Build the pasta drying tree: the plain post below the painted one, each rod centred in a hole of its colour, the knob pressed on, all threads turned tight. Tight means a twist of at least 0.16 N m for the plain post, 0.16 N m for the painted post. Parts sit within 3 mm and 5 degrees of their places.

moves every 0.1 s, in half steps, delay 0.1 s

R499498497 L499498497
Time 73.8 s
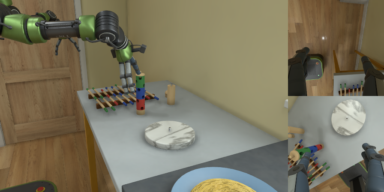C519 R486563463526595516481521404126t500425646i512574647m488574647e382507433 L366564651506599512595491530126t500575645i512426647m488426647e326506555

B503499498
B510496491
R501500498 B520491482
B530486473
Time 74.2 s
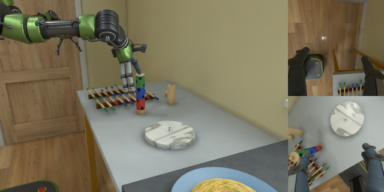C519 R488562460527595515479521405126t500425646i512574647m488574647e383507432 L371564651507599512595490529126t500575645i512426647m488426647e329506555

B539482466
L509500497 B545479461
B550477456
B553475453
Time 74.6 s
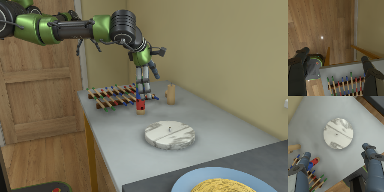C519 R508563439528595512468521408126t500425646i512574647m488574647e401507424 L416564642507599511598491517126t500575645i512426647m488426647e363506553

B553474452
B552475453
B549477455
B545479460
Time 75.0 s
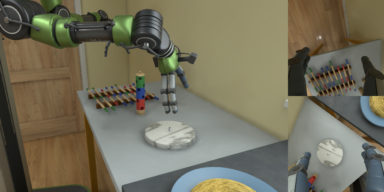C519 R526563411530595508455521413126t500425646i512574647m488574647e417507412 L463564626509599510600491503126t500575645i512426647m488426647e398506545

B538482466
B531486473
B521490480
B511495489
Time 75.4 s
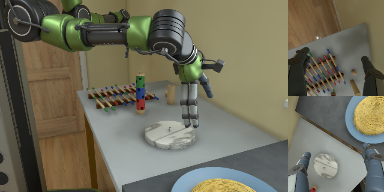C519 R536564393530595506448521418126t500425646i512574647m488574647e427508404 L491564613509599509599491494126t500575645i512426647m488426647e419506537

hold
hold
hold
hold
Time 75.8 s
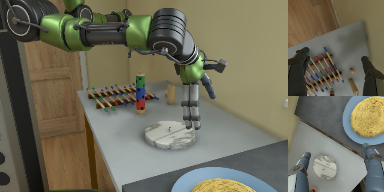C519 R534563393531595505447522418126t500425646i512574647m488574647e427508403 L491563612510599509599490494126t500575645i512426647m488426647e420506537

hold
hold
hold
hold
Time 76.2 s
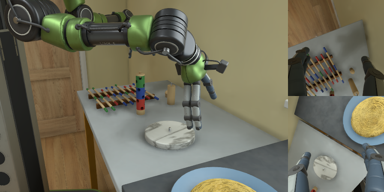C519 R536563392530595505447521418126t500425646i512574647m488574647e427507403 L493564612510599509599491494126t500575645i512426647m488426647e420506537

hold
hold
hold
hold
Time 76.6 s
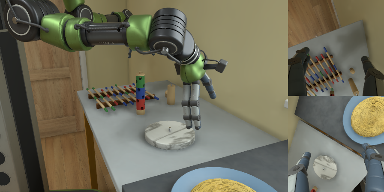C519 R535563393530595505447521418126t500425646i512574647m488574647e427507403 L492564612510599509599491494126t500575645i512426647m488426647e420506537

hold
L510502476504504501500t500491500i500509500m500509500
L523506451508508503500t500488500i500512500m500512500
L539512416517514506500t500489500i500511500m500511500
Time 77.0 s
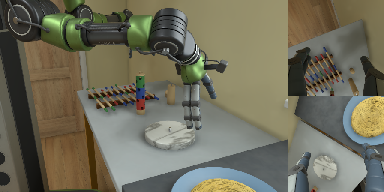C519 R535563393530595505447521418126t500425646i512574647m488574647e427507403 L494564610509599510599492492117t500568646i512434647m488434647e420507536

L554518389528520505500t500489499i500511499m500511499
L565526368535526508500t500489500i500511500m500511500
L571532355539530511500t500489500i500511500m500511500
L575534352534532518500t500488500i500512500m500512500
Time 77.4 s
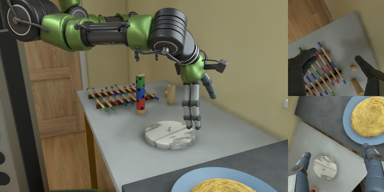C519 R535563392530595505447521418126t500425646i512574647m488574647e427507403 L504568591507596526598499478091t500555646i512447647m488447647e416508526

L577534351526530523500t500489500i500512500m500512500
L577532353513530530500t500489500i500512500m500512500
L578528353499528534500t500488500i500512500m500512500
L577524353487526538500t500496500i500503500m500503500
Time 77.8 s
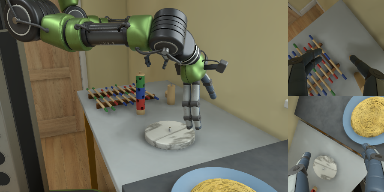C519 R535563392530595505447521418126t500425646i512574647m488574647e427507403 L517574567497593536591517463064t500541646i512460647m488460647e421508524

L575520352477524539500t500483497i500513498m500513498
L566514358472522535500t500498500i500501500m500501500
L558512372471518530500t500484497i500513498m500513498
L544516401475512523500t500504501i500498501m500498501
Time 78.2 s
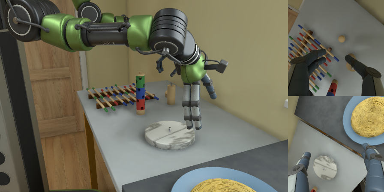C519 R536563392530595505447521418126t500425646i512574647m488574647e427507403 L528577543482595525581529449047t500532645i512468646m488468646e440503524

L529520432480508515500
L515516463i500495501m500495501
L504510482493502502500
Lt500501500
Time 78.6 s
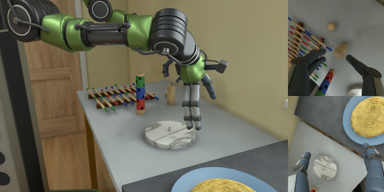C519 R535563392530595505447521418126t500425646i512574647m488574647e427507403 L532580534476595518577530444051t500535645i512466647m488466647e448500524

hold
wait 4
L497496501
hold
hold
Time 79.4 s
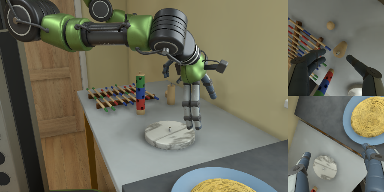C519 R535563392530595505447521418126t500425646i512574647m488574647e427507403 L532580534476595518577530443052t500535645i512466647m488466647e448500524

hold
L496518499
L496536499
L496544499
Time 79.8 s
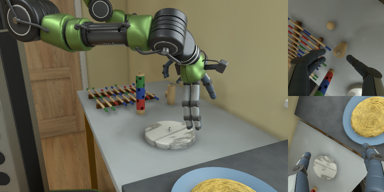C519 R535563392530595505447521418126t500425646i512574647m488574647e427507403 L532583534476595518577530443052t500535645i512466647m488466647e449499524

L496542499
L498538499
L498536499
L498530499
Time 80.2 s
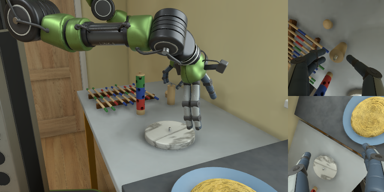C519 R535563392530595505447521418126t500425646i512574647m488574647e427507403 L532589534476595518577530443052t500535645i512466647m488466647e451498524

L498522499
L498512499
hold
hold
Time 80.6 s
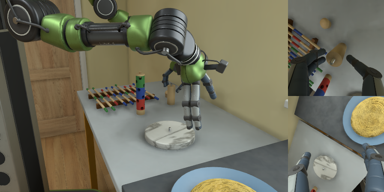C519 R535563392530595505447521418126t500425646i512574647m488574647e427507403 L532593534476595518577530443052t500535645i512466647m488466647e454497524

L497500501
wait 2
Lt500495500i500505500m500505500
hold
Lt500495500i500505500m500505500
Lt500495500i500505500m500505500
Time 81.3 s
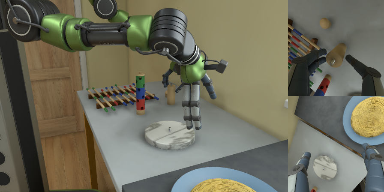C519 R535563392530595505447521418126t500425646i512574647m488574647e427507403 L532593534476595518577530443045t500531645i512470647m488470647e454497525

Lt500495500i500505500m500505500
Lt500495500i500505500m500505500
Lt500501500i500505500m500502500
Lt500497499i500502499m500502499
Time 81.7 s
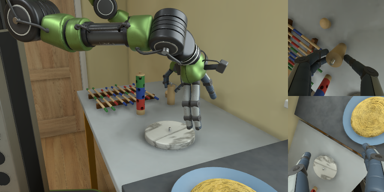C519 R535563392530595505447521418126t500425646i512574647m488574647e427507403 L532593534476595518577530443037t500528646i512474647m488473647e454497525

Lt500491497i500506498m500507498
Lt500485495i500509497m500510497
L498486499500502500500t500484495i500511497m500512497
L497464495
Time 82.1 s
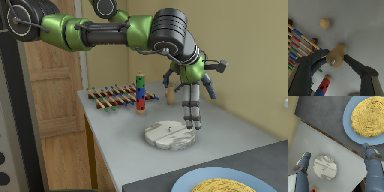C519 R535563392530595505447521418126t500425646i512574647m488574647e427507403 L532593534476595518577530443034t500526645i512475646m488475646e453497525

L495446477
L492438449
L487440411500502500500
L485448379500504500500
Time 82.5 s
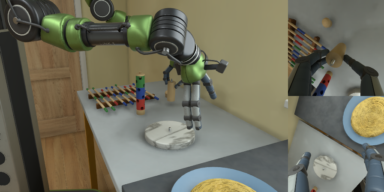C519 R535563393530595505447521418126t500425646i512574647m488574647e427507403 L531585529476595518576530443033t500526644i512475646m488475646e448500522

L483460355500506500500
L483470343500508500500
L481480336499508502500
L482484334499508502500
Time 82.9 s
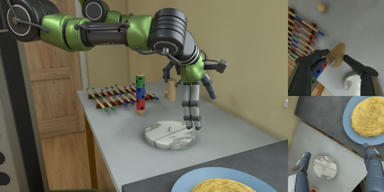C519 R535563392530595505447521418126t500425646i512574647m488574647e427507403 L529579506477595519574530440033t500526644i512475646m488475646e444501514

L480486333
L477486334498504499500
L474488337498504499500
L472486337
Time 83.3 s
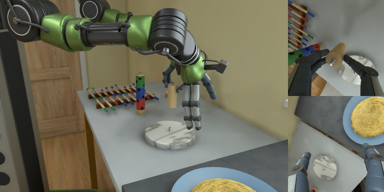C519 R535563392530595505447521418126t500425646i512574647m488574647e427507403 L526577479477595520572531438033t500526644i512475646m488475646e446500505

L471494347
L473504360
L477516393
L484526429
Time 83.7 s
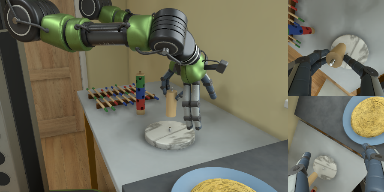C519 R535563392530595505447521418126t500425646i512574647m488574647e427507403 L523576456477595520571530437033t500526644i512475646m488475646e449497497

L491526463
L494518485
hold
hold
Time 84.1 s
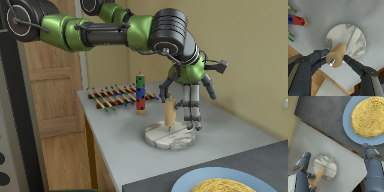C519 R535563392530595505447521418126t500425646i512574647m488574647e427507403 L521581447477595520571530437033t500526644i512475646m488475646e452493491

hold
hold
L499500502
L499502502497500497500
L499506504
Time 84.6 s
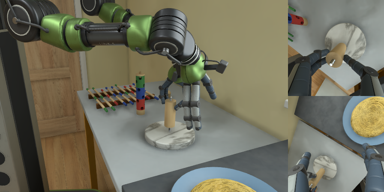C519 R535563392530595505447521418126t500425646i512574647m488574647e427507403 L521581447477595520571530437033t500526644i512475646m488475646e452493491

L497510503
L497512503499500497500
L497512503
L497512501
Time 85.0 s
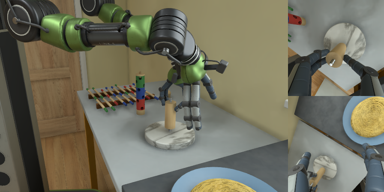C519 R535563392530595505447521418126t500425646i512574647m488574647e427507403 L521583447479596519572528436033t500526644i512475646m488475646e451494491

L497512501
L497510501
L497510501
L499508502
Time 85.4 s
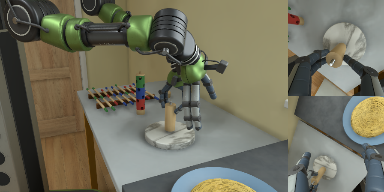C519 R535563392530595505447521418126t500425646i512574647m488574647e427507403 L521585447479596519572528436033t500526644i512475646m488475646e452493491

hold
L497498501t500487497i500512497
hold
hold
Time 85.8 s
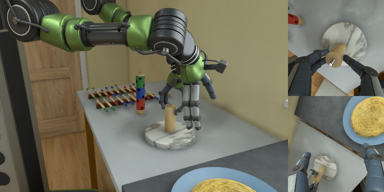C519 R535563392530595505447521418126t500425646i512574647m488574647e427507403 L521586447479596518572528436033t500525644i512475646m488474646e453493490

hold
hold
hold
L496498501500538500500
L494498500502578501500
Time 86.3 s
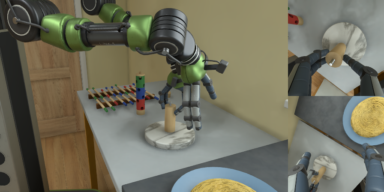C519 R535563392530595505447521418126t500425646i512574647m488574647e427507403 L521586447480596519571528436033t500525645i512475646m488474646e452493491

L492500497502616501500
L492500499500634500500
L492500499499644502500
L491500501497648501500
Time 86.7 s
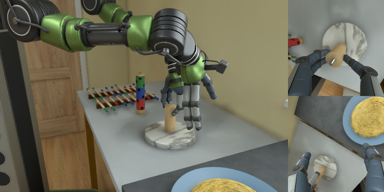C519 R535563392530595505447521418126t500425646i512574647m488574647e427507403 L520586447494596528521529406033t500525645i512475646m488475646e453493490

L491500503499650502500
L492500504498650499500
L494500506500648500500
L494500506500648500500
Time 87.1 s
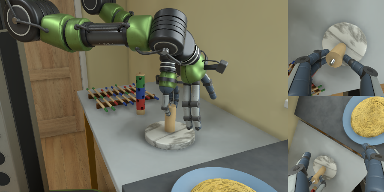C519 R535563392530595505447521418126t500425646i512574647m488574647e427507403 L520586447514596524453528417033t500525645i512475646m488475646e453492490

L496498507502648501500
L497498508502650501500
L499500508502650501500
L499500508500648500500
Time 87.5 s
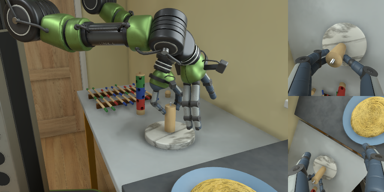C519 R535563392530595505447521418126t500425646i512574647m488574647e427507403 L519586447528596503405528489033t500525645i512475646m488475646e454492490

L502498507500648500500
L502498507501648498500
L504498506503650499500
L505500504501650496500
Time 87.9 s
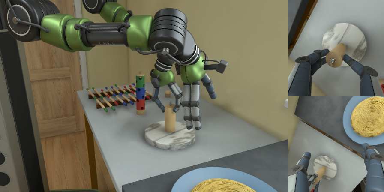C519 R535563392530595505447521418126t500425646i512574647m488574647e427507403 L519586448520596480427528563033t500525645i512475646m488475646e454491490

L505498504501650498500
L506500502501650498500
L506500500501650498500
L507500498501650496500
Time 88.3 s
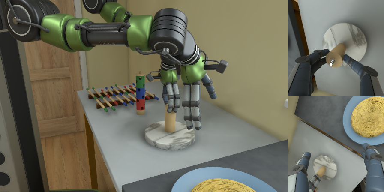C519 R535563392530595505447521418126t500425646i512574647m488574647e427507403 L520586448502596472488528595033t500525645i512475646m488475646e454491489

L505500497499650496500
L505500497499650497500
L504500495499650497500
L502500494499650497500
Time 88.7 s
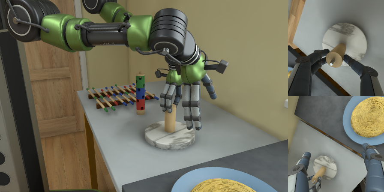C519 R535563392530595505447521418126t500425646i512574647m488574647e427507403 L520586448478596482570529565033t500526645i512476646m488475646e454492489

L502500494497646497500
L500500494497638497500t500490497i500508497m500508497
L499500496497616497500t500496499i500503499m500503499
L499500496499584497500t500501500i500499500m500499500
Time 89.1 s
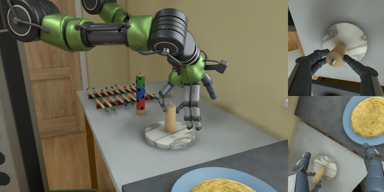C519 R535563392530595505447521418126t500425646i512574647m488574647e427507403 L521586448471596500596529503033t500526645i512476646m488475646e453492490

L500500500498516499500t500502500i500498500m500498500
L499500504498450499500t500503500i500497500m500496500
L500498506498398499500t500503500i500496500m500496500
L499498508500370500500t500503500
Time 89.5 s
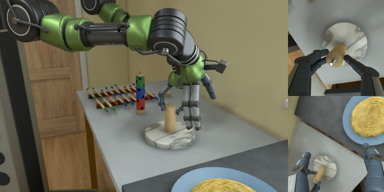C519 R535563392530595505447522418126t500425646i512574647m488574647e427507403 L520586447472596504595528489040t500529645i512473646m488473646e452493490

L499498508500358500500
L497498508500354500500t500501500
L496498507501352498500i500499500m500499500
L494498504501352498500i500499500
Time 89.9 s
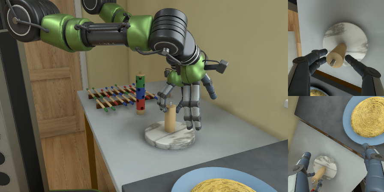C519 R535563392530595505447521418126t500425646i512574647m488574647e427507403 L520586448477596482575529559044t500532645i512470647m488470646e453492490

L494498504503352499500
L494498504500352500500
L492496504500350500500
L493498502500350500500
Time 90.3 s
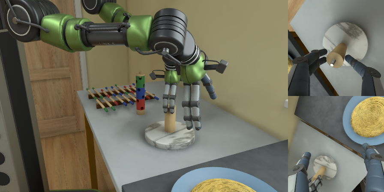C519 R535563392530595505447521418126t500425646i512574647m488574647e427507403 L520586448498596471506529595045t500532645i512470647m488470646e453492490

L491498501500352500500
L494498500499352502500
L494498500499352502500
L494498498499352502500
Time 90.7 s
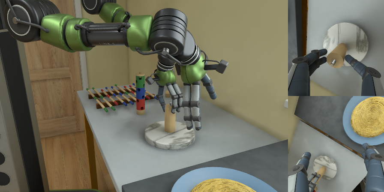C519 R535563392530595505447521418126t500425646i512574647m488574647e427507403 L520586447521596479433530568045t500532645i512470647m488470646e453492490

L494498498500352500500
L495498496500352500500
L497498497500352500500
L499498497499352502500
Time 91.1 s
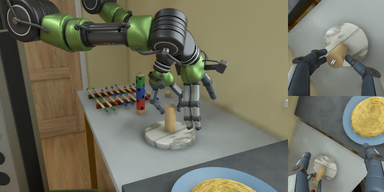C519 R535563392530595505447521418126t500425646i512574647m488574647e427507403 L520586447530595501405530496045t500532645i512470647m488470646e453492490

L499498497499352502500
L501498498498352499500
L501498498498350499500
L503498499498350499500
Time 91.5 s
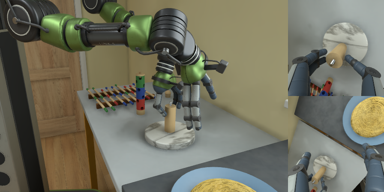C519 R535563392530595505447521418126t500425646i512574647m488574647e427507403 L520586447519595523439530427045t500532645i512470647m488470646e454492489

L503498499498352499500
L503498499500352500500t500497500i500504500m500504500
L504498501500356500500t500496500i500505500m500505500
L504496501498364499500
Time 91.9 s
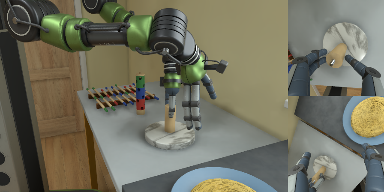C519 R535563392530595505447521418126t500425646i512574647m488574647e427507403 L520586447499595530504530405044t500531645i512470647m488470646e454491489

L502498501498386499500t500496500i500505500m500505500
L500498500499412497500t500501500i500505500m500499500
L500498500499446497500t500499500i500502500m500502500
L498498499501472498500t500493498i500506498m500506498
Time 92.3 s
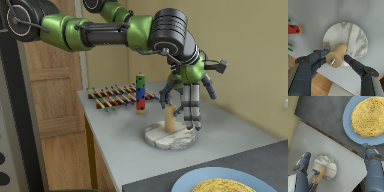C519 R535563392530595505447521418126t500425646i512574647m488574647e427507403 L521586447479595522566530431037t500528645i512475647m488473647e454491489

Lt500487496i500510497m500511497
Lt500486496i500512497m500512497
L498496499i500512496m500512497
hold
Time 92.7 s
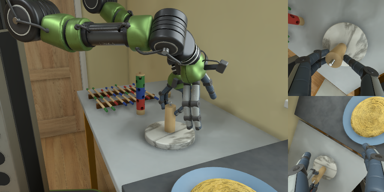C519 R535563392530595505447521418126t500425646i512574647m488574647e427507403 L521586447478595520572530437033t500525644i512475647m488474646e454491489

L496496499500522500500m500513497
L494496498499558502500
L492496497499598502500
L491496497499624502500
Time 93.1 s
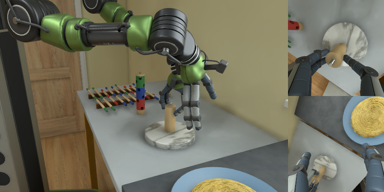C519 R535563392530595505447521418126t500425646i512574647m488574647e427507403 L521586447483595525554530421033t500526644i512476646m488475646e454491489

L490496499500640500500
L490496499498646499500
L489496501498648499500
L491496503499648502500
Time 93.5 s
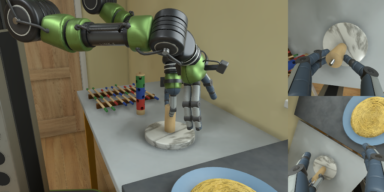C519 R535563392530595505447521418126t500425646i512574647m488574647e427508403 L520586447507595530481530407033t500526644i512476646m488475647e453492490

L492498504499648502500
L492498504500650500500
L494496506500650500500
L496496507500650500500
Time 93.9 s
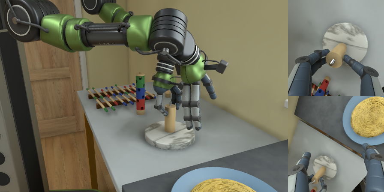C519 R535563392530595505447521418126t500425646i512574647m488574647e427507403 L519586447526595515418530452033t500526644i512476646m488475647e453492490

L497496508502648501500
L499496508502648501500
L499496508500648500500
L502498507500648500500
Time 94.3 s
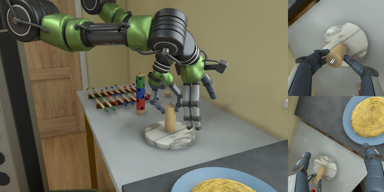C519 R535563392530595505447521418126t500425646i512574647m488574647e427507403 L519586447528595491409530529033t500526644i512476646m488476647e453492490

L504498506501648498500
L504496506501648498500
L505496504501650498500
L508498503501650498500
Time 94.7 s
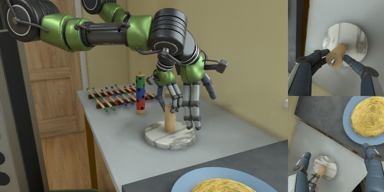C519 R535563392530595505447521418126t500425646i512574647m488574647e427507403 L520586448512595473460530587033t500526644i512476646m488476646e453492490

L506498500499650497500
L506496500499650497500
L507496498499650497500
L506498496499650497500
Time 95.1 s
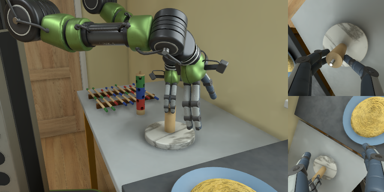C519 R535563392530595505447521418126t500425646i512574647m488574647e427507403 L520586448487595473537530588033t500526644i512476646m488476647e454492490

L506498494499650497500
L504498493499648497500
L503498492497646497500
L501498492496644499500
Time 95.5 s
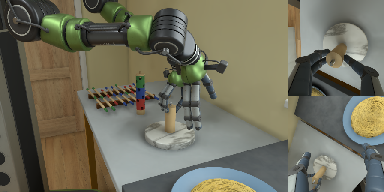C519 R535563392530595505447521418126t500425646i512574647m488574647e427507403 L520586448471595491590530531033t500526644i512476646m488476646e454491489

L501498492496628499500t500493499i500505499m500505499
L500498494496604499500t500499500i500499500m500500501
L499496496496550499500t500502500i500499500m500499500
L498498499498482499500t500503500i500498500m500498500
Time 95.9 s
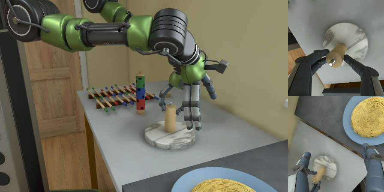C519 R535563392530595505447521418126t500425646i512574647m488574647e427507403 L521586447471595509592530474036t500528645i512474647m488474647e454491489

L499498504498422499500t500504500i500497500m500497499
L498498506500382500500
L497498508500362500500t500501500
L497498508501354498500i500498500m500497500
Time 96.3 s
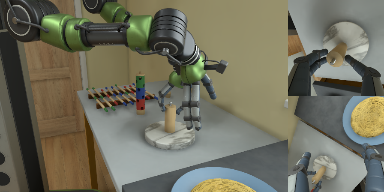C519 R535563392530595505447521418126t500425646i512574647m488574647e427507403 L520586447470595492592531524042t500531645i512472647m488472646e454491489

L497498508501352498500i500498500
L496498507501352498500
L494498506503352499500
L492498506502352501500
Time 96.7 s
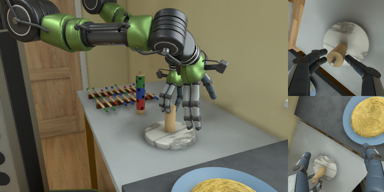C519 R535563392530595505447521418126t500425646i512574647m488574647e427507403 L520586447486595473544531584044t500531645i512470647m488470647e453492490

L492498504502352501500
L492498504500352500500
L493498502500352500500
L493498502500352500500t500499501
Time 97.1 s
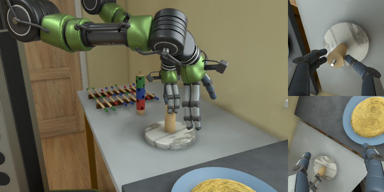C519 R535563392530595505447521418126t500425646i512574647m488574647e427507403 L520586447511595471467531589044t500531645i512470647m488470647e453493490

L494498500499352502500
L494498498499352502500
L494498498499350502500t500499500
L495498496499350502500
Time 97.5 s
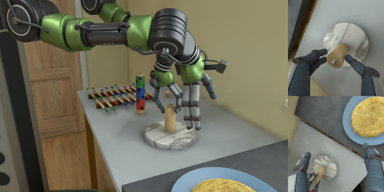C519 R535563392530595505447521418126t500425646i512574647m488574647e427507403 L520586447528595488412531535044t500531646i512470647m488470647e453492490

L497498497499352502500
L497498497499352502500
L499498497499352502500
L499498497499352502500
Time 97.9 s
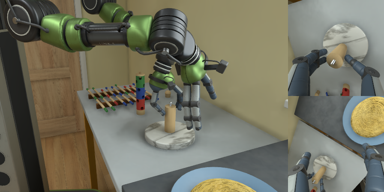C519 R535563392530595505447521418126t500425646i512574647m488574647e427507403 L520586447527595513415530458044t500531646i512470647m488470647e453492490

L501498498500352500500t500501500
L503498499500352500500
L503498499498350499500
L503498499498350499500
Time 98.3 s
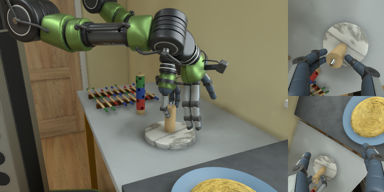C519 R535563392530595505447521418126t500425646i512574647m488574647e427507403 L520586447508595530474531408044t500531646i512470647m488470647e454491489

L502498501498354499500t500495500i500505500m500505500
L504498501498358499500
L501498503498374499500t500495500i500505500m500505500
L501498503499398497500t500500499i500505500m500505500
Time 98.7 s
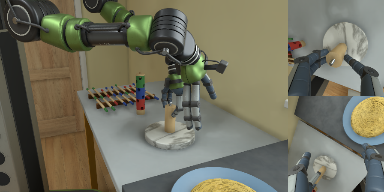C519 R535563392530595505447521418126t500425646i512574647m488574647e427507403 L521586447487595528541531414038t500528646i512473647m488473647e454491489

L499498502499428497500t500497499i500502499m500502499
Lt500491497i500506498m500506498
L498498499t500485496i500510497m500510497
Lt500487496
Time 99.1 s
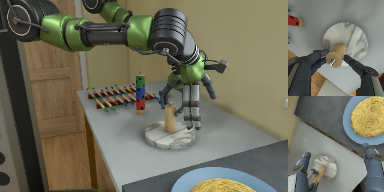C519 R535563392530595505447521418126t500425646i512574647m488574647e427507403 L521586447478596520571530436034t500526645i512475646m488474646e454491489

Lt500487496i500511497m500511497
Lt500487496i500512497m500512497
L496496499500506500500
L496496499500538500500
L494496498500576500500
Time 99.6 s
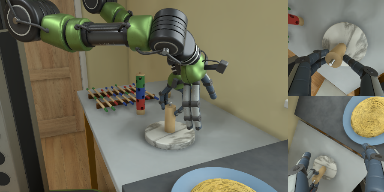C519 R535563392530595505447521418126t500425646i512574647m488574647e427507403 L521586447478596520570530435033t500525644i512475646m488474646e454491489

L492496497500612500500
L490498499500634500500
L490498499499644502500
L489498501499648502500
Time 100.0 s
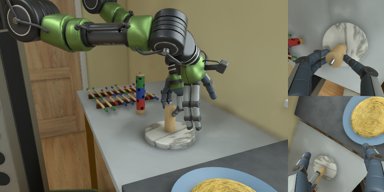C519 R535563392530595505447521418126t500425646i512574647m488574647e427507403 L520586447494595530521530407033t500525644i512475646m488475646e453492489

L491498503499648502500
L491498503499648502500
L492498506500650500500
L494498506500650500500
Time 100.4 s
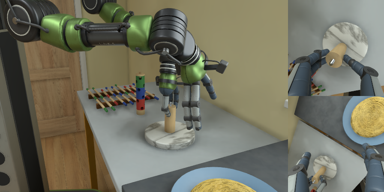C519 R535563392530595505447521418126t500425646i512574647m488574647e427507403 L520587447518595525445530422033t500525644i512475646m488475646e453492490

L496498507500648500500
L497498508500648500500
L499498508500648500500
L499496508502648501500
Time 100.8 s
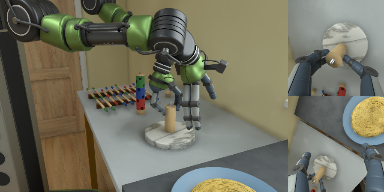C519 R535563392530595505447521418126t500425646i512574647m488574647e427507403 L519587447530595503405530489033t500526644i512476646m488475646e453493490

L502496507502648501500
L504498506503648499500
L504498506501650498500
L505498504501650498500
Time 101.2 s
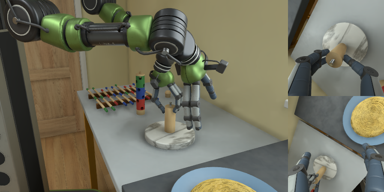C519 R535563392530595505447521418126t500425646i512574647m488574647e427507403 L519587448524595482422530555033t500526644i512476646m488475646e453492490

L508498503501650498500
L508498501501650498500
L506498500501650498500
L507498498499650497500
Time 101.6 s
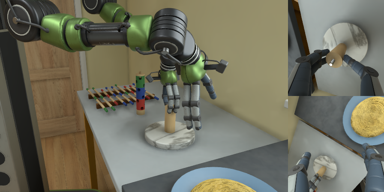C519 R535563392530595505447521418126t500425646i512574647m488574647e427507403 L520587448499595470499530595033t500526644i512476646m488475646e454492490

L506498496499650497500
L506498494499650497500
L504498493499650497500
L503498492497648497500
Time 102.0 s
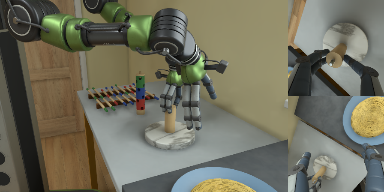C519 R535563392530595505447521418126t500425646i512574647m488574647e427507403 L520587448477595480570531565033t500526644i512476646m488475646e455491489

L501498492497646497500
L501498492497638497500t500489498i500508498m500507498
L501498492497616497500t500496499i500503499m500502499
L500498494496582499500t500501500i500499500m500499500
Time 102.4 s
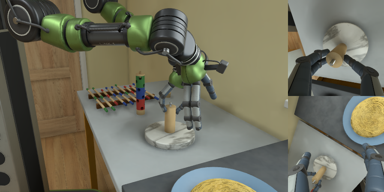C519 R536563392530595505447521418126t500425646i512574647m488574647e427507403 L521587448469595500595531503033t500526645i512476646m488476646e454491489

L499498497498516499500t500502500i500498500m500498500
L499498502498450499500t500503500i500497500m500497500
L498498506498398499500t500503500i500497500m500497500
L499498508498370499500
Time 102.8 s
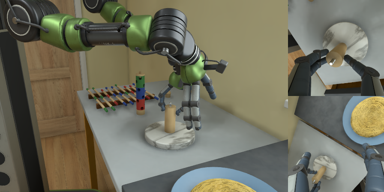C519 R535563392530595505447521418126t500425646i512574647m488574647e427507403 L520587447470595504595530489039t500529645i512473647m488473646e454491489

L497498508501358498500
L497498508501354498500
L496498507501352498500
L496498507501352498500
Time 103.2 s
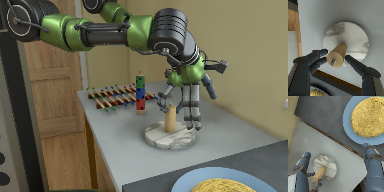C519 R535563392530595505447521418126t500425646i512574647m488574647e427507403 L520587447476595481575531559043t500531645i512471647m488471646e453492490

L494498506502350501500
L492498504502352501500
L492498504502352501500
L493498502500352500500
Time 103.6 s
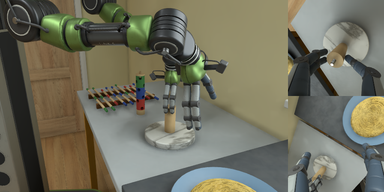C519 R535563392530595505447521418126t500425646i512574647m488574647e427507403 L520587447498595470506530595043t500531645i512471647m488471646e453492490

L493498502500352500500
L492498499500352500500
L492498499499352502500t500499500
L494498498499352502500
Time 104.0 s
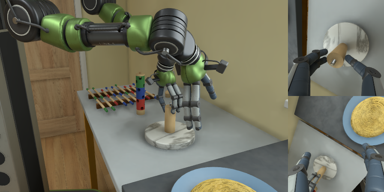C519 R535563392530595505447521418126t500425646i512574647m488574647e427507403 L520587447519595476441531575043t500531645i512471647m488471646e453492490

L496498499499352502500
L497498497499352502500i500498500m500499500
L497498497499350502500
L497498497499350502500
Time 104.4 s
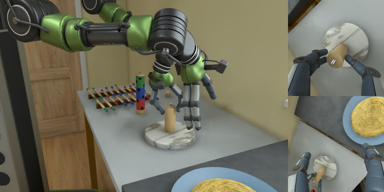C519 R535563392530595505447521418126t500425646i512574647m488574647e427507403 L520587447530595501405530496043t500531645i512471647m488471646e453492490

L499498497499352502500m500499500
L501498498500352500500
L503498499498352499500t500501501
L503498499498352499500
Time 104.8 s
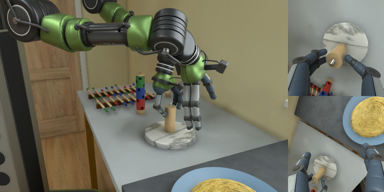C519 R535563392530595505447521418126t500425646i512574647m488574647e427507403 L520587447522595521432530434044t500531645i512469647m488470646e454491489

L503498499498352499500
L502498501498352499500t500496500i500504500m500504500
L502498501498356499500t500495500i500505500m500505500
L502498501498362499500t500495500i500505500
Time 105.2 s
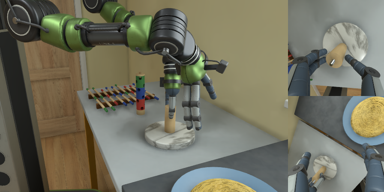C519 R535563392530595505447521418126t500425646i512574647m488574647e427507403 L520587447496595530514531406042t500530646i512471647m488471646e454491489

L502498501498384499500t500499500i500505500m500505500
L501498503498412499500i500505500m500500501
L499498502499446497500t500496499i500503499m500502499
Lt500490497i500507498m500507498
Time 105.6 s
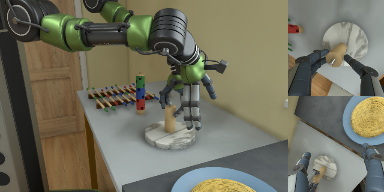C519 R535563392530595505447521418126t500425646i512574647m488574647e427507403 L521587447479595521566530431037t500528646i512475647m488473647e454491489

Lt500485495i500511496m500512496
Lt500485495i500512496
Lm500512497
Li500512497
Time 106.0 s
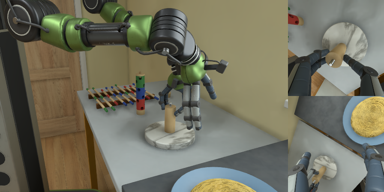C519 R535563392530595505447521418126t500425646i512574647m488574647e427507403 L521587447478596520572529437033t500525645i512475646m488474646e454491489

L496496499499520502500
L494496498501558503500m500512497
L492496497502596501500
L491496497500626500500t500488497i500510497m500510498
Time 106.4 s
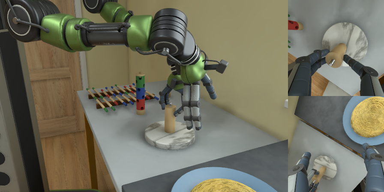C519 R535563392530595505447521418126t500425646i512574647m488574647e427507403 L521587447483595525554530421033t500525645i512475647m488474646e454491489

L490496499500640500500t500491498i500509498m500508498
L490496499499646502500
L489498501499648502500t500490498
L491498503499648502500t500489497i500509497
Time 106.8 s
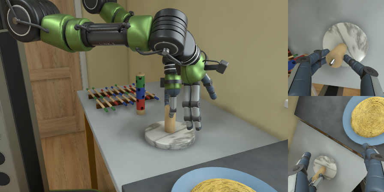C519 R535563392530595505447521418126t500425646i512574647m488574647e427507403 L520587447503595531491531405034t500526645i512475647m488474647e454492489

L491498503499648502500t500490497
L492498506499648502500
L494498506499650502500i500508498
L496498507500650500500
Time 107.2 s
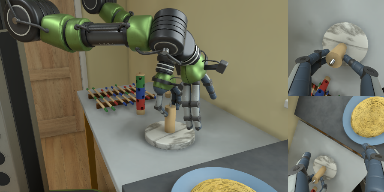C519 R535563392530595505447521418126t500425646i512574647m488574647e427507403 L520587447526595515418530452034t500526645i512476647m488475646e453492490

L497498508500648500500
L499498508500648500500t500488497i500509497m500509498
L501498509500648500500t500486497i500510497m500510498
L502498507500648500500t500485496i500511497m500511497
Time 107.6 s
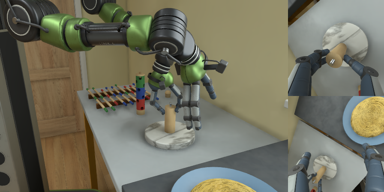C519 R535563392530595505447521418126t500425646i512574647m488574647e427507403 L519587447528595490409530529034t500526645i512476646m488475646e453492490

L504498508501648498500
L504498506501648498500
L507498504501650498500
L508498503501650498500
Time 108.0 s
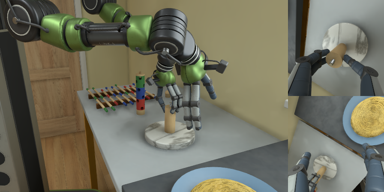C519 R535563392530595505447521418126t500425646i512574647m488574647e427507403 L519587448512595472460530586033t500526645i512476646m488475646e454492490

L508498501501650498500
L507498498499650497500
L508498496499650497500
L506498496499650497500
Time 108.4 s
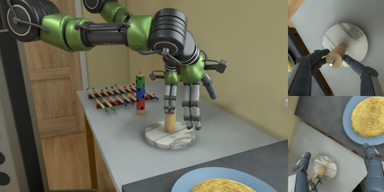C519 R535563392530595505447521418126t500425646i512574647m488574647e427507403 L520587448487595473537530588033t500526645i512476646m488475646e455491489

L506498494497650497500
L504498493497650497500
L503498492497648497500
L501498492497644497500
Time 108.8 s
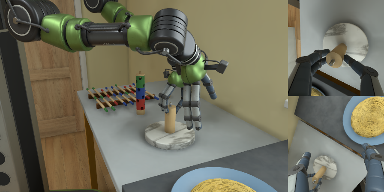C519 R536563392530595505447521418126t500425646i512574647m488574647e427507403 L521587448470595491590531531033t500526645i512476647m488475646e455491489

L499498491497628497500t500492498i500506498m500505498
L498498493496602499500t500499500i500499500m500500501
L499498496496552499500t500501500i500498500m500498500
L499498497498488499500t500503500i500497500m500497500
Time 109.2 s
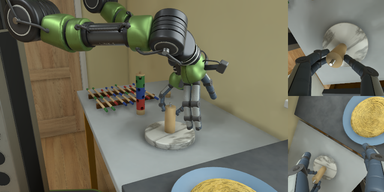C519 R535563392530595505447521418126t500425646i512574647m488574647e427507403 L521587447471595509592530474036t500527645i512474647m488474647e455491489

L499498502498430499500t500504500i500497500m500496500
L499498504498394499500i500497500m500497500
L499498508498376499500i500498500
L497498508501368498500i500497500m500498500
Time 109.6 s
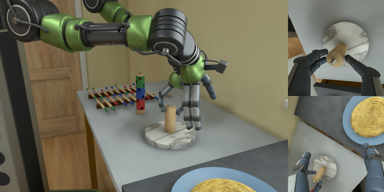C519 R535563392530595505447522418126t500425646i512574647m488574647e427507403 L520587447470595497595531510043t500531645i512472647m488471647e455491489

L497498508501366498500i500498500
L496498507501364498500
L496498505501366498500
L494498504500366500500
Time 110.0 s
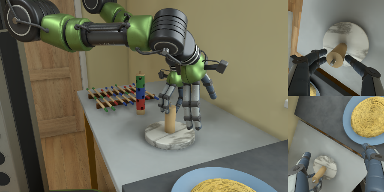C519 R535563392530595505447521418126t500425646i512574647m488574647e427507403 L520587448483595475555530578045t500531645i512470647m488469647e454492490

L494498504500366500500
L492498504500366500500
L492498504502366501500t500496501i500505500m500505500
L491498501501370503500
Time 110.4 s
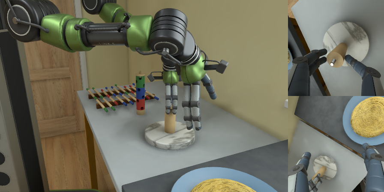C519 R535563392530595505447521418126t500425646i512574647m488574647e427507403 L520587448505595470487531594044t500531645i512470647m488470647e453492490

L493498502501384503500t500501500i500505500m500505500
L494498500500408500500t500501500i500505500m500505500
L496498501500436500500i500505500m500505500
Li500505500m500505500
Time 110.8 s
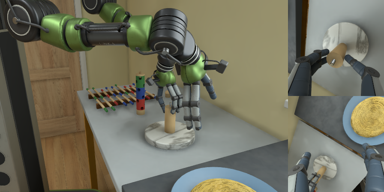C519 R535563392530595505447521418126t500425646i512574647m488574647e427507403 L520587447520595477438530573038t500531646i512476647m488476647e453492490

Lt500499500i500501500m500501500
Lt500493498i500504498m500505498
Lt500487496i500508497m500509497
Lt500484495i500512496m500513496
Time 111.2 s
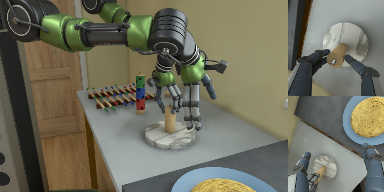C519 R535563392530595505447521418126t500425646i512574647m488574647e427507403 L520587447521595479433530568035t500529645i512477646m488476647e453492490

L499496504500504500500t500483495i500514496m500515495
L499496504500532500500t500478492i500519493m500520493
L501496504500564500500t500477492i500520493m500521493
L503496505498594499500t500476492i500520493
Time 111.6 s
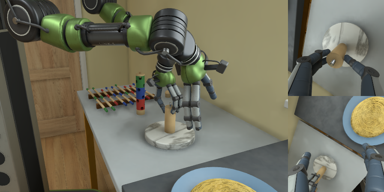C519 R535563392530595505447521418126t500425646i512574647m488574647e427507403 L520587448519596477439530574033t500527644i512478646m488477646e453492490

L504496506498612499500
L505496504501620498500
L505496504501624498500
L506496502501622498500
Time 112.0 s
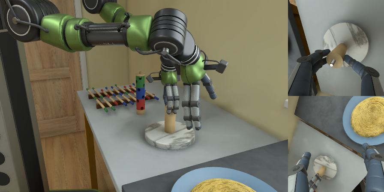C519 R535563392530595505447521418126t500425646i512574647m488574647e427507403 L520587448499595470501530595033t500527644i512478646m488477647e454491490

L506496502501616498500
L506496500499596497500
L504496499499574497500
L504496501498544499500
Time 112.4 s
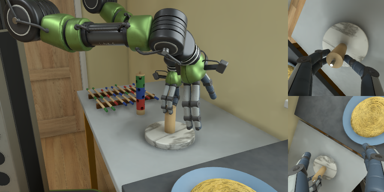C519 R535563392530595505447521418126t500425646i512574647m488574647e427507403 L520587448483595476553530579032t500527644i512478646m488477647e454491489

L502496501
L502496501498508499500
Lt500477492i500521492m500522492
hold
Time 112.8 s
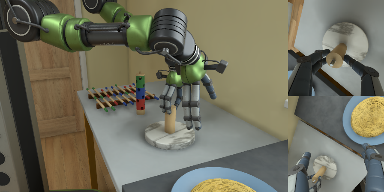C519 R535563392530595505447521418126t500425646i512574647m488574647e427507403 L520587448481595477561530573032t500527644i512478646m488477647e454491490

hold
L502496501500510500500
L503496499500522500500
L503496499500530500500
L503496499498534499500
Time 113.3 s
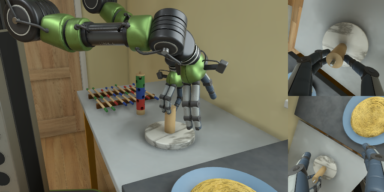C519 R535563392530595505447521418126t500425646i512574647m488574647e427507403 L520587448479596479566530569032t500527644i512478646m488477647e454491489

L503496499498536499500
L503496499498536499500
L503496499498536499500
L503496499498536499500
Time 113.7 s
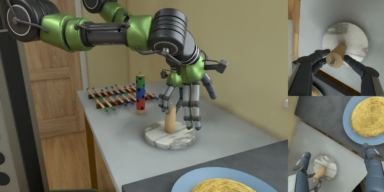C519 R535563392530595505447521418126t500425646i512574647m488574647e427507403 L520587448475596484579530554032t500527644i512478646m488477647e454491489

L503496497498536499500
L503496497498536499500
L503496497498536499500
L503496497498536499500
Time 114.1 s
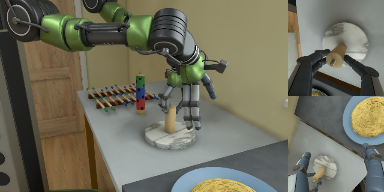C519 R535563392530595505447521418126t500425646i512574647m488574647e427507403 L520587448472596489588530536032t500527644i512478646m488477647e454491489

L501496496498538499500
L501496496498536499500
L501496498497530501500
L501496498497522501500
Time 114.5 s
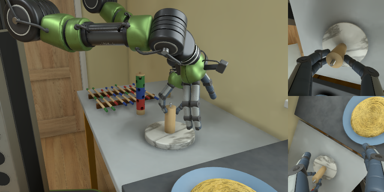C519 R535563392530595505447521418126t500425646i512574647m488574647e427507403 L520587448471596495594529518032t500526644i512477647m488477647e454491489

L501496498497516501500
L497498501500500500500
Lt500479493i500522492
hold
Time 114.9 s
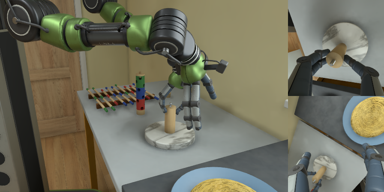C519 R535563392530595505447521418126t500425646i512574647m488574647e427507403 L520587448471596497595529512032t500526644i512478647m488477647e454491489

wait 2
Lt500480493i500521492m500521492
Lt500490498i500510497m500510497
Lt500501500i500500501m500500501
Lt500502500i500498500m500498500
Lt500503500i500498500m500498500
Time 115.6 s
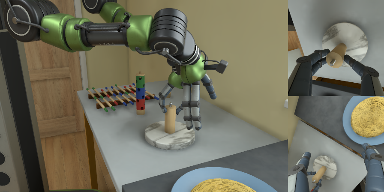C519 R535563392530595505447521418126t500425646i512574647m488574647e427507403 L521587448471596497595529513036t500528644i512475647m488475648e454491489

Lt500503500i500497499m500497499
Lt500506500i500492499m500492499
Lt500504500i500491499
Lt500502501i500494500m500495500
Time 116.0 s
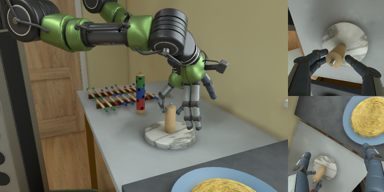C519 R535563392530595505447521418126t500425646i512574647m488574647e427507403 L521587448471596497595530513047t500533644i512469646m488469647e454491489

Li500498500m500499500
Lt500500501
L499484504i500501500
L499462502t500502500i500499500m500499500
L499442504497496501500
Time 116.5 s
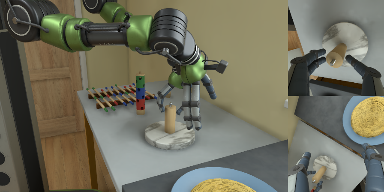C519 R535563392530595505447521418126t500425646i512574647m488574647e427507403 L521587448471596497595530514049t500533645i512467646m488467647e454491489

L499434504495492503500i500499500
L500440506492480506500
L505452510486466510500
L508462513478450514500
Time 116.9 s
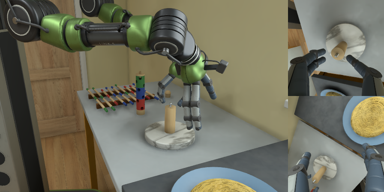C519 R535563392530595505447522418126t500425646i512574647m488574647e427507403 L521577448470595492593532519052t500535645i512466646m488467647e450495493

L513470517473438516500
L513474519468432519500
L512476521468428519500
L511478523468426519500
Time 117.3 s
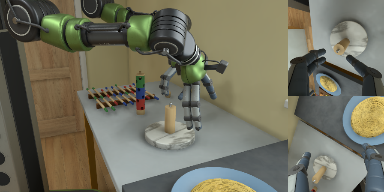C519 R535563392530595505447521418126t500425646i512574647m488574647e427507403 L523572450468589467579544543052t500535645i512466646m488467647e450496499

L512478521468424519500
L509480522470424522500
L509478522470424522500
L511478523470424522500
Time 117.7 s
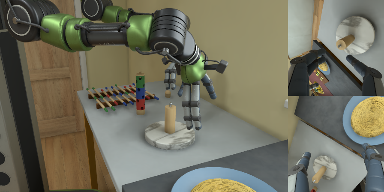C519 R535563392530595505447521418126t500425646i512574647m488574647e427507403 L525568452479577440550561562052t500535645i512466646m488467647e447499505

L511480523472424520500
L509480522472424522500
L509478522473424523500
L509478524473424525500
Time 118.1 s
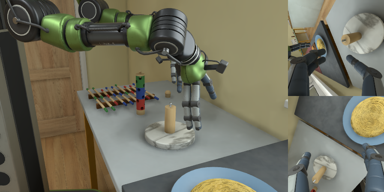C519 R535563392530595505447521418126t500425646i512574647m488574647e427507403 L528565455500565424514575564052t500535645i512466646m488467647e442502510

L509478524473426525500
L509476524473426525500
L509476522472426527500
L509474522472426527500
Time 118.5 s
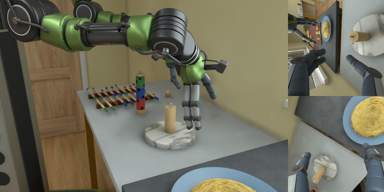C519 R535563392530595505447521418126t500425646i512574647m488574647e427507403 L530561458523556420482583553052t500535645i512466646m488467647e437504512

L511472523472426528500
L509472524472426528500
L511470525471426530500
L512470527471428530500
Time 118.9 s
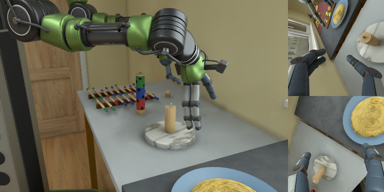C519 R535563392530595505447521418126t500425646i512574647m488574647e427507403 L533557462547549427452584525052t500535645i512466646m488467647e430506515

L514468528470428532500
L514466528470428532500
L516464528468428534500
L517464531468430534500
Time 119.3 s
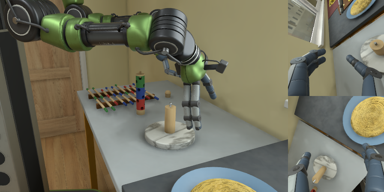C519 R535563392530595505447521418126t500425646i512574647m488574647e427507403 L536551467567549445433573483052t500535645i512466646m488467647e424507516

L518462534466430533500
L520460534464432532500
L522458537462432532500
L525456540462432532500
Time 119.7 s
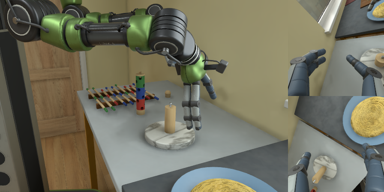C519 R535563392530595505447521418126t500425646i512574647m488574647e427507403 L539546472575553461435556449052t500535645i512466646m488467647e423508516

L526454542460434531500
L528452543458436530500
L528454543458440532500
L527458539460448531500
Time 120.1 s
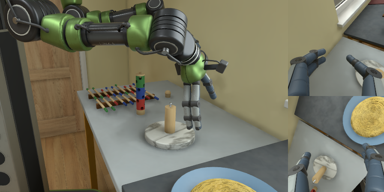C519 R535563392530595505447521418126t500425646i512574647m488574647e427507403 L544538480576561479456527415052t500535645i512466646m488467647e424507517

L523466533465460528500
L517474525473472523500
L511484518482482515500
L505488510489488509500
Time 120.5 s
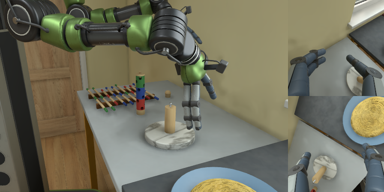C519 R535563392530595505447521418126t500425646i512574647m488574647e427507403 L548533485570569484474504404052t500535645i512466646m488467647e429507518

L502494507494494504500
hold
hold
hold
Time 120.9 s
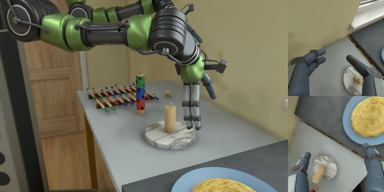C519 R535563392530595505447521418126t500425646i512574647m488574647e427507403 L549532486569571484477500403052t500535645i512466646m488467647e429506518

B496502500
B485508500
B471516500
B459522501
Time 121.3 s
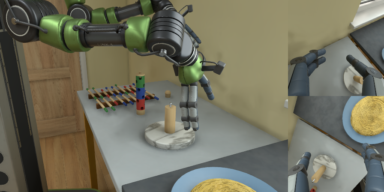C519 R531565394530595506447521418126t500425646i512574647m488574647e421508406 L545533488568571484477500403052t500535645i512466646m488467647e423507521

B454525501
B454525501
B461522500
B473515500
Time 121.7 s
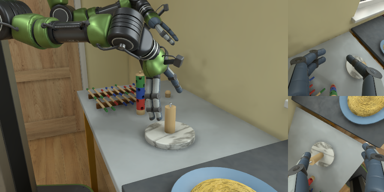C519 R510562405531595505448522418126t500425646i512574647m488574647e405508414 L523531499569570484477500403052t500535645i512466646m488467647e407507529

B488507500
hold
hold
hold
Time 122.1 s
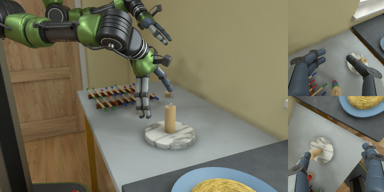C519 R508564407530595505447521418126t500425646i512574647m488574647e399507418 L521532501569571484477500403052t500535645i512466646m488467647e401506532

hold
hold
hold
hold
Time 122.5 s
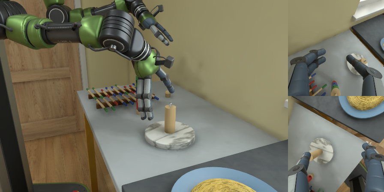C519 R506563407531595505447522418126t500425646i512574647m488574647e398508418 L520532501569571484477500403052t500535645i512466646m488467647e400507532

hold
hold
hold
hold
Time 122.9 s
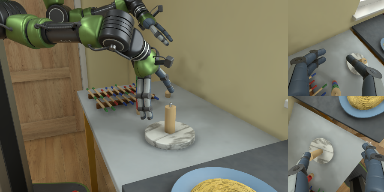C519 R507563407530595505447521418126t500425646i512574647m488574647e399507418 L521532501569571484477500403052t500535645i512466646m488467647e401506532

hold
L480510504507496511500
L465526503516492522500
L444546503525486538500
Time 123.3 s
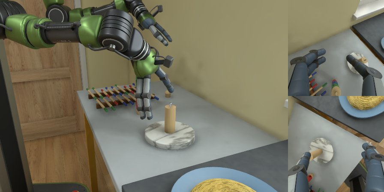C519 R507563407530595505447521418126t500425646i512574647m488574647e399507418 L518534501566574487479502402052t500535645i512466646m488467647e400507532

L429560504534482549500
L417566502539480561500
L413566503541478566500
L413564503539478568500
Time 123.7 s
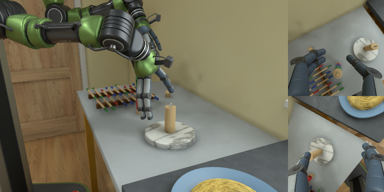C519 R507563407530595505447521418126t500425646i512574647m488574647e399507418 L505545502540591509486516402052t500535645i512466646m488467647e402506529

L421562503534480562500
L436556502527484551500
L453546503519488538500
L470530501511492523500
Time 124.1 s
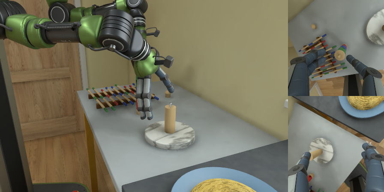C519 R507563407530595505447521418126t500425646i512574647m488574647e399507418 L494555503509596528489528405052t500535645i512466646m488467647e407504526

hold
L491504501
hold
hold
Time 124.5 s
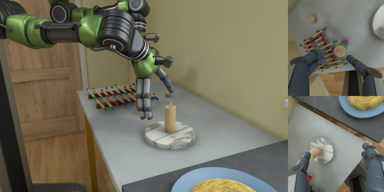C519 R507563407530595505447521418126t500425646i512574647m488574647e399507418 L492557503503595530489530405052t500535645i512466646m488467647e408504526

hold
L498520499
L496536499
L496546499
L496544501498502499500
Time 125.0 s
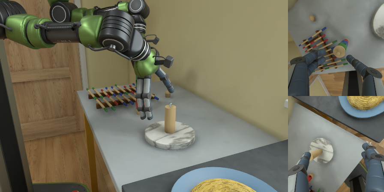C519 R507563407530595505447521418126t500425646i512574647m488574647e399507418 L492560502503595530489530405052t500535645i512466646m488467647e408504526

L497540501
L497536501
L497530501500500500500
L497524501
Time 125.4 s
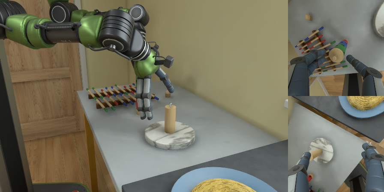C519 R507563407530595505447521418126t500425646i512574647m488574647e399507418 L491566502503596529489530405052t500535645i512466646m488467647e408504526

hold
hold
hold
L497500501
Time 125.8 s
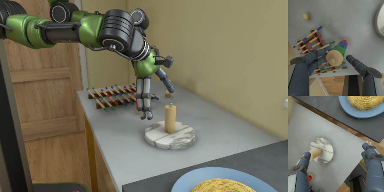C519 R507563407530595505447521418126t500425646i512574647m488574647e399507418 L491569502503595530489530405052t500535645i512466646m488467647e408504526

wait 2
Lt500495500i500505500m500505500
hold
Lt500495500m500505500
Lt500495500i500505500m500505500
Lt500495500i500505500m500505500
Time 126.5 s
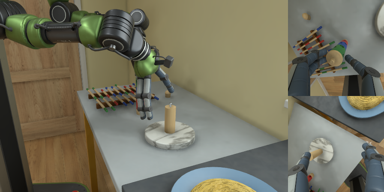C519 R507563407530595505447521418126t500425646i512574647m488574647e399507418 L491569502503595530489530405043t500531645i512470647m488471647e408504526

Lt500495500i500505500m500505500
Lt500498500i500501500m500505500
Lt500498500i500502500m500502500
Lt500492497i500506498m500506498
Lt500486496i500511497m500510497
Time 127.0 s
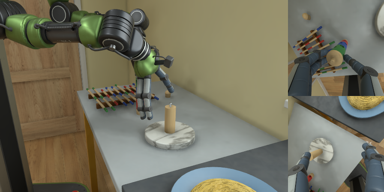C519 R507563407530595505447521418126t500425646i512574647m488574647e399507418 L491569502503595529489530405036t500527645i512473647m488475647e408504526

L500488500
L501466498
L508442484500492500500i500510497m500510497
L518426460500480500500t500490497i500510498m500511497
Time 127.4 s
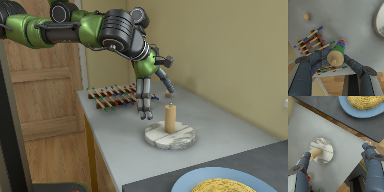C519 R507563407530595505447521418126t500425646i512574647m488574647e399507418 L492565502503596529489530405029t500523644i512476646m488477646e408504525

L536420430501464498500
L554420402500452500500t500488497i500511498m500512497
L564424384500442500500t500487496i500511497
L573426377502438501500
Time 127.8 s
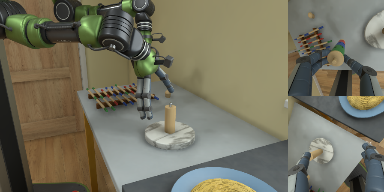C519 R507563407530595505447521418126t500425646i512574647m488574647e399507418 L498555491497595530508530405028t500523644i512477646m488477646e414501521

L573426375502436501500
L572422379500438500500
L565416380500438500500
L560412383499440497500
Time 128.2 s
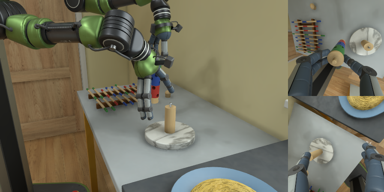C519 R507563407530595505447521418126t500425646i512574647m488574647e399507418 L511541468485595528544532416028t500523644i512477646m488477646e434486506

L552420389499444497500
L542436400499450497500
L530464422499460497500
L517494449499474497500
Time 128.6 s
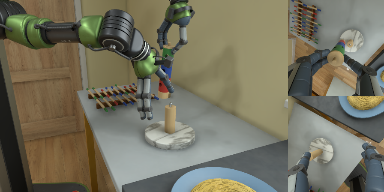C519 R507563407530595505447521418126t500425646i512574647m488574647e398507418 L519531451478595522567531432028t500523644i512477646m488477646e445470495

L507510473499486497500
hold
L498504499
hold
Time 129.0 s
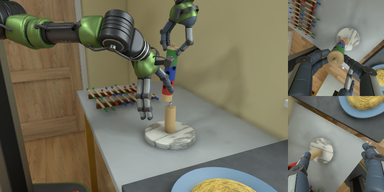C519 R507563407530595505447521418126t500425646i512574647m488574647e398508418 L521532447477595521571531437028t500523644i512477646m488477646e447465492

L497498503498500499500
hold
hold
hold
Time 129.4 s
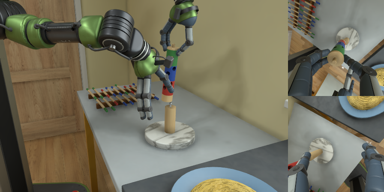C519 R507563407530595505447521418126t500425646i512574647m488574647e398507418 L521532447478595520571530436028t500523644i512477646m488477646e447466492

L495498503497500495500
L494498504492500491500
L492500506490500486500
L492500506488500485500
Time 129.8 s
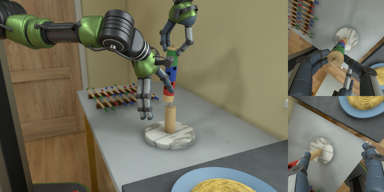C519 R507563407530595505447521418126t500425646i512574647m488574647e398508418 L521533447481597517572525436028t500523644i512477646m488477646e444471494

L492502506
L494506504
L497510503
L497510501
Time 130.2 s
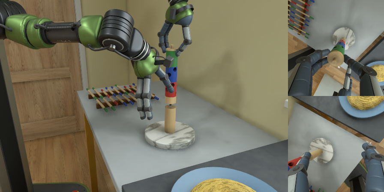C519 R507563407530595505447521418126t500425646i512574647m488574647e398507418 L520534447486598514573520435028t500523644i512477646m488477646e441475496

L497510501
L497510501
L497512503
L497510503
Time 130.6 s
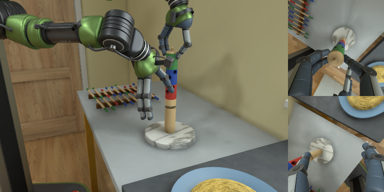C519 R507563407530595505447521418126t500425646i512574647m488574647e398507418 L520536447486598514573520435028t500523644i512477646m488477646e441475496

L497506503
Lt500488497m500512496
L497498501
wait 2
L497498503
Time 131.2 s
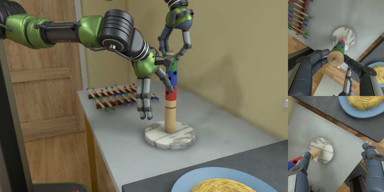C519 R507563407530595505447521418126t500425646i512574647m488574647e399507418 L520537447486598513573520435028t500523645i512477646m488477646e441475496

hold
hold
L495498503500534500500
L496498501500572500500
L494500500500606500500
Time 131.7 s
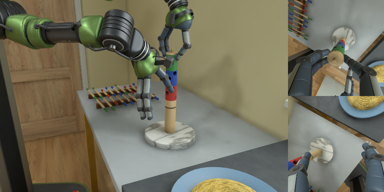C519 R507563407530595505447521418126t500425646i512574647m488574647e399507418 L520537447487598515567520429028t500523645i512477646m488477646e441475496

L493500502500624500500
L493500502500634500500
L495500503499638502500
L495500503499638502500
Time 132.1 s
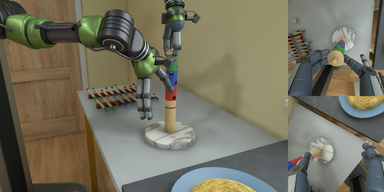C519 R507563407530595505447521418126t500425646i512574647m488574647e398507418 L520537447501598520497520402028t500523645i512477646m488477646e444472496

L495500503499638502500
L494500504499634502500
L494500504499628502500t500491498i500508498m500510497
L494500504499606502500t500497499i500503499m500503499
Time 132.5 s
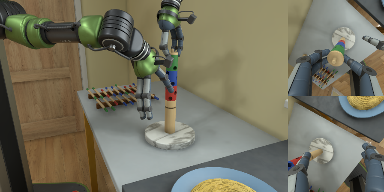C519 R507563407530595505447521418126t500425646i512574647m488574647e398507418 L520537447513598515437520425028t500523645i512477646m488477646e448465495

L494500504500576500500t500501500i500499500m500499500
L495500503501514498500t500502500i500498500m500498500
L497500501503454497500t500504500i500497500m500497500
L497500501506406496500t500505500i500496500m500496500
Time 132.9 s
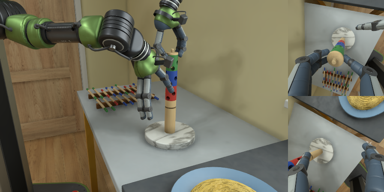C519 R507563407530595505447521418126t500425646i512574647m488574647e399507418 L520537447517598511418520446033t500524644i512475647m488474647e451459493

L498498499506380494500t500508501i500494500m500494500
L498498499506368494500t500507501i500496500m500496500
L501498498506364496500t500506501
L501498498505362497500t500502500
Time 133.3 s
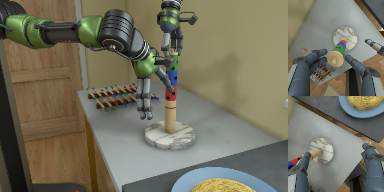C519 R507563407530595505447521418126t500425646i512574647m488574647e398508418 L520537447509597523463524410045t500532645i512470647m488470647e447466494

L503498499504362499500t500496500i500504500m500504500
L503500499506366500500i500505500m500505500
L502500501506372502500t500495500i500505500m500505500
L502498501504394501500t500495500i500505500m500505500
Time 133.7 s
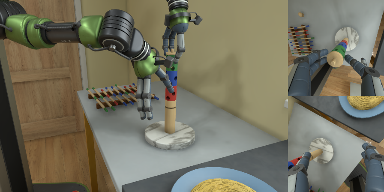C519 R507563407530595505447521418126t500425646i512574647m488574647e399507418 L520537447487596526543529415039t500529645i512474647m488474647e447466492

L500498500502418501500t500495500i500505500m500505500
L499498502500450500500t500498499i500502499m500502499
Lt500493498i500506498m500507498
Lt500488496i500511497m500511497
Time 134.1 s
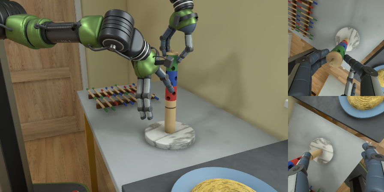C519 R507563407530595505447521418126t500425646i512574647m488574647e399507418 L521537447478595520571530436035t500527645i512475647m488474647e447464492

Lt500486495i500512496m500513496
L496496501t500486496i500513496m500514496
hold
L496496501500520500500
L494496498500558500500
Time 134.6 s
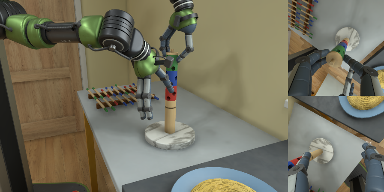C519 R507563407530595505447521418126t500425646i512574647m488574647e398507418 L521538447478596520570530435033t500526644i512476646m488475647e447464492

L492496497502596501500
L490496499500624500500
L490496499500638500500
L489496501500646500500
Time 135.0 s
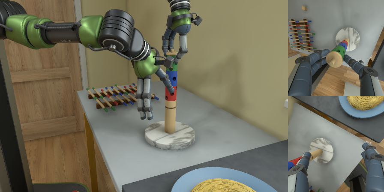C519 R507563407530595505447521418126t500425646i512574647m488574647e398508418 L520538447493595530521530407033t500526645i512476646m488475647e447465492

L489496503500648500500
L489496503499650502500
L490496505499650502500
L492496506499648502500
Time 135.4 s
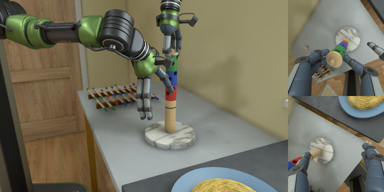C519 R507563407530595505447521418126t500425646i512574647m488574647e398508418 L520538447518595525444530423033t500526645i512476646m488475647e446465492

L493496508500648500500
L493496508500648500500
L495496509500648500500
L497496509500648500500
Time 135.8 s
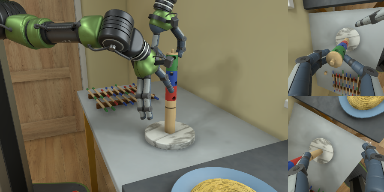C519 R507563407530595505447521418126t500425646i512574647m488574647e398508418 L519538447530595503405530489033t500526645i512476646m488476647e446467492

L499498508502648501500
L501498509502648501500
L502496507501650498500
L504496508501650498500
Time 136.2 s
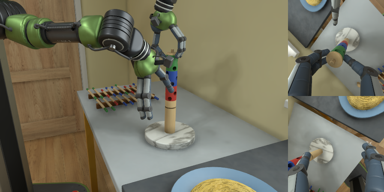C519 R507563407530595505447521418126t500425646i512574647m488574647e399507418 L519538448524596482422530555033t500526645i512476646m488476647e447466492

L504496506501650498500
L505496504501650498500
L506498502499650497500
L506498502499650497500
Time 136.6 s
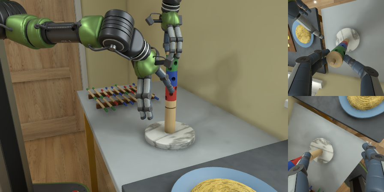C519 R507563407530595505447521418126t500425646i512574647m488574647e399507418 L520538448502595470488530595033t500526645i512476646m488476646e447465492

L506498500499650496500
L505498497499650496500
L506498496499650497500
L504498495499650497500
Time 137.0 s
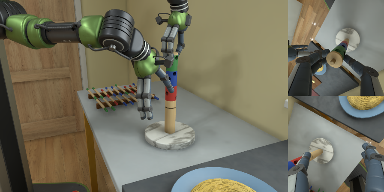C519 R507563407530595505447521418126t500425646i512574647m488574647e398507418 L520538448477595481570530565033t500526645i512476646m488476646e448464492

L502498494496646499500
L500498494496644499500
L500498494496628499500t500493498i500506498m500506498
L500498494497604497500t500499500i500501500m500501500
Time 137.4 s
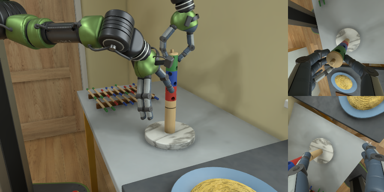C519 R507563407530595505447521418126t500425646i512574647m488574647e398508418 L521538448469595503595531495033t500527645i512476646m488476647e448463491

L499496497496550499500t500502500i500498500m500499500
L497496501498482499500t500503500i500498500m500498500
L498498506498420499500t500504500i500497500m500496500
L497498508498382499500
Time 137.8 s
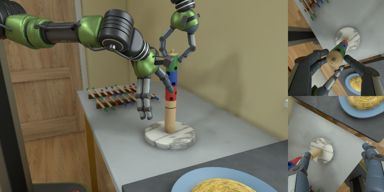C519 R507563407530595505447521418126t500425646i512574647m488574647e398507418 L521538447470595504595531489039t500530645i512473647m488474647e448464491

L497498509500362500500t500501500
L497498509501356498500i500497500m500497500
L495498509501352498500
L493498508503352499500t500501501
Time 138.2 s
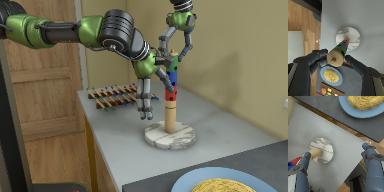C519 R507563407530595505447521418126t500425646i512574647m488574647e398507418 L520538447474595484580531551043t500531645i512471647m488470647e447464492

L491498508503350499500
L492496506502352501500
L492498506500352500500
L492496504500352500500
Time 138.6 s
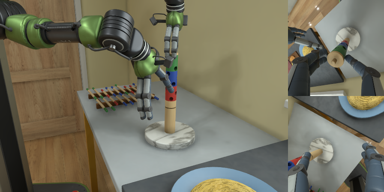C519 R507563407530595505447521418126t500425646i512574647m488574647e398507418 L520538447498595470506530595046t500532646i512470647m488469647e447466492

L491498503500352500500
L491496501502352501500
L491498501502352501500
L491498501501352503500t500499499
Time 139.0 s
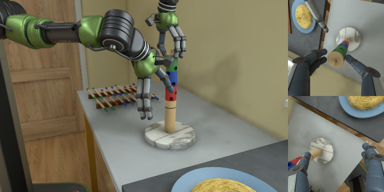C519 R507563407530595505447521418126t500425646i512574647m488574647e398507418 L520538447519595476441531575046t500532646i512470647m488469647e446466492

L492498499499352502500
L494496498500352500500
L496496499500350500500
L496496499500350500500
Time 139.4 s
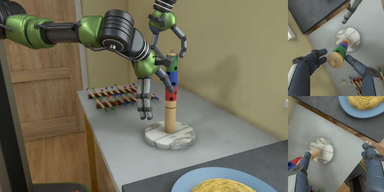C519 R507563407530595505447521418126t500425646i512574647m488574647e399507418 L520538447531595498405531507045t500531645i512470647m488469647e446466492

L496498499499350502500t500500501
L496498499497352501500
L499498497497352501500
L500498500498352499500
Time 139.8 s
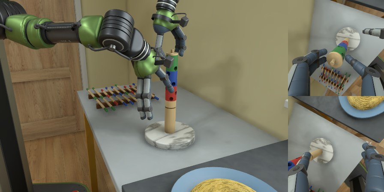C519 R507563407530595505447521418126t500425646i512574647m488574647e398507418 L520538447522595522432530434045t500532646i512470647m488469647e447465491

L502498501498352499500
L502498501498352499500
L502498501498354499500t500494500i500505500m500505500
L501498503498356499500
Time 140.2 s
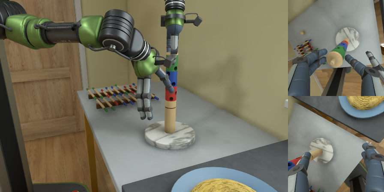C519 R507563407530595505447521418126t500425646i512574647m488574647e398507418 L520538447495595530513531406043t500531646i512470647m488470647e447464491

L501498503498372499500t500494500i500505500m500505500
L501498503499398497500t500499500i500505500m500505500
L499498502501430498500t500497499i500502499m500502499
L497498501501460498500t500491497i500506498m500507498
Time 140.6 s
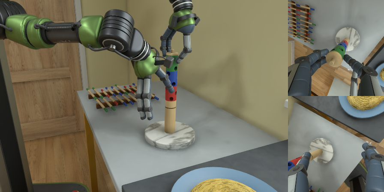C519 R507563407530595505447521418126t500425646i512574647m488574647e398507418 L521538447479595522566530431036t500527646i512474647m488473647e448464491

Lt500485495i500510497m500511497
Lt500484495i500512497m500513497
hold
L495496503m500513496
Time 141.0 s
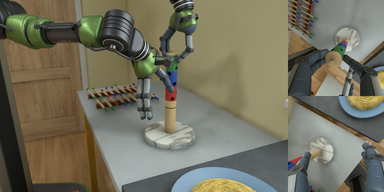C519 R507563407530595505447521418126t500425646i512574647m488574647e398507418 L521538447478595520572530437033t500524645i512474646m488474647e448464491

Lt500487496i500513497
hold
L495496503499506502500
L493496502499538502500
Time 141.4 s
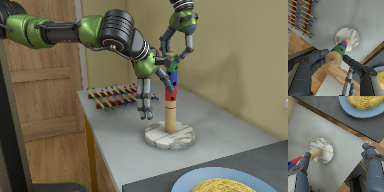C519 R507563407530595505447521418126t500425646i512574647m488574647e398507418 L521538447478595520571530436033t500524645i512474647m488474647e447464491

L491496501500578500500
L489496501500614500500
L489498501500634500500
L489496501500642500500
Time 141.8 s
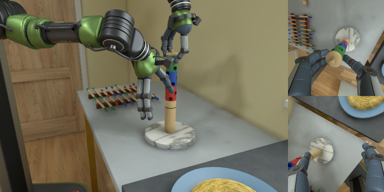C519 R507563407530595505447521418126t500425646i512574647m488574647e398508418 L520538447491595529529530409033t500525645i512475647m488474647e447465492

L491496503499646502500
L490496505499648502500
L492496506499650502500
L492498506500650500500
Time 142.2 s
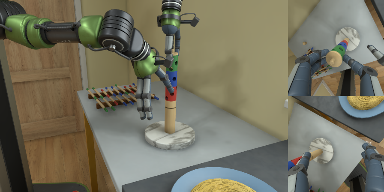C519 R507563407530595505447521418126t500425646i512574647m488574647e398508418 L520538447515595526453530417033t500525645i512475647m488474646e446466492

L493498508500648500500
L495498509500648500500
L497496509502648501500
L497498509502648501500
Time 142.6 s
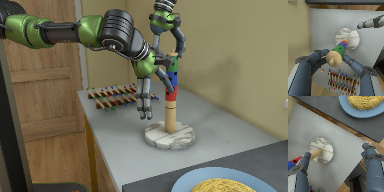C519 R507563407530595505447521418126t500425646i512574647m488574647e398507418 L519538447528595509409530470033t500525645i512475647m488475646e446466492

L499498508503648499500
L501496509501648498500
L502496507501650498500
L504498508501650498500
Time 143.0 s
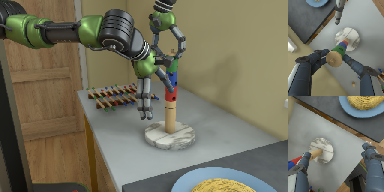C519 R507563407530595505447521418126t500425646i512574647m488574647e399507418 L519538448524595482422530555033t500525645i512475647m488475646e446466493

L504498506501650498500
L505498504501650498500
L506498502501650496500
L506498500499650496500
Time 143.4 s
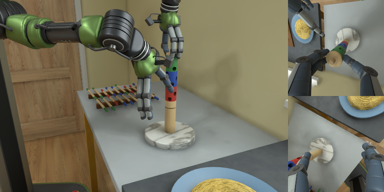C519 R507563407530595505447521418126t500425646i512574647m488574647e399507418 L520538448502595470488530595033t500525645i512475647m488475646e447465492

L504498499499650496500
L505498497499650497500
L503498497499650497500
L504498495499650497500
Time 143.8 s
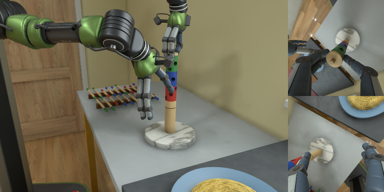C519 R507563407530595505447521418126t500425646i512574647m488574647e398508418 L520538448479595478563531572033t500526645i512476647m488475646e448464492

L502498494497648497500
L500498494497646497500
L498498493497638497500t500489497i500508497m500508498
L497498495496616499500t500496499i500503499m500503499
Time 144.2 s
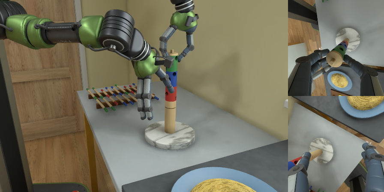C519 R507563407530595505447521418126t500425646i512574647m488574647e398508418 L521538447469595500595531503033t500526645i512476647m488475646e447464492

L497498497498582499500t500501500i500499500m500499500
L498498499498516499500t500502500i500498500m500498500
L499498504498450499500t500503500i500497500m500497500
L497498508498398499500t500503500i500496500m500496500
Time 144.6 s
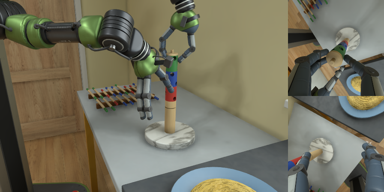C519 R507563407530595505447521418126t500425646i512574647m488574647e398508418 L521538447471595508592530477037t500528645i512473647m488474647e447464491

L497498509500370500500t500503500
L497498509501358498500
L497498509501354498500
L495496509501352498500
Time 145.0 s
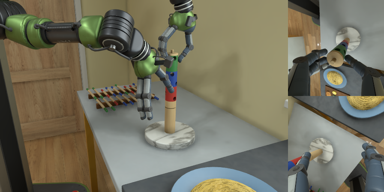C519 R507563407530595505447521418126t500425646i512574647m488574647e398507418 L520538447474595484580531551044t500531645i512470647m488470647e447465492

L493496508501352498500i500499500
L491496508503352499500
L492498506502352501500
L492498504500352500500
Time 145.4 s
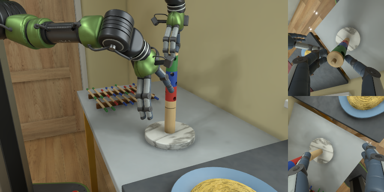C519 R507563407530595505447521418126t500425646i512574647m488574647e398507418 L520538448495595470516530594044t500531645i512469647m488470647e446466492

L491498503500352500500
L491498503500352500500
L491496501502352501500t500500501
L491498501501352503500
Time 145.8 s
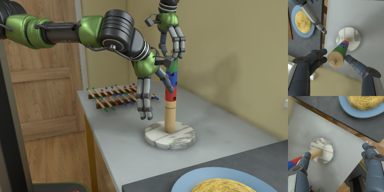C519 R507563407530595505447521418126t500425646i512574647m488574647e399507418 L520538447519595476441531575045t500532645i512469647m488470647e446467492

L492498499499350502500
L494498498500350500500
L494496498500350500500m500499500
L494496498499352502500
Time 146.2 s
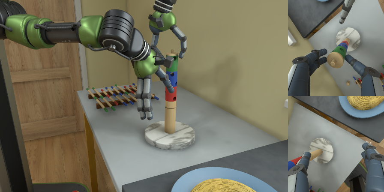C519 R507563407530595505447521418126t500425646i512574647m488574647e399507418 L520538447530595495406531516045t500532646i512469647m488470647e446466492

L496496499499352502500
L498498499499352502500
L498498499500352500500
L500498500498350499500
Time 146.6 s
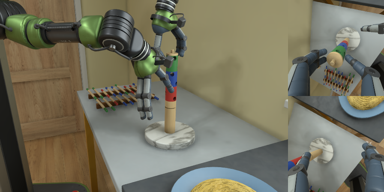C519 R507563407530595505447521418126t500425646i512574647m488574647e399507418 L520538447522595522432531434045t500532646i512469647m488469647e447464491

L500498500498350499500
L500498500498352499500
L502498501498352499500t500495500i500505500m500504500
L502498501498356499500t500494500m500505500
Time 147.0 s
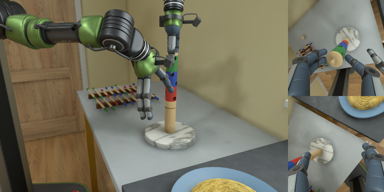C519 R507563407530595505447521418126t500425646i512574647m488574647e398507418 L520538447498595531504531405044t500531646i512470647m488470647e447464491

L503498503499364497500t500494500i500505500m500505500
L501498503499386497500t500499500i500505500m500505500
L501498503499412497500i500501500m500505500
L499498502498446499500t500493498i500504499m500504499
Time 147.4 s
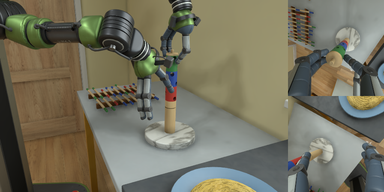C519 R507563407530595505447521418126t500425646i512574647m488574647e398507418 L521538447480595523563530429037t500528646i512474647m488474647e448464491

Lt500486496i500508498m500508498
L496496501500490500500t500482494i500512496m500512496
Lt500484495m500513496
Li500513496m500514496
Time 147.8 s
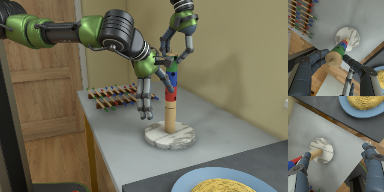C519 R507563407530595505447521418126t500425646i512574647m488574647e398508418 L521538447477595520571530436033t500525645i512475647m488474647e448463491

hold
L493494502500520500500
L493496502500558500500
L492496499500596500500
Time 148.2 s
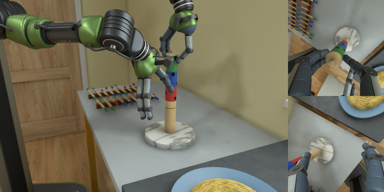C519 R507563407530595505447521418126t500425646i512574647m488574647e398508418 L521538447480595522564530429033t500525645i512475647m488474647e447464491

L490496499500624500500
L489496501500638500500
L489496503500646500500
L489496503500648500500
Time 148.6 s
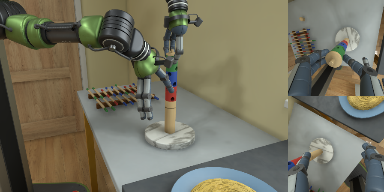C519 R507563407530595505447521418126t500425646i512574647m488574647e398508418 L520538447500595530501530405033t500525645i512475647m488474647e447465491

L490496505500648500500
L492496506499648502500
L491496508499648502500
L493496508499650502500
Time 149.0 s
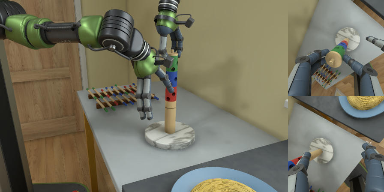C519 R507563407530595505447521418126t500425646i512574647m488574647e398507418 L520538447522595520430530435033t500525645i512475647m488474647e446466492

L495496509500650500500
L497494509500648500500
L499494510500648500500
L501496509503648499500
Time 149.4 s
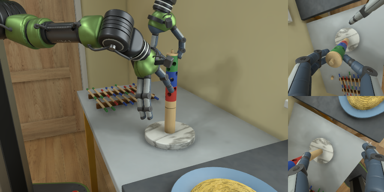C519 R507563407530595505447521418126t500425646i512574647m488574647e399507418 L519538447529595496405530509033t500525645i512476647m488474647e446466492

L501496509503648499500
L504496508501648498500
L504496506501648498500
L504496506501650498500
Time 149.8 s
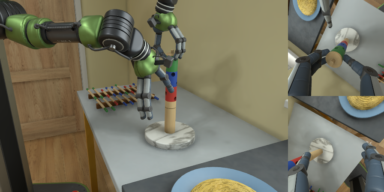C519 R507563407530595505447521418126t500425646i512574647m488574647e399507418 L519538448517595475442530576033t500526645i512476646m488475647e447466492

L505496504501650498500
L506496502501650498500
L506496500499650497500
L507496498499650497500
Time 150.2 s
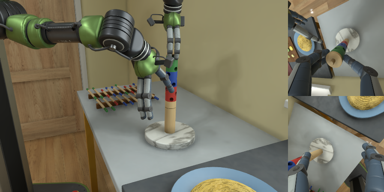C519 R507563407530595505447521418126t500425646i512574647m488574647e399507418 L520538448493595471518530594033t500526645i512476646m488475647e447464492

L505496497499650496500
L504496495499650496500
L502496494497650497500
L503496492497648497500
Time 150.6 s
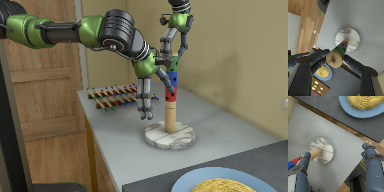C519 R507563407530595505447521418126t500425646i512574647m488574647e398508418 L520538448473595486582530549033t500526645i512476646m488475647e448464492

L500496494496644499500
L500496494499628497500t500492498i500505498m500506498
L497496495498604499500t500501500i500501500m500501500
L497496497498550499500t500502500i500499500m500499500
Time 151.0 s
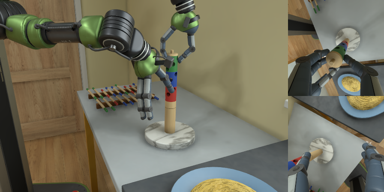C519 R507563407530595505447521418126t500425646i512574647m488574647e398508418 L521539447470595505594531488034t500527645i512476646m488475647e448464491

L497496501498482499500t500502500i500497500m500497500
L498496506498422499500t500503500i500496500m500496500
L499496508498382499500t500503500m500496500
L497498509499362497500
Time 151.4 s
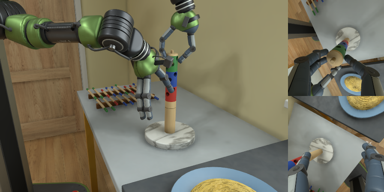C519 R507563407530595505447522418126t500425646i512574647m488574647e398507418 L520538447469595499595531505042t500531645i512472647m488471647e448463491

L496498511501354498500t500501500i500498500m500498500
L494498511501352498500i500498500
L493498508503352499500
L493498508503352499500
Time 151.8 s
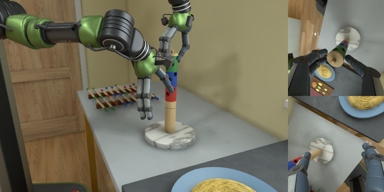C519 R507563407530595505447521418126t500425646i512574647m488574647e398507418 L520538448481595476561531573045t500532645i512470647m488470647e447465492

L492496506503352499500
L492498506500352500500
L491498503500352500500
L491498503500352500500
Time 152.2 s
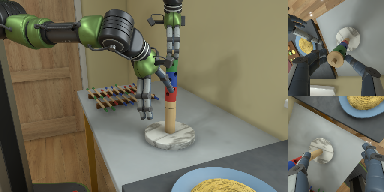C519 R507563407530595505447521418126t500425646i512574647m488574647e398507418 L520538447505595470486530594045t500532645i512470647m488469647e446466492

L491496501502352501500
L491496501502352501500
L492496499499352502500
L492498499500352500500
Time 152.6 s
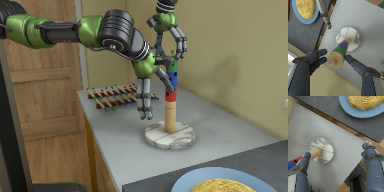C519 R507563407530595505447521418126t500425646i512574647m488574647e399507418 L520538447525595483421530553045t500532645i512470647m488469647e446466492

L494498498500350500500
L496498499499350502500
L496498499499350502500
L496498499499352502500
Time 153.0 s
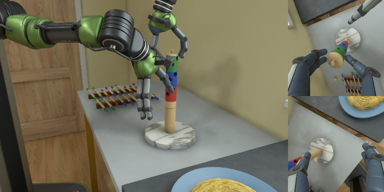C519 R507563407530595505447521418126t500425646i512574647m488574647e399507418 L520538447529595508408530476045t500532645i512470647m488469647e447465492

L498498499500352500500
L499498497498352499500
L500498500498352499500
L500498500498352499500
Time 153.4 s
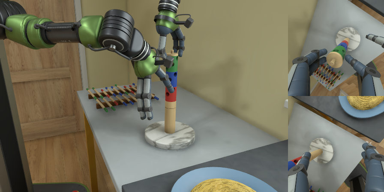C519 R507563407530595505447521418126t500425646i512574647m488574647e398507418 L520538447514595527456531416045t500532645i512470647m488469647e447464491

L502496501498352499500
L502496501498354499500t500495500i500505500m500505500
L501496503499356497500
L501498503499372497500i500505500m500505500
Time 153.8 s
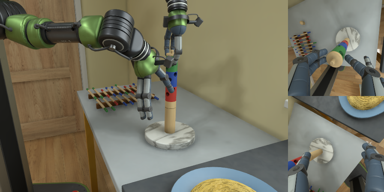C519 R507563407530595505447521418126t500425646i512574647m488574647e398507418 L520538447492595530523531408041t500530645i512471647m488471647e448463491

L501498503499398497500t500499500i500505500m500505500
L499498502499430497500i500501500m500501500
L497498501498460499500t500494499i500505499m500504499
Lt500489497i500509497m500509497
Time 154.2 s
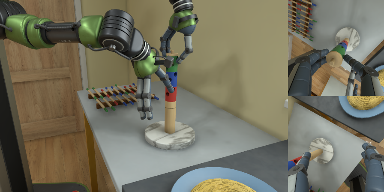C519 R507563407530595505447521418126t500425646i512574647m488574647e398507418 L521538447478595520570530435036t500527645i512474647m488474647e448464491

L497498501500494500500t500485495i500512496m500513496
Li500512496
Lt500486496i500513496m500513496
Li500514496
L495496503500506500500t500488497
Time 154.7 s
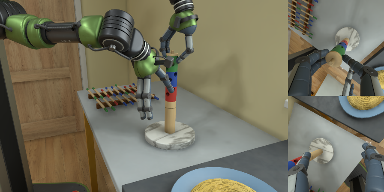C519 R507563407530595505447521418126t500425646i512574647m488574647e399507418 L521539447478595520571530437033t500525644i512475647m488475647e448463491

L494496500500538500500
L494496500500576500500
L492496499502610501500
L490496499500628500500
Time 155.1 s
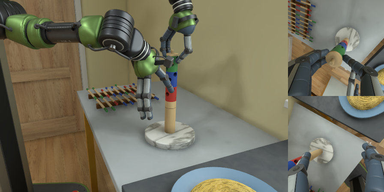C519 R507563407530595505447521418126t500425646i512574647m488574647e398507418 L521538447482595523560530426033t500525644i512475647m488475646e447464491

L489496501499638502500
L491496501499642502500
L491496503499644502500
L491496503500646500500
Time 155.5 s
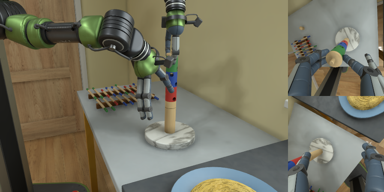C519 R507563407530595505447521418126t500425646i512574647m488574647e398507418 L520538447502595530494530405033t500525644i512475647m488475646e447464491

L492496506500646500500
L494496506500646500500
L495496509502644501500
L495496509502644501500
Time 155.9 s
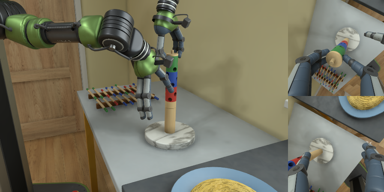C519 R507563407530595505447521418126t500425646i512574647m488574647e399507418 L520539447524595519426530439033t500525645i512476647m488475646e446466492

L497496508502644501500
L499496508502644501500
L499496508501644498500
L501496509501644498500
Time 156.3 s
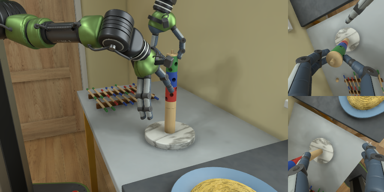C519 R507563407530595505447521418126t500425646i512574647m488574647e399507418 L519539447529596493407529521033t500526645i512476646m488476646e447465492

L502498507501644498500
L503498505503644499500
L504496506501646498500t500485496i500511497m500511497
L505496504501646498500
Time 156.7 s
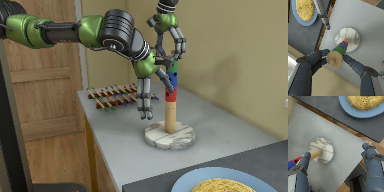C519 R507563407530595505447521418126t500425646i512574647m488574647e399507418 L520539448514595474451530582033t500526645i512477646m488476646e447465492

L506498502501646498500
L506498502499646496500
L504498499499646496500
L505498497499644497500
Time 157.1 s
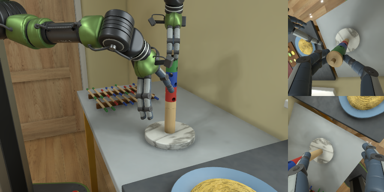C519 R507563407530595505447521418126t500425646i512574647m488574647e399507418 L520539448493595471516530594033t500526645i512476647m488476646e448463492

L503498497499642497500
L503498497499634497500t500489497i500509497m500508498
L501498496499612497500t500496499i500503499m500503499
L501498498499580497500t500501500i500499500m500499500
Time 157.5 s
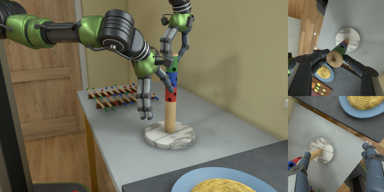C519 R507563407530595505447521418126t500425646i512574647m488574647e398507418 L521539448473595486583530547033t500526645i512476647m488476647e448463491

L500496500499520497500t500502500i500498500m500498500
L499498504498460499500t500503500i500497500m500497500
L496498507498412499500t500504500i500497500m500496500
L495498509498388499500i500497500
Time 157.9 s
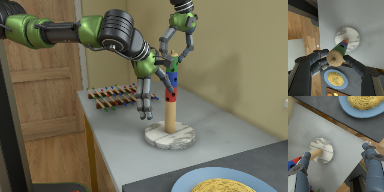C519 R507563407530595505447522418126t500425646i512574647m488574647e398507418 L521539447472595488587530540039t500529645i512473647m488474647e448463491

L493498508501378498500
L493496508501374498500t500497501i500505500m500505500
L491496508501374498500m500505500
L491498508500380500500t500496501i500506500m500505500
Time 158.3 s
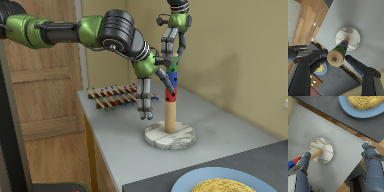C519 R507563407530595505447521418126t500425646i512574647m488574647e398507418 L520538447487595473543530585040t500531645i512473647m488473647e447465492

L492498506500400500500t500501500i500506500m500505500
L494498504502424501500i500501500m500505500
L495498503502454501500t500498499i500501499m500501499
Lt500491498i500504498m500504498
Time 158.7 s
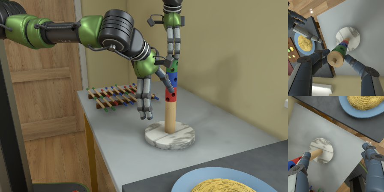C519 R507563407530595505447521418126t500425646i512574647m488574647e398507418 L520539448503595470492530595037t500531646i512477647m488477647e447465492

Lt500485496i500509497m500507497
Lt500487497m500508498
Li500510497
Lm500509498
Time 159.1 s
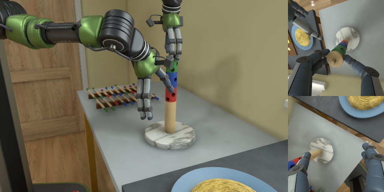C519 R507563407530595505447521418126t500425646i512574647m488574647e398508418 L520539448504596471486529595034t500528645i512477647m488477646e447465492

hold
Lt500488497
L494494504
hold
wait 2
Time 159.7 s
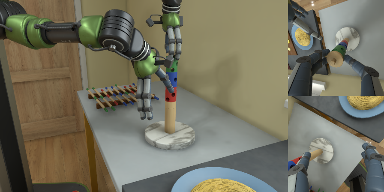C519 R507563407530595505447521418126t500425646i512574647m488574647e398508418 L520539448504596471486529595034t500528645i512477647m488477647e447465492

hold
L494492504498516499500t500482495i500515496m500513496
L496492505498534499500t500479493i500518494m500516494
L496492505498550499500t500476491i500520493m500519493
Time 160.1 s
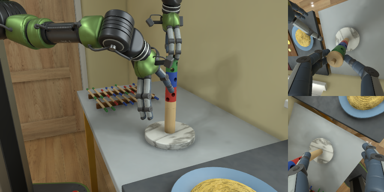C519 R507563407530595505447521418126t500425646i512574647m488574647e398508418 L520539448503596471490529595033t500528645i512477647m488477647e446466492

L498494506498558499500t500475491i500521493m500520493
L497492503498560499500i500521492
L499492504500558500500
L497492503500550500500
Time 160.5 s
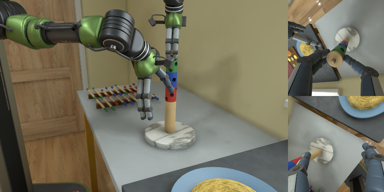C519 R507563407530595505447521418126t500425646i512574647m488574647e398508418 L520539448493596471523530593032t500527645i512477647m488477647e446466492

L497492503498538499500
L496492505498524499500
hold
hold
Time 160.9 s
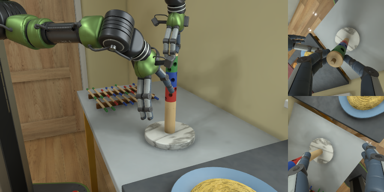C519 R507563407530595505447521418126t500425646i512574647m488574647e398508418 L520539448488596473539529587032t500527645i512477647m488477647e446466492

hold
hold
L496494505498512499500
L499494504498524499500
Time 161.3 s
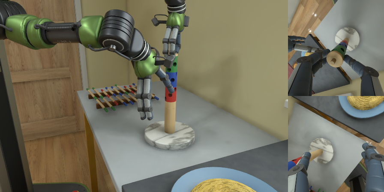C519 R507563407530595505447521418126t500425646i512574647m488574647e398508418 L520539448488596473539529587032t500527645i512477647m488477647e446467492

L499494504500534500500
L499492504500536500500
L499492504499538502500
L499492504497538501500
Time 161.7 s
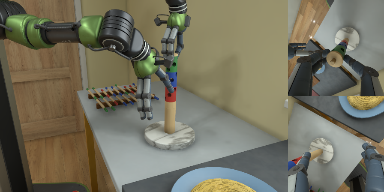C519 R507563407530595505447521418126t500425646i512574647m488574647e398508418 L520539448483596477556529578032t500527645i512477647m488477647e446466492

L499492504497538501500
L499494504498538499500
L497494503498538499500
L497494503498538499500
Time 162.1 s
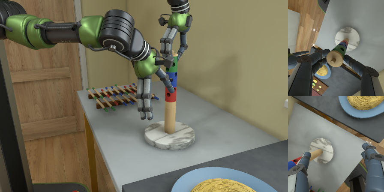C519 R507563407530595505447521418126t500425646i512574647m488574647e398508418 L520539448478596480569529566032t500526644i512477647m488478647e447466492

L497494503497538501500
L497494503499538502500
L499494504499538502500
L497494503497536501500t500477492i500522491m500520492
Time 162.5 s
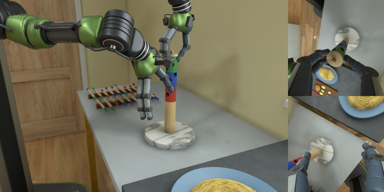C519 R507563407530595505447521418126t500425646i512574647m488574647e398508418 L520539447474596486582529549032t500526644i512477647m488478647e447465492

L497494503497530501500
L498494506498524499500
L494496504500494500500
hold
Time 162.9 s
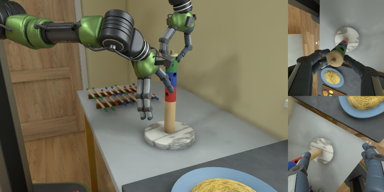C519 R507563407530595505447521418126t500425646i512574647m488574647e398508418 L520539447473596489588529539031t500526644i512477647m488478647e446466492

hold
L497496503
hold
Lt500486496i500514495m500513495
Lt500498499i500503499m500502499
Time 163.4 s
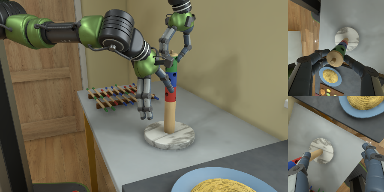C519 R507563407530595505447521418126t500425646i512574647m488574647e398507418 L520539447474596488586528543032t500526644i512477647m488478647e446466492

Lt500501500i500499500m500499500
Lt500502500i500498500m500498500
Lt500503500i500497500m500497500
Lt500506501i500492500m500492500
Lt500507501i500492499m500491500
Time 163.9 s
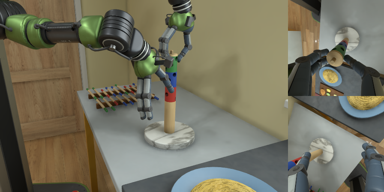C519 R507563407530595505447521418126t500425646i512574647m488574647e398507418 L520538447474596487585529543039t500530644i512473647m488474647e447465492

Lt500504501i500494499m500494500
Lt500501500i500498499
Lt500499500
L497490503i500501500
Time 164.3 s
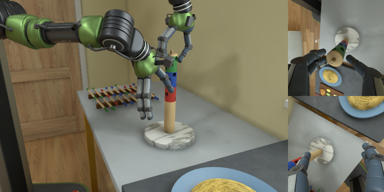C519 R507563407530595505447521418126t500425646i512574647m488574647e398507418 L520538448473596487585529543050t500534645i512467646m488467647e447465492

L497466503
L494446506500498500500t500494500i500506500m500507500
L492438512497494501500t500488500i500512500m500512500
L487450527494484504500t500488500i500512500m500512500
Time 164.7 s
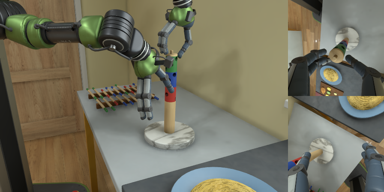C519 R507563407530595505447521418126t500425646i512574647m488574647e398507418 L520533448474596487585529544044t500531645i512470646m488470647e446466492

L477476549489470507500t500489500i500511500m500511500
L469502574484454509500t500495499i500504499m500505499
L460530596482440511500t500499500i500501500m500502500
L453548611480430510500t500496499i500503499m500504499
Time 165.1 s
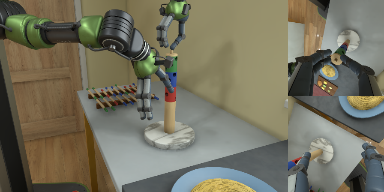C519 R507563407530595505447522418126t500425646i512574647m488574647e398507418 L517530455474594476575535556021t500519645i512481646m488482647e443474498

L446560619480422510500t500487495i500510497m500511496
L443566620480420508500t500500501i500500501m500501500
L443570620483418507500t500494498i500505499m500506498
L443574620485418508500t500506503i500497502m500495502
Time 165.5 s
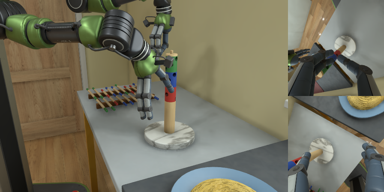C519 R507563407530595505447521418126t500425646i512574647m488574647e399507418 L508541476487588454539547579011t500514644i512485646m488487645e427494516

L442578622487418508500
L441580621487418508500
L441580621489418509500
L439580621491418509500
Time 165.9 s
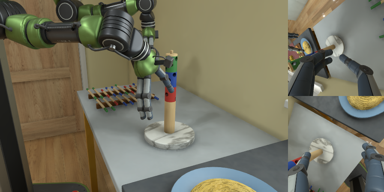C519 R507563407530595505447522418126t500425646i512574647m488574647e399507418 L500552493504584446503554584017t500517645i512484647m488484646e415501525

L439580621494418511500
L439580621496418513500
L439578621499418516500
L441574621502418520500
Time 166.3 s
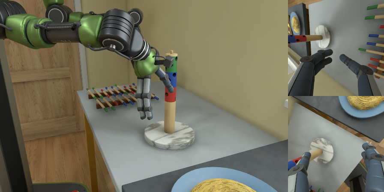C519 R507563407530595505447521418126t500425646i512574647m488574647e399507418 L490567515525583450456556571017t500518645i512483647m488483646e397507533

L440572623505420523500
L440568623506422525500
L437566625509424530500
L439560625512424534500
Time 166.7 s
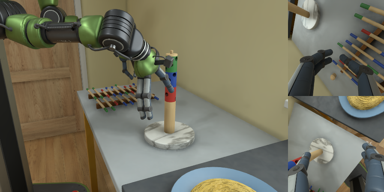C519 R507563407530595505447521418126t500425646i512574647m488574647e399507418 L481579536532588466423546545017t500518645i512483647m488483646e392508535

L439556625513426536500
L443548620513432536500
L448540607513442532500
L458530589510452527500
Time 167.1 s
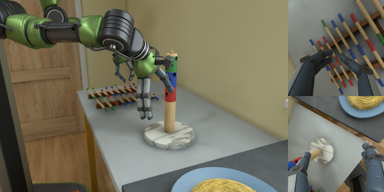C519 R507563407530595505447521418126t500425646i512574647m488574647e399507418 L471588556524596483404526512017t500518645i512483647m488483646e395507538

L468522565507464517500
L477512543505476510500
L486506523
hold
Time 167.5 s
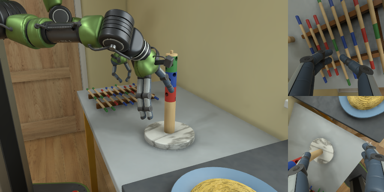C519 R507563407530595505447521418126t500425646i512574647m488574647e399507418 L467591565519598490402518497017t500518645i512483647m488483646e397507541

hold
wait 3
L501500498
L501502498
hold
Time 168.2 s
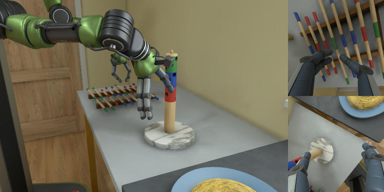C519 R507563407530595505447521418126t500425646i512574647m488574647e399507418 L467591565518598490402518496017t500518645i512483647m488483646e397507541

hold
hold
hold
B504495500
B511484500
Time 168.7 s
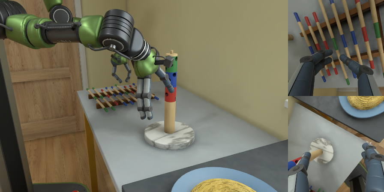C519 R507563407530595505447521418126t500425646i512574647m488574647e399507417 L467591565518598490402518496017t500518645i512483647m488483646e398507540

B519470501
B526460501
B530454501
B531452500
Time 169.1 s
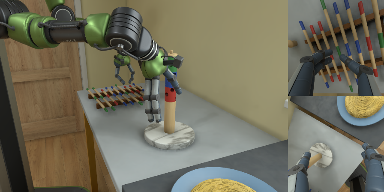C519 R516563395531595505448521418126t500425646i512574647m488574647e411507402 L476591553519598490402518496017t500518645i512483647m488483646e409507525

B529456500
B524464501
B516476501
L492500510 B507489500
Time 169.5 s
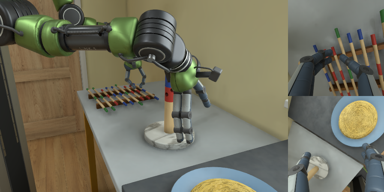C519 R529564377530595506448522418126t500425646i512574647m488574647e420507389 L488591535518598491402518496017t500518645i512483647m488483646e418507512

hold
hold
hold
hold
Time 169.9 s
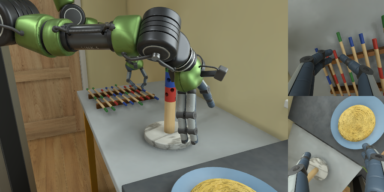C519 R529563377531595505448521417126t500425646i512574647m488574647e421508386 L489591534519598490402518496017t500518645i512483647m488483646e420507509

hold
hold
hold
hold
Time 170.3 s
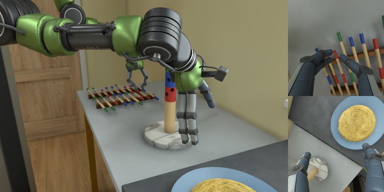C519 R530564376530595506448521418126t500425646i512574647m488574647e422507386 L490591533518598491402518496017t500518645i512483647m488483646e420507509

hold
hold
hold
hold
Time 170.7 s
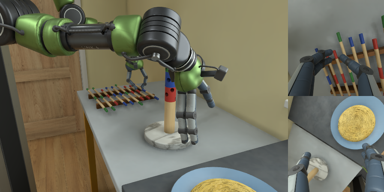C519 R529563376530595505448521418126t500425646i512574647m488574647e422507386 L489591533519598490402518496017t500518645i512483647m488483646e420507509

L497512514502490501500
L494526532504478501500
L488534555506464506500
L485534569507454511500
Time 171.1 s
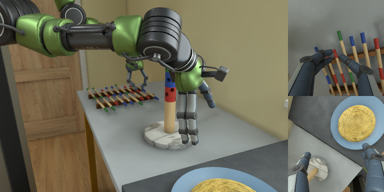C519 R530563376530595505448521418126t500425646i512574647m488574647e422507386 L489594536518598493402518489017t500518645i512483647m488483646e422506511

L482522574507452517500
L480512571506454521500
L483506558504462518500
L485504544503472516500
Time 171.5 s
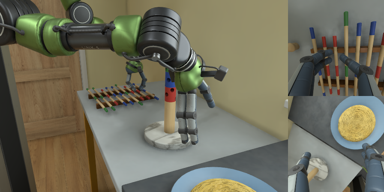C519 R530563376530595505448521418126t500425646i512574647m488574647e422507386 L487598548510599500407510465017t500518645i512483647m488483646e429503517

L489504526503482509500
hold
hold
hold
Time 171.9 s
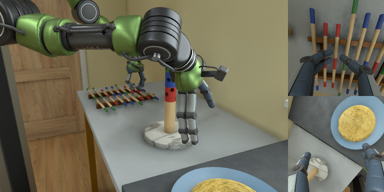C519 R530563376530595505448521418126t500425646i512574647m488574647e422507386 L485598553505600502411505456017t500518645i512483647m488483646e432502520

hold
L498516499
L498536499
L498546499
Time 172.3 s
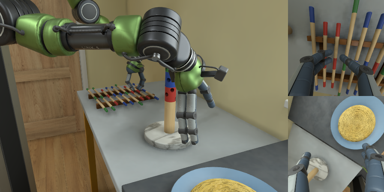C519 R530563376530595505448521418126t500425646i512574647m488574647e422507386 L485600553505600502411505455017t500518645i512483647m488483646e432502520

L500542500
L498534499
L498526499t500496500i500504500m500504500
Lt500495500i500505500
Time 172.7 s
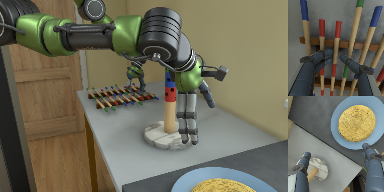C519 R530563376530595505448521418126t500425646i512574647m488574647e422507386 L485607553505600502411505455016t500517646i512484647m488484646e439498524

L498506499t500495500i500505500m500505500
Lt500495500i500505500m500505500
Lt500499500i500501500m500501500
Lt500491496i500508497m500507497
Lt500481490i500515493m500514493
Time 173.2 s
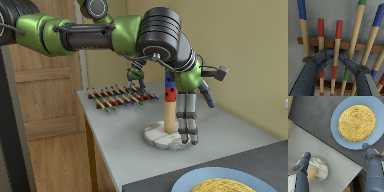C519 R530563376530595505448521418126t500425646i512574647m488574647e422507386 L485608553505600502411505455009t500513646i512487647m488487647e440497525

Lt500475485i500521489m500520490
L498496499t500476487i500520490m500519491
L498482499i500521490
L498466499m500520491
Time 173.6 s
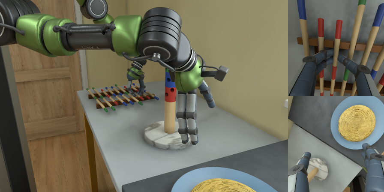C519 R530563376530595505448521418126t500425646i512574647m488574647e422507386 L485608553505600502411505455005t500511644i512488646m488488646e440498524

L498454493501504496500t500478488
L495448484501512492500
L494452462501528479500
L491456440500544468500
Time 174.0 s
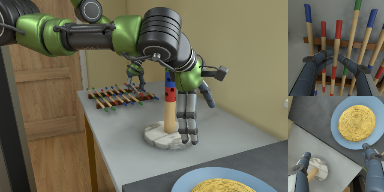C519 R530563376530595505448521418126t500425646i512574647m488574647e422507386 L485601552507600503409508459005t500511644i512488646m488488646e430503518

L486464422498556461500
L484468410497564459500
L484472404495568458500
L482474401494570460500
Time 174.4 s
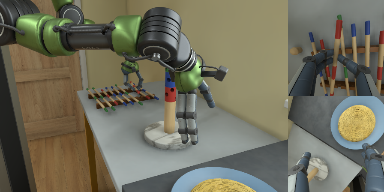C519 R530563376530595505448521418126t500425646i512574647m488574647e422507386 L484596539528596496404527488005t500511644i512488646m488488646e410508506

L481476399493572464500
L479476398492574466500
L478476396491576470500
L474474394491576472500
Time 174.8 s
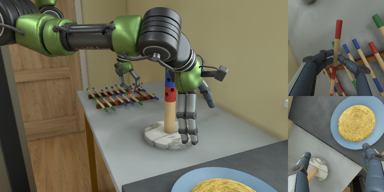C519 R530563376530595505448521418126t500425646i512574647m488574647e422507386 L482592524540589481412544520005t500511644i512488646m488488646e398509500

L472472396489576475500
L469472397489578477500
L466470398490578480500
L465470398489578484500
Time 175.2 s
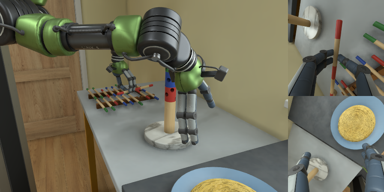C519 R530563376530595505448521418126t500425646i512574647m488574647e422507386 L478587504538581455439558554005t500511644i512488646m488488646e386508498

L464468399486580485500
L461470403485580489500
L462470405484580491500
L463470408484580492500
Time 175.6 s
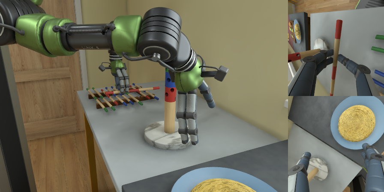C519 R530563376530595505448521418126t500425646i512574647m488574647e422507386 L471582487520575437472566570005t500511644i512488646m488488646e382507499

L470472412483578494500
L478474419482574496500
L494478429484566497500
L510482438486554497500
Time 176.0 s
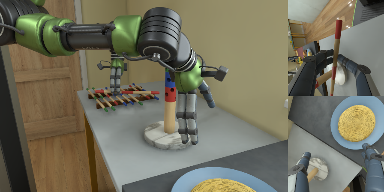C519 R530563376530595505448521418126t500425646i512574647m488574647e422507386 L466578472492568427505573568005t500511644i512488646m488488646e387508502

L524488453490536499500
L530492468494522500500
L523496482
hold
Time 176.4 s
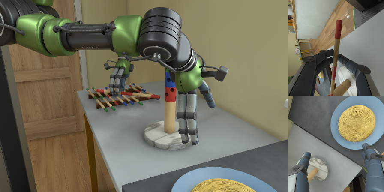C519 R530563376530595505448521418126t500425646i512574647m488574647e422507386 L470576465477564427519576561005t500511644i512488646m488488646e396509502

hold
hold
hold
hold
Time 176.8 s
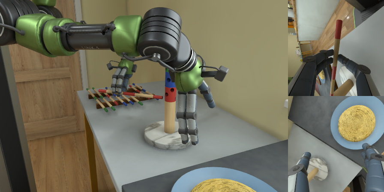C519 R530563376530595505448521418126t500425646i512574647m488574647e422507386 L471575464476564427520577561005t500511644i512488646m488488646e396509502

Lt500479489m500521490
L497500501
hold
L497500503
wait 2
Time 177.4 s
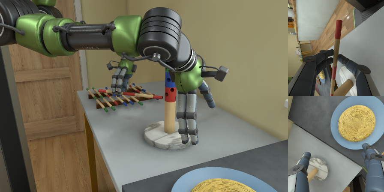C519 R530563376530595505448521418126t500425646i512574647m488574647e422507386 L471576464476564427520577561005t500511644i512488646m488488646e396509502

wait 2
L503500499501498498500
L505500497
L508498496
L509498497
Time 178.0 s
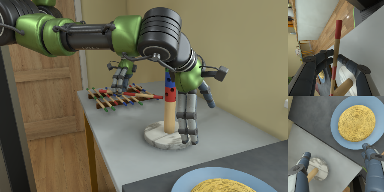C519 R530563376530595505448521418126t500425646i512574647m488574647e422507386 L472576464477565427520576561005t500511644i512488646m488488646e397509502

L511498497
L511500497
L512500496
L512498496
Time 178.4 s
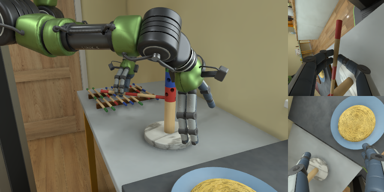C519 R530563376530595505448521418126t500425646i512574647m488574647e422507386 L474576464477565427520576561005t500511644i512488646m488488646e399509502

hold
hold
L500500500
hold
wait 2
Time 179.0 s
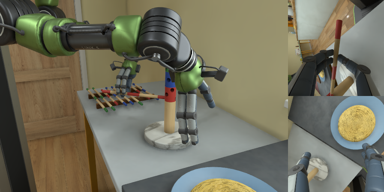C519 R530563376530595505448521418126t500425646i512574647m488574647e422507386 L475576463477565427520576561005t500511644i512488646m488488646e400509502

L518498496t500479490i500522489
L540498488
L568498478
L588498470
L602498466
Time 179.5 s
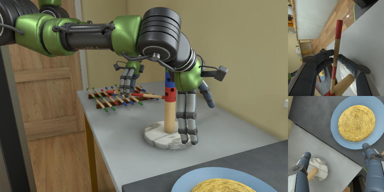C519 R530563376530595505448521418126t500425646i512574647m488574647e422507386 L480576462477564427520576561005t500511645i512489646m488489646e405509501

L607498464
L602498466499500497500
L592498470
L573498476
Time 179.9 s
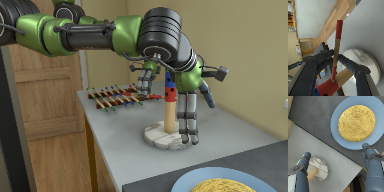C519 R530563376530595505448521418126t500425646i512574647m488574647e422507386 L500576455477564427520577561005t500511645i512489646m488489646e427505498

L552498484500500500500
L528498491
hold
L503498499
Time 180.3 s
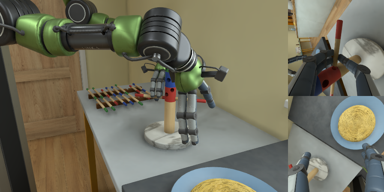C519 R530563376530595505448521418126t500425646i512574647m488574647e421507386 L508576452477564427520577561005t500511645i512489646m488489646e435503496

hold
hold
hold
Lt500489495i500511495m500511495
Lt500500499i500501500m500501500
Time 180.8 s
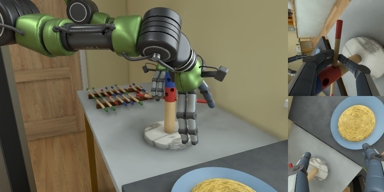C519 R530563376530595505448521418126t500425646i512574647m488574647e422507386 L508576452477564427520577561006t500511645i512489646m488488646e435502496

Lt500502500i500499500m500499500
Lt500502500i500497500m500497500
Lt500502500i500497500m500497500
Lt500502500i500497500
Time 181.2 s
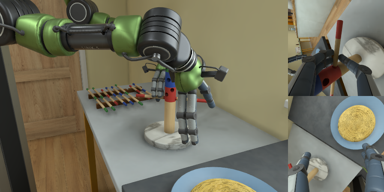C519 R530563376530595505448521418126t500425646i512574647m488574647e422507386 L508576452477564427520577561011t500514645i512486647m488486646e435502496

hold
Lt500502500m500499500
L501490511i500499500m500499500
L507476530m500499500
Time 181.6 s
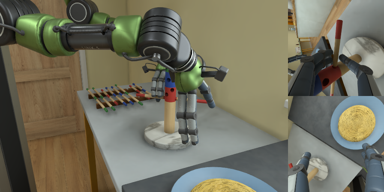C519 R530563376530595505448521418126t500425646i512574647m488574647e422507386 L509575452477564427520577561015t500517645i512484647m488484646e435502496

L506466546500496500500m500499500
L497464558501486503500t500501501
L480478565503472505500
L460496571503454509500
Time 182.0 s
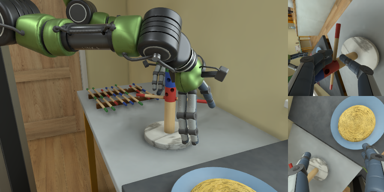C519 R530563376530595505448521418126t500425646i512574647m488574647e422507386 L509571461481564426515577563017t500518646i512484647m488484646e432504499

L441516575505438510500
L427530579506428513500
L420538581508422513500
L420544583510418514500
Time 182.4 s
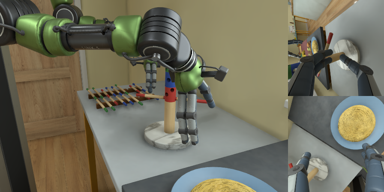C519 R530563376530595505448521418126t500425646i512574647m488574647e421507386 L499574473505566425486574565017t500518646i512484647m488483646e414508502

L419546585510418514500
L421546585509418516500
L422544588509418518500
L425542591510418520500
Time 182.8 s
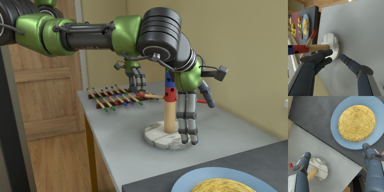C519 R530563376530595505448521418126t500425646i512574647m488574647e422507386 L489581486529571436455569556017t500518646i512484647m488483646e399509501

L425540591511420523500
L427536592511420525500
L429532592511422529500
L430528595513424532500
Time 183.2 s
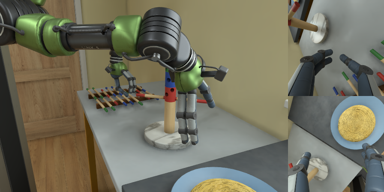C519 R530563376530595505448521418126t500425646i512574647m488574647e422507386 L476588503545580460423557528017t500518646i512484647m488483646e385507497

L433526594511426535500
L434522592512426540500
L436520590513428544500
L438516591514430547500
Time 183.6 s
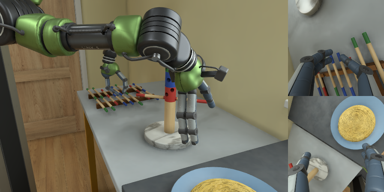C519 R530563376530595505448521418126t500425646i512574647m488574647e422507386 L466592517540590481409541500017t500518646i512484647m488483646e385507495

L442516586513436549500
L444516578511442548500
L455516565509452543500
L466520550507464536500
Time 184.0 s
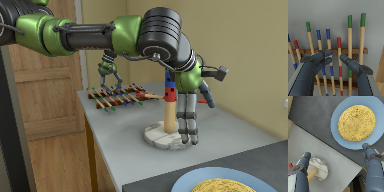C519 R530563376530595505448521418126t500425646i512574647m488574647e422507386 L455596532516599499408514465017t500518646i512484647m488483646e394509497

L479518533504476525500
L486512516
hold
hold
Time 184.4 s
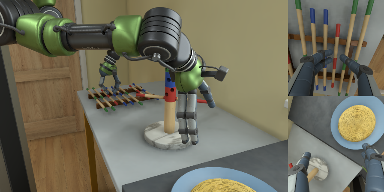C519 R530563376530595505448521418126t500425646i512574647m488574647e422507386 L453598537505600502411505455017t500518646i512484647m488483646e398509500

hold
hold
L500520500
L502538501
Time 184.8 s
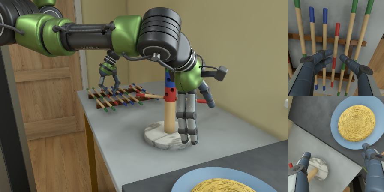C519 R530563376530595505448521418126t500425646i512574647m488574647e422507386 L452599537505600502411505455017t500518646i512484647m488483646e399509500

L502546501
L500544500
L500536500
L500526500t500495500i500504500m500504500
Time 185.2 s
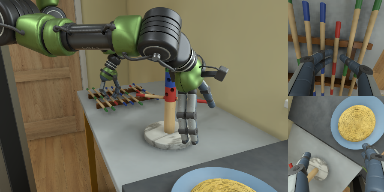C519 R530563376530595505448521418126t500425646i512574647m488574647e422507386 L453606537505600502411505455017t500518646i512484647m488483646e402509502

L498516499t500494500i500505500m500505500
Lt500494500i500505500
Lt500494500i500505500m500505500
Lt500495498i500504499m500504499
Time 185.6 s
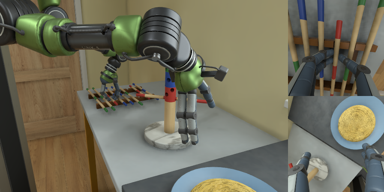C519 R530563376530595505448521418126t500425646i512574647m488574647e422507386 L453608537505600502411505455009t500513646i512487647m488487647e403509503

Lt500485493i500512495m500511495
Lt500477486i500519490m500518491
Lt500475485i500521489m500520490
L500496500i500522489m500521490
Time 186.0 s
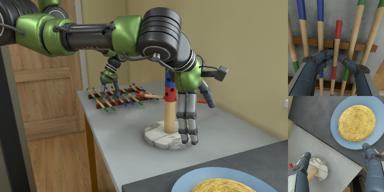C519 R530563376530595505448521418126t500425646i512574647m488574647e422507386 L453608537505600502411505455005t500510644i512488647m488488646e403509503

L500478500t500476487
L503458499503500499500
L515448494504494493500t500477487
L535448484506486487500
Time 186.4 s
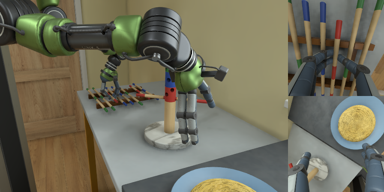C519 R530563376530595505448521418126t500425646i512574647m488574647e422507386 L454603536506600503411506455005t500510644i512488646m488488646e400509501

L566454472507474479500
L592460457503462473500
L615462446494452473500
L628460439484444473500
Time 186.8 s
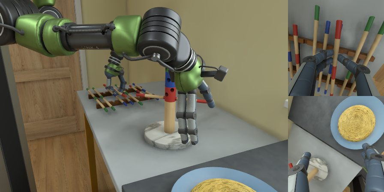C519 R530563376530595505448521418126t500425646i512574647m488574647e422507386 L465597532515599508420517443005t500510644i512488646m488488646e399509500

L633456435473440479500
L632454434465436486500
L632452434458436492500
L630450438454436497500
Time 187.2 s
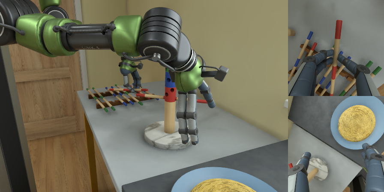C519 R530563376530595505448521418126t500425646i512574647m488574647e422507386 L489590520524597500449512415005t500510644i512488646m488488646e407509504

L628450439453436503500
L626450443451436507500
L626452443450436511500
L626454445449436513500
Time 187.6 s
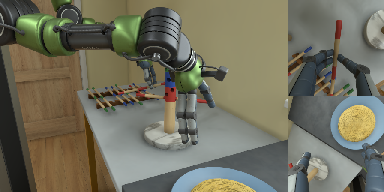C519 R530563376530595505448521418126t500425646i512574647m488574647e422507386 L507583511525596485478491403005t500510644i512488646m488488646e417507508

L628456446449436515500
L632458447449438515500
L635462444449438513500
L637466444450440511500
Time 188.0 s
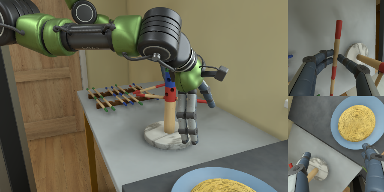C519 R530563376530595505448521418126t500425646i512574647m488574647e422507386 L531575500526590466518460410005t500510644i512488646m488488646e436502512

L635472442453442508500
L627476441456444504500
L604484440464452501500t500478488m500522489
L575490441473460497500
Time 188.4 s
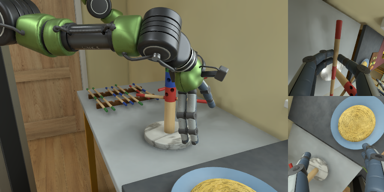C519 R530563376530595505448521418126t500425646i512574647m488574647e421507386 L553571490535581453545441432005t500510644i512488646m488488646e451494512

L536496449485472495500
L507498460
L493498477497492497500
hold
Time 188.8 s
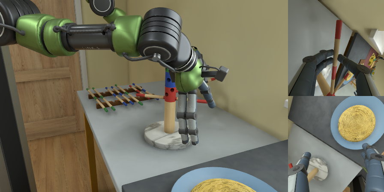C519 R530563376530595505448521418126t500425646i512574647m488574647e421507386 L557571483542577452551436442005t500510644i512488646m488488646e451494509

L495498496
hold
hold
hold
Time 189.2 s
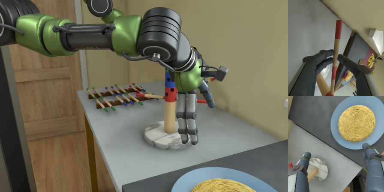C519 R530563376530595505448521418126t500425646i512574647m488574647e421507386 L557571482543577452551436443005t500510644i512488646m488488646e451495509

hold
hold
L496496501
hold
hold
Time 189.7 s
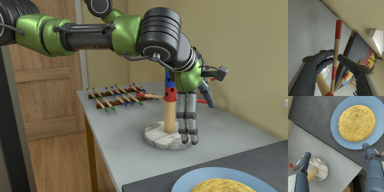C519 R530563376530595505448521418126t500425646i512574647m488574647e421507386 L557571482543577452551436443005t500510644i512488646m488488646e450495509

hold
L496496499
L497496497
L496496492498500499500
L494496492
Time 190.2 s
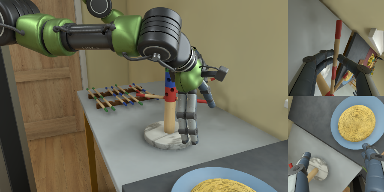C519 R530563376530595505448521418126t500425646i512574647m488574647e421507386 L557570482543577452551436443005t500510644i512488646m488488646e450495508

L491498491
L488498492
L486498491
L486496491
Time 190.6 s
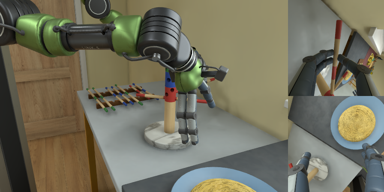C519 R530563376530595505448521418126t500425646i512574647m488574647e421507386 L556571481543576452551436443005t500510644i512488646m488488646e449496508

L488496492t500478489i500522489
L489498494
hold
hold
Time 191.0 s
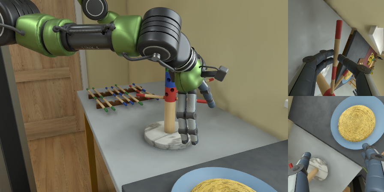C519 R530563376530595505448521418126t500425646i512574647m488574647e421507386 L554570479543576452551436443005t500511645i512488646m488488646e446498507

hold
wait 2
L484498486
L465498472
L442498451
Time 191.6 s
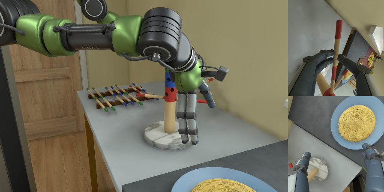C519 R530563376530595505448521418126t500425646i512574647m488574647e421507386 L553571478543576452551436443005t500511645i512488646m488488646e443499506

L426498437500502500500
L415498427
L411498424
L417498428
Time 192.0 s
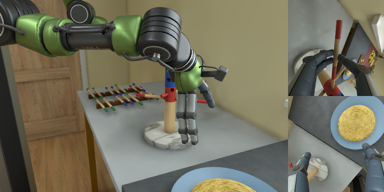C519 R530563376530595505448521418126t500425646i512574647m488574647e421507386 L542570468542577452551436443005t500511645i512488646m488488646e432504503

L425498435
L439498450500500500500
L455500464
L471500480
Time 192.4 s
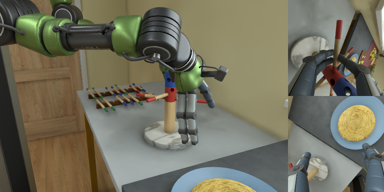C519 R530563376530595505448521418126t500425646i512574647m488574647e422507386 L530570457542577452551436442005t500511645i512488646m488488646e417508501

hold
L495498496
hold
hold
L497498501
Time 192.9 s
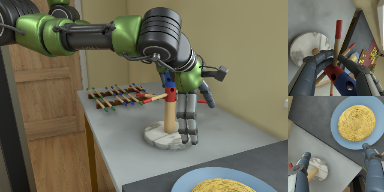C519 R530563376530595505448521418126t500425646i512574647m488574647e422507386 L528571456542577452551436443005t500511645i512488646m488488646e415508500

Lt500489495i500512495m500512495
Lt500501500i500501500m500501500
Lt500501500i500499500m500499500
Lt500502500i500497500m500497500
Lt500502500i500496500m500496500
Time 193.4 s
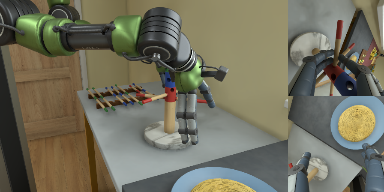C519 R530563376530595505448521418126t500425646i512574647m488574647e422507386 L528571456542577452551436443009t500513645i512487647m488487647e415508500

hold
Lt500502500
Lt500502500
L494488506t500502500
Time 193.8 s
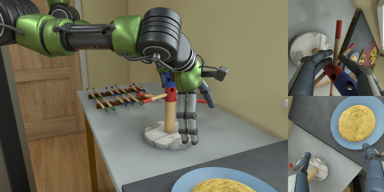C519 R530563376530595505448521418126t500425646i512574647m488574647e422507386 L528571456542577452551436443014t500515645i512484647m488484647e415508500

L484472518t500502500
L474460534503502497500
L465460547508506494500
L463476566519516487500
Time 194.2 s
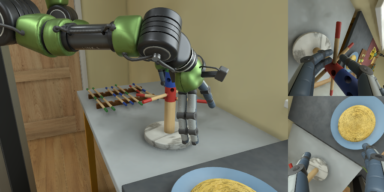C519 R530563376530595505448521418126t500425646i512574647m488574647e422507386 L526566459542577452550436442017t500518645i512484647m488483647e410509501

L461502584532526481500
L461524599544536475500
L460540609551544473500
L456546612557548475500
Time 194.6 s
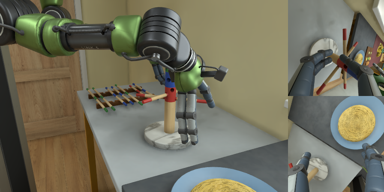C519 R530563376530595505448521418126t500425646i512574647m488574647e422507386 L520566471544580458537442428017t500518645i512484647m488483647e406509502

L455550616560548478500
L453550617561550480500
L452550619563550483500
L450548618563552487500
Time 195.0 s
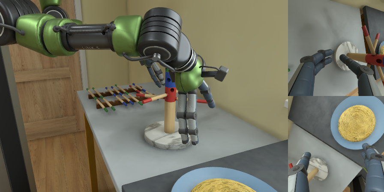C519 R530563376530595505448521418126t500425646i512574647m488574647e422507386 L514574489547584473507466406017t500518645i512484647m488483647e405509503

L449546620565552490500
L449544620563552494500
L447542621562552497500
L447540621563554500500
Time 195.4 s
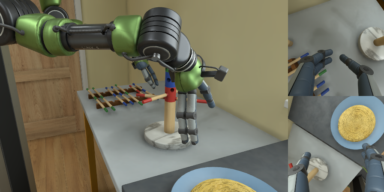C519 R530563376530595505448521418126t500425646i512574647m488574647e422507386 L505583512548588492474505404017t500518645i512484647m488483647e405509503

L446538623562554504500
L446538623561556508500
L446538625560556509500
L449540620557556513500
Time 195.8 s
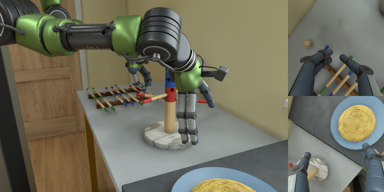C519 R530563376530595505448521418126t500425646i512574647m488574647e422507386 L496590532546588507446534423017t500518645i512484647m488483647e406509504

L456538614552552515500
L466538594541544516500
L480536571530532512500
L491530547520520509500
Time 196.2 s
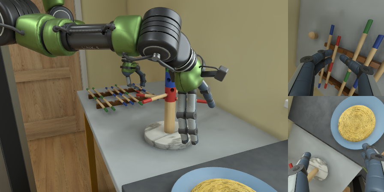C519 R530563376530595505448521418126t500425646i512574647m488574647e422507386 L489596550543588518425546452017t500518645i512484647m488483647e409509506

hold
L499508510506504502500
L499500502502502501500
hold
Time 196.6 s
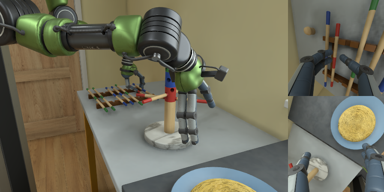C519 R530563376530595505448521418126t500425646i512574647m488574647e422507386 L488599554542588521421547460017t500518645i512484647m488483647e411508508

hold
L509516505
L516532508
L520542511
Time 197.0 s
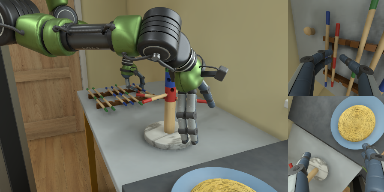C519 R530563376530595505448521418126t500425646i512574647m488574647e422507386 L489600555542588521421547460017t500518645i512484647m488483647e413508509

L518540508
L515532507
L511522506t500496500i500505500m500504500
Lm500505500
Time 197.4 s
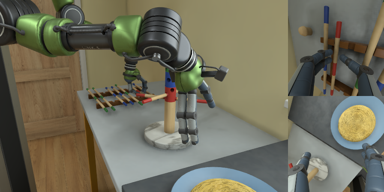C519 R530563376530595505448521418126t500425646i512574647m488574647e422507386 L492607556542588521421547460017t500518645i512484647m488483647e419507512

L501504503t500496500i500505500m500505500
L498502499t500496500i500506500m500505500
Lt500501500i500501500m500503500
Lt500491497i500508497m500507497
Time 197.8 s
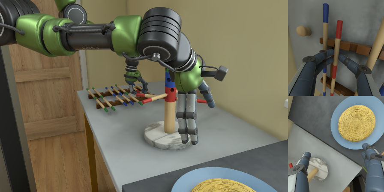C519 R530563376530595505448521418126t500425646i512574647m488574647e422507386 L493608557542588521421547460009t500514646i512488648m488487647e420506513

Lt500482491i500515492m500515493
Lt500475486i500521489m500520490
L498496499
L498476499m500520490
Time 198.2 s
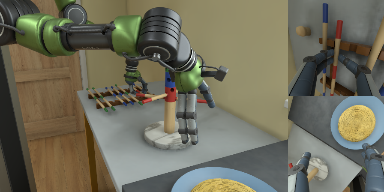C519 R530563376530595505448521418126t500425646i512574647m488574647e422507386 L493608556542588521421547460006t500512644i512489646m488489646e420506513

L498454499502504501500t500478488i500521490
L500444494503514503500
L504442487507526504500
L506452475512544508500
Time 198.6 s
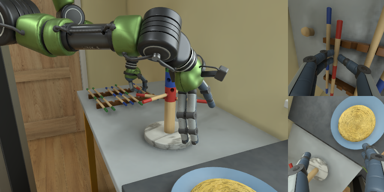C519 R530563376530595505448521418126t500425646i512574647m488574647e422507386 L493603556542588521420547463005t500511644i512489646m488489646e417507511

L509462467518558510500
L509470459524568510500
L511474455528574509500
L511474453534576507500
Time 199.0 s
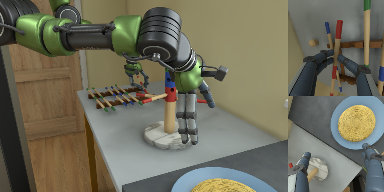C519 R530563376530595505448521418126t500425646i512574647m488574647e422507386 L495596551543589515410544497005t500511644i512489646m488489646e413508507

L509476453534578507500
L509476453534576507500
L508476452534576507500
L509474454535576508500
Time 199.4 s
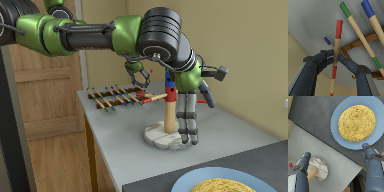C519 R530563376530595505448521418126t500425646i512574647m488574647e422507386 L497592543545588513417536543005t500511644i512489646m488489646e407509503

L509474454535576508500
L511472455537576508500
L509472454537576510500
L508470456539574511500
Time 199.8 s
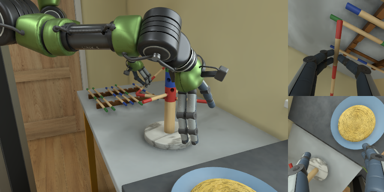C519 R530563376530595505448521418126t500425646i512574647m488574647e422507386 L499588535546588511443520580005t500511644i512489646m488489646e401509502

L508470458539574511500
L508470458539574511500
L508470458539574509500
L508470458541574509500
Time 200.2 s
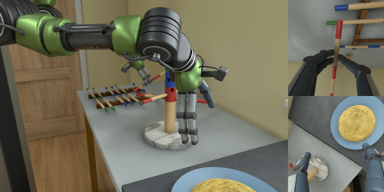C519 R530563376530595505448521418126t500425646i512574647m488574647e422507386 L500583528544589511480497598005t500511644i512489646m488489646e395509502

L508470458541572509500
L508468458542572508500
L508468458542572506500
L508468458542572506500
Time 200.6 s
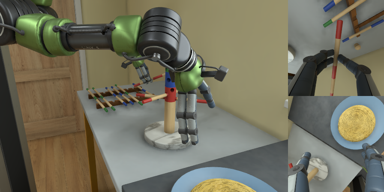C519 R530563376530595505448521418126t500425646i512574647m488574647e422507386 L502578521544589514522474594005t500511644i512489646m488489646e390508503

L508468458543572504500
L508466458544572500500
L508466456545572498500
L509468453544572496500
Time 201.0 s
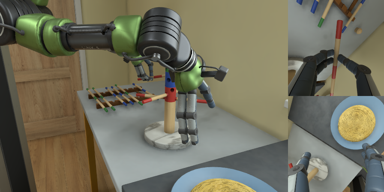C519 R530563376530595505448521418126t500425646i512574647m488574647e422507386 L503573515548586517553457573005t500511644i512489646m488489646e385508504

L509468446542570493500
L511472441537564489500
L511476436531556489500
L512484439520540490500
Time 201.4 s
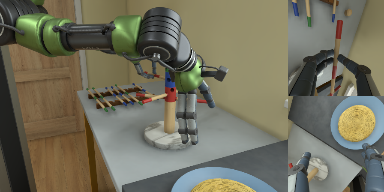C519 R530563376530595505448521418126t500425646i512574647m488574647e422507386 L505568507557581517573441535005t500511644i512489646m488489646e380506505

L509490448511524493500t500479489m500521489
L505494466
hold
hold
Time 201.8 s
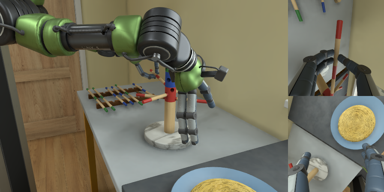C519 R530563376530595505448521418126t500425646i512574647m488574647e422507386 L508566498563577514575436515005t500511644i512489646m488489646e380506507

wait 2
L497500501
hold
L500500500
L503500499500502500500
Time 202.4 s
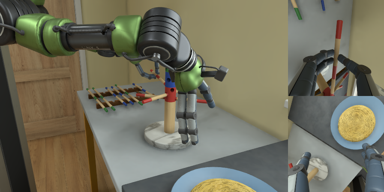C519 R530563376530595505448521418126t500425646i512574647m488574647e422507386 L508566497563577513575436515005t500512644i512489646m488489646e380506507

L504500495
L503500491
L502498488
L502498488
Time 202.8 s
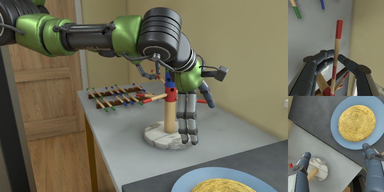C519 R530563376530595505448521418126t500425646i512574647m488574647e422507386 L508566496563577513575436515005t500512644i512489646m488489646e381507507

L502498488
L501498485
L500498487
hold
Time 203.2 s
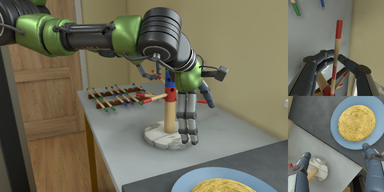C519 R530563376530595505448521418126t500425646i512574647m488574647e422507386 L509566494563577513575436515005t500512644i512489646m488489646e382507507

hold
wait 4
L499500502t500479490i500522489
hold
hold
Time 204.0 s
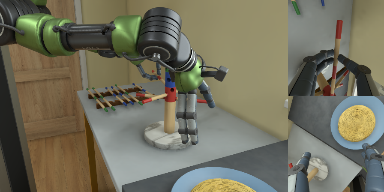C519 R530563376530595505448521418126t500425646i512574647m488574647e422507386 L509566494563577513575436515005t500512644i512489646m488489646e382507507

hold
L503500480
L506500458
L511500428
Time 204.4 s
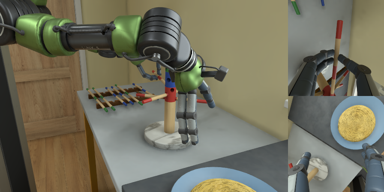C519 R530563376530595505448521418126t500425646i512574647m488574647e422507386 L509566493563577513575436515005t500512644i512489646m488489646e383507507

L516498406
L519498392497500501500
L521498387
L519498392
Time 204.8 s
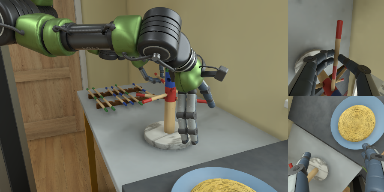C519 R530563376530595505448521418126t500425646i512574647m488574647e422507386 L513566477563577512575436515005t500512644i512489646m488489646e393508506

L516498402
L511498422500500500500
L508498444
L504500468
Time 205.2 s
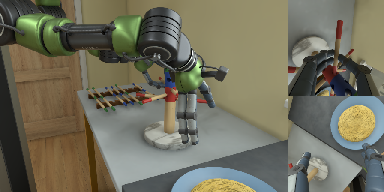C519 R530563376530595505448521418126t500425646i512574647m488574647e422507386 L516566462563577512575436515005t500512644i512489646m488489646e402509501

L501498485
hold
hold
hold
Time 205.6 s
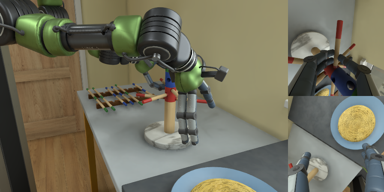C519 R530563376530595505448521418126t500425646i512574647m488574647e422507386 L516566459563577512575436515005t500512644i512489646m488489646e403509501

Lt500489495i500511495m500511495
Lt500501500i500501500m500501500
Lt500501500i500499500m500499500
Lt500502500i500497500m500497500
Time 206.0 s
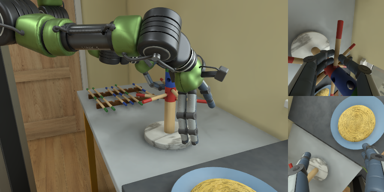C519 R530563376530595505448521418126t500425646i512574647m488574647e422507386 L516566459563577512575436515009t500514645i512489647m488488647e403509501

R497498501 Lt500502500i500497500m500497500
hold
hold
Li500497500m500498500
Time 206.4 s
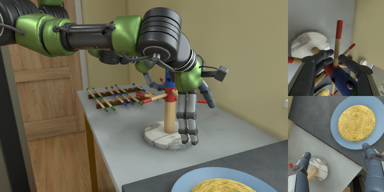C519 R530563376530595505448521418126t500425646i512574647m488574647e422507386 L516566459563577512575436515013t500516645i512486647m488485647e403509501

L490490499t500501500
L476470496m500498500
L462458500496496499500
L454456510492488497500t500501501
L453468527484476497500
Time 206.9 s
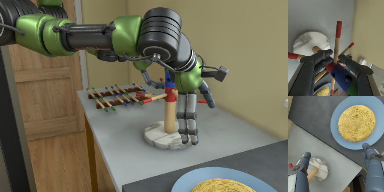C519 R530563376530595505448521418126t500425646i512574647m488574647e422507386 L513563458563577512575436516016t500517645i512483647m488484647e401509502

L454488548475462494500
L457506566465448492500
L459522579460438489500
L461530584456432487500
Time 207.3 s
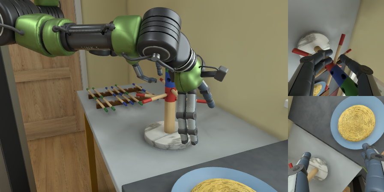C519 R530563376530595505448521418126t500425646i512574647m488574647e422507386 L506560465563577514569437537017t500518646i512483647m488483647e396509506

L461538586454430487500
L461540586454430485500
L461542586454430485500
L461542584455430483500
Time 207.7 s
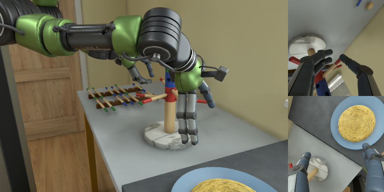C519 R530563376530595505448521418126t500425646i512574647m488574647e422507386 L500565478562576518543448574017t500518646i512483647m488483647e393508508

L462542582455430483500
L463544580455430483500
L463542580455430483500
L463542578455430483500
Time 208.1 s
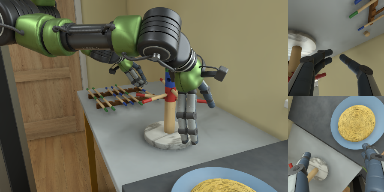C519 R530563376530595505448521418126t500425646i512574647m488574647e422507386 L494573492562576522505468595017t500518646i512483647m488483647e391508509

L464540577457428484500
L464538577458428486500
L463536574458426488500
L463536572459426491500
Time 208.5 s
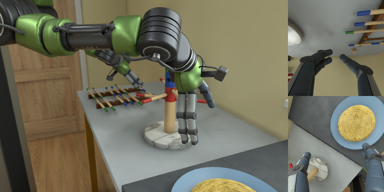C519 R530563376530595505448521418126t500425646i512574647m488574647e422507386 L488580506558576528460497592017t500518646i512483647m488483647e388508507

L463534572459426491500
L466532571460426493500
L466528569459426497500
L467526567458426501500
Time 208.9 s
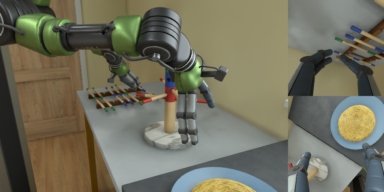C519 R530563376530595505448521418126t500425646i512574647m488574647e422507386 L482586518549581532427519565017t500518646i512483647m488483647e388508504

L467524567459426503500
L469524568458426507500
L470522566459426509500
L470520564458428513500
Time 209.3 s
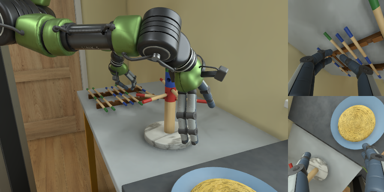C519 R530563376530595505448521418126t500425646i512574647m488574647e422507386 L476591529534589530407528524017t500518646i512483647m488483647e393509501

L470518564456430517500
L473518561458432520500
L475518557460438520500
L480518548464448520500
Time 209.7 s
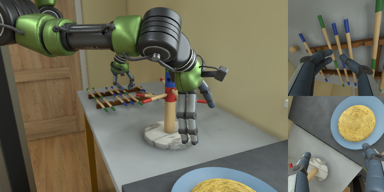C519 R530563376530595505448521418126t500425646i512574647m488574647e422507386 L471594539516597517404519480017t500518646i512483647m488483647e405509503

L484520537472460516500
L490518524479474512500
L492512512489486507500
L496504505
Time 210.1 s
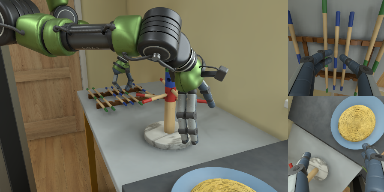C519 R530563376530595505448521418126t500425646i512574647m488574647e422507386 L469597544506600504410507458017t500518646i512483647m488483647e412508508

hold
hold
hold
hold
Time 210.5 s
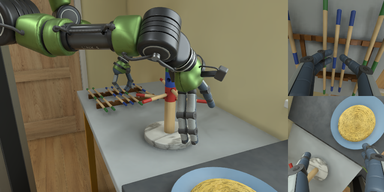C519 R530563376530595505448521418126t500425646i512574647m488574647e422507386 L468598545504600502411505456017t500518646i512483647m488483647e414508509

L500518500
L500536500
L501546498
L501544498
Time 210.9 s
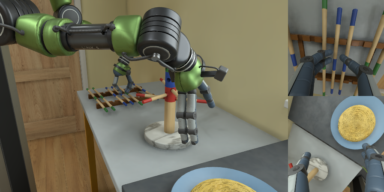C519 R530563376530595505448521418126t500425646i512574647m488574647e422507386 L469603545504600502411505456017t500518646i512483647m488483647e416507511

L500536500
L500528500t500495500i500505500m500504500
Lt500494500m500505500
Lt500494500i500506500m500505500
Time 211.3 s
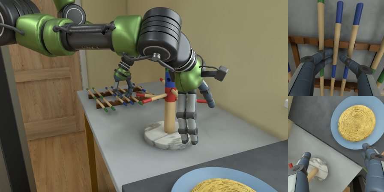C519 R530563376530595505448521418126t500425646i512574647m488574647e422507386 L469608545504600502411505456011t500514646i512486647m488486647e419507513

Lt500494500i500506500m500505500
Lt500495498i500504499m500504499
Lt500485492i500511494m500511495
Lt500477486i500518490m500518491
Lt500475485i500521489m500520490
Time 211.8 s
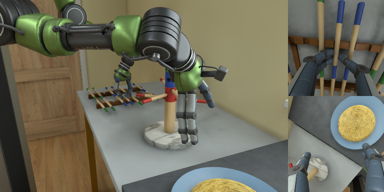C519 R530563376530595505448521418126t500425646i512574647m488574647e422507386 L469608545504600502411505456007t500512646i512488647m488488647e419507513

L498496499i500521490
L498476499t500477487
L497456497501502498500
L498448480501510490500
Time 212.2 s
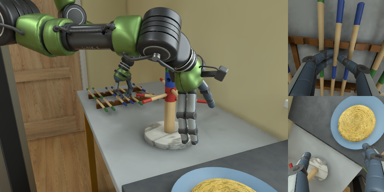C519 R530563376530595505448521418126t500425646i512574647m488574647e422507386 L469606545504600502410505456005t500510644i512488646m488488646e417507511

L496450456504520482500
L494458424504534470500
L492464398504548461500
L490466377502560456500
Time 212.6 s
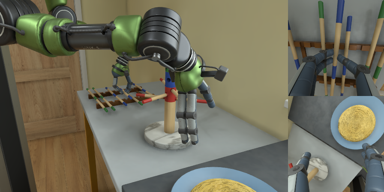C519 R530563376530595505448521418126t500425646i512574647m488574647e422507386 L469599539513599503408513464005t500510644i512488646m488488646e408509505

L489464368500568456500
L486462365497572457500
L484458364495576458500
L482454365493578464500
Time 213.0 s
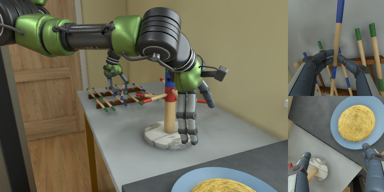C519 R530563376530595505448521418126t500425646i512574647m488574647e422507386 L469594518536593495407536498005t500510644i512488646m488488646e387508497

L479450367490580467500
L474444369489580471500
L472440370485580474500
L469436372482582477500t500478488m500521490
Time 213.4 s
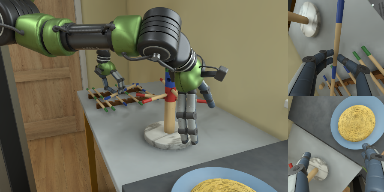C519 R530563376530595505448521418126t500425646i512574647m488574647e422507386 L465584493546583470426555539005t500510644i512488646m488488646e369503502

L466434373481582481500
L461434375480582483500
L461432377480582485500
L462436380480582485500
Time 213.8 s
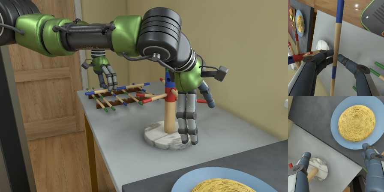C519 R530563376530595505448521418126t500425646i512574647m488574647e422507386 L460573471534575443456566560005t500510644i512488646m488488646e366502509

L469440384479580487500
L487450399482570490500
L509462417488558492500
L525476445491538495500
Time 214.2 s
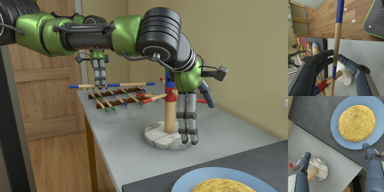C519 R530563376530595505448521418126t500425646i512574647m488574647e422507386 L455564453511566426488575565005t500510644i512488646m488488646e373504513

L534488469495522496500
L525494487
hold
hold
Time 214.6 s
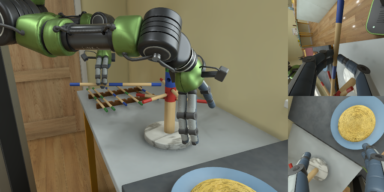C519 R530563376530595505448521418126t500425646i512574647m488574647e422507386 L460562447502564423498577564005t500510644i512488646m488488646e379506511

hold
L500500500
hold
L502500501
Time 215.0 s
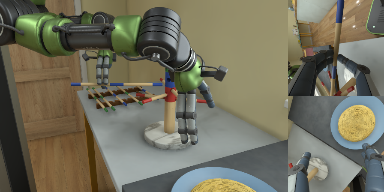C519 R530563376530595505448521418126t500425646i512574647m488574647e422507386 L460562447502564423498577564005t500510644i512488646m488488646e379506510

L506500502501498496500
L508500501
L510500501
L512500502
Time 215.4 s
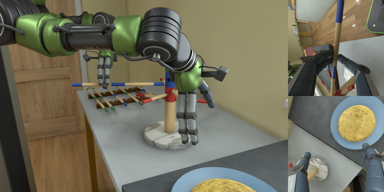C519 R530563376530595505448521418126t500425646i512574647m488574647e422507386 L461562447503564424499576564005t500510644i512488646m488488646e379506510

L512500502t500479489m500522489
L512500502
L513500500
hold
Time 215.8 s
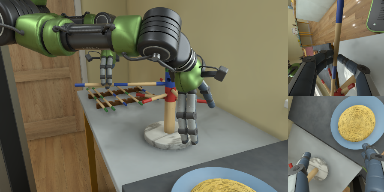C519 R530563376530595505448521418126t500425646i512574647m488574647e422507386 L464562447504564424499576564005t500510644i512488646m488488646e382507509

L506498500
hold
L499498502
L497500501
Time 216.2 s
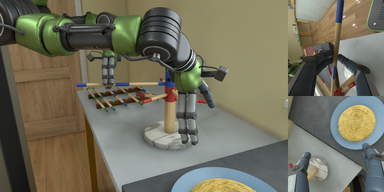C519 R530563376530595505448521418126t500425646i512574647m488574647e422507386 L465562447504564424499576564005t500510644i512488646m488488646e382507509

hold
L500500500
L516498501
L539498503
L566498503
L588500502
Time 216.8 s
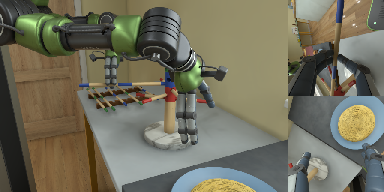C519 R530563376530595505448521418126t500425646i512574647m488574647e422507386 L470562448504564424499576564005t500511644i512488646m488488646e387508507

L602500503
L608498504
L611498503
L610498505
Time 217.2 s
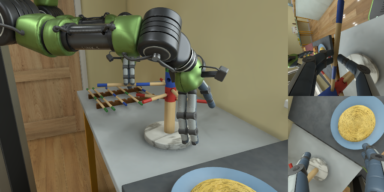C519 R530563376530595505448521418126t500425646i512574647m488574647e422507386 L485562448503564423499577564005t500511644i512488646m488488646e398509503

L602498503
L592498503
L571498503
L551498504
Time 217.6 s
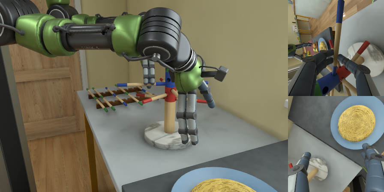C519 R530563376530595505448521418126t500425646i512574647m488574647e422507386 L504562448503564423499577564005t500510644i512488646m488488646e417508498

L528498503
hold
hold
hold
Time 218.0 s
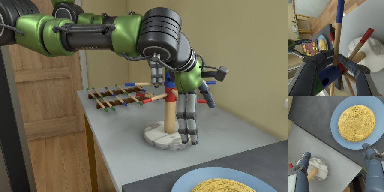C519 R530563376530595505448521418126t500425646i512574647m488574647e421507386 L507562449504564424499576564005t500511644i512488646m488488646e421507498

hold
L500498500t500479490i500522489m500522488
Lt500484493i500517493m500517492
Lt500494498i500506498m500506498
Lt500500499i500499500m500499500
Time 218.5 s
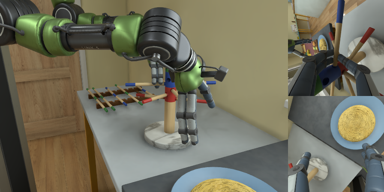C519 R530563376530595505448521418126t500425646i512574647m488574647e422507386 L508562449504565424499576565006t500511645i512488646m488488646e421507498

Lt500502499i500497500m500498500
Lt500502499i500496500m500497500
Lt500502500m500497500
hold
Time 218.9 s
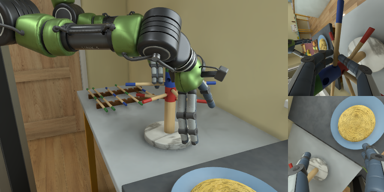C519 R530563376530595505448521418126t500425646i512574647m488574647e422507386 L508562449504565424499576565012t500514644i512484647m488485646e421507498

Lt500502500
L499496504t500502501
L497484520t500503501
L495470540499498497500
L485466558501490498500
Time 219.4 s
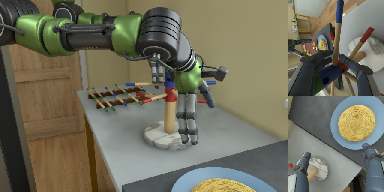C519 R530563376530595505448521418126t500425646i512574647m488574647e422507386 L508561450504565424499576565016t500517645i512484647m488484647e420507498

L472476573500478500500
L453502585503458503500
L439526596503440505500
L429548605504428508500
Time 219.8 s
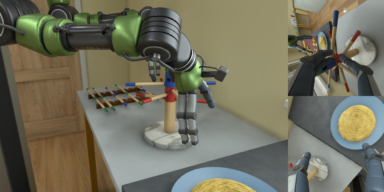C519 R530563376530595506448521418126t500425646i512574647m488574647e421507386 L504558460512565425492576564017t500518646i512484647m488484647e413508500

L429562611503420509500
L434570615502418513500
L437574618501416515500
L441574621500416519500
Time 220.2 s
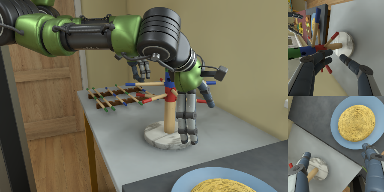C519 R529563376530595505448522418126t500425646i512574647m488574647e422507386 L494567478538567437462574556017t500518646i512484647m488484647e393509501

L440574623499416521500
L440572623501418523500
L437570625503418524500
L434566623506418527500
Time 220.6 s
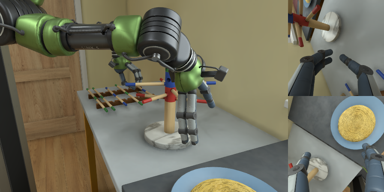C519 R530563376530595505448521418126t500425646i512574647m488574647e422507386 L484581501556573462430567526017t500518646i512484647m488484647e383507496

L430560622508418528500
L420554619509420528500
L414550613512420527500
L409544602513424523500
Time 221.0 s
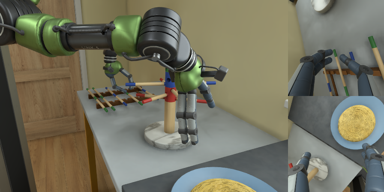C519 R530563376530595505448521418126t500425646i512574647m488574647e422507386 L472591522555583491417555492017t500518646i512484647m488484647e383507492

L411538589515432520500
L427534566514446515500
L446530547511462510500
L470520526506478506500
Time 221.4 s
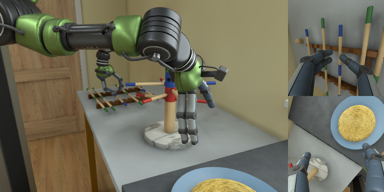C519 R530563376530595505448521418126t500425646i512574647m488574647e422507386 L459597536545588516419547465017t500518646i512484647m488484647e382506488

L485512514503488503500
hold
hold
hold
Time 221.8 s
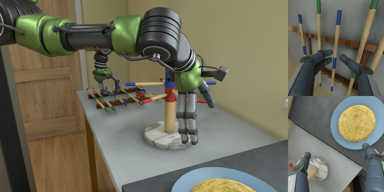C519 R530563376530595505448521418126t500425646i512574647m488574647e422507386 L456600538542588521421547460017t500518646i512484647m488484647e383506488

hold
L507516504
L516532508
L520540511
L520538511
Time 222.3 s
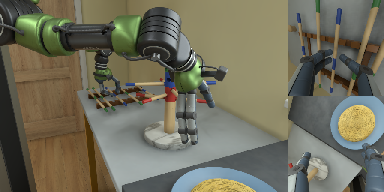C519 R530563376530595505448521418126t500425646i512574647m488574647e422507386 L457602539542589521421547460017t500518646i512484647m488484647e384507490

L515532507
L511524506t500496500i500504500m500504500
L505514504t500495500i500505500m500505500
L501506503501500498500t500495500i500505500m500505500
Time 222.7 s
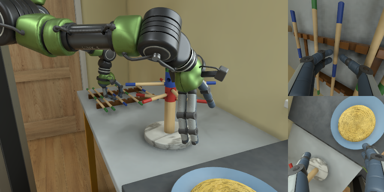C519 R530563376530595505448521418126t500425646i512574647m488574647e422507386 L460608540542589521421547460014t500516646i512485647m488485647e389508493

Lt500495500i500505500m500505500
Lt500496499i500503499m500503499
Lt500486493i500511495m500511495
Lt500478487i500518491m500518491
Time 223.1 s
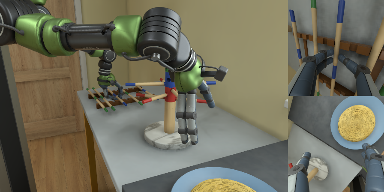C519 R530563376530595505448521418126t500425646i512574647m488574647e422507386 L460608541542588521421547461008t500513646i512488647m488487647e389508493

Lt500476486i500520490m500520490
L500496500
L500478500i500520490m500520490
L503456499
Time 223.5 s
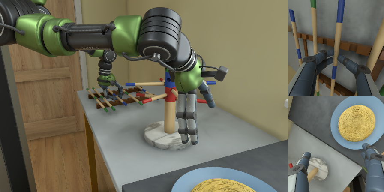C519 R530563376530595505448521418126t500425646i512574647m488574647e422507386 L461608541542588521421547461005t500511644i512488646m488488646e389508493

L518442496495490503500
L539436492489478503500
L566436484475460504500
L588436477466448506500
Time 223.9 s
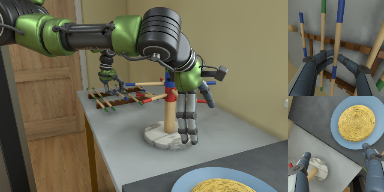C519 R530563376530595505448521418126t500425646i512574647m488574647e422507386 L464599540540589521424545453005t500511644i512489646m488488646e390508494

L599436468458440505500
L601436462454436506500
L598434459452434505500
L596432458450434504500
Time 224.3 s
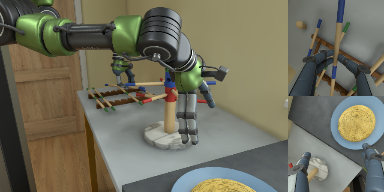C519 R530563376530595505448521418126t500425646i512574647m488574647e422507386 L478591535532594514441532426005t500511644i512489646m488488646e398509500

L594432458448434504500
L592432457448434506500
L592432457448434506500
L592432457448434506500
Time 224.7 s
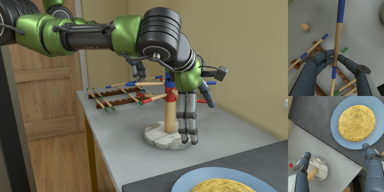C519 R530563376530595505448521418126t500425646i512574647m488574647e422507386 L494580528527596499473506404005t500511644i512489646m488488646e409509506

L594432458450434504500
L595432456450434504500
L597436456452434505500
L599440457452432505500
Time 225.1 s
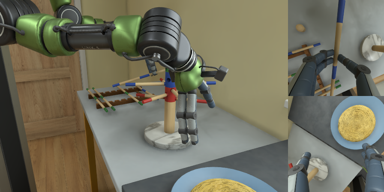C519 R530563376530595505448521418126t500425646i512574647m488574647e422507386 L512568520528594480515475404005t500511644i512489646m488488646e417507510

L604444459454430506500
L609450458458428505500
L615460458461428504500
L614472454468428502500
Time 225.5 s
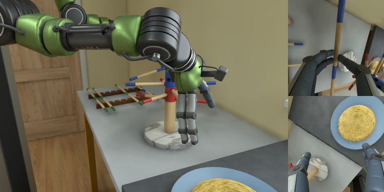C519 R530563376530595505448521418126t500425646i512574647m488574647e422507386 L529559513535589469550455426005t500511644i512489646m488488646e422506510

L599486449475434498500
L578496444484444497500
L543502447492462497500
L513504454499478497500
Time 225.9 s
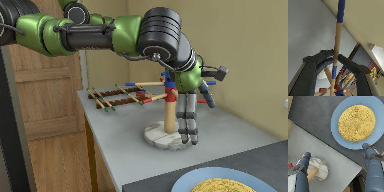C519 R530563376530595505448521418126t500425646i512574647m488574647e421507386 L545556506544585470570447452005t500511644i512489646m488488646e425506508

L497504470
L495502484501496498500
Lt500478489i500521490m500521490
hold
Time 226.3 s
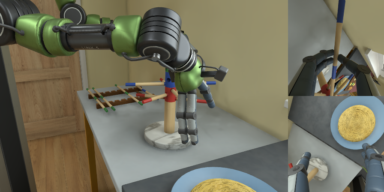C519 R530563376530595505448521418126t500425646i512574647m488574647e421507386 L547557500548584474574446460005t500511644i512489646m488488646e423506506

hold
L498498499
L497498497498500499500
L496498492
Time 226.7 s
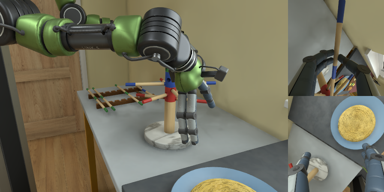C519 R530563376530595505448521418126t500425646i512574647m488574647e422507386 L547557499548584474574446460005t500511644i512489646m488488646e423506506

L495498490
L493498489
L491498489
L491498489
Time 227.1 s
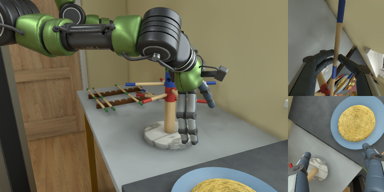C519 R530563376530595505448521418126t500425646i512574647m488574647e421507386 L546557498548584473574445460005t500511644i512489646m488488646e422507505

L490498486
L493498489
hold
hold
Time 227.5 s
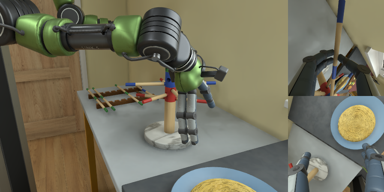C519 R530563376530595505448521418126t500425646i512574647m488574647e421507386 L545557496548584473574445460005t500511644i512489646m488489646e421507505

hold
L487498483
L477498463
L461498439
L453498421
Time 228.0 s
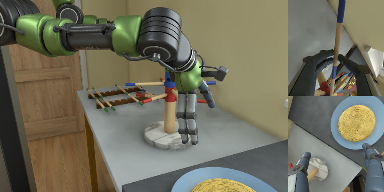C519 R530563376530595505448521418126t500425646i512574647m488574647e422507386 L544557494548584473574445461005t500511644i512489646m488488646e419507504

L448498409
L444498403
L442498401
L442498401
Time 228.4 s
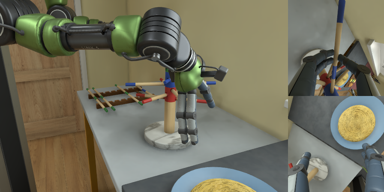C519 R530563376530595505448521418126t500425646i512574647m488574647e422507386 L535557478548584474574445460005t500511644i512489646m488489646e409509501

L446498408
L452498417
L463498435
L472498453
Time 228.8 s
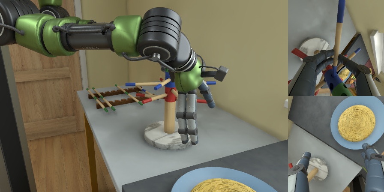C519 R530563376530595505448521418126t500425646i512574647m488574647e422507386 L527557463548584474574445460005t500511644i512489646m488489646e403509501

L482498473
hold
hold
hold
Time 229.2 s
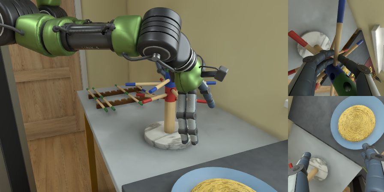C519 R530563376530595505448521418126t500425646i512574647m488574647e422507386 L524557458548584473574445460005t500511644i512489646m488489646e402509502

hold
L499498502499500502500
Lt500484493i500516493m500516493
Lt500494498i500506498m500506498
Lt500501500i500499500m500499500
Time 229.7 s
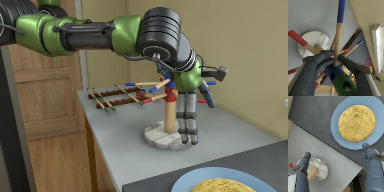C519 R530563376530595505448521418126t500425646i512574647m488574647e422507386 L525557458547584473574446461006t500512645i512489646m488488646e402509502

Lt500502500i500498500m500498500
Lt500503500i500497500m500497500
Li500497500
Lm500498500
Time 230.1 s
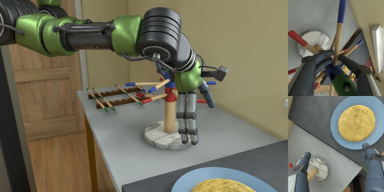C519 R530563376530595505448521418126t500425646i512574647m488574647e422507386 L525557458547584473574446461012t500515645i512486647m488485647e402509502

Lt500501500
L495496503t500502500i500499500
L487480508i500499500m500499500
L476462515
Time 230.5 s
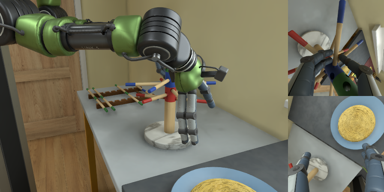C519 R530563376530595505448521418126t500425646i512574647m488574647e422507386 L524556458547584473574446461016t500517645i512484647m488484647e401509502

L469454530500498500500
L464458545498496499500
L465482573498488499500
L466504601498482499500
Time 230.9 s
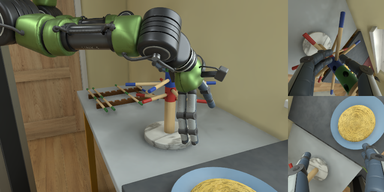C519 R530563376530595505448521418126t500425646i512574647m488574647e422507386 L519550465548584474575445463017t500517645i512483647m488484647e394509503

L469528625498476499500
L471544638496472501500
L471554644495468503500
L470558646496466505500
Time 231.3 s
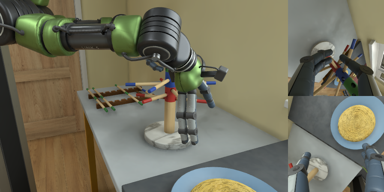C519 R530563376530595505448521418126t500425646i512574647m488574647e422507386 L515556486551583479580445475017t500517645i512483647m488484647e386508502

L468560647495464509500
L468560647496464511500
L468562647495464515500
L466562647496464518500
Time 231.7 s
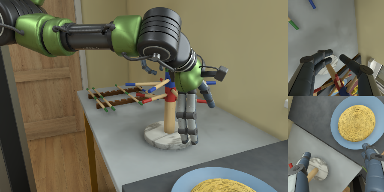C519 R530563376530595505448521418126t500425646i512574647m488574647e422507386 L510564507550585485585448491017t500517645i512483647m488484647e385507498

L466560647495464522500
L466560647496464524500
L465558649497466528500
L463558648498466531500
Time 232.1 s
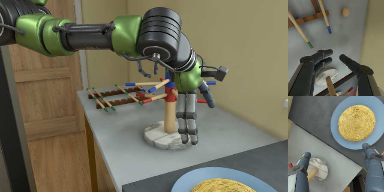C519 R530563376530595505448521418126t500425646i512574647m488574647e422507386 L504576534541591492591460512017t500517645i512483647m488484647e392508497

L463556648497466535500
L463556648498468537500
L463556648499468542500
L464556646500470544500
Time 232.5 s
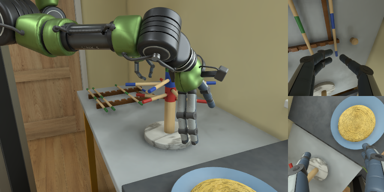C519 R530563376530595505448521418126t500425646i512574647m488574647e422507386 L498585558523597496593479529017t500517645i512483647m488483647e404509504

L467556637500472544500
L470552621501478540500
L478546592502484532500
L483538564503490524500
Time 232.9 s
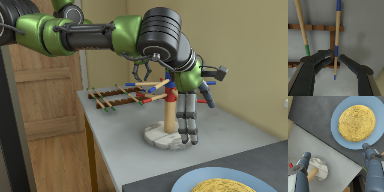C519 R530563376530595505448521418126t500425646i512574647m488574647e422507386 L493595578501600497591500542017t500517645i512483647m488484647e418506517

L489526534502494513500
hold
hold
hold
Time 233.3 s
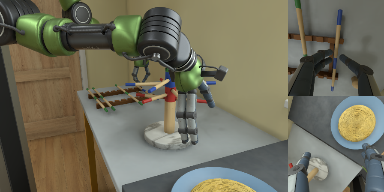C519 R530563376530595505448521417126t500425646i512574647m488574647e422507386 L491598583496600497589505544017t500517645i512483647m488484647e422505522

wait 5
L499498497
hold
hold
hold
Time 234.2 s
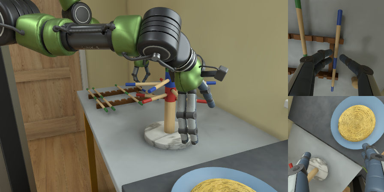C519 R530563376530595505448521418126t500425646i512574647m488574647e422507386 L491598583496600498589505544017t500517645i512483647m488484647e422505522

L498518499
L498536499
L496546499
L496544499
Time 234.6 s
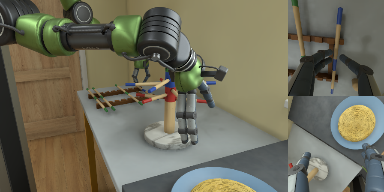C519 R530563376530595505448521418126t500425646i512574647m488574647e422507386 L491603583495600497589505544017t500517645i512483647m488484647e424504524

L496534499
L496526499t500497500i500504500m500504500
Lt500496500i500505500m500505500
L498506499t500496500i500505500m500505500
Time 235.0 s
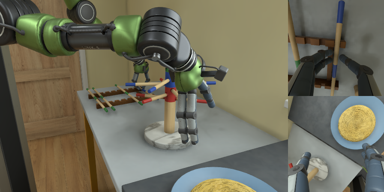C519 R530563376530595505448521418126t500425646i512574647m488574647e422507386 L491608583495600497589505544012t500515645i512486647m488486647e427502526

Lt500496500i500505500m500505500
Lt500501500i500503500m500501500
Lt500492496i500507497m500507497
Lt500482491i500514493m500515493
Lt500475486i500519490m500520490
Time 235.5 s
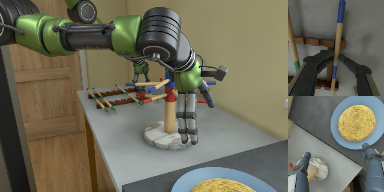C519 R530563376530595505448521418126t500425646i512574647m488574647e422507386 L491608582496600497589505544008t500513645i512489647m488489647e427502527

L498494499
L498478499t500477488
L499458497501500503500t500478489i500519491
L497444495502510507500
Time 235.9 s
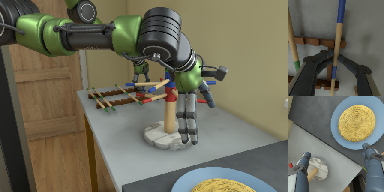C519 R530563376530595505448521417126t500425646i512574647m488574647e422507386 L491607582495600497589505544005t500512643i512489646m488489646e425503525

L497440489504522514500
L496446482505538523500
L496450475509550530500
L494454468511562535500
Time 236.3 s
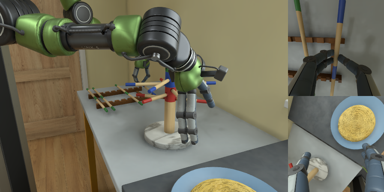C519 R530563376530595505448521418126t500425646i512574647m488574647e422507386 L491598581487599501594512532005t500512644i512489646m488489646e423504521

L495456465513568536500
L496460463516574535500
L494464460517574531500
L495468458516576528500
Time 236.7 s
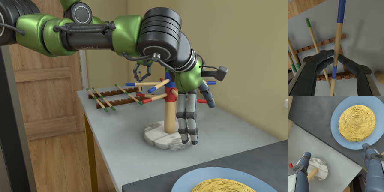C519 R530563376530595505448521418126t500425646i512574647m488574647e422507386 L490591576471594518595530497005t500512644i512489646m488489646e423505517

L493470458516576528500
L494472460516578527500
L493474458517578525500
L495474458518578523500
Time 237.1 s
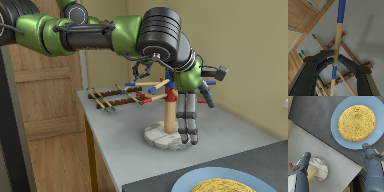C519 R530563376530595505448521418126t500425646i512574647m488574647e422507386 L489586569469586540580546461005t500512644i512489646m488489646e419507512

L493476458518578523500
L492478460518578521500
L492478460518578521500
L492480460518578521500
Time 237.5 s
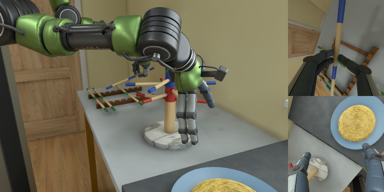C519 R530563376530595505448521418126t500425646i512574647m488574647e422507386 L489582563482578560550560438005t500512644i512489646m488489646e412508506

L492480460518578521500
L492482461518580521500
L492482461519580519500
L492482461519580519500
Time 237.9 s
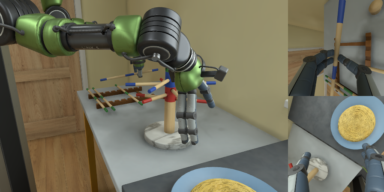C519 R530563376530595505448521418126t500425646i512574647m488574647e422507386 L488579557503570572512571430005t500512644i512489646m488489646e403509502

L492482461519578519500t500479490i500520490m500520490
L492482461520578522500
L491482463520578522500
L491484463522578522500
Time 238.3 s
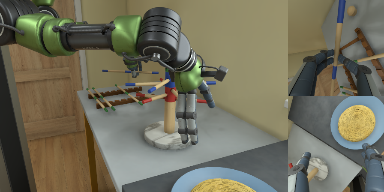C519 R530563376530595505448521418126t500425646i512574647m488574647e422507386 L488576551528564572474577442005t500512644i512489646m488489646e393509500

L492484466522578522500
L492484466522578522500
L492484466524576523500
L492484466523576525500
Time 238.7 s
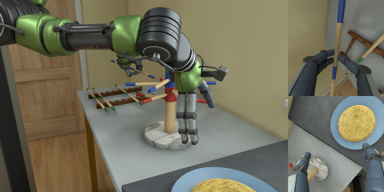C519 R530563376530595505448521418126t500425646i512574647m488574647e422507386 L487573545550560562444577470005t500512644i512489646m488489646e385508498

L494482466525576525500
L494482466527576526500
L494484466527574526500
L494484466529574527500
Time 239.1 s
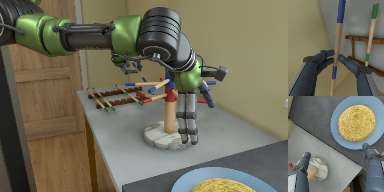C519 R530563376530595505448521418126t500425646i512574647m488574647e422507386 L487571539564561548430571503005t500512644i512489646m488489646e380507498

L494484466531572527500
L494482466533572528500
L496482467533572528500
L496482469535570528500
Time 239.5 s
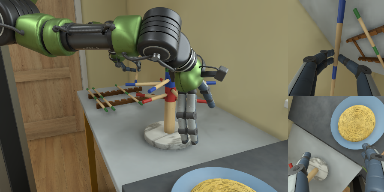C519 R530563376530595505448521418126t500425646i512574647m488574647e422507386 L487568533570565528431553549005t500512644i512489646m488489646e375505499

L496482467537568529500
L496482467539568530500
L494482466540568530500
L494482466542566531500
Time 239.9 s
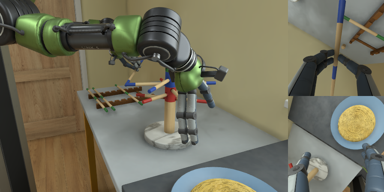C519 R530563376530595505448521418126t500425646i512574647m488574647e422507386 L486565527567573515450529581005t500512644i512489646m488489646e372504501

L495482465543564529500
L497480465546564528500
L497480465548562527500
L497480463551562525500
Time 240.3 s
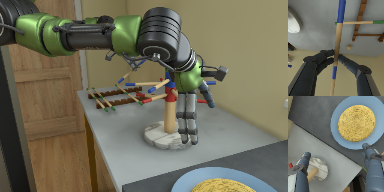C519 R530563376530595505448521418126t500425646i512574647m488574647e422507386 L486563521558581511481501598005t500512644i512489646m488489646e371504504

L496480463551560523500
L496480461554558522500
L494480460557558519500
L495478458558558517500
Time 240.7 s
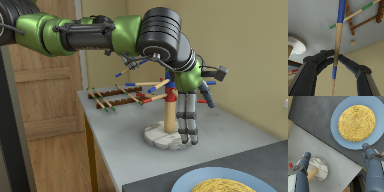C519 R530563376530595505448521418126t500425646i512574647m488574647e422507386 L485560516552584516512475596005t500512644i512489646m488489646e371504508

L496480461556554515500
L497484472541538509500
hold
L497496495508508501500
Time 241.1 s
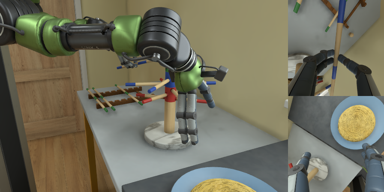C519 R530563376530595505448521418126t500425646i512574647m488574647e422507386 L485557509550582527543449574005t500512644i512489646m488489646e371503515

hold
hold
hold
L499492483519518500500
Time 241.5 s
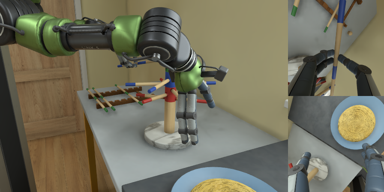C519 R530563376530595505448521418126t500425646i512574647m488574647e422507386 L485556509551582528545447572005t500512644i512489646m488489646e371503515

L499486466537534502500
L502482450548542501500
L506482445547540499500
L511484449535530497500
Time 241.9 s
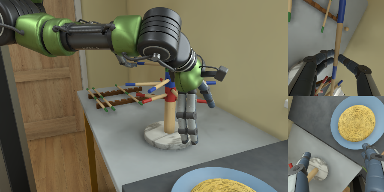C519 R530563376530595505448521418126t500425646i512574647m488574647e422507386 L485554503556575535557434549005t500512644i512489646m488489646e373503520

L515490456522520497500
L512494470
L505496485504506499500
hold
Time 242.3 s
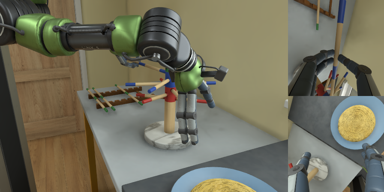C519 R530563376530595505448521418126t500425646i512574647m488574647e422507386 L488553497560571537560429538005t500512644i512489646m488489646e377504520

hold
hold
Lt500480491
hold
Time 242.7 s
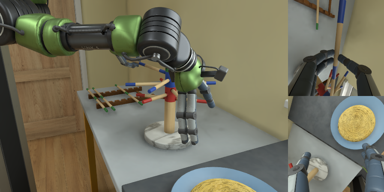C519 R530563376530595505448521418126t500425646i512574647m488574647e422507386 L488552497560571537560429537005t500512644i512489646m488489646e377504521

hold
L497500501
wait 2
L498500499
L501502498498500499500
L504502495496500499500
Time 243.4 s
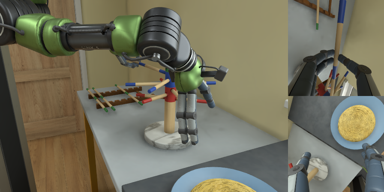C519 R530563376530595505448521418126t500425646i512574647m488574647e422507386 L488553497561571537560429537006t500512644i512490646m488489646e377504520

L504502493
L505500491
L506498489
L506498487
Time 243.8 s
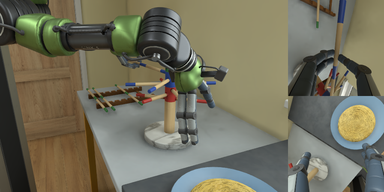C519 R530563376530595505448521418126t500425646i512574647m488574647e422507386 L489553495561571536560430538006t500512644i512490646m488489646e378504520

L506498487
L503500491
hold
hold
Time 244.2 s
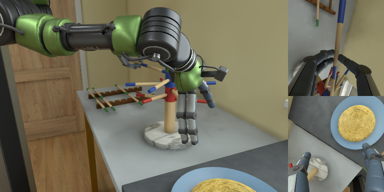C519 R530563376530595505448521418126t500425646i512574647m488574647e422507386 L490553494561571536560430538006t500512644i512490646m488489646e380505519

L498498499
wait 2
L509498484
L520498465
L535498440
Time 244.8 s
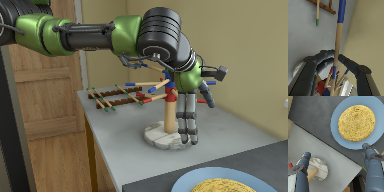C519 R530563376530595505448521418126t500425646i512574647m488574647e422507386 L491553492561571536560430538006t500512644i512490646m488489646e382505518

L545498422
L553498410
L555498404
L556498403500498500500
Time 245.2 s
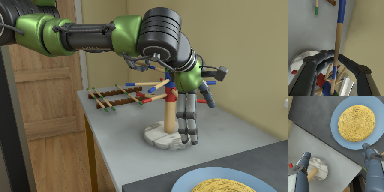C519 R530563376530595505448521418126t500425646i512574647m488574647e422507386 L500553478561571536560429538006t500512644i512490646m488489646e393508509

L556498403
L554498408
L548498419
L536498436
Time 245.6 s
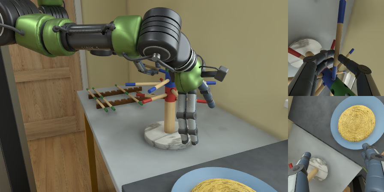C519 R530563376530595505448521418126t500425646i512574647m488574647e422507386 L508553465561571537559429538006t500512644i512490646m488489646e403509500

L526496454
hold
L506498489
hold
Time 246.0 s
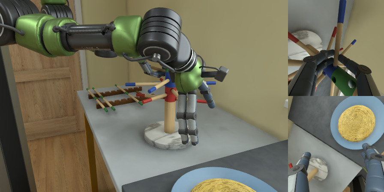C519 R530563376530595505448521418126t500425646i512574647m488574647e422507386 L512553457560571537560429538006t500512644i512490646m488489646e410508492

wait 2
L497498503
L497498503501500498500t500485493i500516492m500516492
Lt500495498i500505498m500506498
L497500503t500501500i500499500m500499500
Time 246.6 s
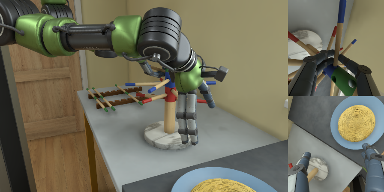C519 R530563376530595505448521418126t500425646i512574647m488574647e422507386 L512553457561570536559429538006t500513644i512490646m488489646e410508492

Lt500502500i500498500m500498500
Lt500502500i500497500m500497500
hold
Lt500501500
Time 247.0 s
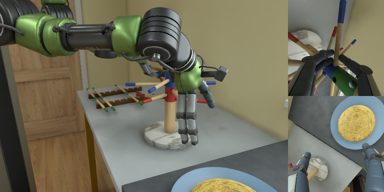C519 R530563376530595505448521418126t500425646i512574647m488574647e422507386 L512553457561570537559429538012t500515644i512487646m488486646e410508492

hold
L496496501i500498500m500498500
L483482494t500501500
L468466487t500501501i500498500m500498500
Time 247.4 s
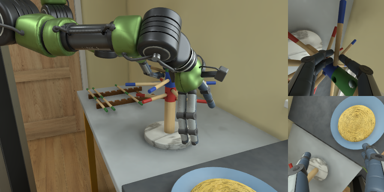C519 R530563376530595505448521418126t500425646i512574647m488574647e422507386 L512552457561570537559429538014t500516645i512485646m488485646e410508492

L451460488494496498500t500502501
L440464497489488494500i500499500
L430482521478476489500
L423502546467464485500
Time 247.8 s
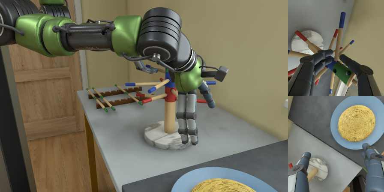C519 R530563376530595506448521418126t500425646i512574647m488574647e422507386 L503547456561571536555430545017t500518645i512484646m488484646e406509495

L425520568455454483500
L430534582449448483500
L439540589445444482500
L446544592445442482500
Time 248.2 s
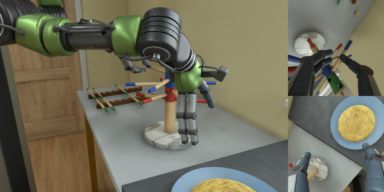C519 R530563376530595506448521418126t500425646i512574647m488574647e422507386 L492551467559574532532442574017t500518645i512484646m488484646e400509503

L454546592445442482500
L461548590445442482500
L466550590443442481500
L470550591444442479500
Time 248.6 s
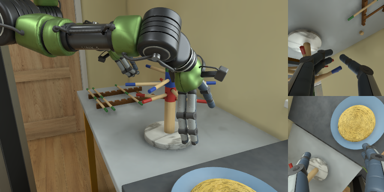C519 R530563376530595505448521418126t500425646i512574647m488574647e422507386 L485560482557577527499467595017t500518645i512484646m488484646e393508510

L472550590446442478500
L475550589448440479500
L477550587450440479500
L480550586450438479500
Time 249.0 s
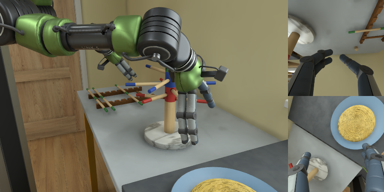C519 R530563376530595505448521418126t500425646i512574647m488574647e422507386 L481568497558578522466499594017t500518645i512484646m488484646e384507513

L480550586450438479500
L482548585452436480500
L482548585452436480500
L482548585454434480500
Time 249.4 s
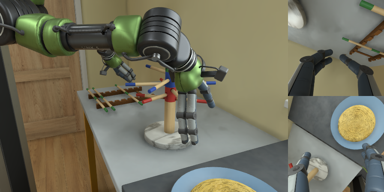C519 R530563376530595505448521418126t500425646i512574647m488574647e422507386 L479576510560577522437528572017t500518645i512484646m488484646e377505509

L480550584456434481500
L481548582456434481500
L481548582457432484500
L481548582456432485500
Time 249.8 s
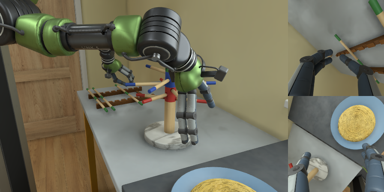C519 R530563376530595505448521418126t500425646i512574647m488574647e422507386 L476585524559577524421550535017t500518645i512484646m488484646e375505500

L481550582456432485500
L479550582456434487500
L480548578459438491500
L482546572462444494500
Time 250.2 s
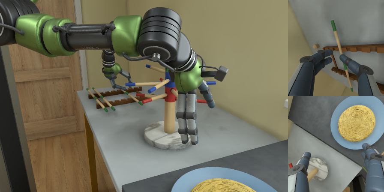C519 R530563376530595505448521418126t500425646i512574647m488574647e422507386 L473593537555579527420559490017t500518645i512484646m488484646e382507494

L487542559468456496500
L492538544476468496500
L497524527486482497500
hold
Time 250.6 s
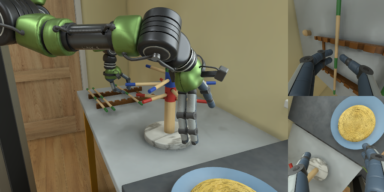C519 R530563376530595505448521418126t500425646i512574647m488574647e422507386 L471599545552582525426558466017t500518645i512484646m488484646e389508494

L499504504
L497500501500498500500
hold
hold
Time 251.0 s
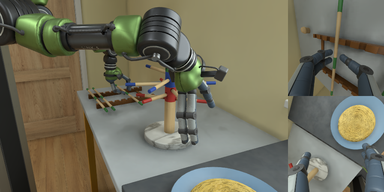C519 R530563376530595505448521418126t500425646i512574647m488574647e422507386 L471600546551582525427557463017t500518645i512484646m488484646e391508494

hold
L509516505
L518530508
L523538512
L522536511
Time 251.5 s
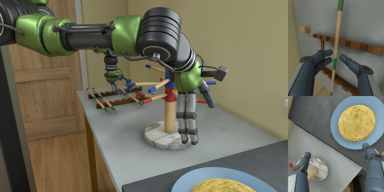C519 R530563376530595505448521418126t500425646i512574647m488574647e422507386 L473603547551582526427558463017t500518645i512484646m488484646e394509497

L518530510
L513522506t500496500i500504500m500504500
L507512504t500495500m500505500
L502506501t500495500i500504500
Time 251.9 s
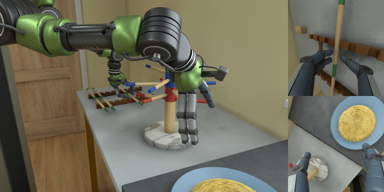C519 R530563376530595505448521418126t500425646i512574647m488574647e422507386 L476608548551582526427557463014t500516646i512485646m488485647e398509500

Lt500495500i500504500m500505500
Lt500499500i500501500m500501500
Lt500490496i500507497m500508497
Lt500481490i500515493m500515493
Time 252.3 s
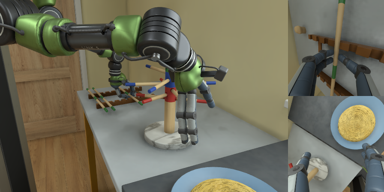C519 R530563376530595505448521418126t500425646i512574647m488574647e422507386 L477608548551582526427557463009t500513646i512487647m488487647e398509500

Lt500475485i500520490m500521489
L500496500t500477487i500519491m500520490
L498478499i500520491m500521490
L499458497
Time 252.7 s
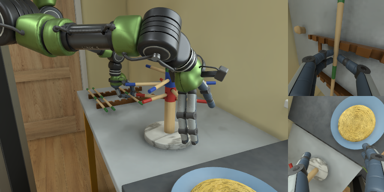C519 R530563376530595505448521418126t500425646i512574647m488574647e422507386 L477608549551582526427557463005t500510644i512488646m488488647e398509500

L499446483502504501500
L500444462504510499500
L497448427506520500500
L494452399506528500500
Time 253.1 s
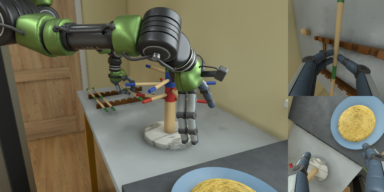C519 R530563376530595505448521418126t500425646i512574647m488574647e422507386 L477601546552582525426557465005t500510644i512488646m488488647e394509497

L487454374504538499500
L481456361503544499500
L472456356501548498500
L464454355499550497500
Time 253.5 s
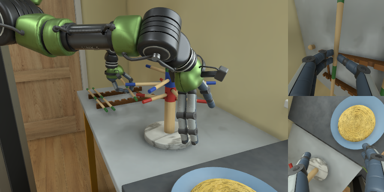C519 R530563376530595505448521418126t500425646i512574647m488574647e422507386 L476594527555581518421558481005t500510644i512488646m488488647e382507495

L458452355496552499500
L453450358494554498500
L449448361491554497500
L446446364489556496500t500479489i500521490m500522489
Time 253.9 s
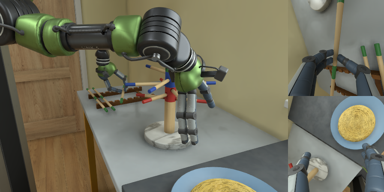C519 R530563376530595505448521418126t500425646i512574647m488574647e422507386 L470586503559581501419559504005t500510644i512488646m488488647e370503501

L444442365489556496500
L444440365489556494500
L444436365487558494500
L445436368487558494500
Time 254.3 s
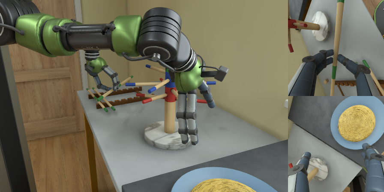C519 R530563376530595505448521418126t500425646i512574647m488574647e422507386 L462577481557579479425561525005t500510644i512488646m488488646e364500514

L449432367487558494500
L452432366488558492500
L458430361490560492500
L466430360491562491500
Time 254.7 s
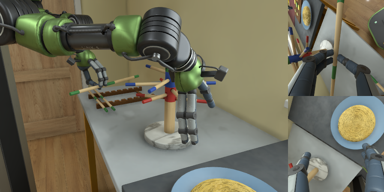C519 R530563376530595505448521418126t500425646i512574647m488574647e422507386 L453565456549575455440566545005t500510644i512488646m488488646e372500529

L479430360494560492500
L494432367497558491500
L515440385499552491500
L532450410500544494500t500480490
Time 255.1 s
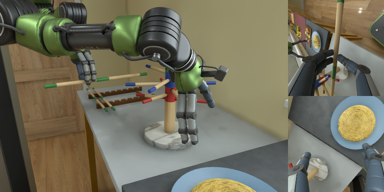C519 R530563376530595505448521418126t500425646i512574647m488574647e422507386 L449555436537571440459570558005t500510644i512488646m488488646e382504526

L541466446501528496500
L540480475501516498500
L527492494
L515496501
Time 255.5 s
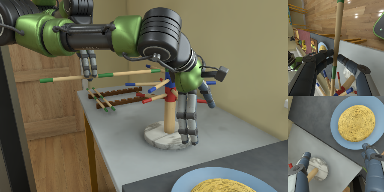C519 R530563376530595505448521418126t500425646i512574647m488574647e422507386 L456548424526571434473571566005t500510644i512488646m488488646e391508514

hold
L499498502501500498500
hold
hold
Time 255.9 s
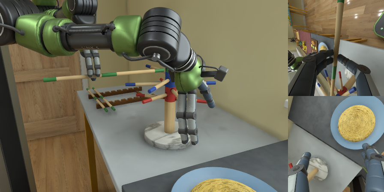C519 R530563376530595505448521418126t500425646i512574647m488574647e422507386 L457548424526571434474571566005t500510644i512488646m488488646e391508514

hold
L499500502
L503500505501500498500
L506502506
L508500507
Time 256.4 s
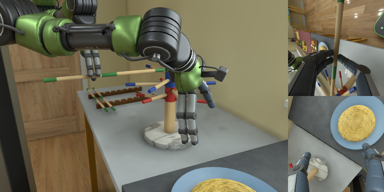C519 R530563376530595505448521418126t500425646i512574647m488574647e422507386 L458548424526571434475571566005t500510644i512488646m488488646e391508514

L511500506501500498500
L511498506
L511500506
L511498506i500522489m500523488
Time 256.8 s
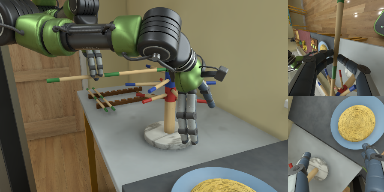C519 R530563376530595505448521418126t500425646i512574647m488574647e422507386 L460548425527571435475571566005t500510644i512488646m488488646e391508513

L509498505
L505498504
hold
L499500502
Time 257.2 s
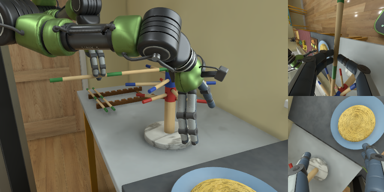C519 R530563376530595505448521418126t500425646i512574647m488574647e422507386 L461548426527571435475571566005t500511644i512488646m488488646e391508512

hold
hold
L520498511
L544498519
L574500531t500481491
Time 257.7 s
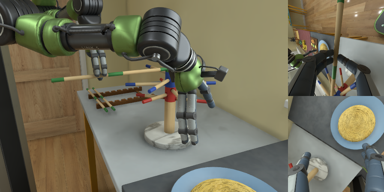C519 R530563376530595505448521418126t500425646i512574647m488574647e422507386 L464548427527571434475571566005t500511644i512488646m488488646e392508511

L597500539
L609500545
L617500547
L618500550
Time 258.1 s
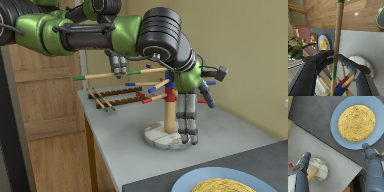C519 R530563376530595505448521418126t500425646i512574647m488574647e422507386 L481549433526571434475571566005t500511644i512488646m488489646e398509504

L618498550
L611498547
L603498545
L581498535
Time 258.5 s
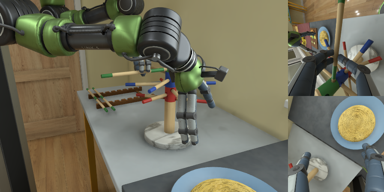C519 R530563376530595505448521418126t500425646i512574647m488574647e422507386 L500549441526571434475571566005t500511645i512488646m488489646e410509498

L561498527
L533498515
hold
hold
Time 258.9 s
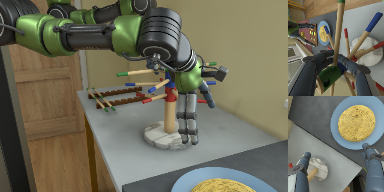C519 R530563376530595505448521418126t500425646i512574647m488574647e422507386 L508549444526571434475571566005t500511645i512488646m488489646e416508497

L499500502
hold
hold
Lt500490496i500511495m500512495
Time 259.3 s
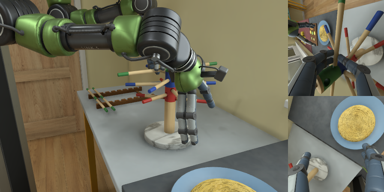C519 R530563376530595505448521418126t500425646i512574647m488574647e422507386 L508549444527571435475571566005t500511645i512488646m488488646e416508497

Lt500501500i500501500m500501500
Lt500501500i500499500m500499500
Lt500502500i500497500m500497500
Lt500502500i500497500m500497500
hold
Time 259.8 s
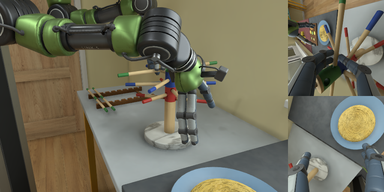C519 R530563376530595505448521418126t500425646i512574647m488574647e422507386 L508549444527571435475571566011t500514645i512486646m488486647e416508497

hold
Lt500502500
R492494491498500499500 L493490508t500502500i500499500m500499500
R484486473497502497500 L488474523
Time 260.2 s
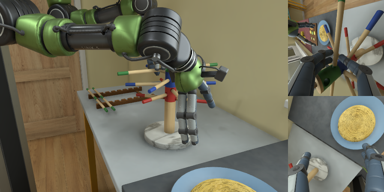C519 R530563376530595505448521418126t500425646i512574647m488574647e422507386 L508549444527571435475571566014t500515645i512485646m488484647e416508497

R473474449492504493500 L479464539499498502500
R460462425485506487500 L468462551497492501500t500501500
R446454404479508480500 L453482560499482504500
R439448387473512474500 L434512571498466506500
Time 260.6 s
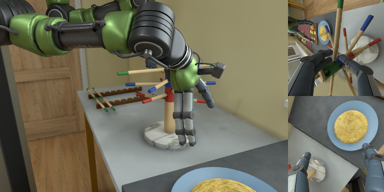C519 R526559367535594500447520418126t500425646i512574647m488574647e416508387 L505544450528571435473571565016t500517645i512484646m488484647e411508499

R431444378470514471500 L421544579499452508500
R430442374466516470500 L416570588503442511500
R430440374463516471500 L418586593504438514500
R433440372464518475500 L424594595506436515500
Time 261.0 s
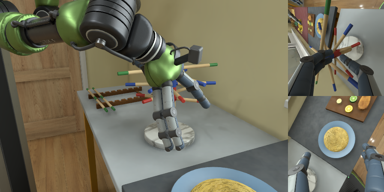C519 R515550346549585482444515419126t500425646i512574647m488574647e406509391 L493551464540572444453569556017t500518645i512484646m488484647e393509503

R433440372466518482500 L428598596507436517500
R434440370470516490500 L431600599506436519500
R435444377476516496500 L432598602508436522500
R441446386482514503500 L434594604507436523500
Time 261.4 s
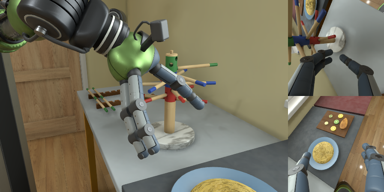C519 R505540325555575463438507422126t500425646i512574647m488574647e404509393 L482567480550578463430562536017t500518645i512484646m488484647e380506504

R451454406487512502500 L433588606508436526500
R461464426489510501500 L432584610507436530500
R474476451490508499500 L429576613508438534500
L425570616506438538500
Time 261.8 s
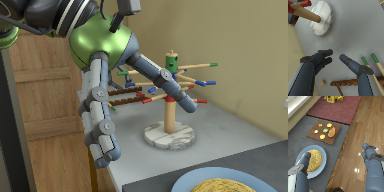C519 R497533309552572454433501426126t500425646i512574647m488574647e406509390 L471582498547587484413549510017t500518645i512484646m488484647e376506499

L420560619506438540500
L416550620503440543500
R497498501500500500500 L416540613502444545500
L417532603499450546500
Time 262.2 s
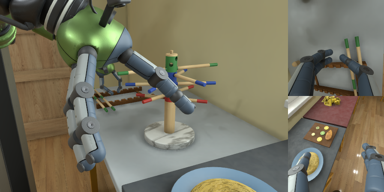C519 R496532307551571451432500427126t500425646i512574647m488574647e406509390 L459591515532595497407531483017t500518645i512484646m488484647e380506495

L429526586499458540500
L445524564500470532500
L463520540499482521500
L480512521
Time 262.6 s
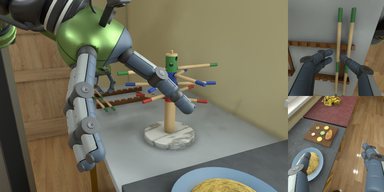C519 R496532307551571452432500427126t500425646i512574647m488574647e406509390 L446597531508600502410508458017t500518645i512484646m488484647e390508494

hold
L497500503501498503500
hold
hold
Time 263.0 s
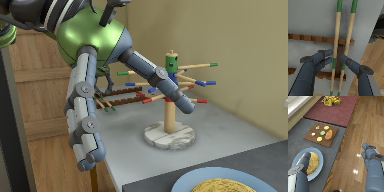C519 R496532307551571452432500427126t500425646i512574647m488574647e406509390 L444598532505600502411505455017t500518645i512484646m488484647e391508495

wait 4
R496498501
hold
hold
hold
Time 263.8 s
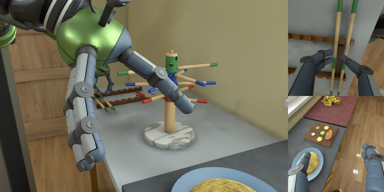C519 R496532307551571452432500427126t500425646i512574647m488574647e406509390 L444598532504600503411505455017t500518645i512484646m488484647e391508495

L499520502
L501538503
L501548503
L499544502498500499500
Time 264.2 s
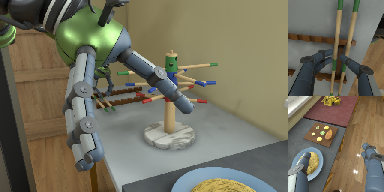C519 R496532307551571452432500427126t500425646i512574647m488574647e406509390 L445602533504600503411505455017t500518645i512484646m488484647e393508496

L499536502
L499526502t500497500i500504500m500505500
L498516499t500496500i500505500
Lm500505500
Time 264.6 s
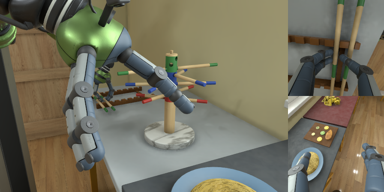C519 R496532307551571452432500427126t500425646i512574647m488574647e406509390 L445608533505600502411505455012t500516645i512486647m488486647e396509498

Lt500496500i500505500m500506500
Lt500498501i500501500m500501500
Lt500492497i500507497m500508497
Lt500482491i500514494m500515493
Lt500476485i500520490m500521489
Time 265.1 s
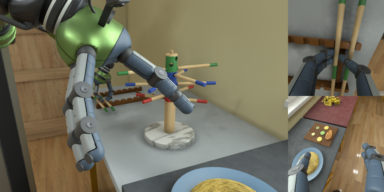C519 R496532307551571452432500427126t500425646i512574647m488574647e406509390 L445608533505600502411505455007t500512645i512489646m488489647e396509498

L499496502t500477487
L499478502i500521490m500522490
L501458498501502498500
L506448483502504494500
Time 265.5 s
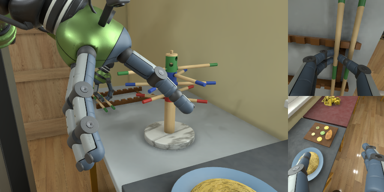C519 R496532307551571452432500427126t500425646i512574647m488574647e406509390 L445606533505600502411505455005t500511644i512489646m488489647e396509498

L513450460503508491500
L524450428505514485500
L532450399507518479500
L535444377508522471500
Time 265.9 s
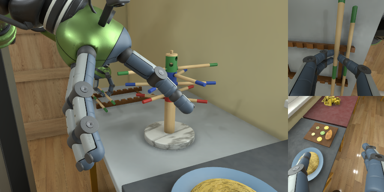C519 R496532307551571452432500427126t500425646i512574647m488574647e406509390 L449597523512599504409513462005t500511644i512489646m488489647e386507494

L533440363507526466500
L528434358508526465500
L523428356506526462500
L518424356504526463500
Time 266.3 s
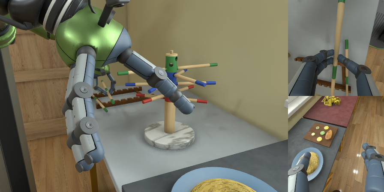C519 R496532307551571452432500427126t500425646i512574647m488574647e406509390 L454588504528596507408529474005t500511644i512489646m488489647e374505498

L516420358504524463500
L513416359503524465500
L511414358503522465500
L509412360501522466500
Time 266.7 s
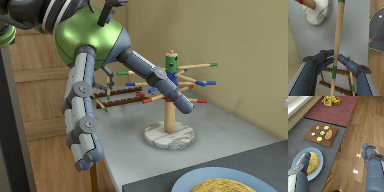C519 R496532307551571452432500427126t500425646i512574647m488574647e406509390 L458575481547588506413548488005t500511644i512489646m488489647e369502515

L509410360500520468500
L509410360501518471500
L511410360501516473500t500479489m500522489
L515414361501516477500
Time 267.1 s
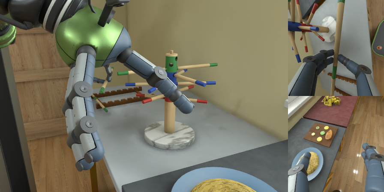C519 R496532307551571452432500427126t500425646i512574647m488574647e406509390 L461559455564577500423564499005t500511644i512489646m488489647e385505523

L519416361501514479500
L528422360501512484500
L535428358501510485500
L544438356501510490500
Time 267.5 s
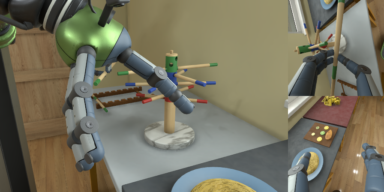C519 R496532307551571452432500427126t500425646i512574647m488574647e406509390 L465546432571570496430572505005t500511644i512489646m488489647e398509509

L552446357500510494500
L566456360
L576468361500508500500
L587482367501506504500
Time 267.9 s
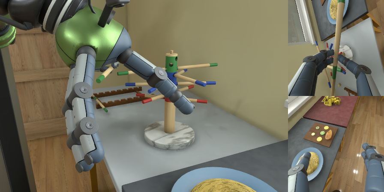C519 R496532307551571452432500427126t500425646i512574647m488574647e406509390 L476538408573568493433573508005t500511644i512489646m488489647e409507486

L595492372499506508500
L605506381499506510500
L610516391498506512500
L609524414499504515500
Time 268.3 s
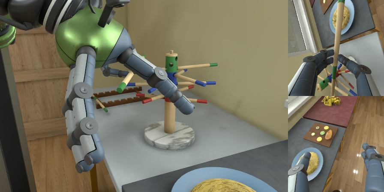C519 R496532307551571452432500427126t500425646i512574647m488574647e406509390 L492539388569572492429570511005t500511644i512489646m488489647e423499465

L600526441499504515500
L578522475498502512500
L554516503
L527510513499502504500
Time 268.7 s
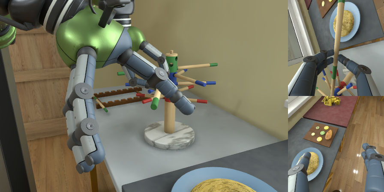C519 R496532307551571452432500427126t500425646i512574647m488574647e406509391 L507543380564576491425565511005t500511644i512489646m488489647e434490455

Lt500479490i500521490m500523488
hold
hold
hold
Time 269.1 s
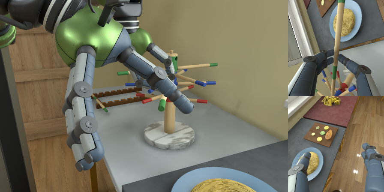C519 R496532307551571452432500427126t500425646i512574647m488574647e406509391 L508544382563577490424564512005t500512644i512489646m488489647e435490455

hold
L501498504
L501496509
L502496513503498499500
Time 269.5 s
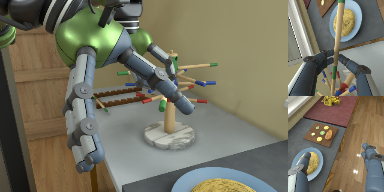C519 R496532307551571452432500427126t500425646i512574647m488574647e406509390 L508544382563577490424564512005t500512644i512489646m488489647e435489455

L501496515
L501498515
L501498515
L501498515
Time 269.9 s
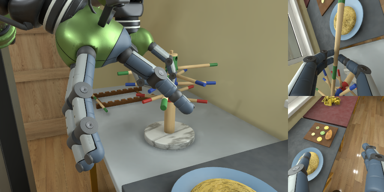C519 R496532307551571452432500427126t500425646i512574647m488574647e406509391 L509544384564577491424564512005t500512644i512489646m488489647e435490456

L501498517
L499500515
hold
L498498506
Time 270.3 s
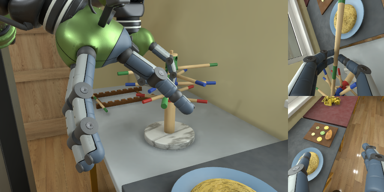C519 R496532307551571452432500427126t500425646i512574647m488574647e406509390 L509544386564577491424564512005t500512644i512489646m488489647e435491458

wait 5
L497496503
hold
hold
L497498503
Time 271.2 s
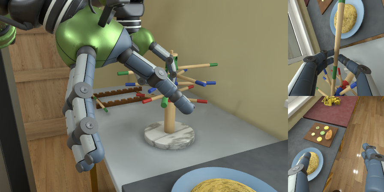C519 R496532307551571452432500427126t500425646i512574647m488574647e406509390 L509543386564577491424564512005t500512644i512489646m488489647e435491458

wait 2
L502498526
L506498552
L510498585
L513500608
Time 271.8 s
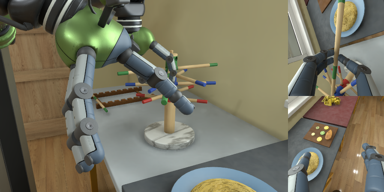C519 R496532307551571452432500427126t500425646i512574647m488574647e406509390 L510544391564577491424564512005t500512644i512489646m488489647e434493460

L516500621
L516500628
L518498630500500500500
L516498628
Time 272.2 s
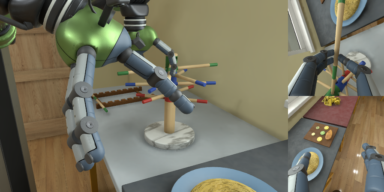C519 R496532307551571452432500427126t500425646i512574647m488574647e406509391 L513544410564577491424564512005t500512644i512489646m488489647e430499472

L516498623
L515500613
L511500592
L507498568
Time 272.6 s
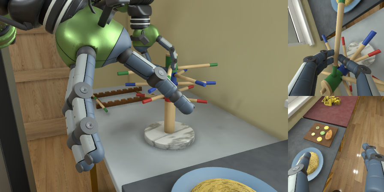C519 R496532307551571452432500427126t500425646i512574647m488574647e406509390 L516544429563577491424564512005t500512644i512489646m488489647e426504483

L503498541
hold
hold
hold
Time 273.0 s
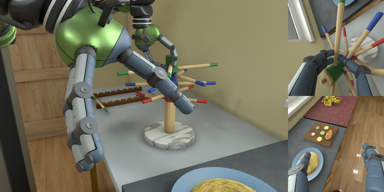C519 R496532307551571452432500427126t500425646i512574647m488574647e406509390 L517544436564577491424564512005t500512644i512489646m488489647e424505486

hold
Lt500489496i500511496m500512495
Lt500500499i500501500m500501500
L497500501500502500500t500501500i500499500m500499500
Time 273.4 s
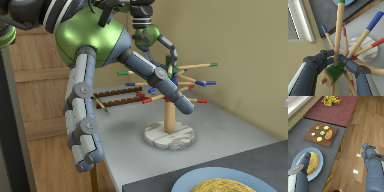C519 R496532307551571452432500427126t500425646i512574647m488574647e406509390 L517544436564577491424564512007t500513645i512489647m488489647e424505486

Lt500502500i500497500m500497500
Lt500502500i500497500m500497500
hold
hold
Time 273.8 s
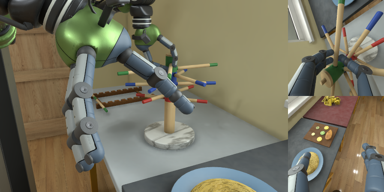C519 R496532307551571452432500427126t500425646i512574647m488574647e406509390 L517544436563577491424564513013t500516645i512486647m488486647e424505486

Li500498500m500497500
L488488504499500497500t500501501
L475470506496500494500
L456458513492498491500t500501501i500499500
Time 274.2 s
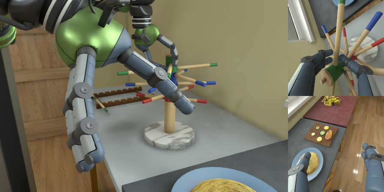C519 R496532307551571452432500427126t500425646i512574647m488574647e406509390 L516543436564576490425565513015t500517645i512484647m488484647e424505487

L440452522491496489500t500501500
L422468544487494487500
L410492569482490485500
L406524593479488487500
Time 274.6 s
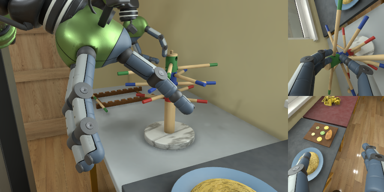C519 R496532307551571452432500427126t500425646i512574647m488574647e406509390 L505537442569571487429570506017t500518645i512484647m488483647e410508496

L411552609480486491500
L421574617482484496500
L431588618486484504500
L440596617491484509500
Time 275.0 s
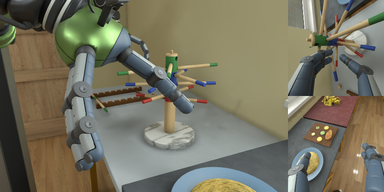C519 R496532307551571452432500427126t500425646i512574647m488574647e406509390 L491547460573567486431572492017t500518645i512484647m488483647e388508509

L447602615493484515500
L449604614496484520500
L449606614498484525500
L447604615499482529500
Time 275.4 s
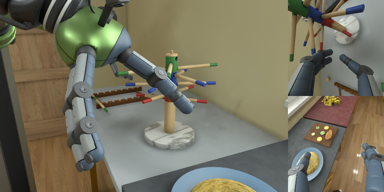C519 R496532307551571452432500427126t500425646i512574647m488574647e406509390 L483564478567574489426565484017t500518645i512484647m488483647e376505508

L443602614502482532500
L437596614503480537500
L431590612504480539500
L423582611503480543500
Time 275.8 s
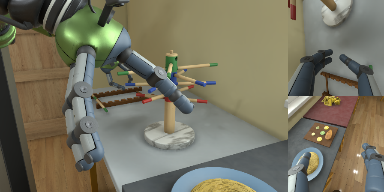C519 R496532307551571452432500427126t500425646i512574647m488574647e406509390 L473581497552585496417550476017t500518645i512484647m488483647e375505501

L415576611502478545500
L401564608503478547500
L389552604503478547500
L384538596501480547500
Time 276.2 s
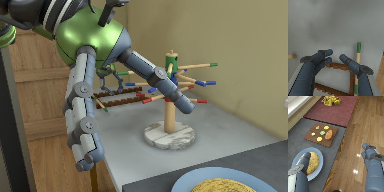C519 R496532307551571452432500427126t500425646i512574647m488574647e406509390 L458592515529596501410528466017t500518645i512484647m488483647e380506494

L384528584501480542500
L396520566499484535500
L417518548500488525500
L446514530501492517500
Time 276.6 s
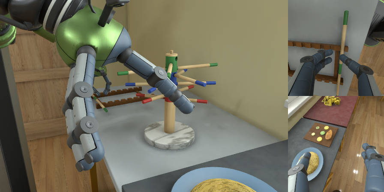C519 R496532307551571452432500427126t500425646i512574647m488574647e406509390 L440597527509600502410509457017t500518645i512484647m488483647e384507490

L472508516
hold
L495500503
hold
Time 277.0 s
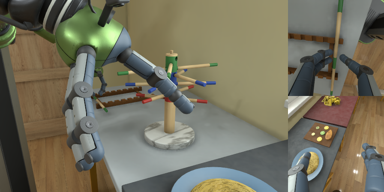C519 R496532307551571452432500427126t500425646i512574647m488574647e406509390 L436598529505600502411505455017t500518645i512484647m488483647e385507490

hold
hold
hold
L500502500
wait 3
L500518500
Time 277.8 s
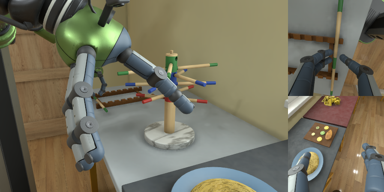C519 R496532307551571452432500427126t500425646i512574647m488574647e406509390 L436598528505600502411505455017t500518645i512484647m488483647e385507490

L500536500500502500500
L500546500
L499546502
L501536503500500500500
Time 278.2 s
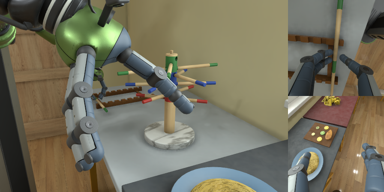C519 R496532307551571452432500427126t500425646i512574647m488574647e406509390 L437605528505600502410505456017t500518645i512484647m488483647e387507492

L499528502t500496500i500505500m500506500
Lt500495500
Li500506500m500506499
L499502502t500495500i500506499m500507499
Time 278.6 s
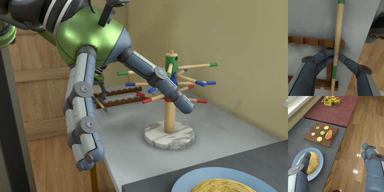C519 R496532307551571452432500427126t500425646i512574647m488574647e406509390 L437608529504600502410505456010t500514645i512487647m488487647e389508493

Lt500496498i500504498m500505498
Lt500486493i500511495m500512495
Lt500477487i500518491m500518491
Lt500476486i500520490m500520490
L498496499t500477487
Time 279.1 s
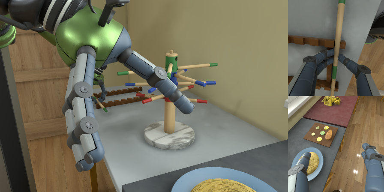C519 R496532307551571452432500427126t500425646i512574647m488574647e406509390 L437608529504600502410505456006t500512644i512489646m488489647e389508493

L498478499t500478488m500521490
L500458500500502500500
L509448497503510497500
L522448492506522494500
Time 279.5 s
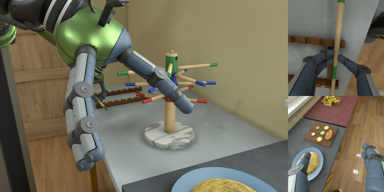C519 R496532307551571452432500427126t500425646i512574647m488574647e406509390 L437604529505600503410505456005t500511644i512489646m488489647e387507492

L536456487511540491500
L547462484516554491500
L551464479518566489500
L554464476518572489500
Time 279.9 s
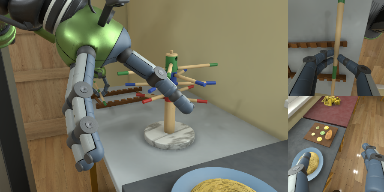C519 R496532307551571452432500427126t500425646i512574647m488574647e406509390 L443597527510599507403511478005t500511644i512489646m488489647e382507493

L551462473520576492500
L547458473518578496500
L541456472520580498500
L537452472520580503500
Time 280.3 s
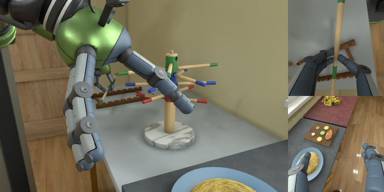C519 R496532307551571452432500427126t500425646i512574647m488574647e406509390 L452591522518598512404515522005t500511644i512489646m488489647e378506498

L531448470520580504500
L527444471519578506500
L521440469520578509500
L516436470522578511500
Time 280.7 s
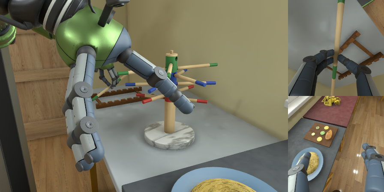C519 R496532307551571452432500427126t500425646i512574647m488574647e406509390 L457582518521597514423508563005t500511644i512489646m488489647e375505504

L513432468521578513500
L511430468522576516500
L505426466522576518500
L501424465523576518500
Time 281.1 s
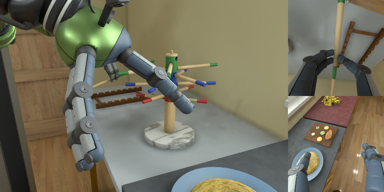C519 R496532307551571452432500427126t500425646i512574647m488574647e406509390 L460573513521597516453496588005t500511644i512489646m488489647e374505508

L498420461523576520500
L496418461523574518500
L496416456523574518500
L496414454523576518500
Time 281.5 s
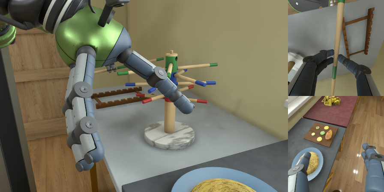C519 R496532307551571452432500427126t500425646i512574647m488574647e406509390 L460558506517596521500479598005t500511644i512489646m488489647e373503517

L500416449522576516500
L508418444521572513500t500479489i500521490m500521489
L520432439518564510500
L531446439515552507500
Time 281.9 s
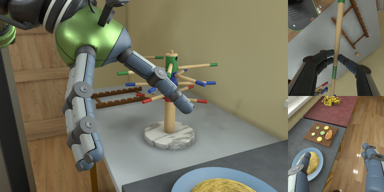C519 R496532307551571452432500427126t500425646i512574647m488574647e406509390 L460544498518595526542469585005t500511644i512489646m488489647e377503523

L537466447509534503500
L532480460506518502500
L523492476502508501500
hold
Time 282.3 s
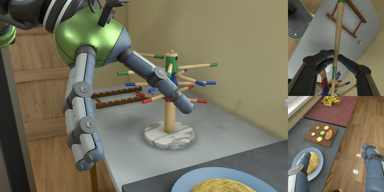C519 R496532307551571452432500427126t500425646i512574647m488574647e406509390 L466539490521594527558466574005t500511644i512489646m488489647e382505520

hold
hold
hold
L499500502498500499500
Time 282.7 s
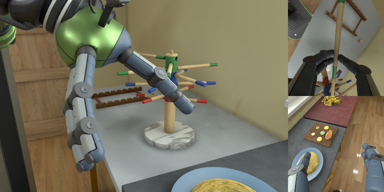C519 R496532307551571452432500427126t500425646i512574647m488574647e406509390 L467539488521594527559466573005t500511644i512489646m488489647e383506519

L502500501496502499500
L505500497
L508500496499502497500
L509500492
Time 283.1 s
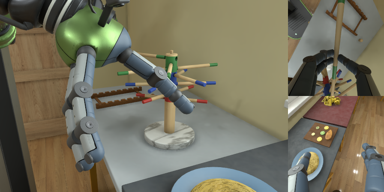C519 R496532307551571452432500427126t500425646i512574647m488574647e406509390 L468539488522594526559466573005t500511644i512489646m488489647e383506519

L509500492
L509498492
L509498492
L508498494
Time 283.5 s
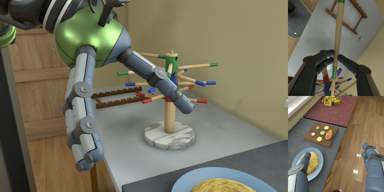C519 R496532307551571452432500427126t500425646i512574647m488574647e406509390 L469539487522594526559466573005t500511644i512489646m488489647e384506518

hold
hold
hold
hold
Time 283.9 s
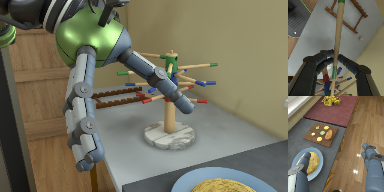C519 R496532307551571452432500427126t500425646i512574647m488574647e406509390 L471539486522594526559466573005t500511644i512489646m488489647e385506517

L501500498
L515500486
L535500470
L561498449
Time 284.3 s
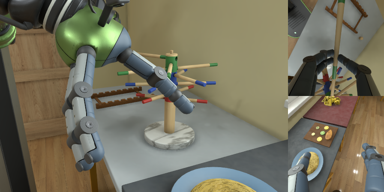C519 R496532307551571452432500427126t500425646i512574647m488574647e406509390 L472539485522594526559466573005t500511644i512489646m488489647e388507515

L581500434
L593498423t500480490i500521489m500522489
L598498421
L599498419
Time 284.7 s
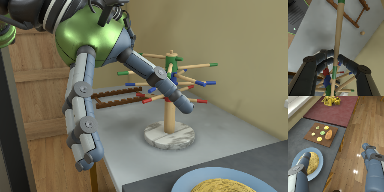C519 R496532307551571452432500427126t500425646i512574647m488574647e406509390 L485539474522594526559466573005t500512644i512489646m488489647e401509502

L596498420
L592498425
L584498431
L569498445
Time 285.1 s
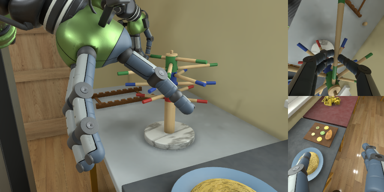C519 R496532307551571452432500427126t500425646i512574647m488574647e406509390 L501539461522594526559466573005t500512644i512489646m488489646e416507489

L549498460
L528498478
hold
hold
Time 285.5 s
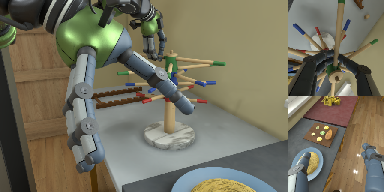C519 R496532307551571452432500427126t500425646i512574647m488574647e406509390 L510539455522594526559466573005t500512644i512489646m488489646e422505483

hold
hold
hold
hold
L497500503t500484493i500516493m500517492
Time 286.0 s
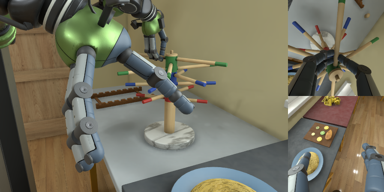C519 R496532307551571452432500427126t500425646i512574647m488574647e406509390 L510539454522594526559466573005t500512644i512489646m488489646e422505483

Lt500495498i500506498m500506498
Lt500501500i500499500m500499500
Lt500502500i500498500m500498500
Lt500502500i500497500m500497500
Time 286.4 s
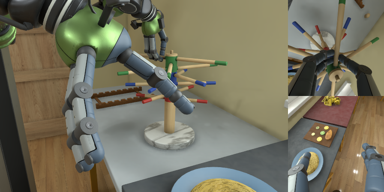C519 R496532307551571452432500427126t500425646i512574647m488574647e406509390 L510539454523594526559466573009t500514645i512487647m488488647e422505484

hold
Lm500498500
hold
L496494501i500498500m500497500
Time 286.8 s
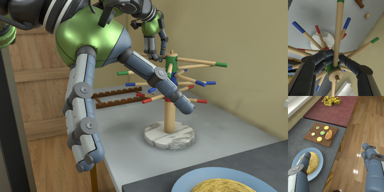C519 R496532307551571452432500427126t500425646i512574647m488574647e406509390 L510539455523594526559466573013t500515645i512486646m488486647e422505484

L491474495t500501500
L486454491t500505501i500495500m500495500
L487440496494496498500t500513501i500487500m500488500
L487440506485488493500t500514501i500486500m500487500
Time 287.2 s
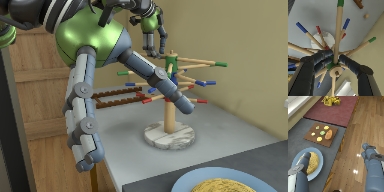C519 R496532307551571452432500427126t500425646i512574647m488574647e406509390 L508534453523594525559466574022t500520645i512481646m488480647e422505483

L492452525472478489500t500511500
L496468543461468485500
L501484559451458482500
L503494568443452481500
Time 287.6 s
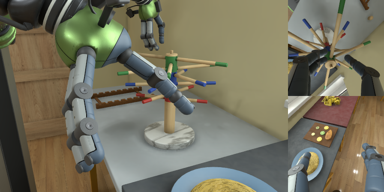C519 R496532307551571452432500427126t500425646i512574647m488574647e406509390 L508528458527596511544478587043t500531645i512470647m488470647e420506487

L501504572439448482500
L501512572436446483500
L500518570437446485500
L500524570437446487500
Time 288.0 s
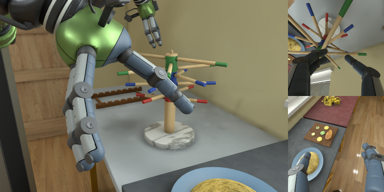C519 R496532307551571452432500427126t500425646i512574647m488574647e406509390 L509529469537592487515508599044t500531645i512470646m488470647e414508495

L499528567438444490500
L499532567440442491500
L499536565442440491500
L498540563441440493500
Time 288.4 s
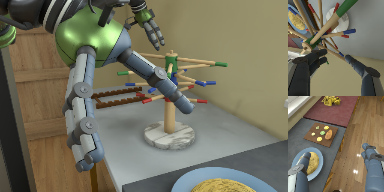C519 R496532307551571452432500427126t500425646i512574647m488574647e406509390 L510534479549582470486541590044t500531645i512470646m488470647e405509501

L499542561443438494500
L499544561442436496500
L497546560444436498500
L497550560446436499500
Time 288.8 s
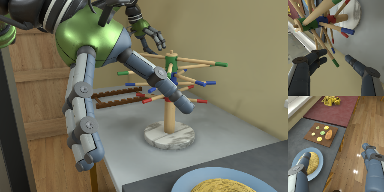C519 R496532307551571452432500427126t500425646i512574647m488574647e406509390 L510541489563569465460568562044t500531645i512470646m488470647e398509502

L497552558448434499500
L497554558447434501500
L499556559447434501500
L499558559449434502500
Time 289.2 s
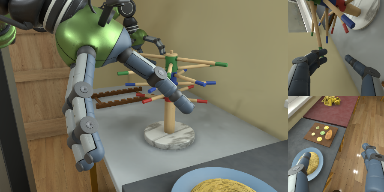C519 R496532307551571452432500427126t500425646i512574647m488574647e406509390 L510550498575559471444580521044t500531645i512470646m488470647e393509501

L501562559448434504500
L501564561448432504500
L502566564448432504500
L503568566448434504500
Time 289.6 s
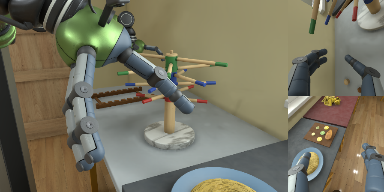C519 R496532307551571452432500427126t500425646i512574647m488574647e406509390 L511559507582555483443580480044t500531645i512470646m488470647e392508499

L505570567446434503500
L507572568446436503500
L508570566448438504500
L506566563452442505500
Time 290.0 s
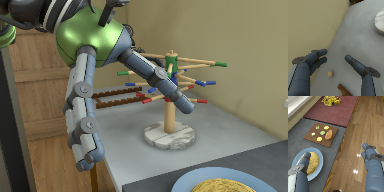C519 R496532307551571452432500427126t500425646i512574647m488574647e406509390 L513572520584554499459564435044t500531645i512470646m488470647e396509499

L507554555459450503500
L505544542468460502500
L503530530478470501500
L500520519487480502500
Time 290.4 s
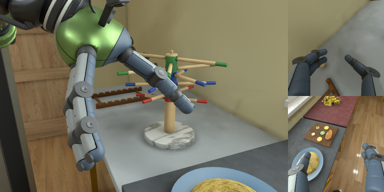C519 R496532307551571452432500427126t500425646i512574647m488574647e406509390 L514579527583555508476549416044t500531645i512470646m488470647e400509501

L499510510493488502500
hold
L499500502
hold
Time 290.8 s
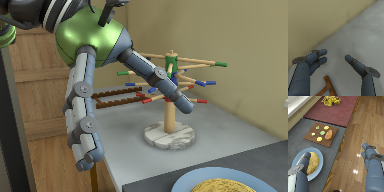C519 R496532307551571452432500427126t500425646i512574647m488574647e406509390 L514582529581557512481545412044t500531645i512470646m488470647e401509501

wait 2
R497502501 L497504501
R497516501e500518500 L497516501e500518500
R497534501e500536500 L497534501e500536500
R497550501e500550500 L498548499e500550500
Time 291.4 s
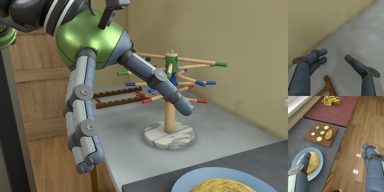C519 R496533307551571452432500427126t500425646i512574647m488574647e406509390 L514583529581557512481545413044t500531645i512470646m488470647e401509502

R498552499e500554500 L498552499e500554500
R498542499e501548498 L500544500e500548500
R498526499
hold
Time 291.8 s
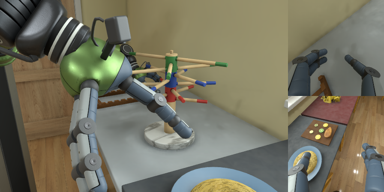C519 R496542307551571452432500427126t500425646i512574647m488574647e406519390 L514592529581557512481545413044t500531645i512470646m488470647e401519501

R497502501
hold
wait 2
L501504515492490499500
L506508532483478501500
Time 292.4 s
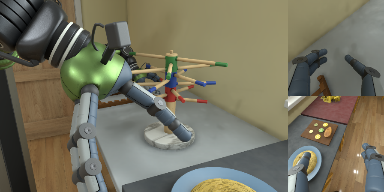C519 R496542307551571452432500427126t500425646i512574647m488574647e406519390 L514592529581557512481545412044t500531645i512470646m488470647e401519502

L513514555473464504500
L516518573465454505500
L518520586458446505500
L516522590454442504500
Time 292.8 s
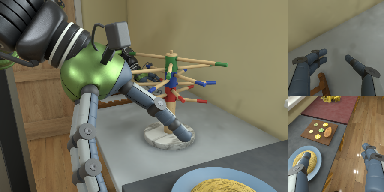C519 R496542307551571452432500427126t500425646i512574647m488574647e406519390 L516594538577561518499530405044t500531645i512470646m488470647e407519505

L516522585456442504500
L515522577461446504500
L516522560469456504500
L515520543476468503500
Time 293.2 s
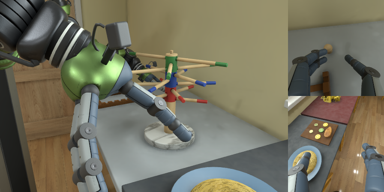C519 R496542307551571452432500427126t500425646i512574647m488574647e406519390 L519598552569568526529507405044t500531645i512470646m488470647e414518511

L510514527
hold
L501502504497496501500
hold
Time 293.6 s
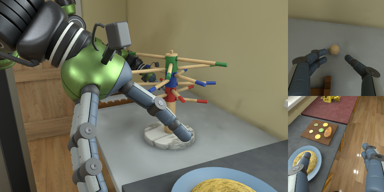C519 R496542307551571452432500427126t500425646i512574647m488574647e406519390 L521601556565570528539500408044t500531645i512470646m488470647e417517513

hold
hold
hold
L509512505
L520524509
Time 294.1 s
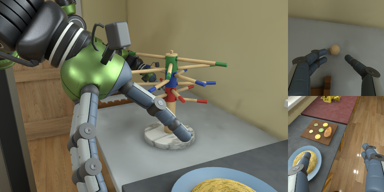C519 R496542307551571452432500427126t500425646i512574647m488574647e406519390 L521601556565571528540500408044t500531645i512470646m488470647e418517513

L528532511503502499500
L528532511
L526530511
L522524509500500500500
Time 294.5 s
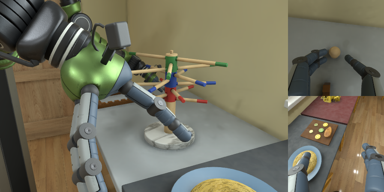C519 R496542307551571452432500427126t500425646i512574647m488574647e406519390 L525606558565570528539500408044t500531645i512470646m488470647e427514520

L516518508
L513514506
hold
hold
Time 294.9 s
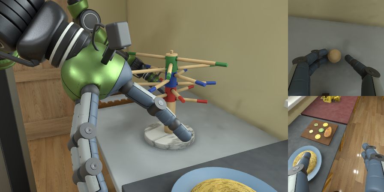C519 R496542307551571452432500427126t500425646i512574647m488574647e406519390 L529609560565570528539500408044t500531645i512470646m488470647e434510524

hold
hold
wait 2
Lt500496500i500504500m500505500
Lt500495500i500505500
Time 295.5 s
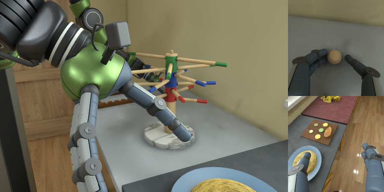C519 R496542307551571452432500427126t500425646i512574647m488574647e406519390 L529610560565570528539500408044t500531645i512470646m488470647e434510525

Lm500505500
Lt500495500i500505500m500505500
Lt500495500i500505500m500505500
Li500505500m500505500
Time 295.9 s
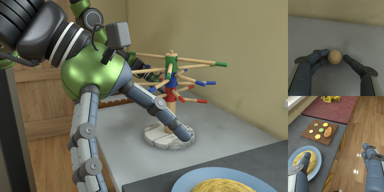C519 R496542307551571452432500427126t500425646i512574647m488574647e406519390 L529610560565570528539500408032t500525645i512476646m488476647e435510525

Lt500495500i500505500m500505500
Lt500495499i500503499m500504499
Lt500483494i500512496m500513496
Lt500473487i500521492m500521491
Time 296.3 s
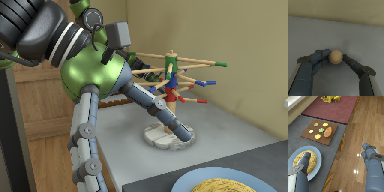C519 R496542307551571452432500427126t500425646i512574647m488574647e406519390 L529610560565570528539500408027t500523646i512478647m488479647e434510525

L498496499t500470484i500524490m500524489
L498484499t500471486i500525490m500526489
L499466496t500473487i500526490
L494442481500506500500
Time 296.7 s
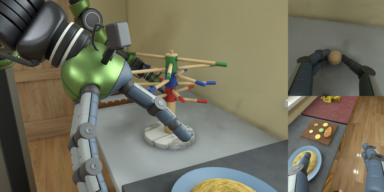C519 R496542307551571452432500427126t500425646i512574647m488574647e406519390 L529608560565571528539500408023t500519644i512478646m488479647e432512523

L486422460502512501500
L477404431504520499500
L470394408506526500500
L464388393508532501500
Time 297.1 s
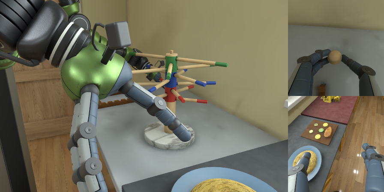C519 R496542307551571452432500427126t500425646i512574647m488574647e406519390 L526594550567570523531502405023t500519644i512478646m488479647e418517512

L461388384508536501500
L460390381506538502500
L458392379506538502500
L461394377506540502500
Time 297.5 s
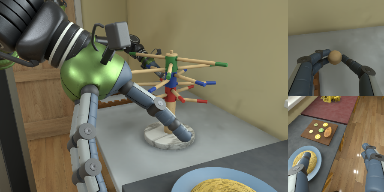C519 R496542307551571452432500427126t500425646i512574647m488574647e406519390 L521578533570571514514506401023t500519644i512478646m488479647e407519505

L462396374506540500500
L465398372504542501500
L467398371504542501500
L473398371502540501500
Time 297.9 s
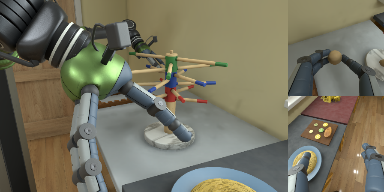C519 R496542307551571452432500427126t500425646i512574647m488574647e406519390 L515560510570571499489510401023t500519644i512478646m488479647e396519500

L478400368502540501500
L487400367500538500500
L492402365500538500500t500474488i500526489m500527488
L501404363497538501500
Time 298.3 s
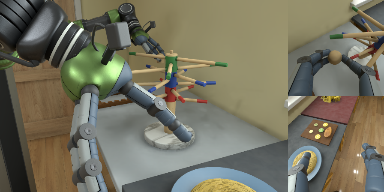C519 R496542307551571452432500427126t500425646i512574647m488574647e406519390 L512543488568572486468511406023t500519644i512478646m488479647e396519501

L508406361497536501500
L517412360497534501500
L521418360498532499500
L525436367496530499500
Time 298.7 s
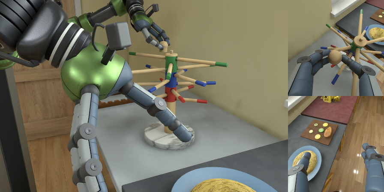C519 R496542307551571452432500427126t500425646i512574647m488574647e406519390 L514529465564572473451510413023t500519644i512478646m488479647e408519501

L525454382496526499500
L519484411497518501500
L513504443498512499500
L505512472
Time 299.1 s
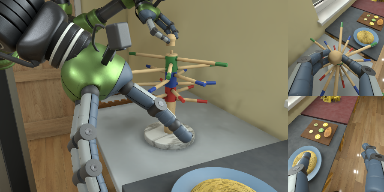C519 R496543307551571452432500427126t500425646i512574647m488574647e406519390 L518525449560572465441509419023t500519644i512478646m488479647e418518498

hold
hold
L497500501
hold
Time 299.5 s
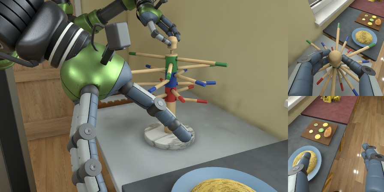C519 R496542307551571452432500427126t500425646i512574647m488574647e406519390 L519526447560571464440509420023t500519644i512478646m488479647e418518498

hold
L497500501
L497504503497500501500t500475489i500527488
L497508503
L497510503
L497512503
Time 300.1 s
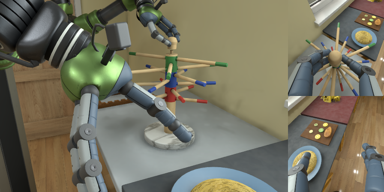C519 R496542307551571452432500427126t500425646i512574647m488574647e406519390 L519527447559572463440508420023t500519644i512479646m488480646e417518498

L497514501
L497514501
L497514501
L497514501
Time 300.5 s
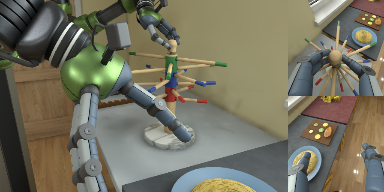C519 R496542307551571452432500427126t500425646i512574647m488574647e406519390 L519529447559571463440508420023t500519644i512479646m488480646e416518499

L497512501
L497506501
L497498501
hold
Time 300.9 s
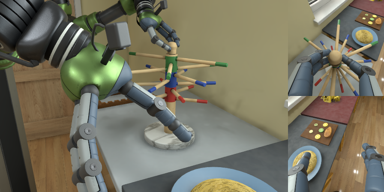C519 R496542307551571452432500427126t500425646i512574647m488574647e406519390 L519530447560571463440508420023t500519644i512479646m488480646e416518499

hold
hold
hold
hold
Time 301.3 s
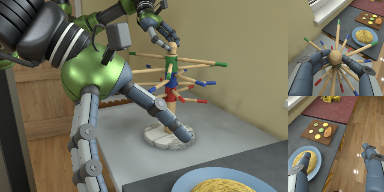C519 R496542307551571452432500427126t500425646i512574647m488574647e406519390 L519530447559571463440508420023t500520644i512479646m488480646e416518499

L497500501
L497504501
L497510501
L497516501
L497520501
L497522501
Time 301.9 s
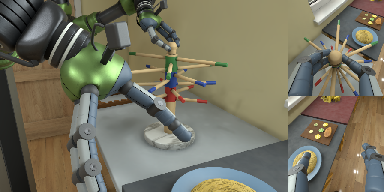C519 R496542307551571452432500427126t500425646i512574647m488574647e406519390 L519531447560571463440508420023t500519644i512479646m488480646e416518499

L497524501
L497524501t500472486i500524491m500524491
hold
hold
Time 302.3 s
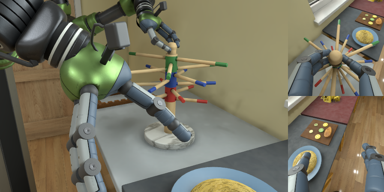C519 R496542307552571452432500427126t500425646i512574647m488574647e406519390 L519531447561570463440509420023t500519644i512479646m488480646e415518499

hold
L497522501
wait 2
L497516501501500504500
L497510501499500502500
L497504501
L497498501
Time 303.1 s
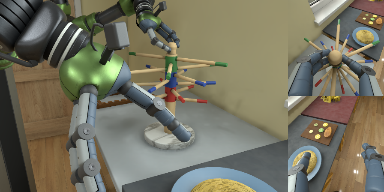C519 R496542307552571452432500427126t500425646i512574647m488574647e406519390 L519531447561570463440510420023t500519644i512479646m488480646e415518499

L497496501499500502500
L497494501
hold
L497496501498500499500
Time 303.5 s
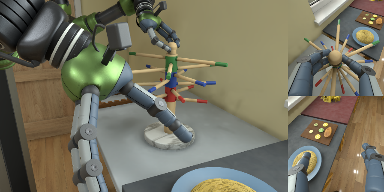C519 R496542307551571452432500427126t500425646i512574647m488574647e406519390 L519531447561570463440510420023t500519644i512479646m488480646e415518499

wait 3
Lt500485494i500513496m500513496
Lt500499500i500501500m500501500
Lt500501500i500499500m500499500
Lt500502500i500497500m500497500
Lt500503500i500496500m500496500
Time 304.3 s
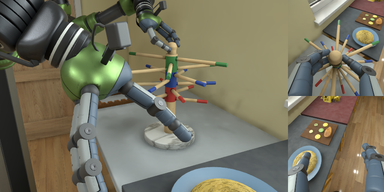C519 R496542307551571452432500427126t500425646i512574647m488574647e406519390 L519531447561570463440510420028t500522644i512476646m488478647e415518499

Lt500507500i500493500m500492500
Lt500508501i500495500
hold
Lm500498500
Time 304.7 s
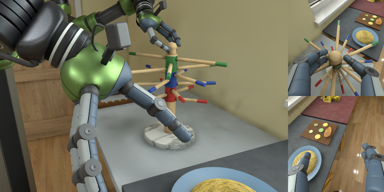C519 R496542307551571452432500427126t500425646i512574647m488574647e406519390 L519531447561570463440510420042t500530645i512471646m488470647e415518499

Li500499500
L492492506
L479478512
L468464521
L458454526
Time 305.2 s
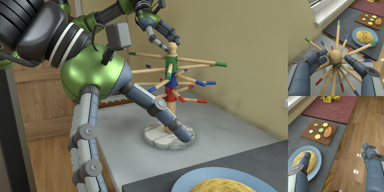C519 R496542307551571452432500427126t500425646i512574647m488574647e406519390 L516528449561570463440510420043t500530645i512470646m488470647e414518499

L450446530
L443436532
L439430532
L435432531
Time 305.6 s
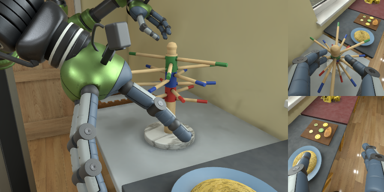C519 R496542307551571452432500427126t500425646i512574647m488574647e406519390 L508518453561570463440510420043t500530645i512470646m488470647e410519500

L442438527
L451450522
L466464514
L480480508
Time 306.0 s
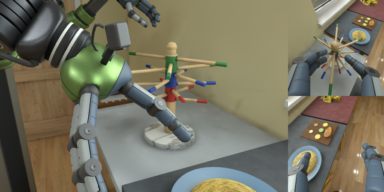C519 R496542307551571452432500427126t500425646i512574647m488574647e406519390 L500510457561570463440510420043t500530645i512470646m488470647e407519501

hold
hold
hold
hold
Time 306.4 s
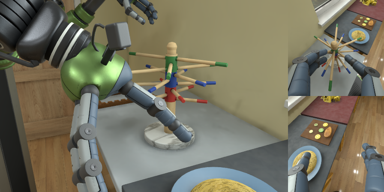C519 R496542307551571452432500427126t500425646i512574647m488574647e406519390 L499509457561570463440509420043t500530645i512470646m488470647e407519501

hold
hold
hold
hold
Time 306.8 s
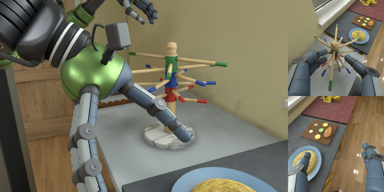C519 R496542307551571452432500427126t500425646i512574647m488574647e406519390 L499509457561570463440510420043t500530645i512470646m488470647e407519501

hold
hold
hold
hold
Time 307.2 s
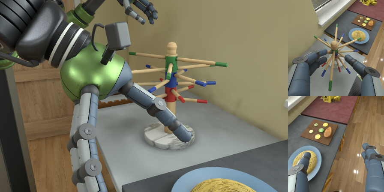C519 R496542307551571452432500427126t500425646i512574647m488574647e406519390 L499509457561570463440510420043t500530645i512470646m488470647e407519501

done
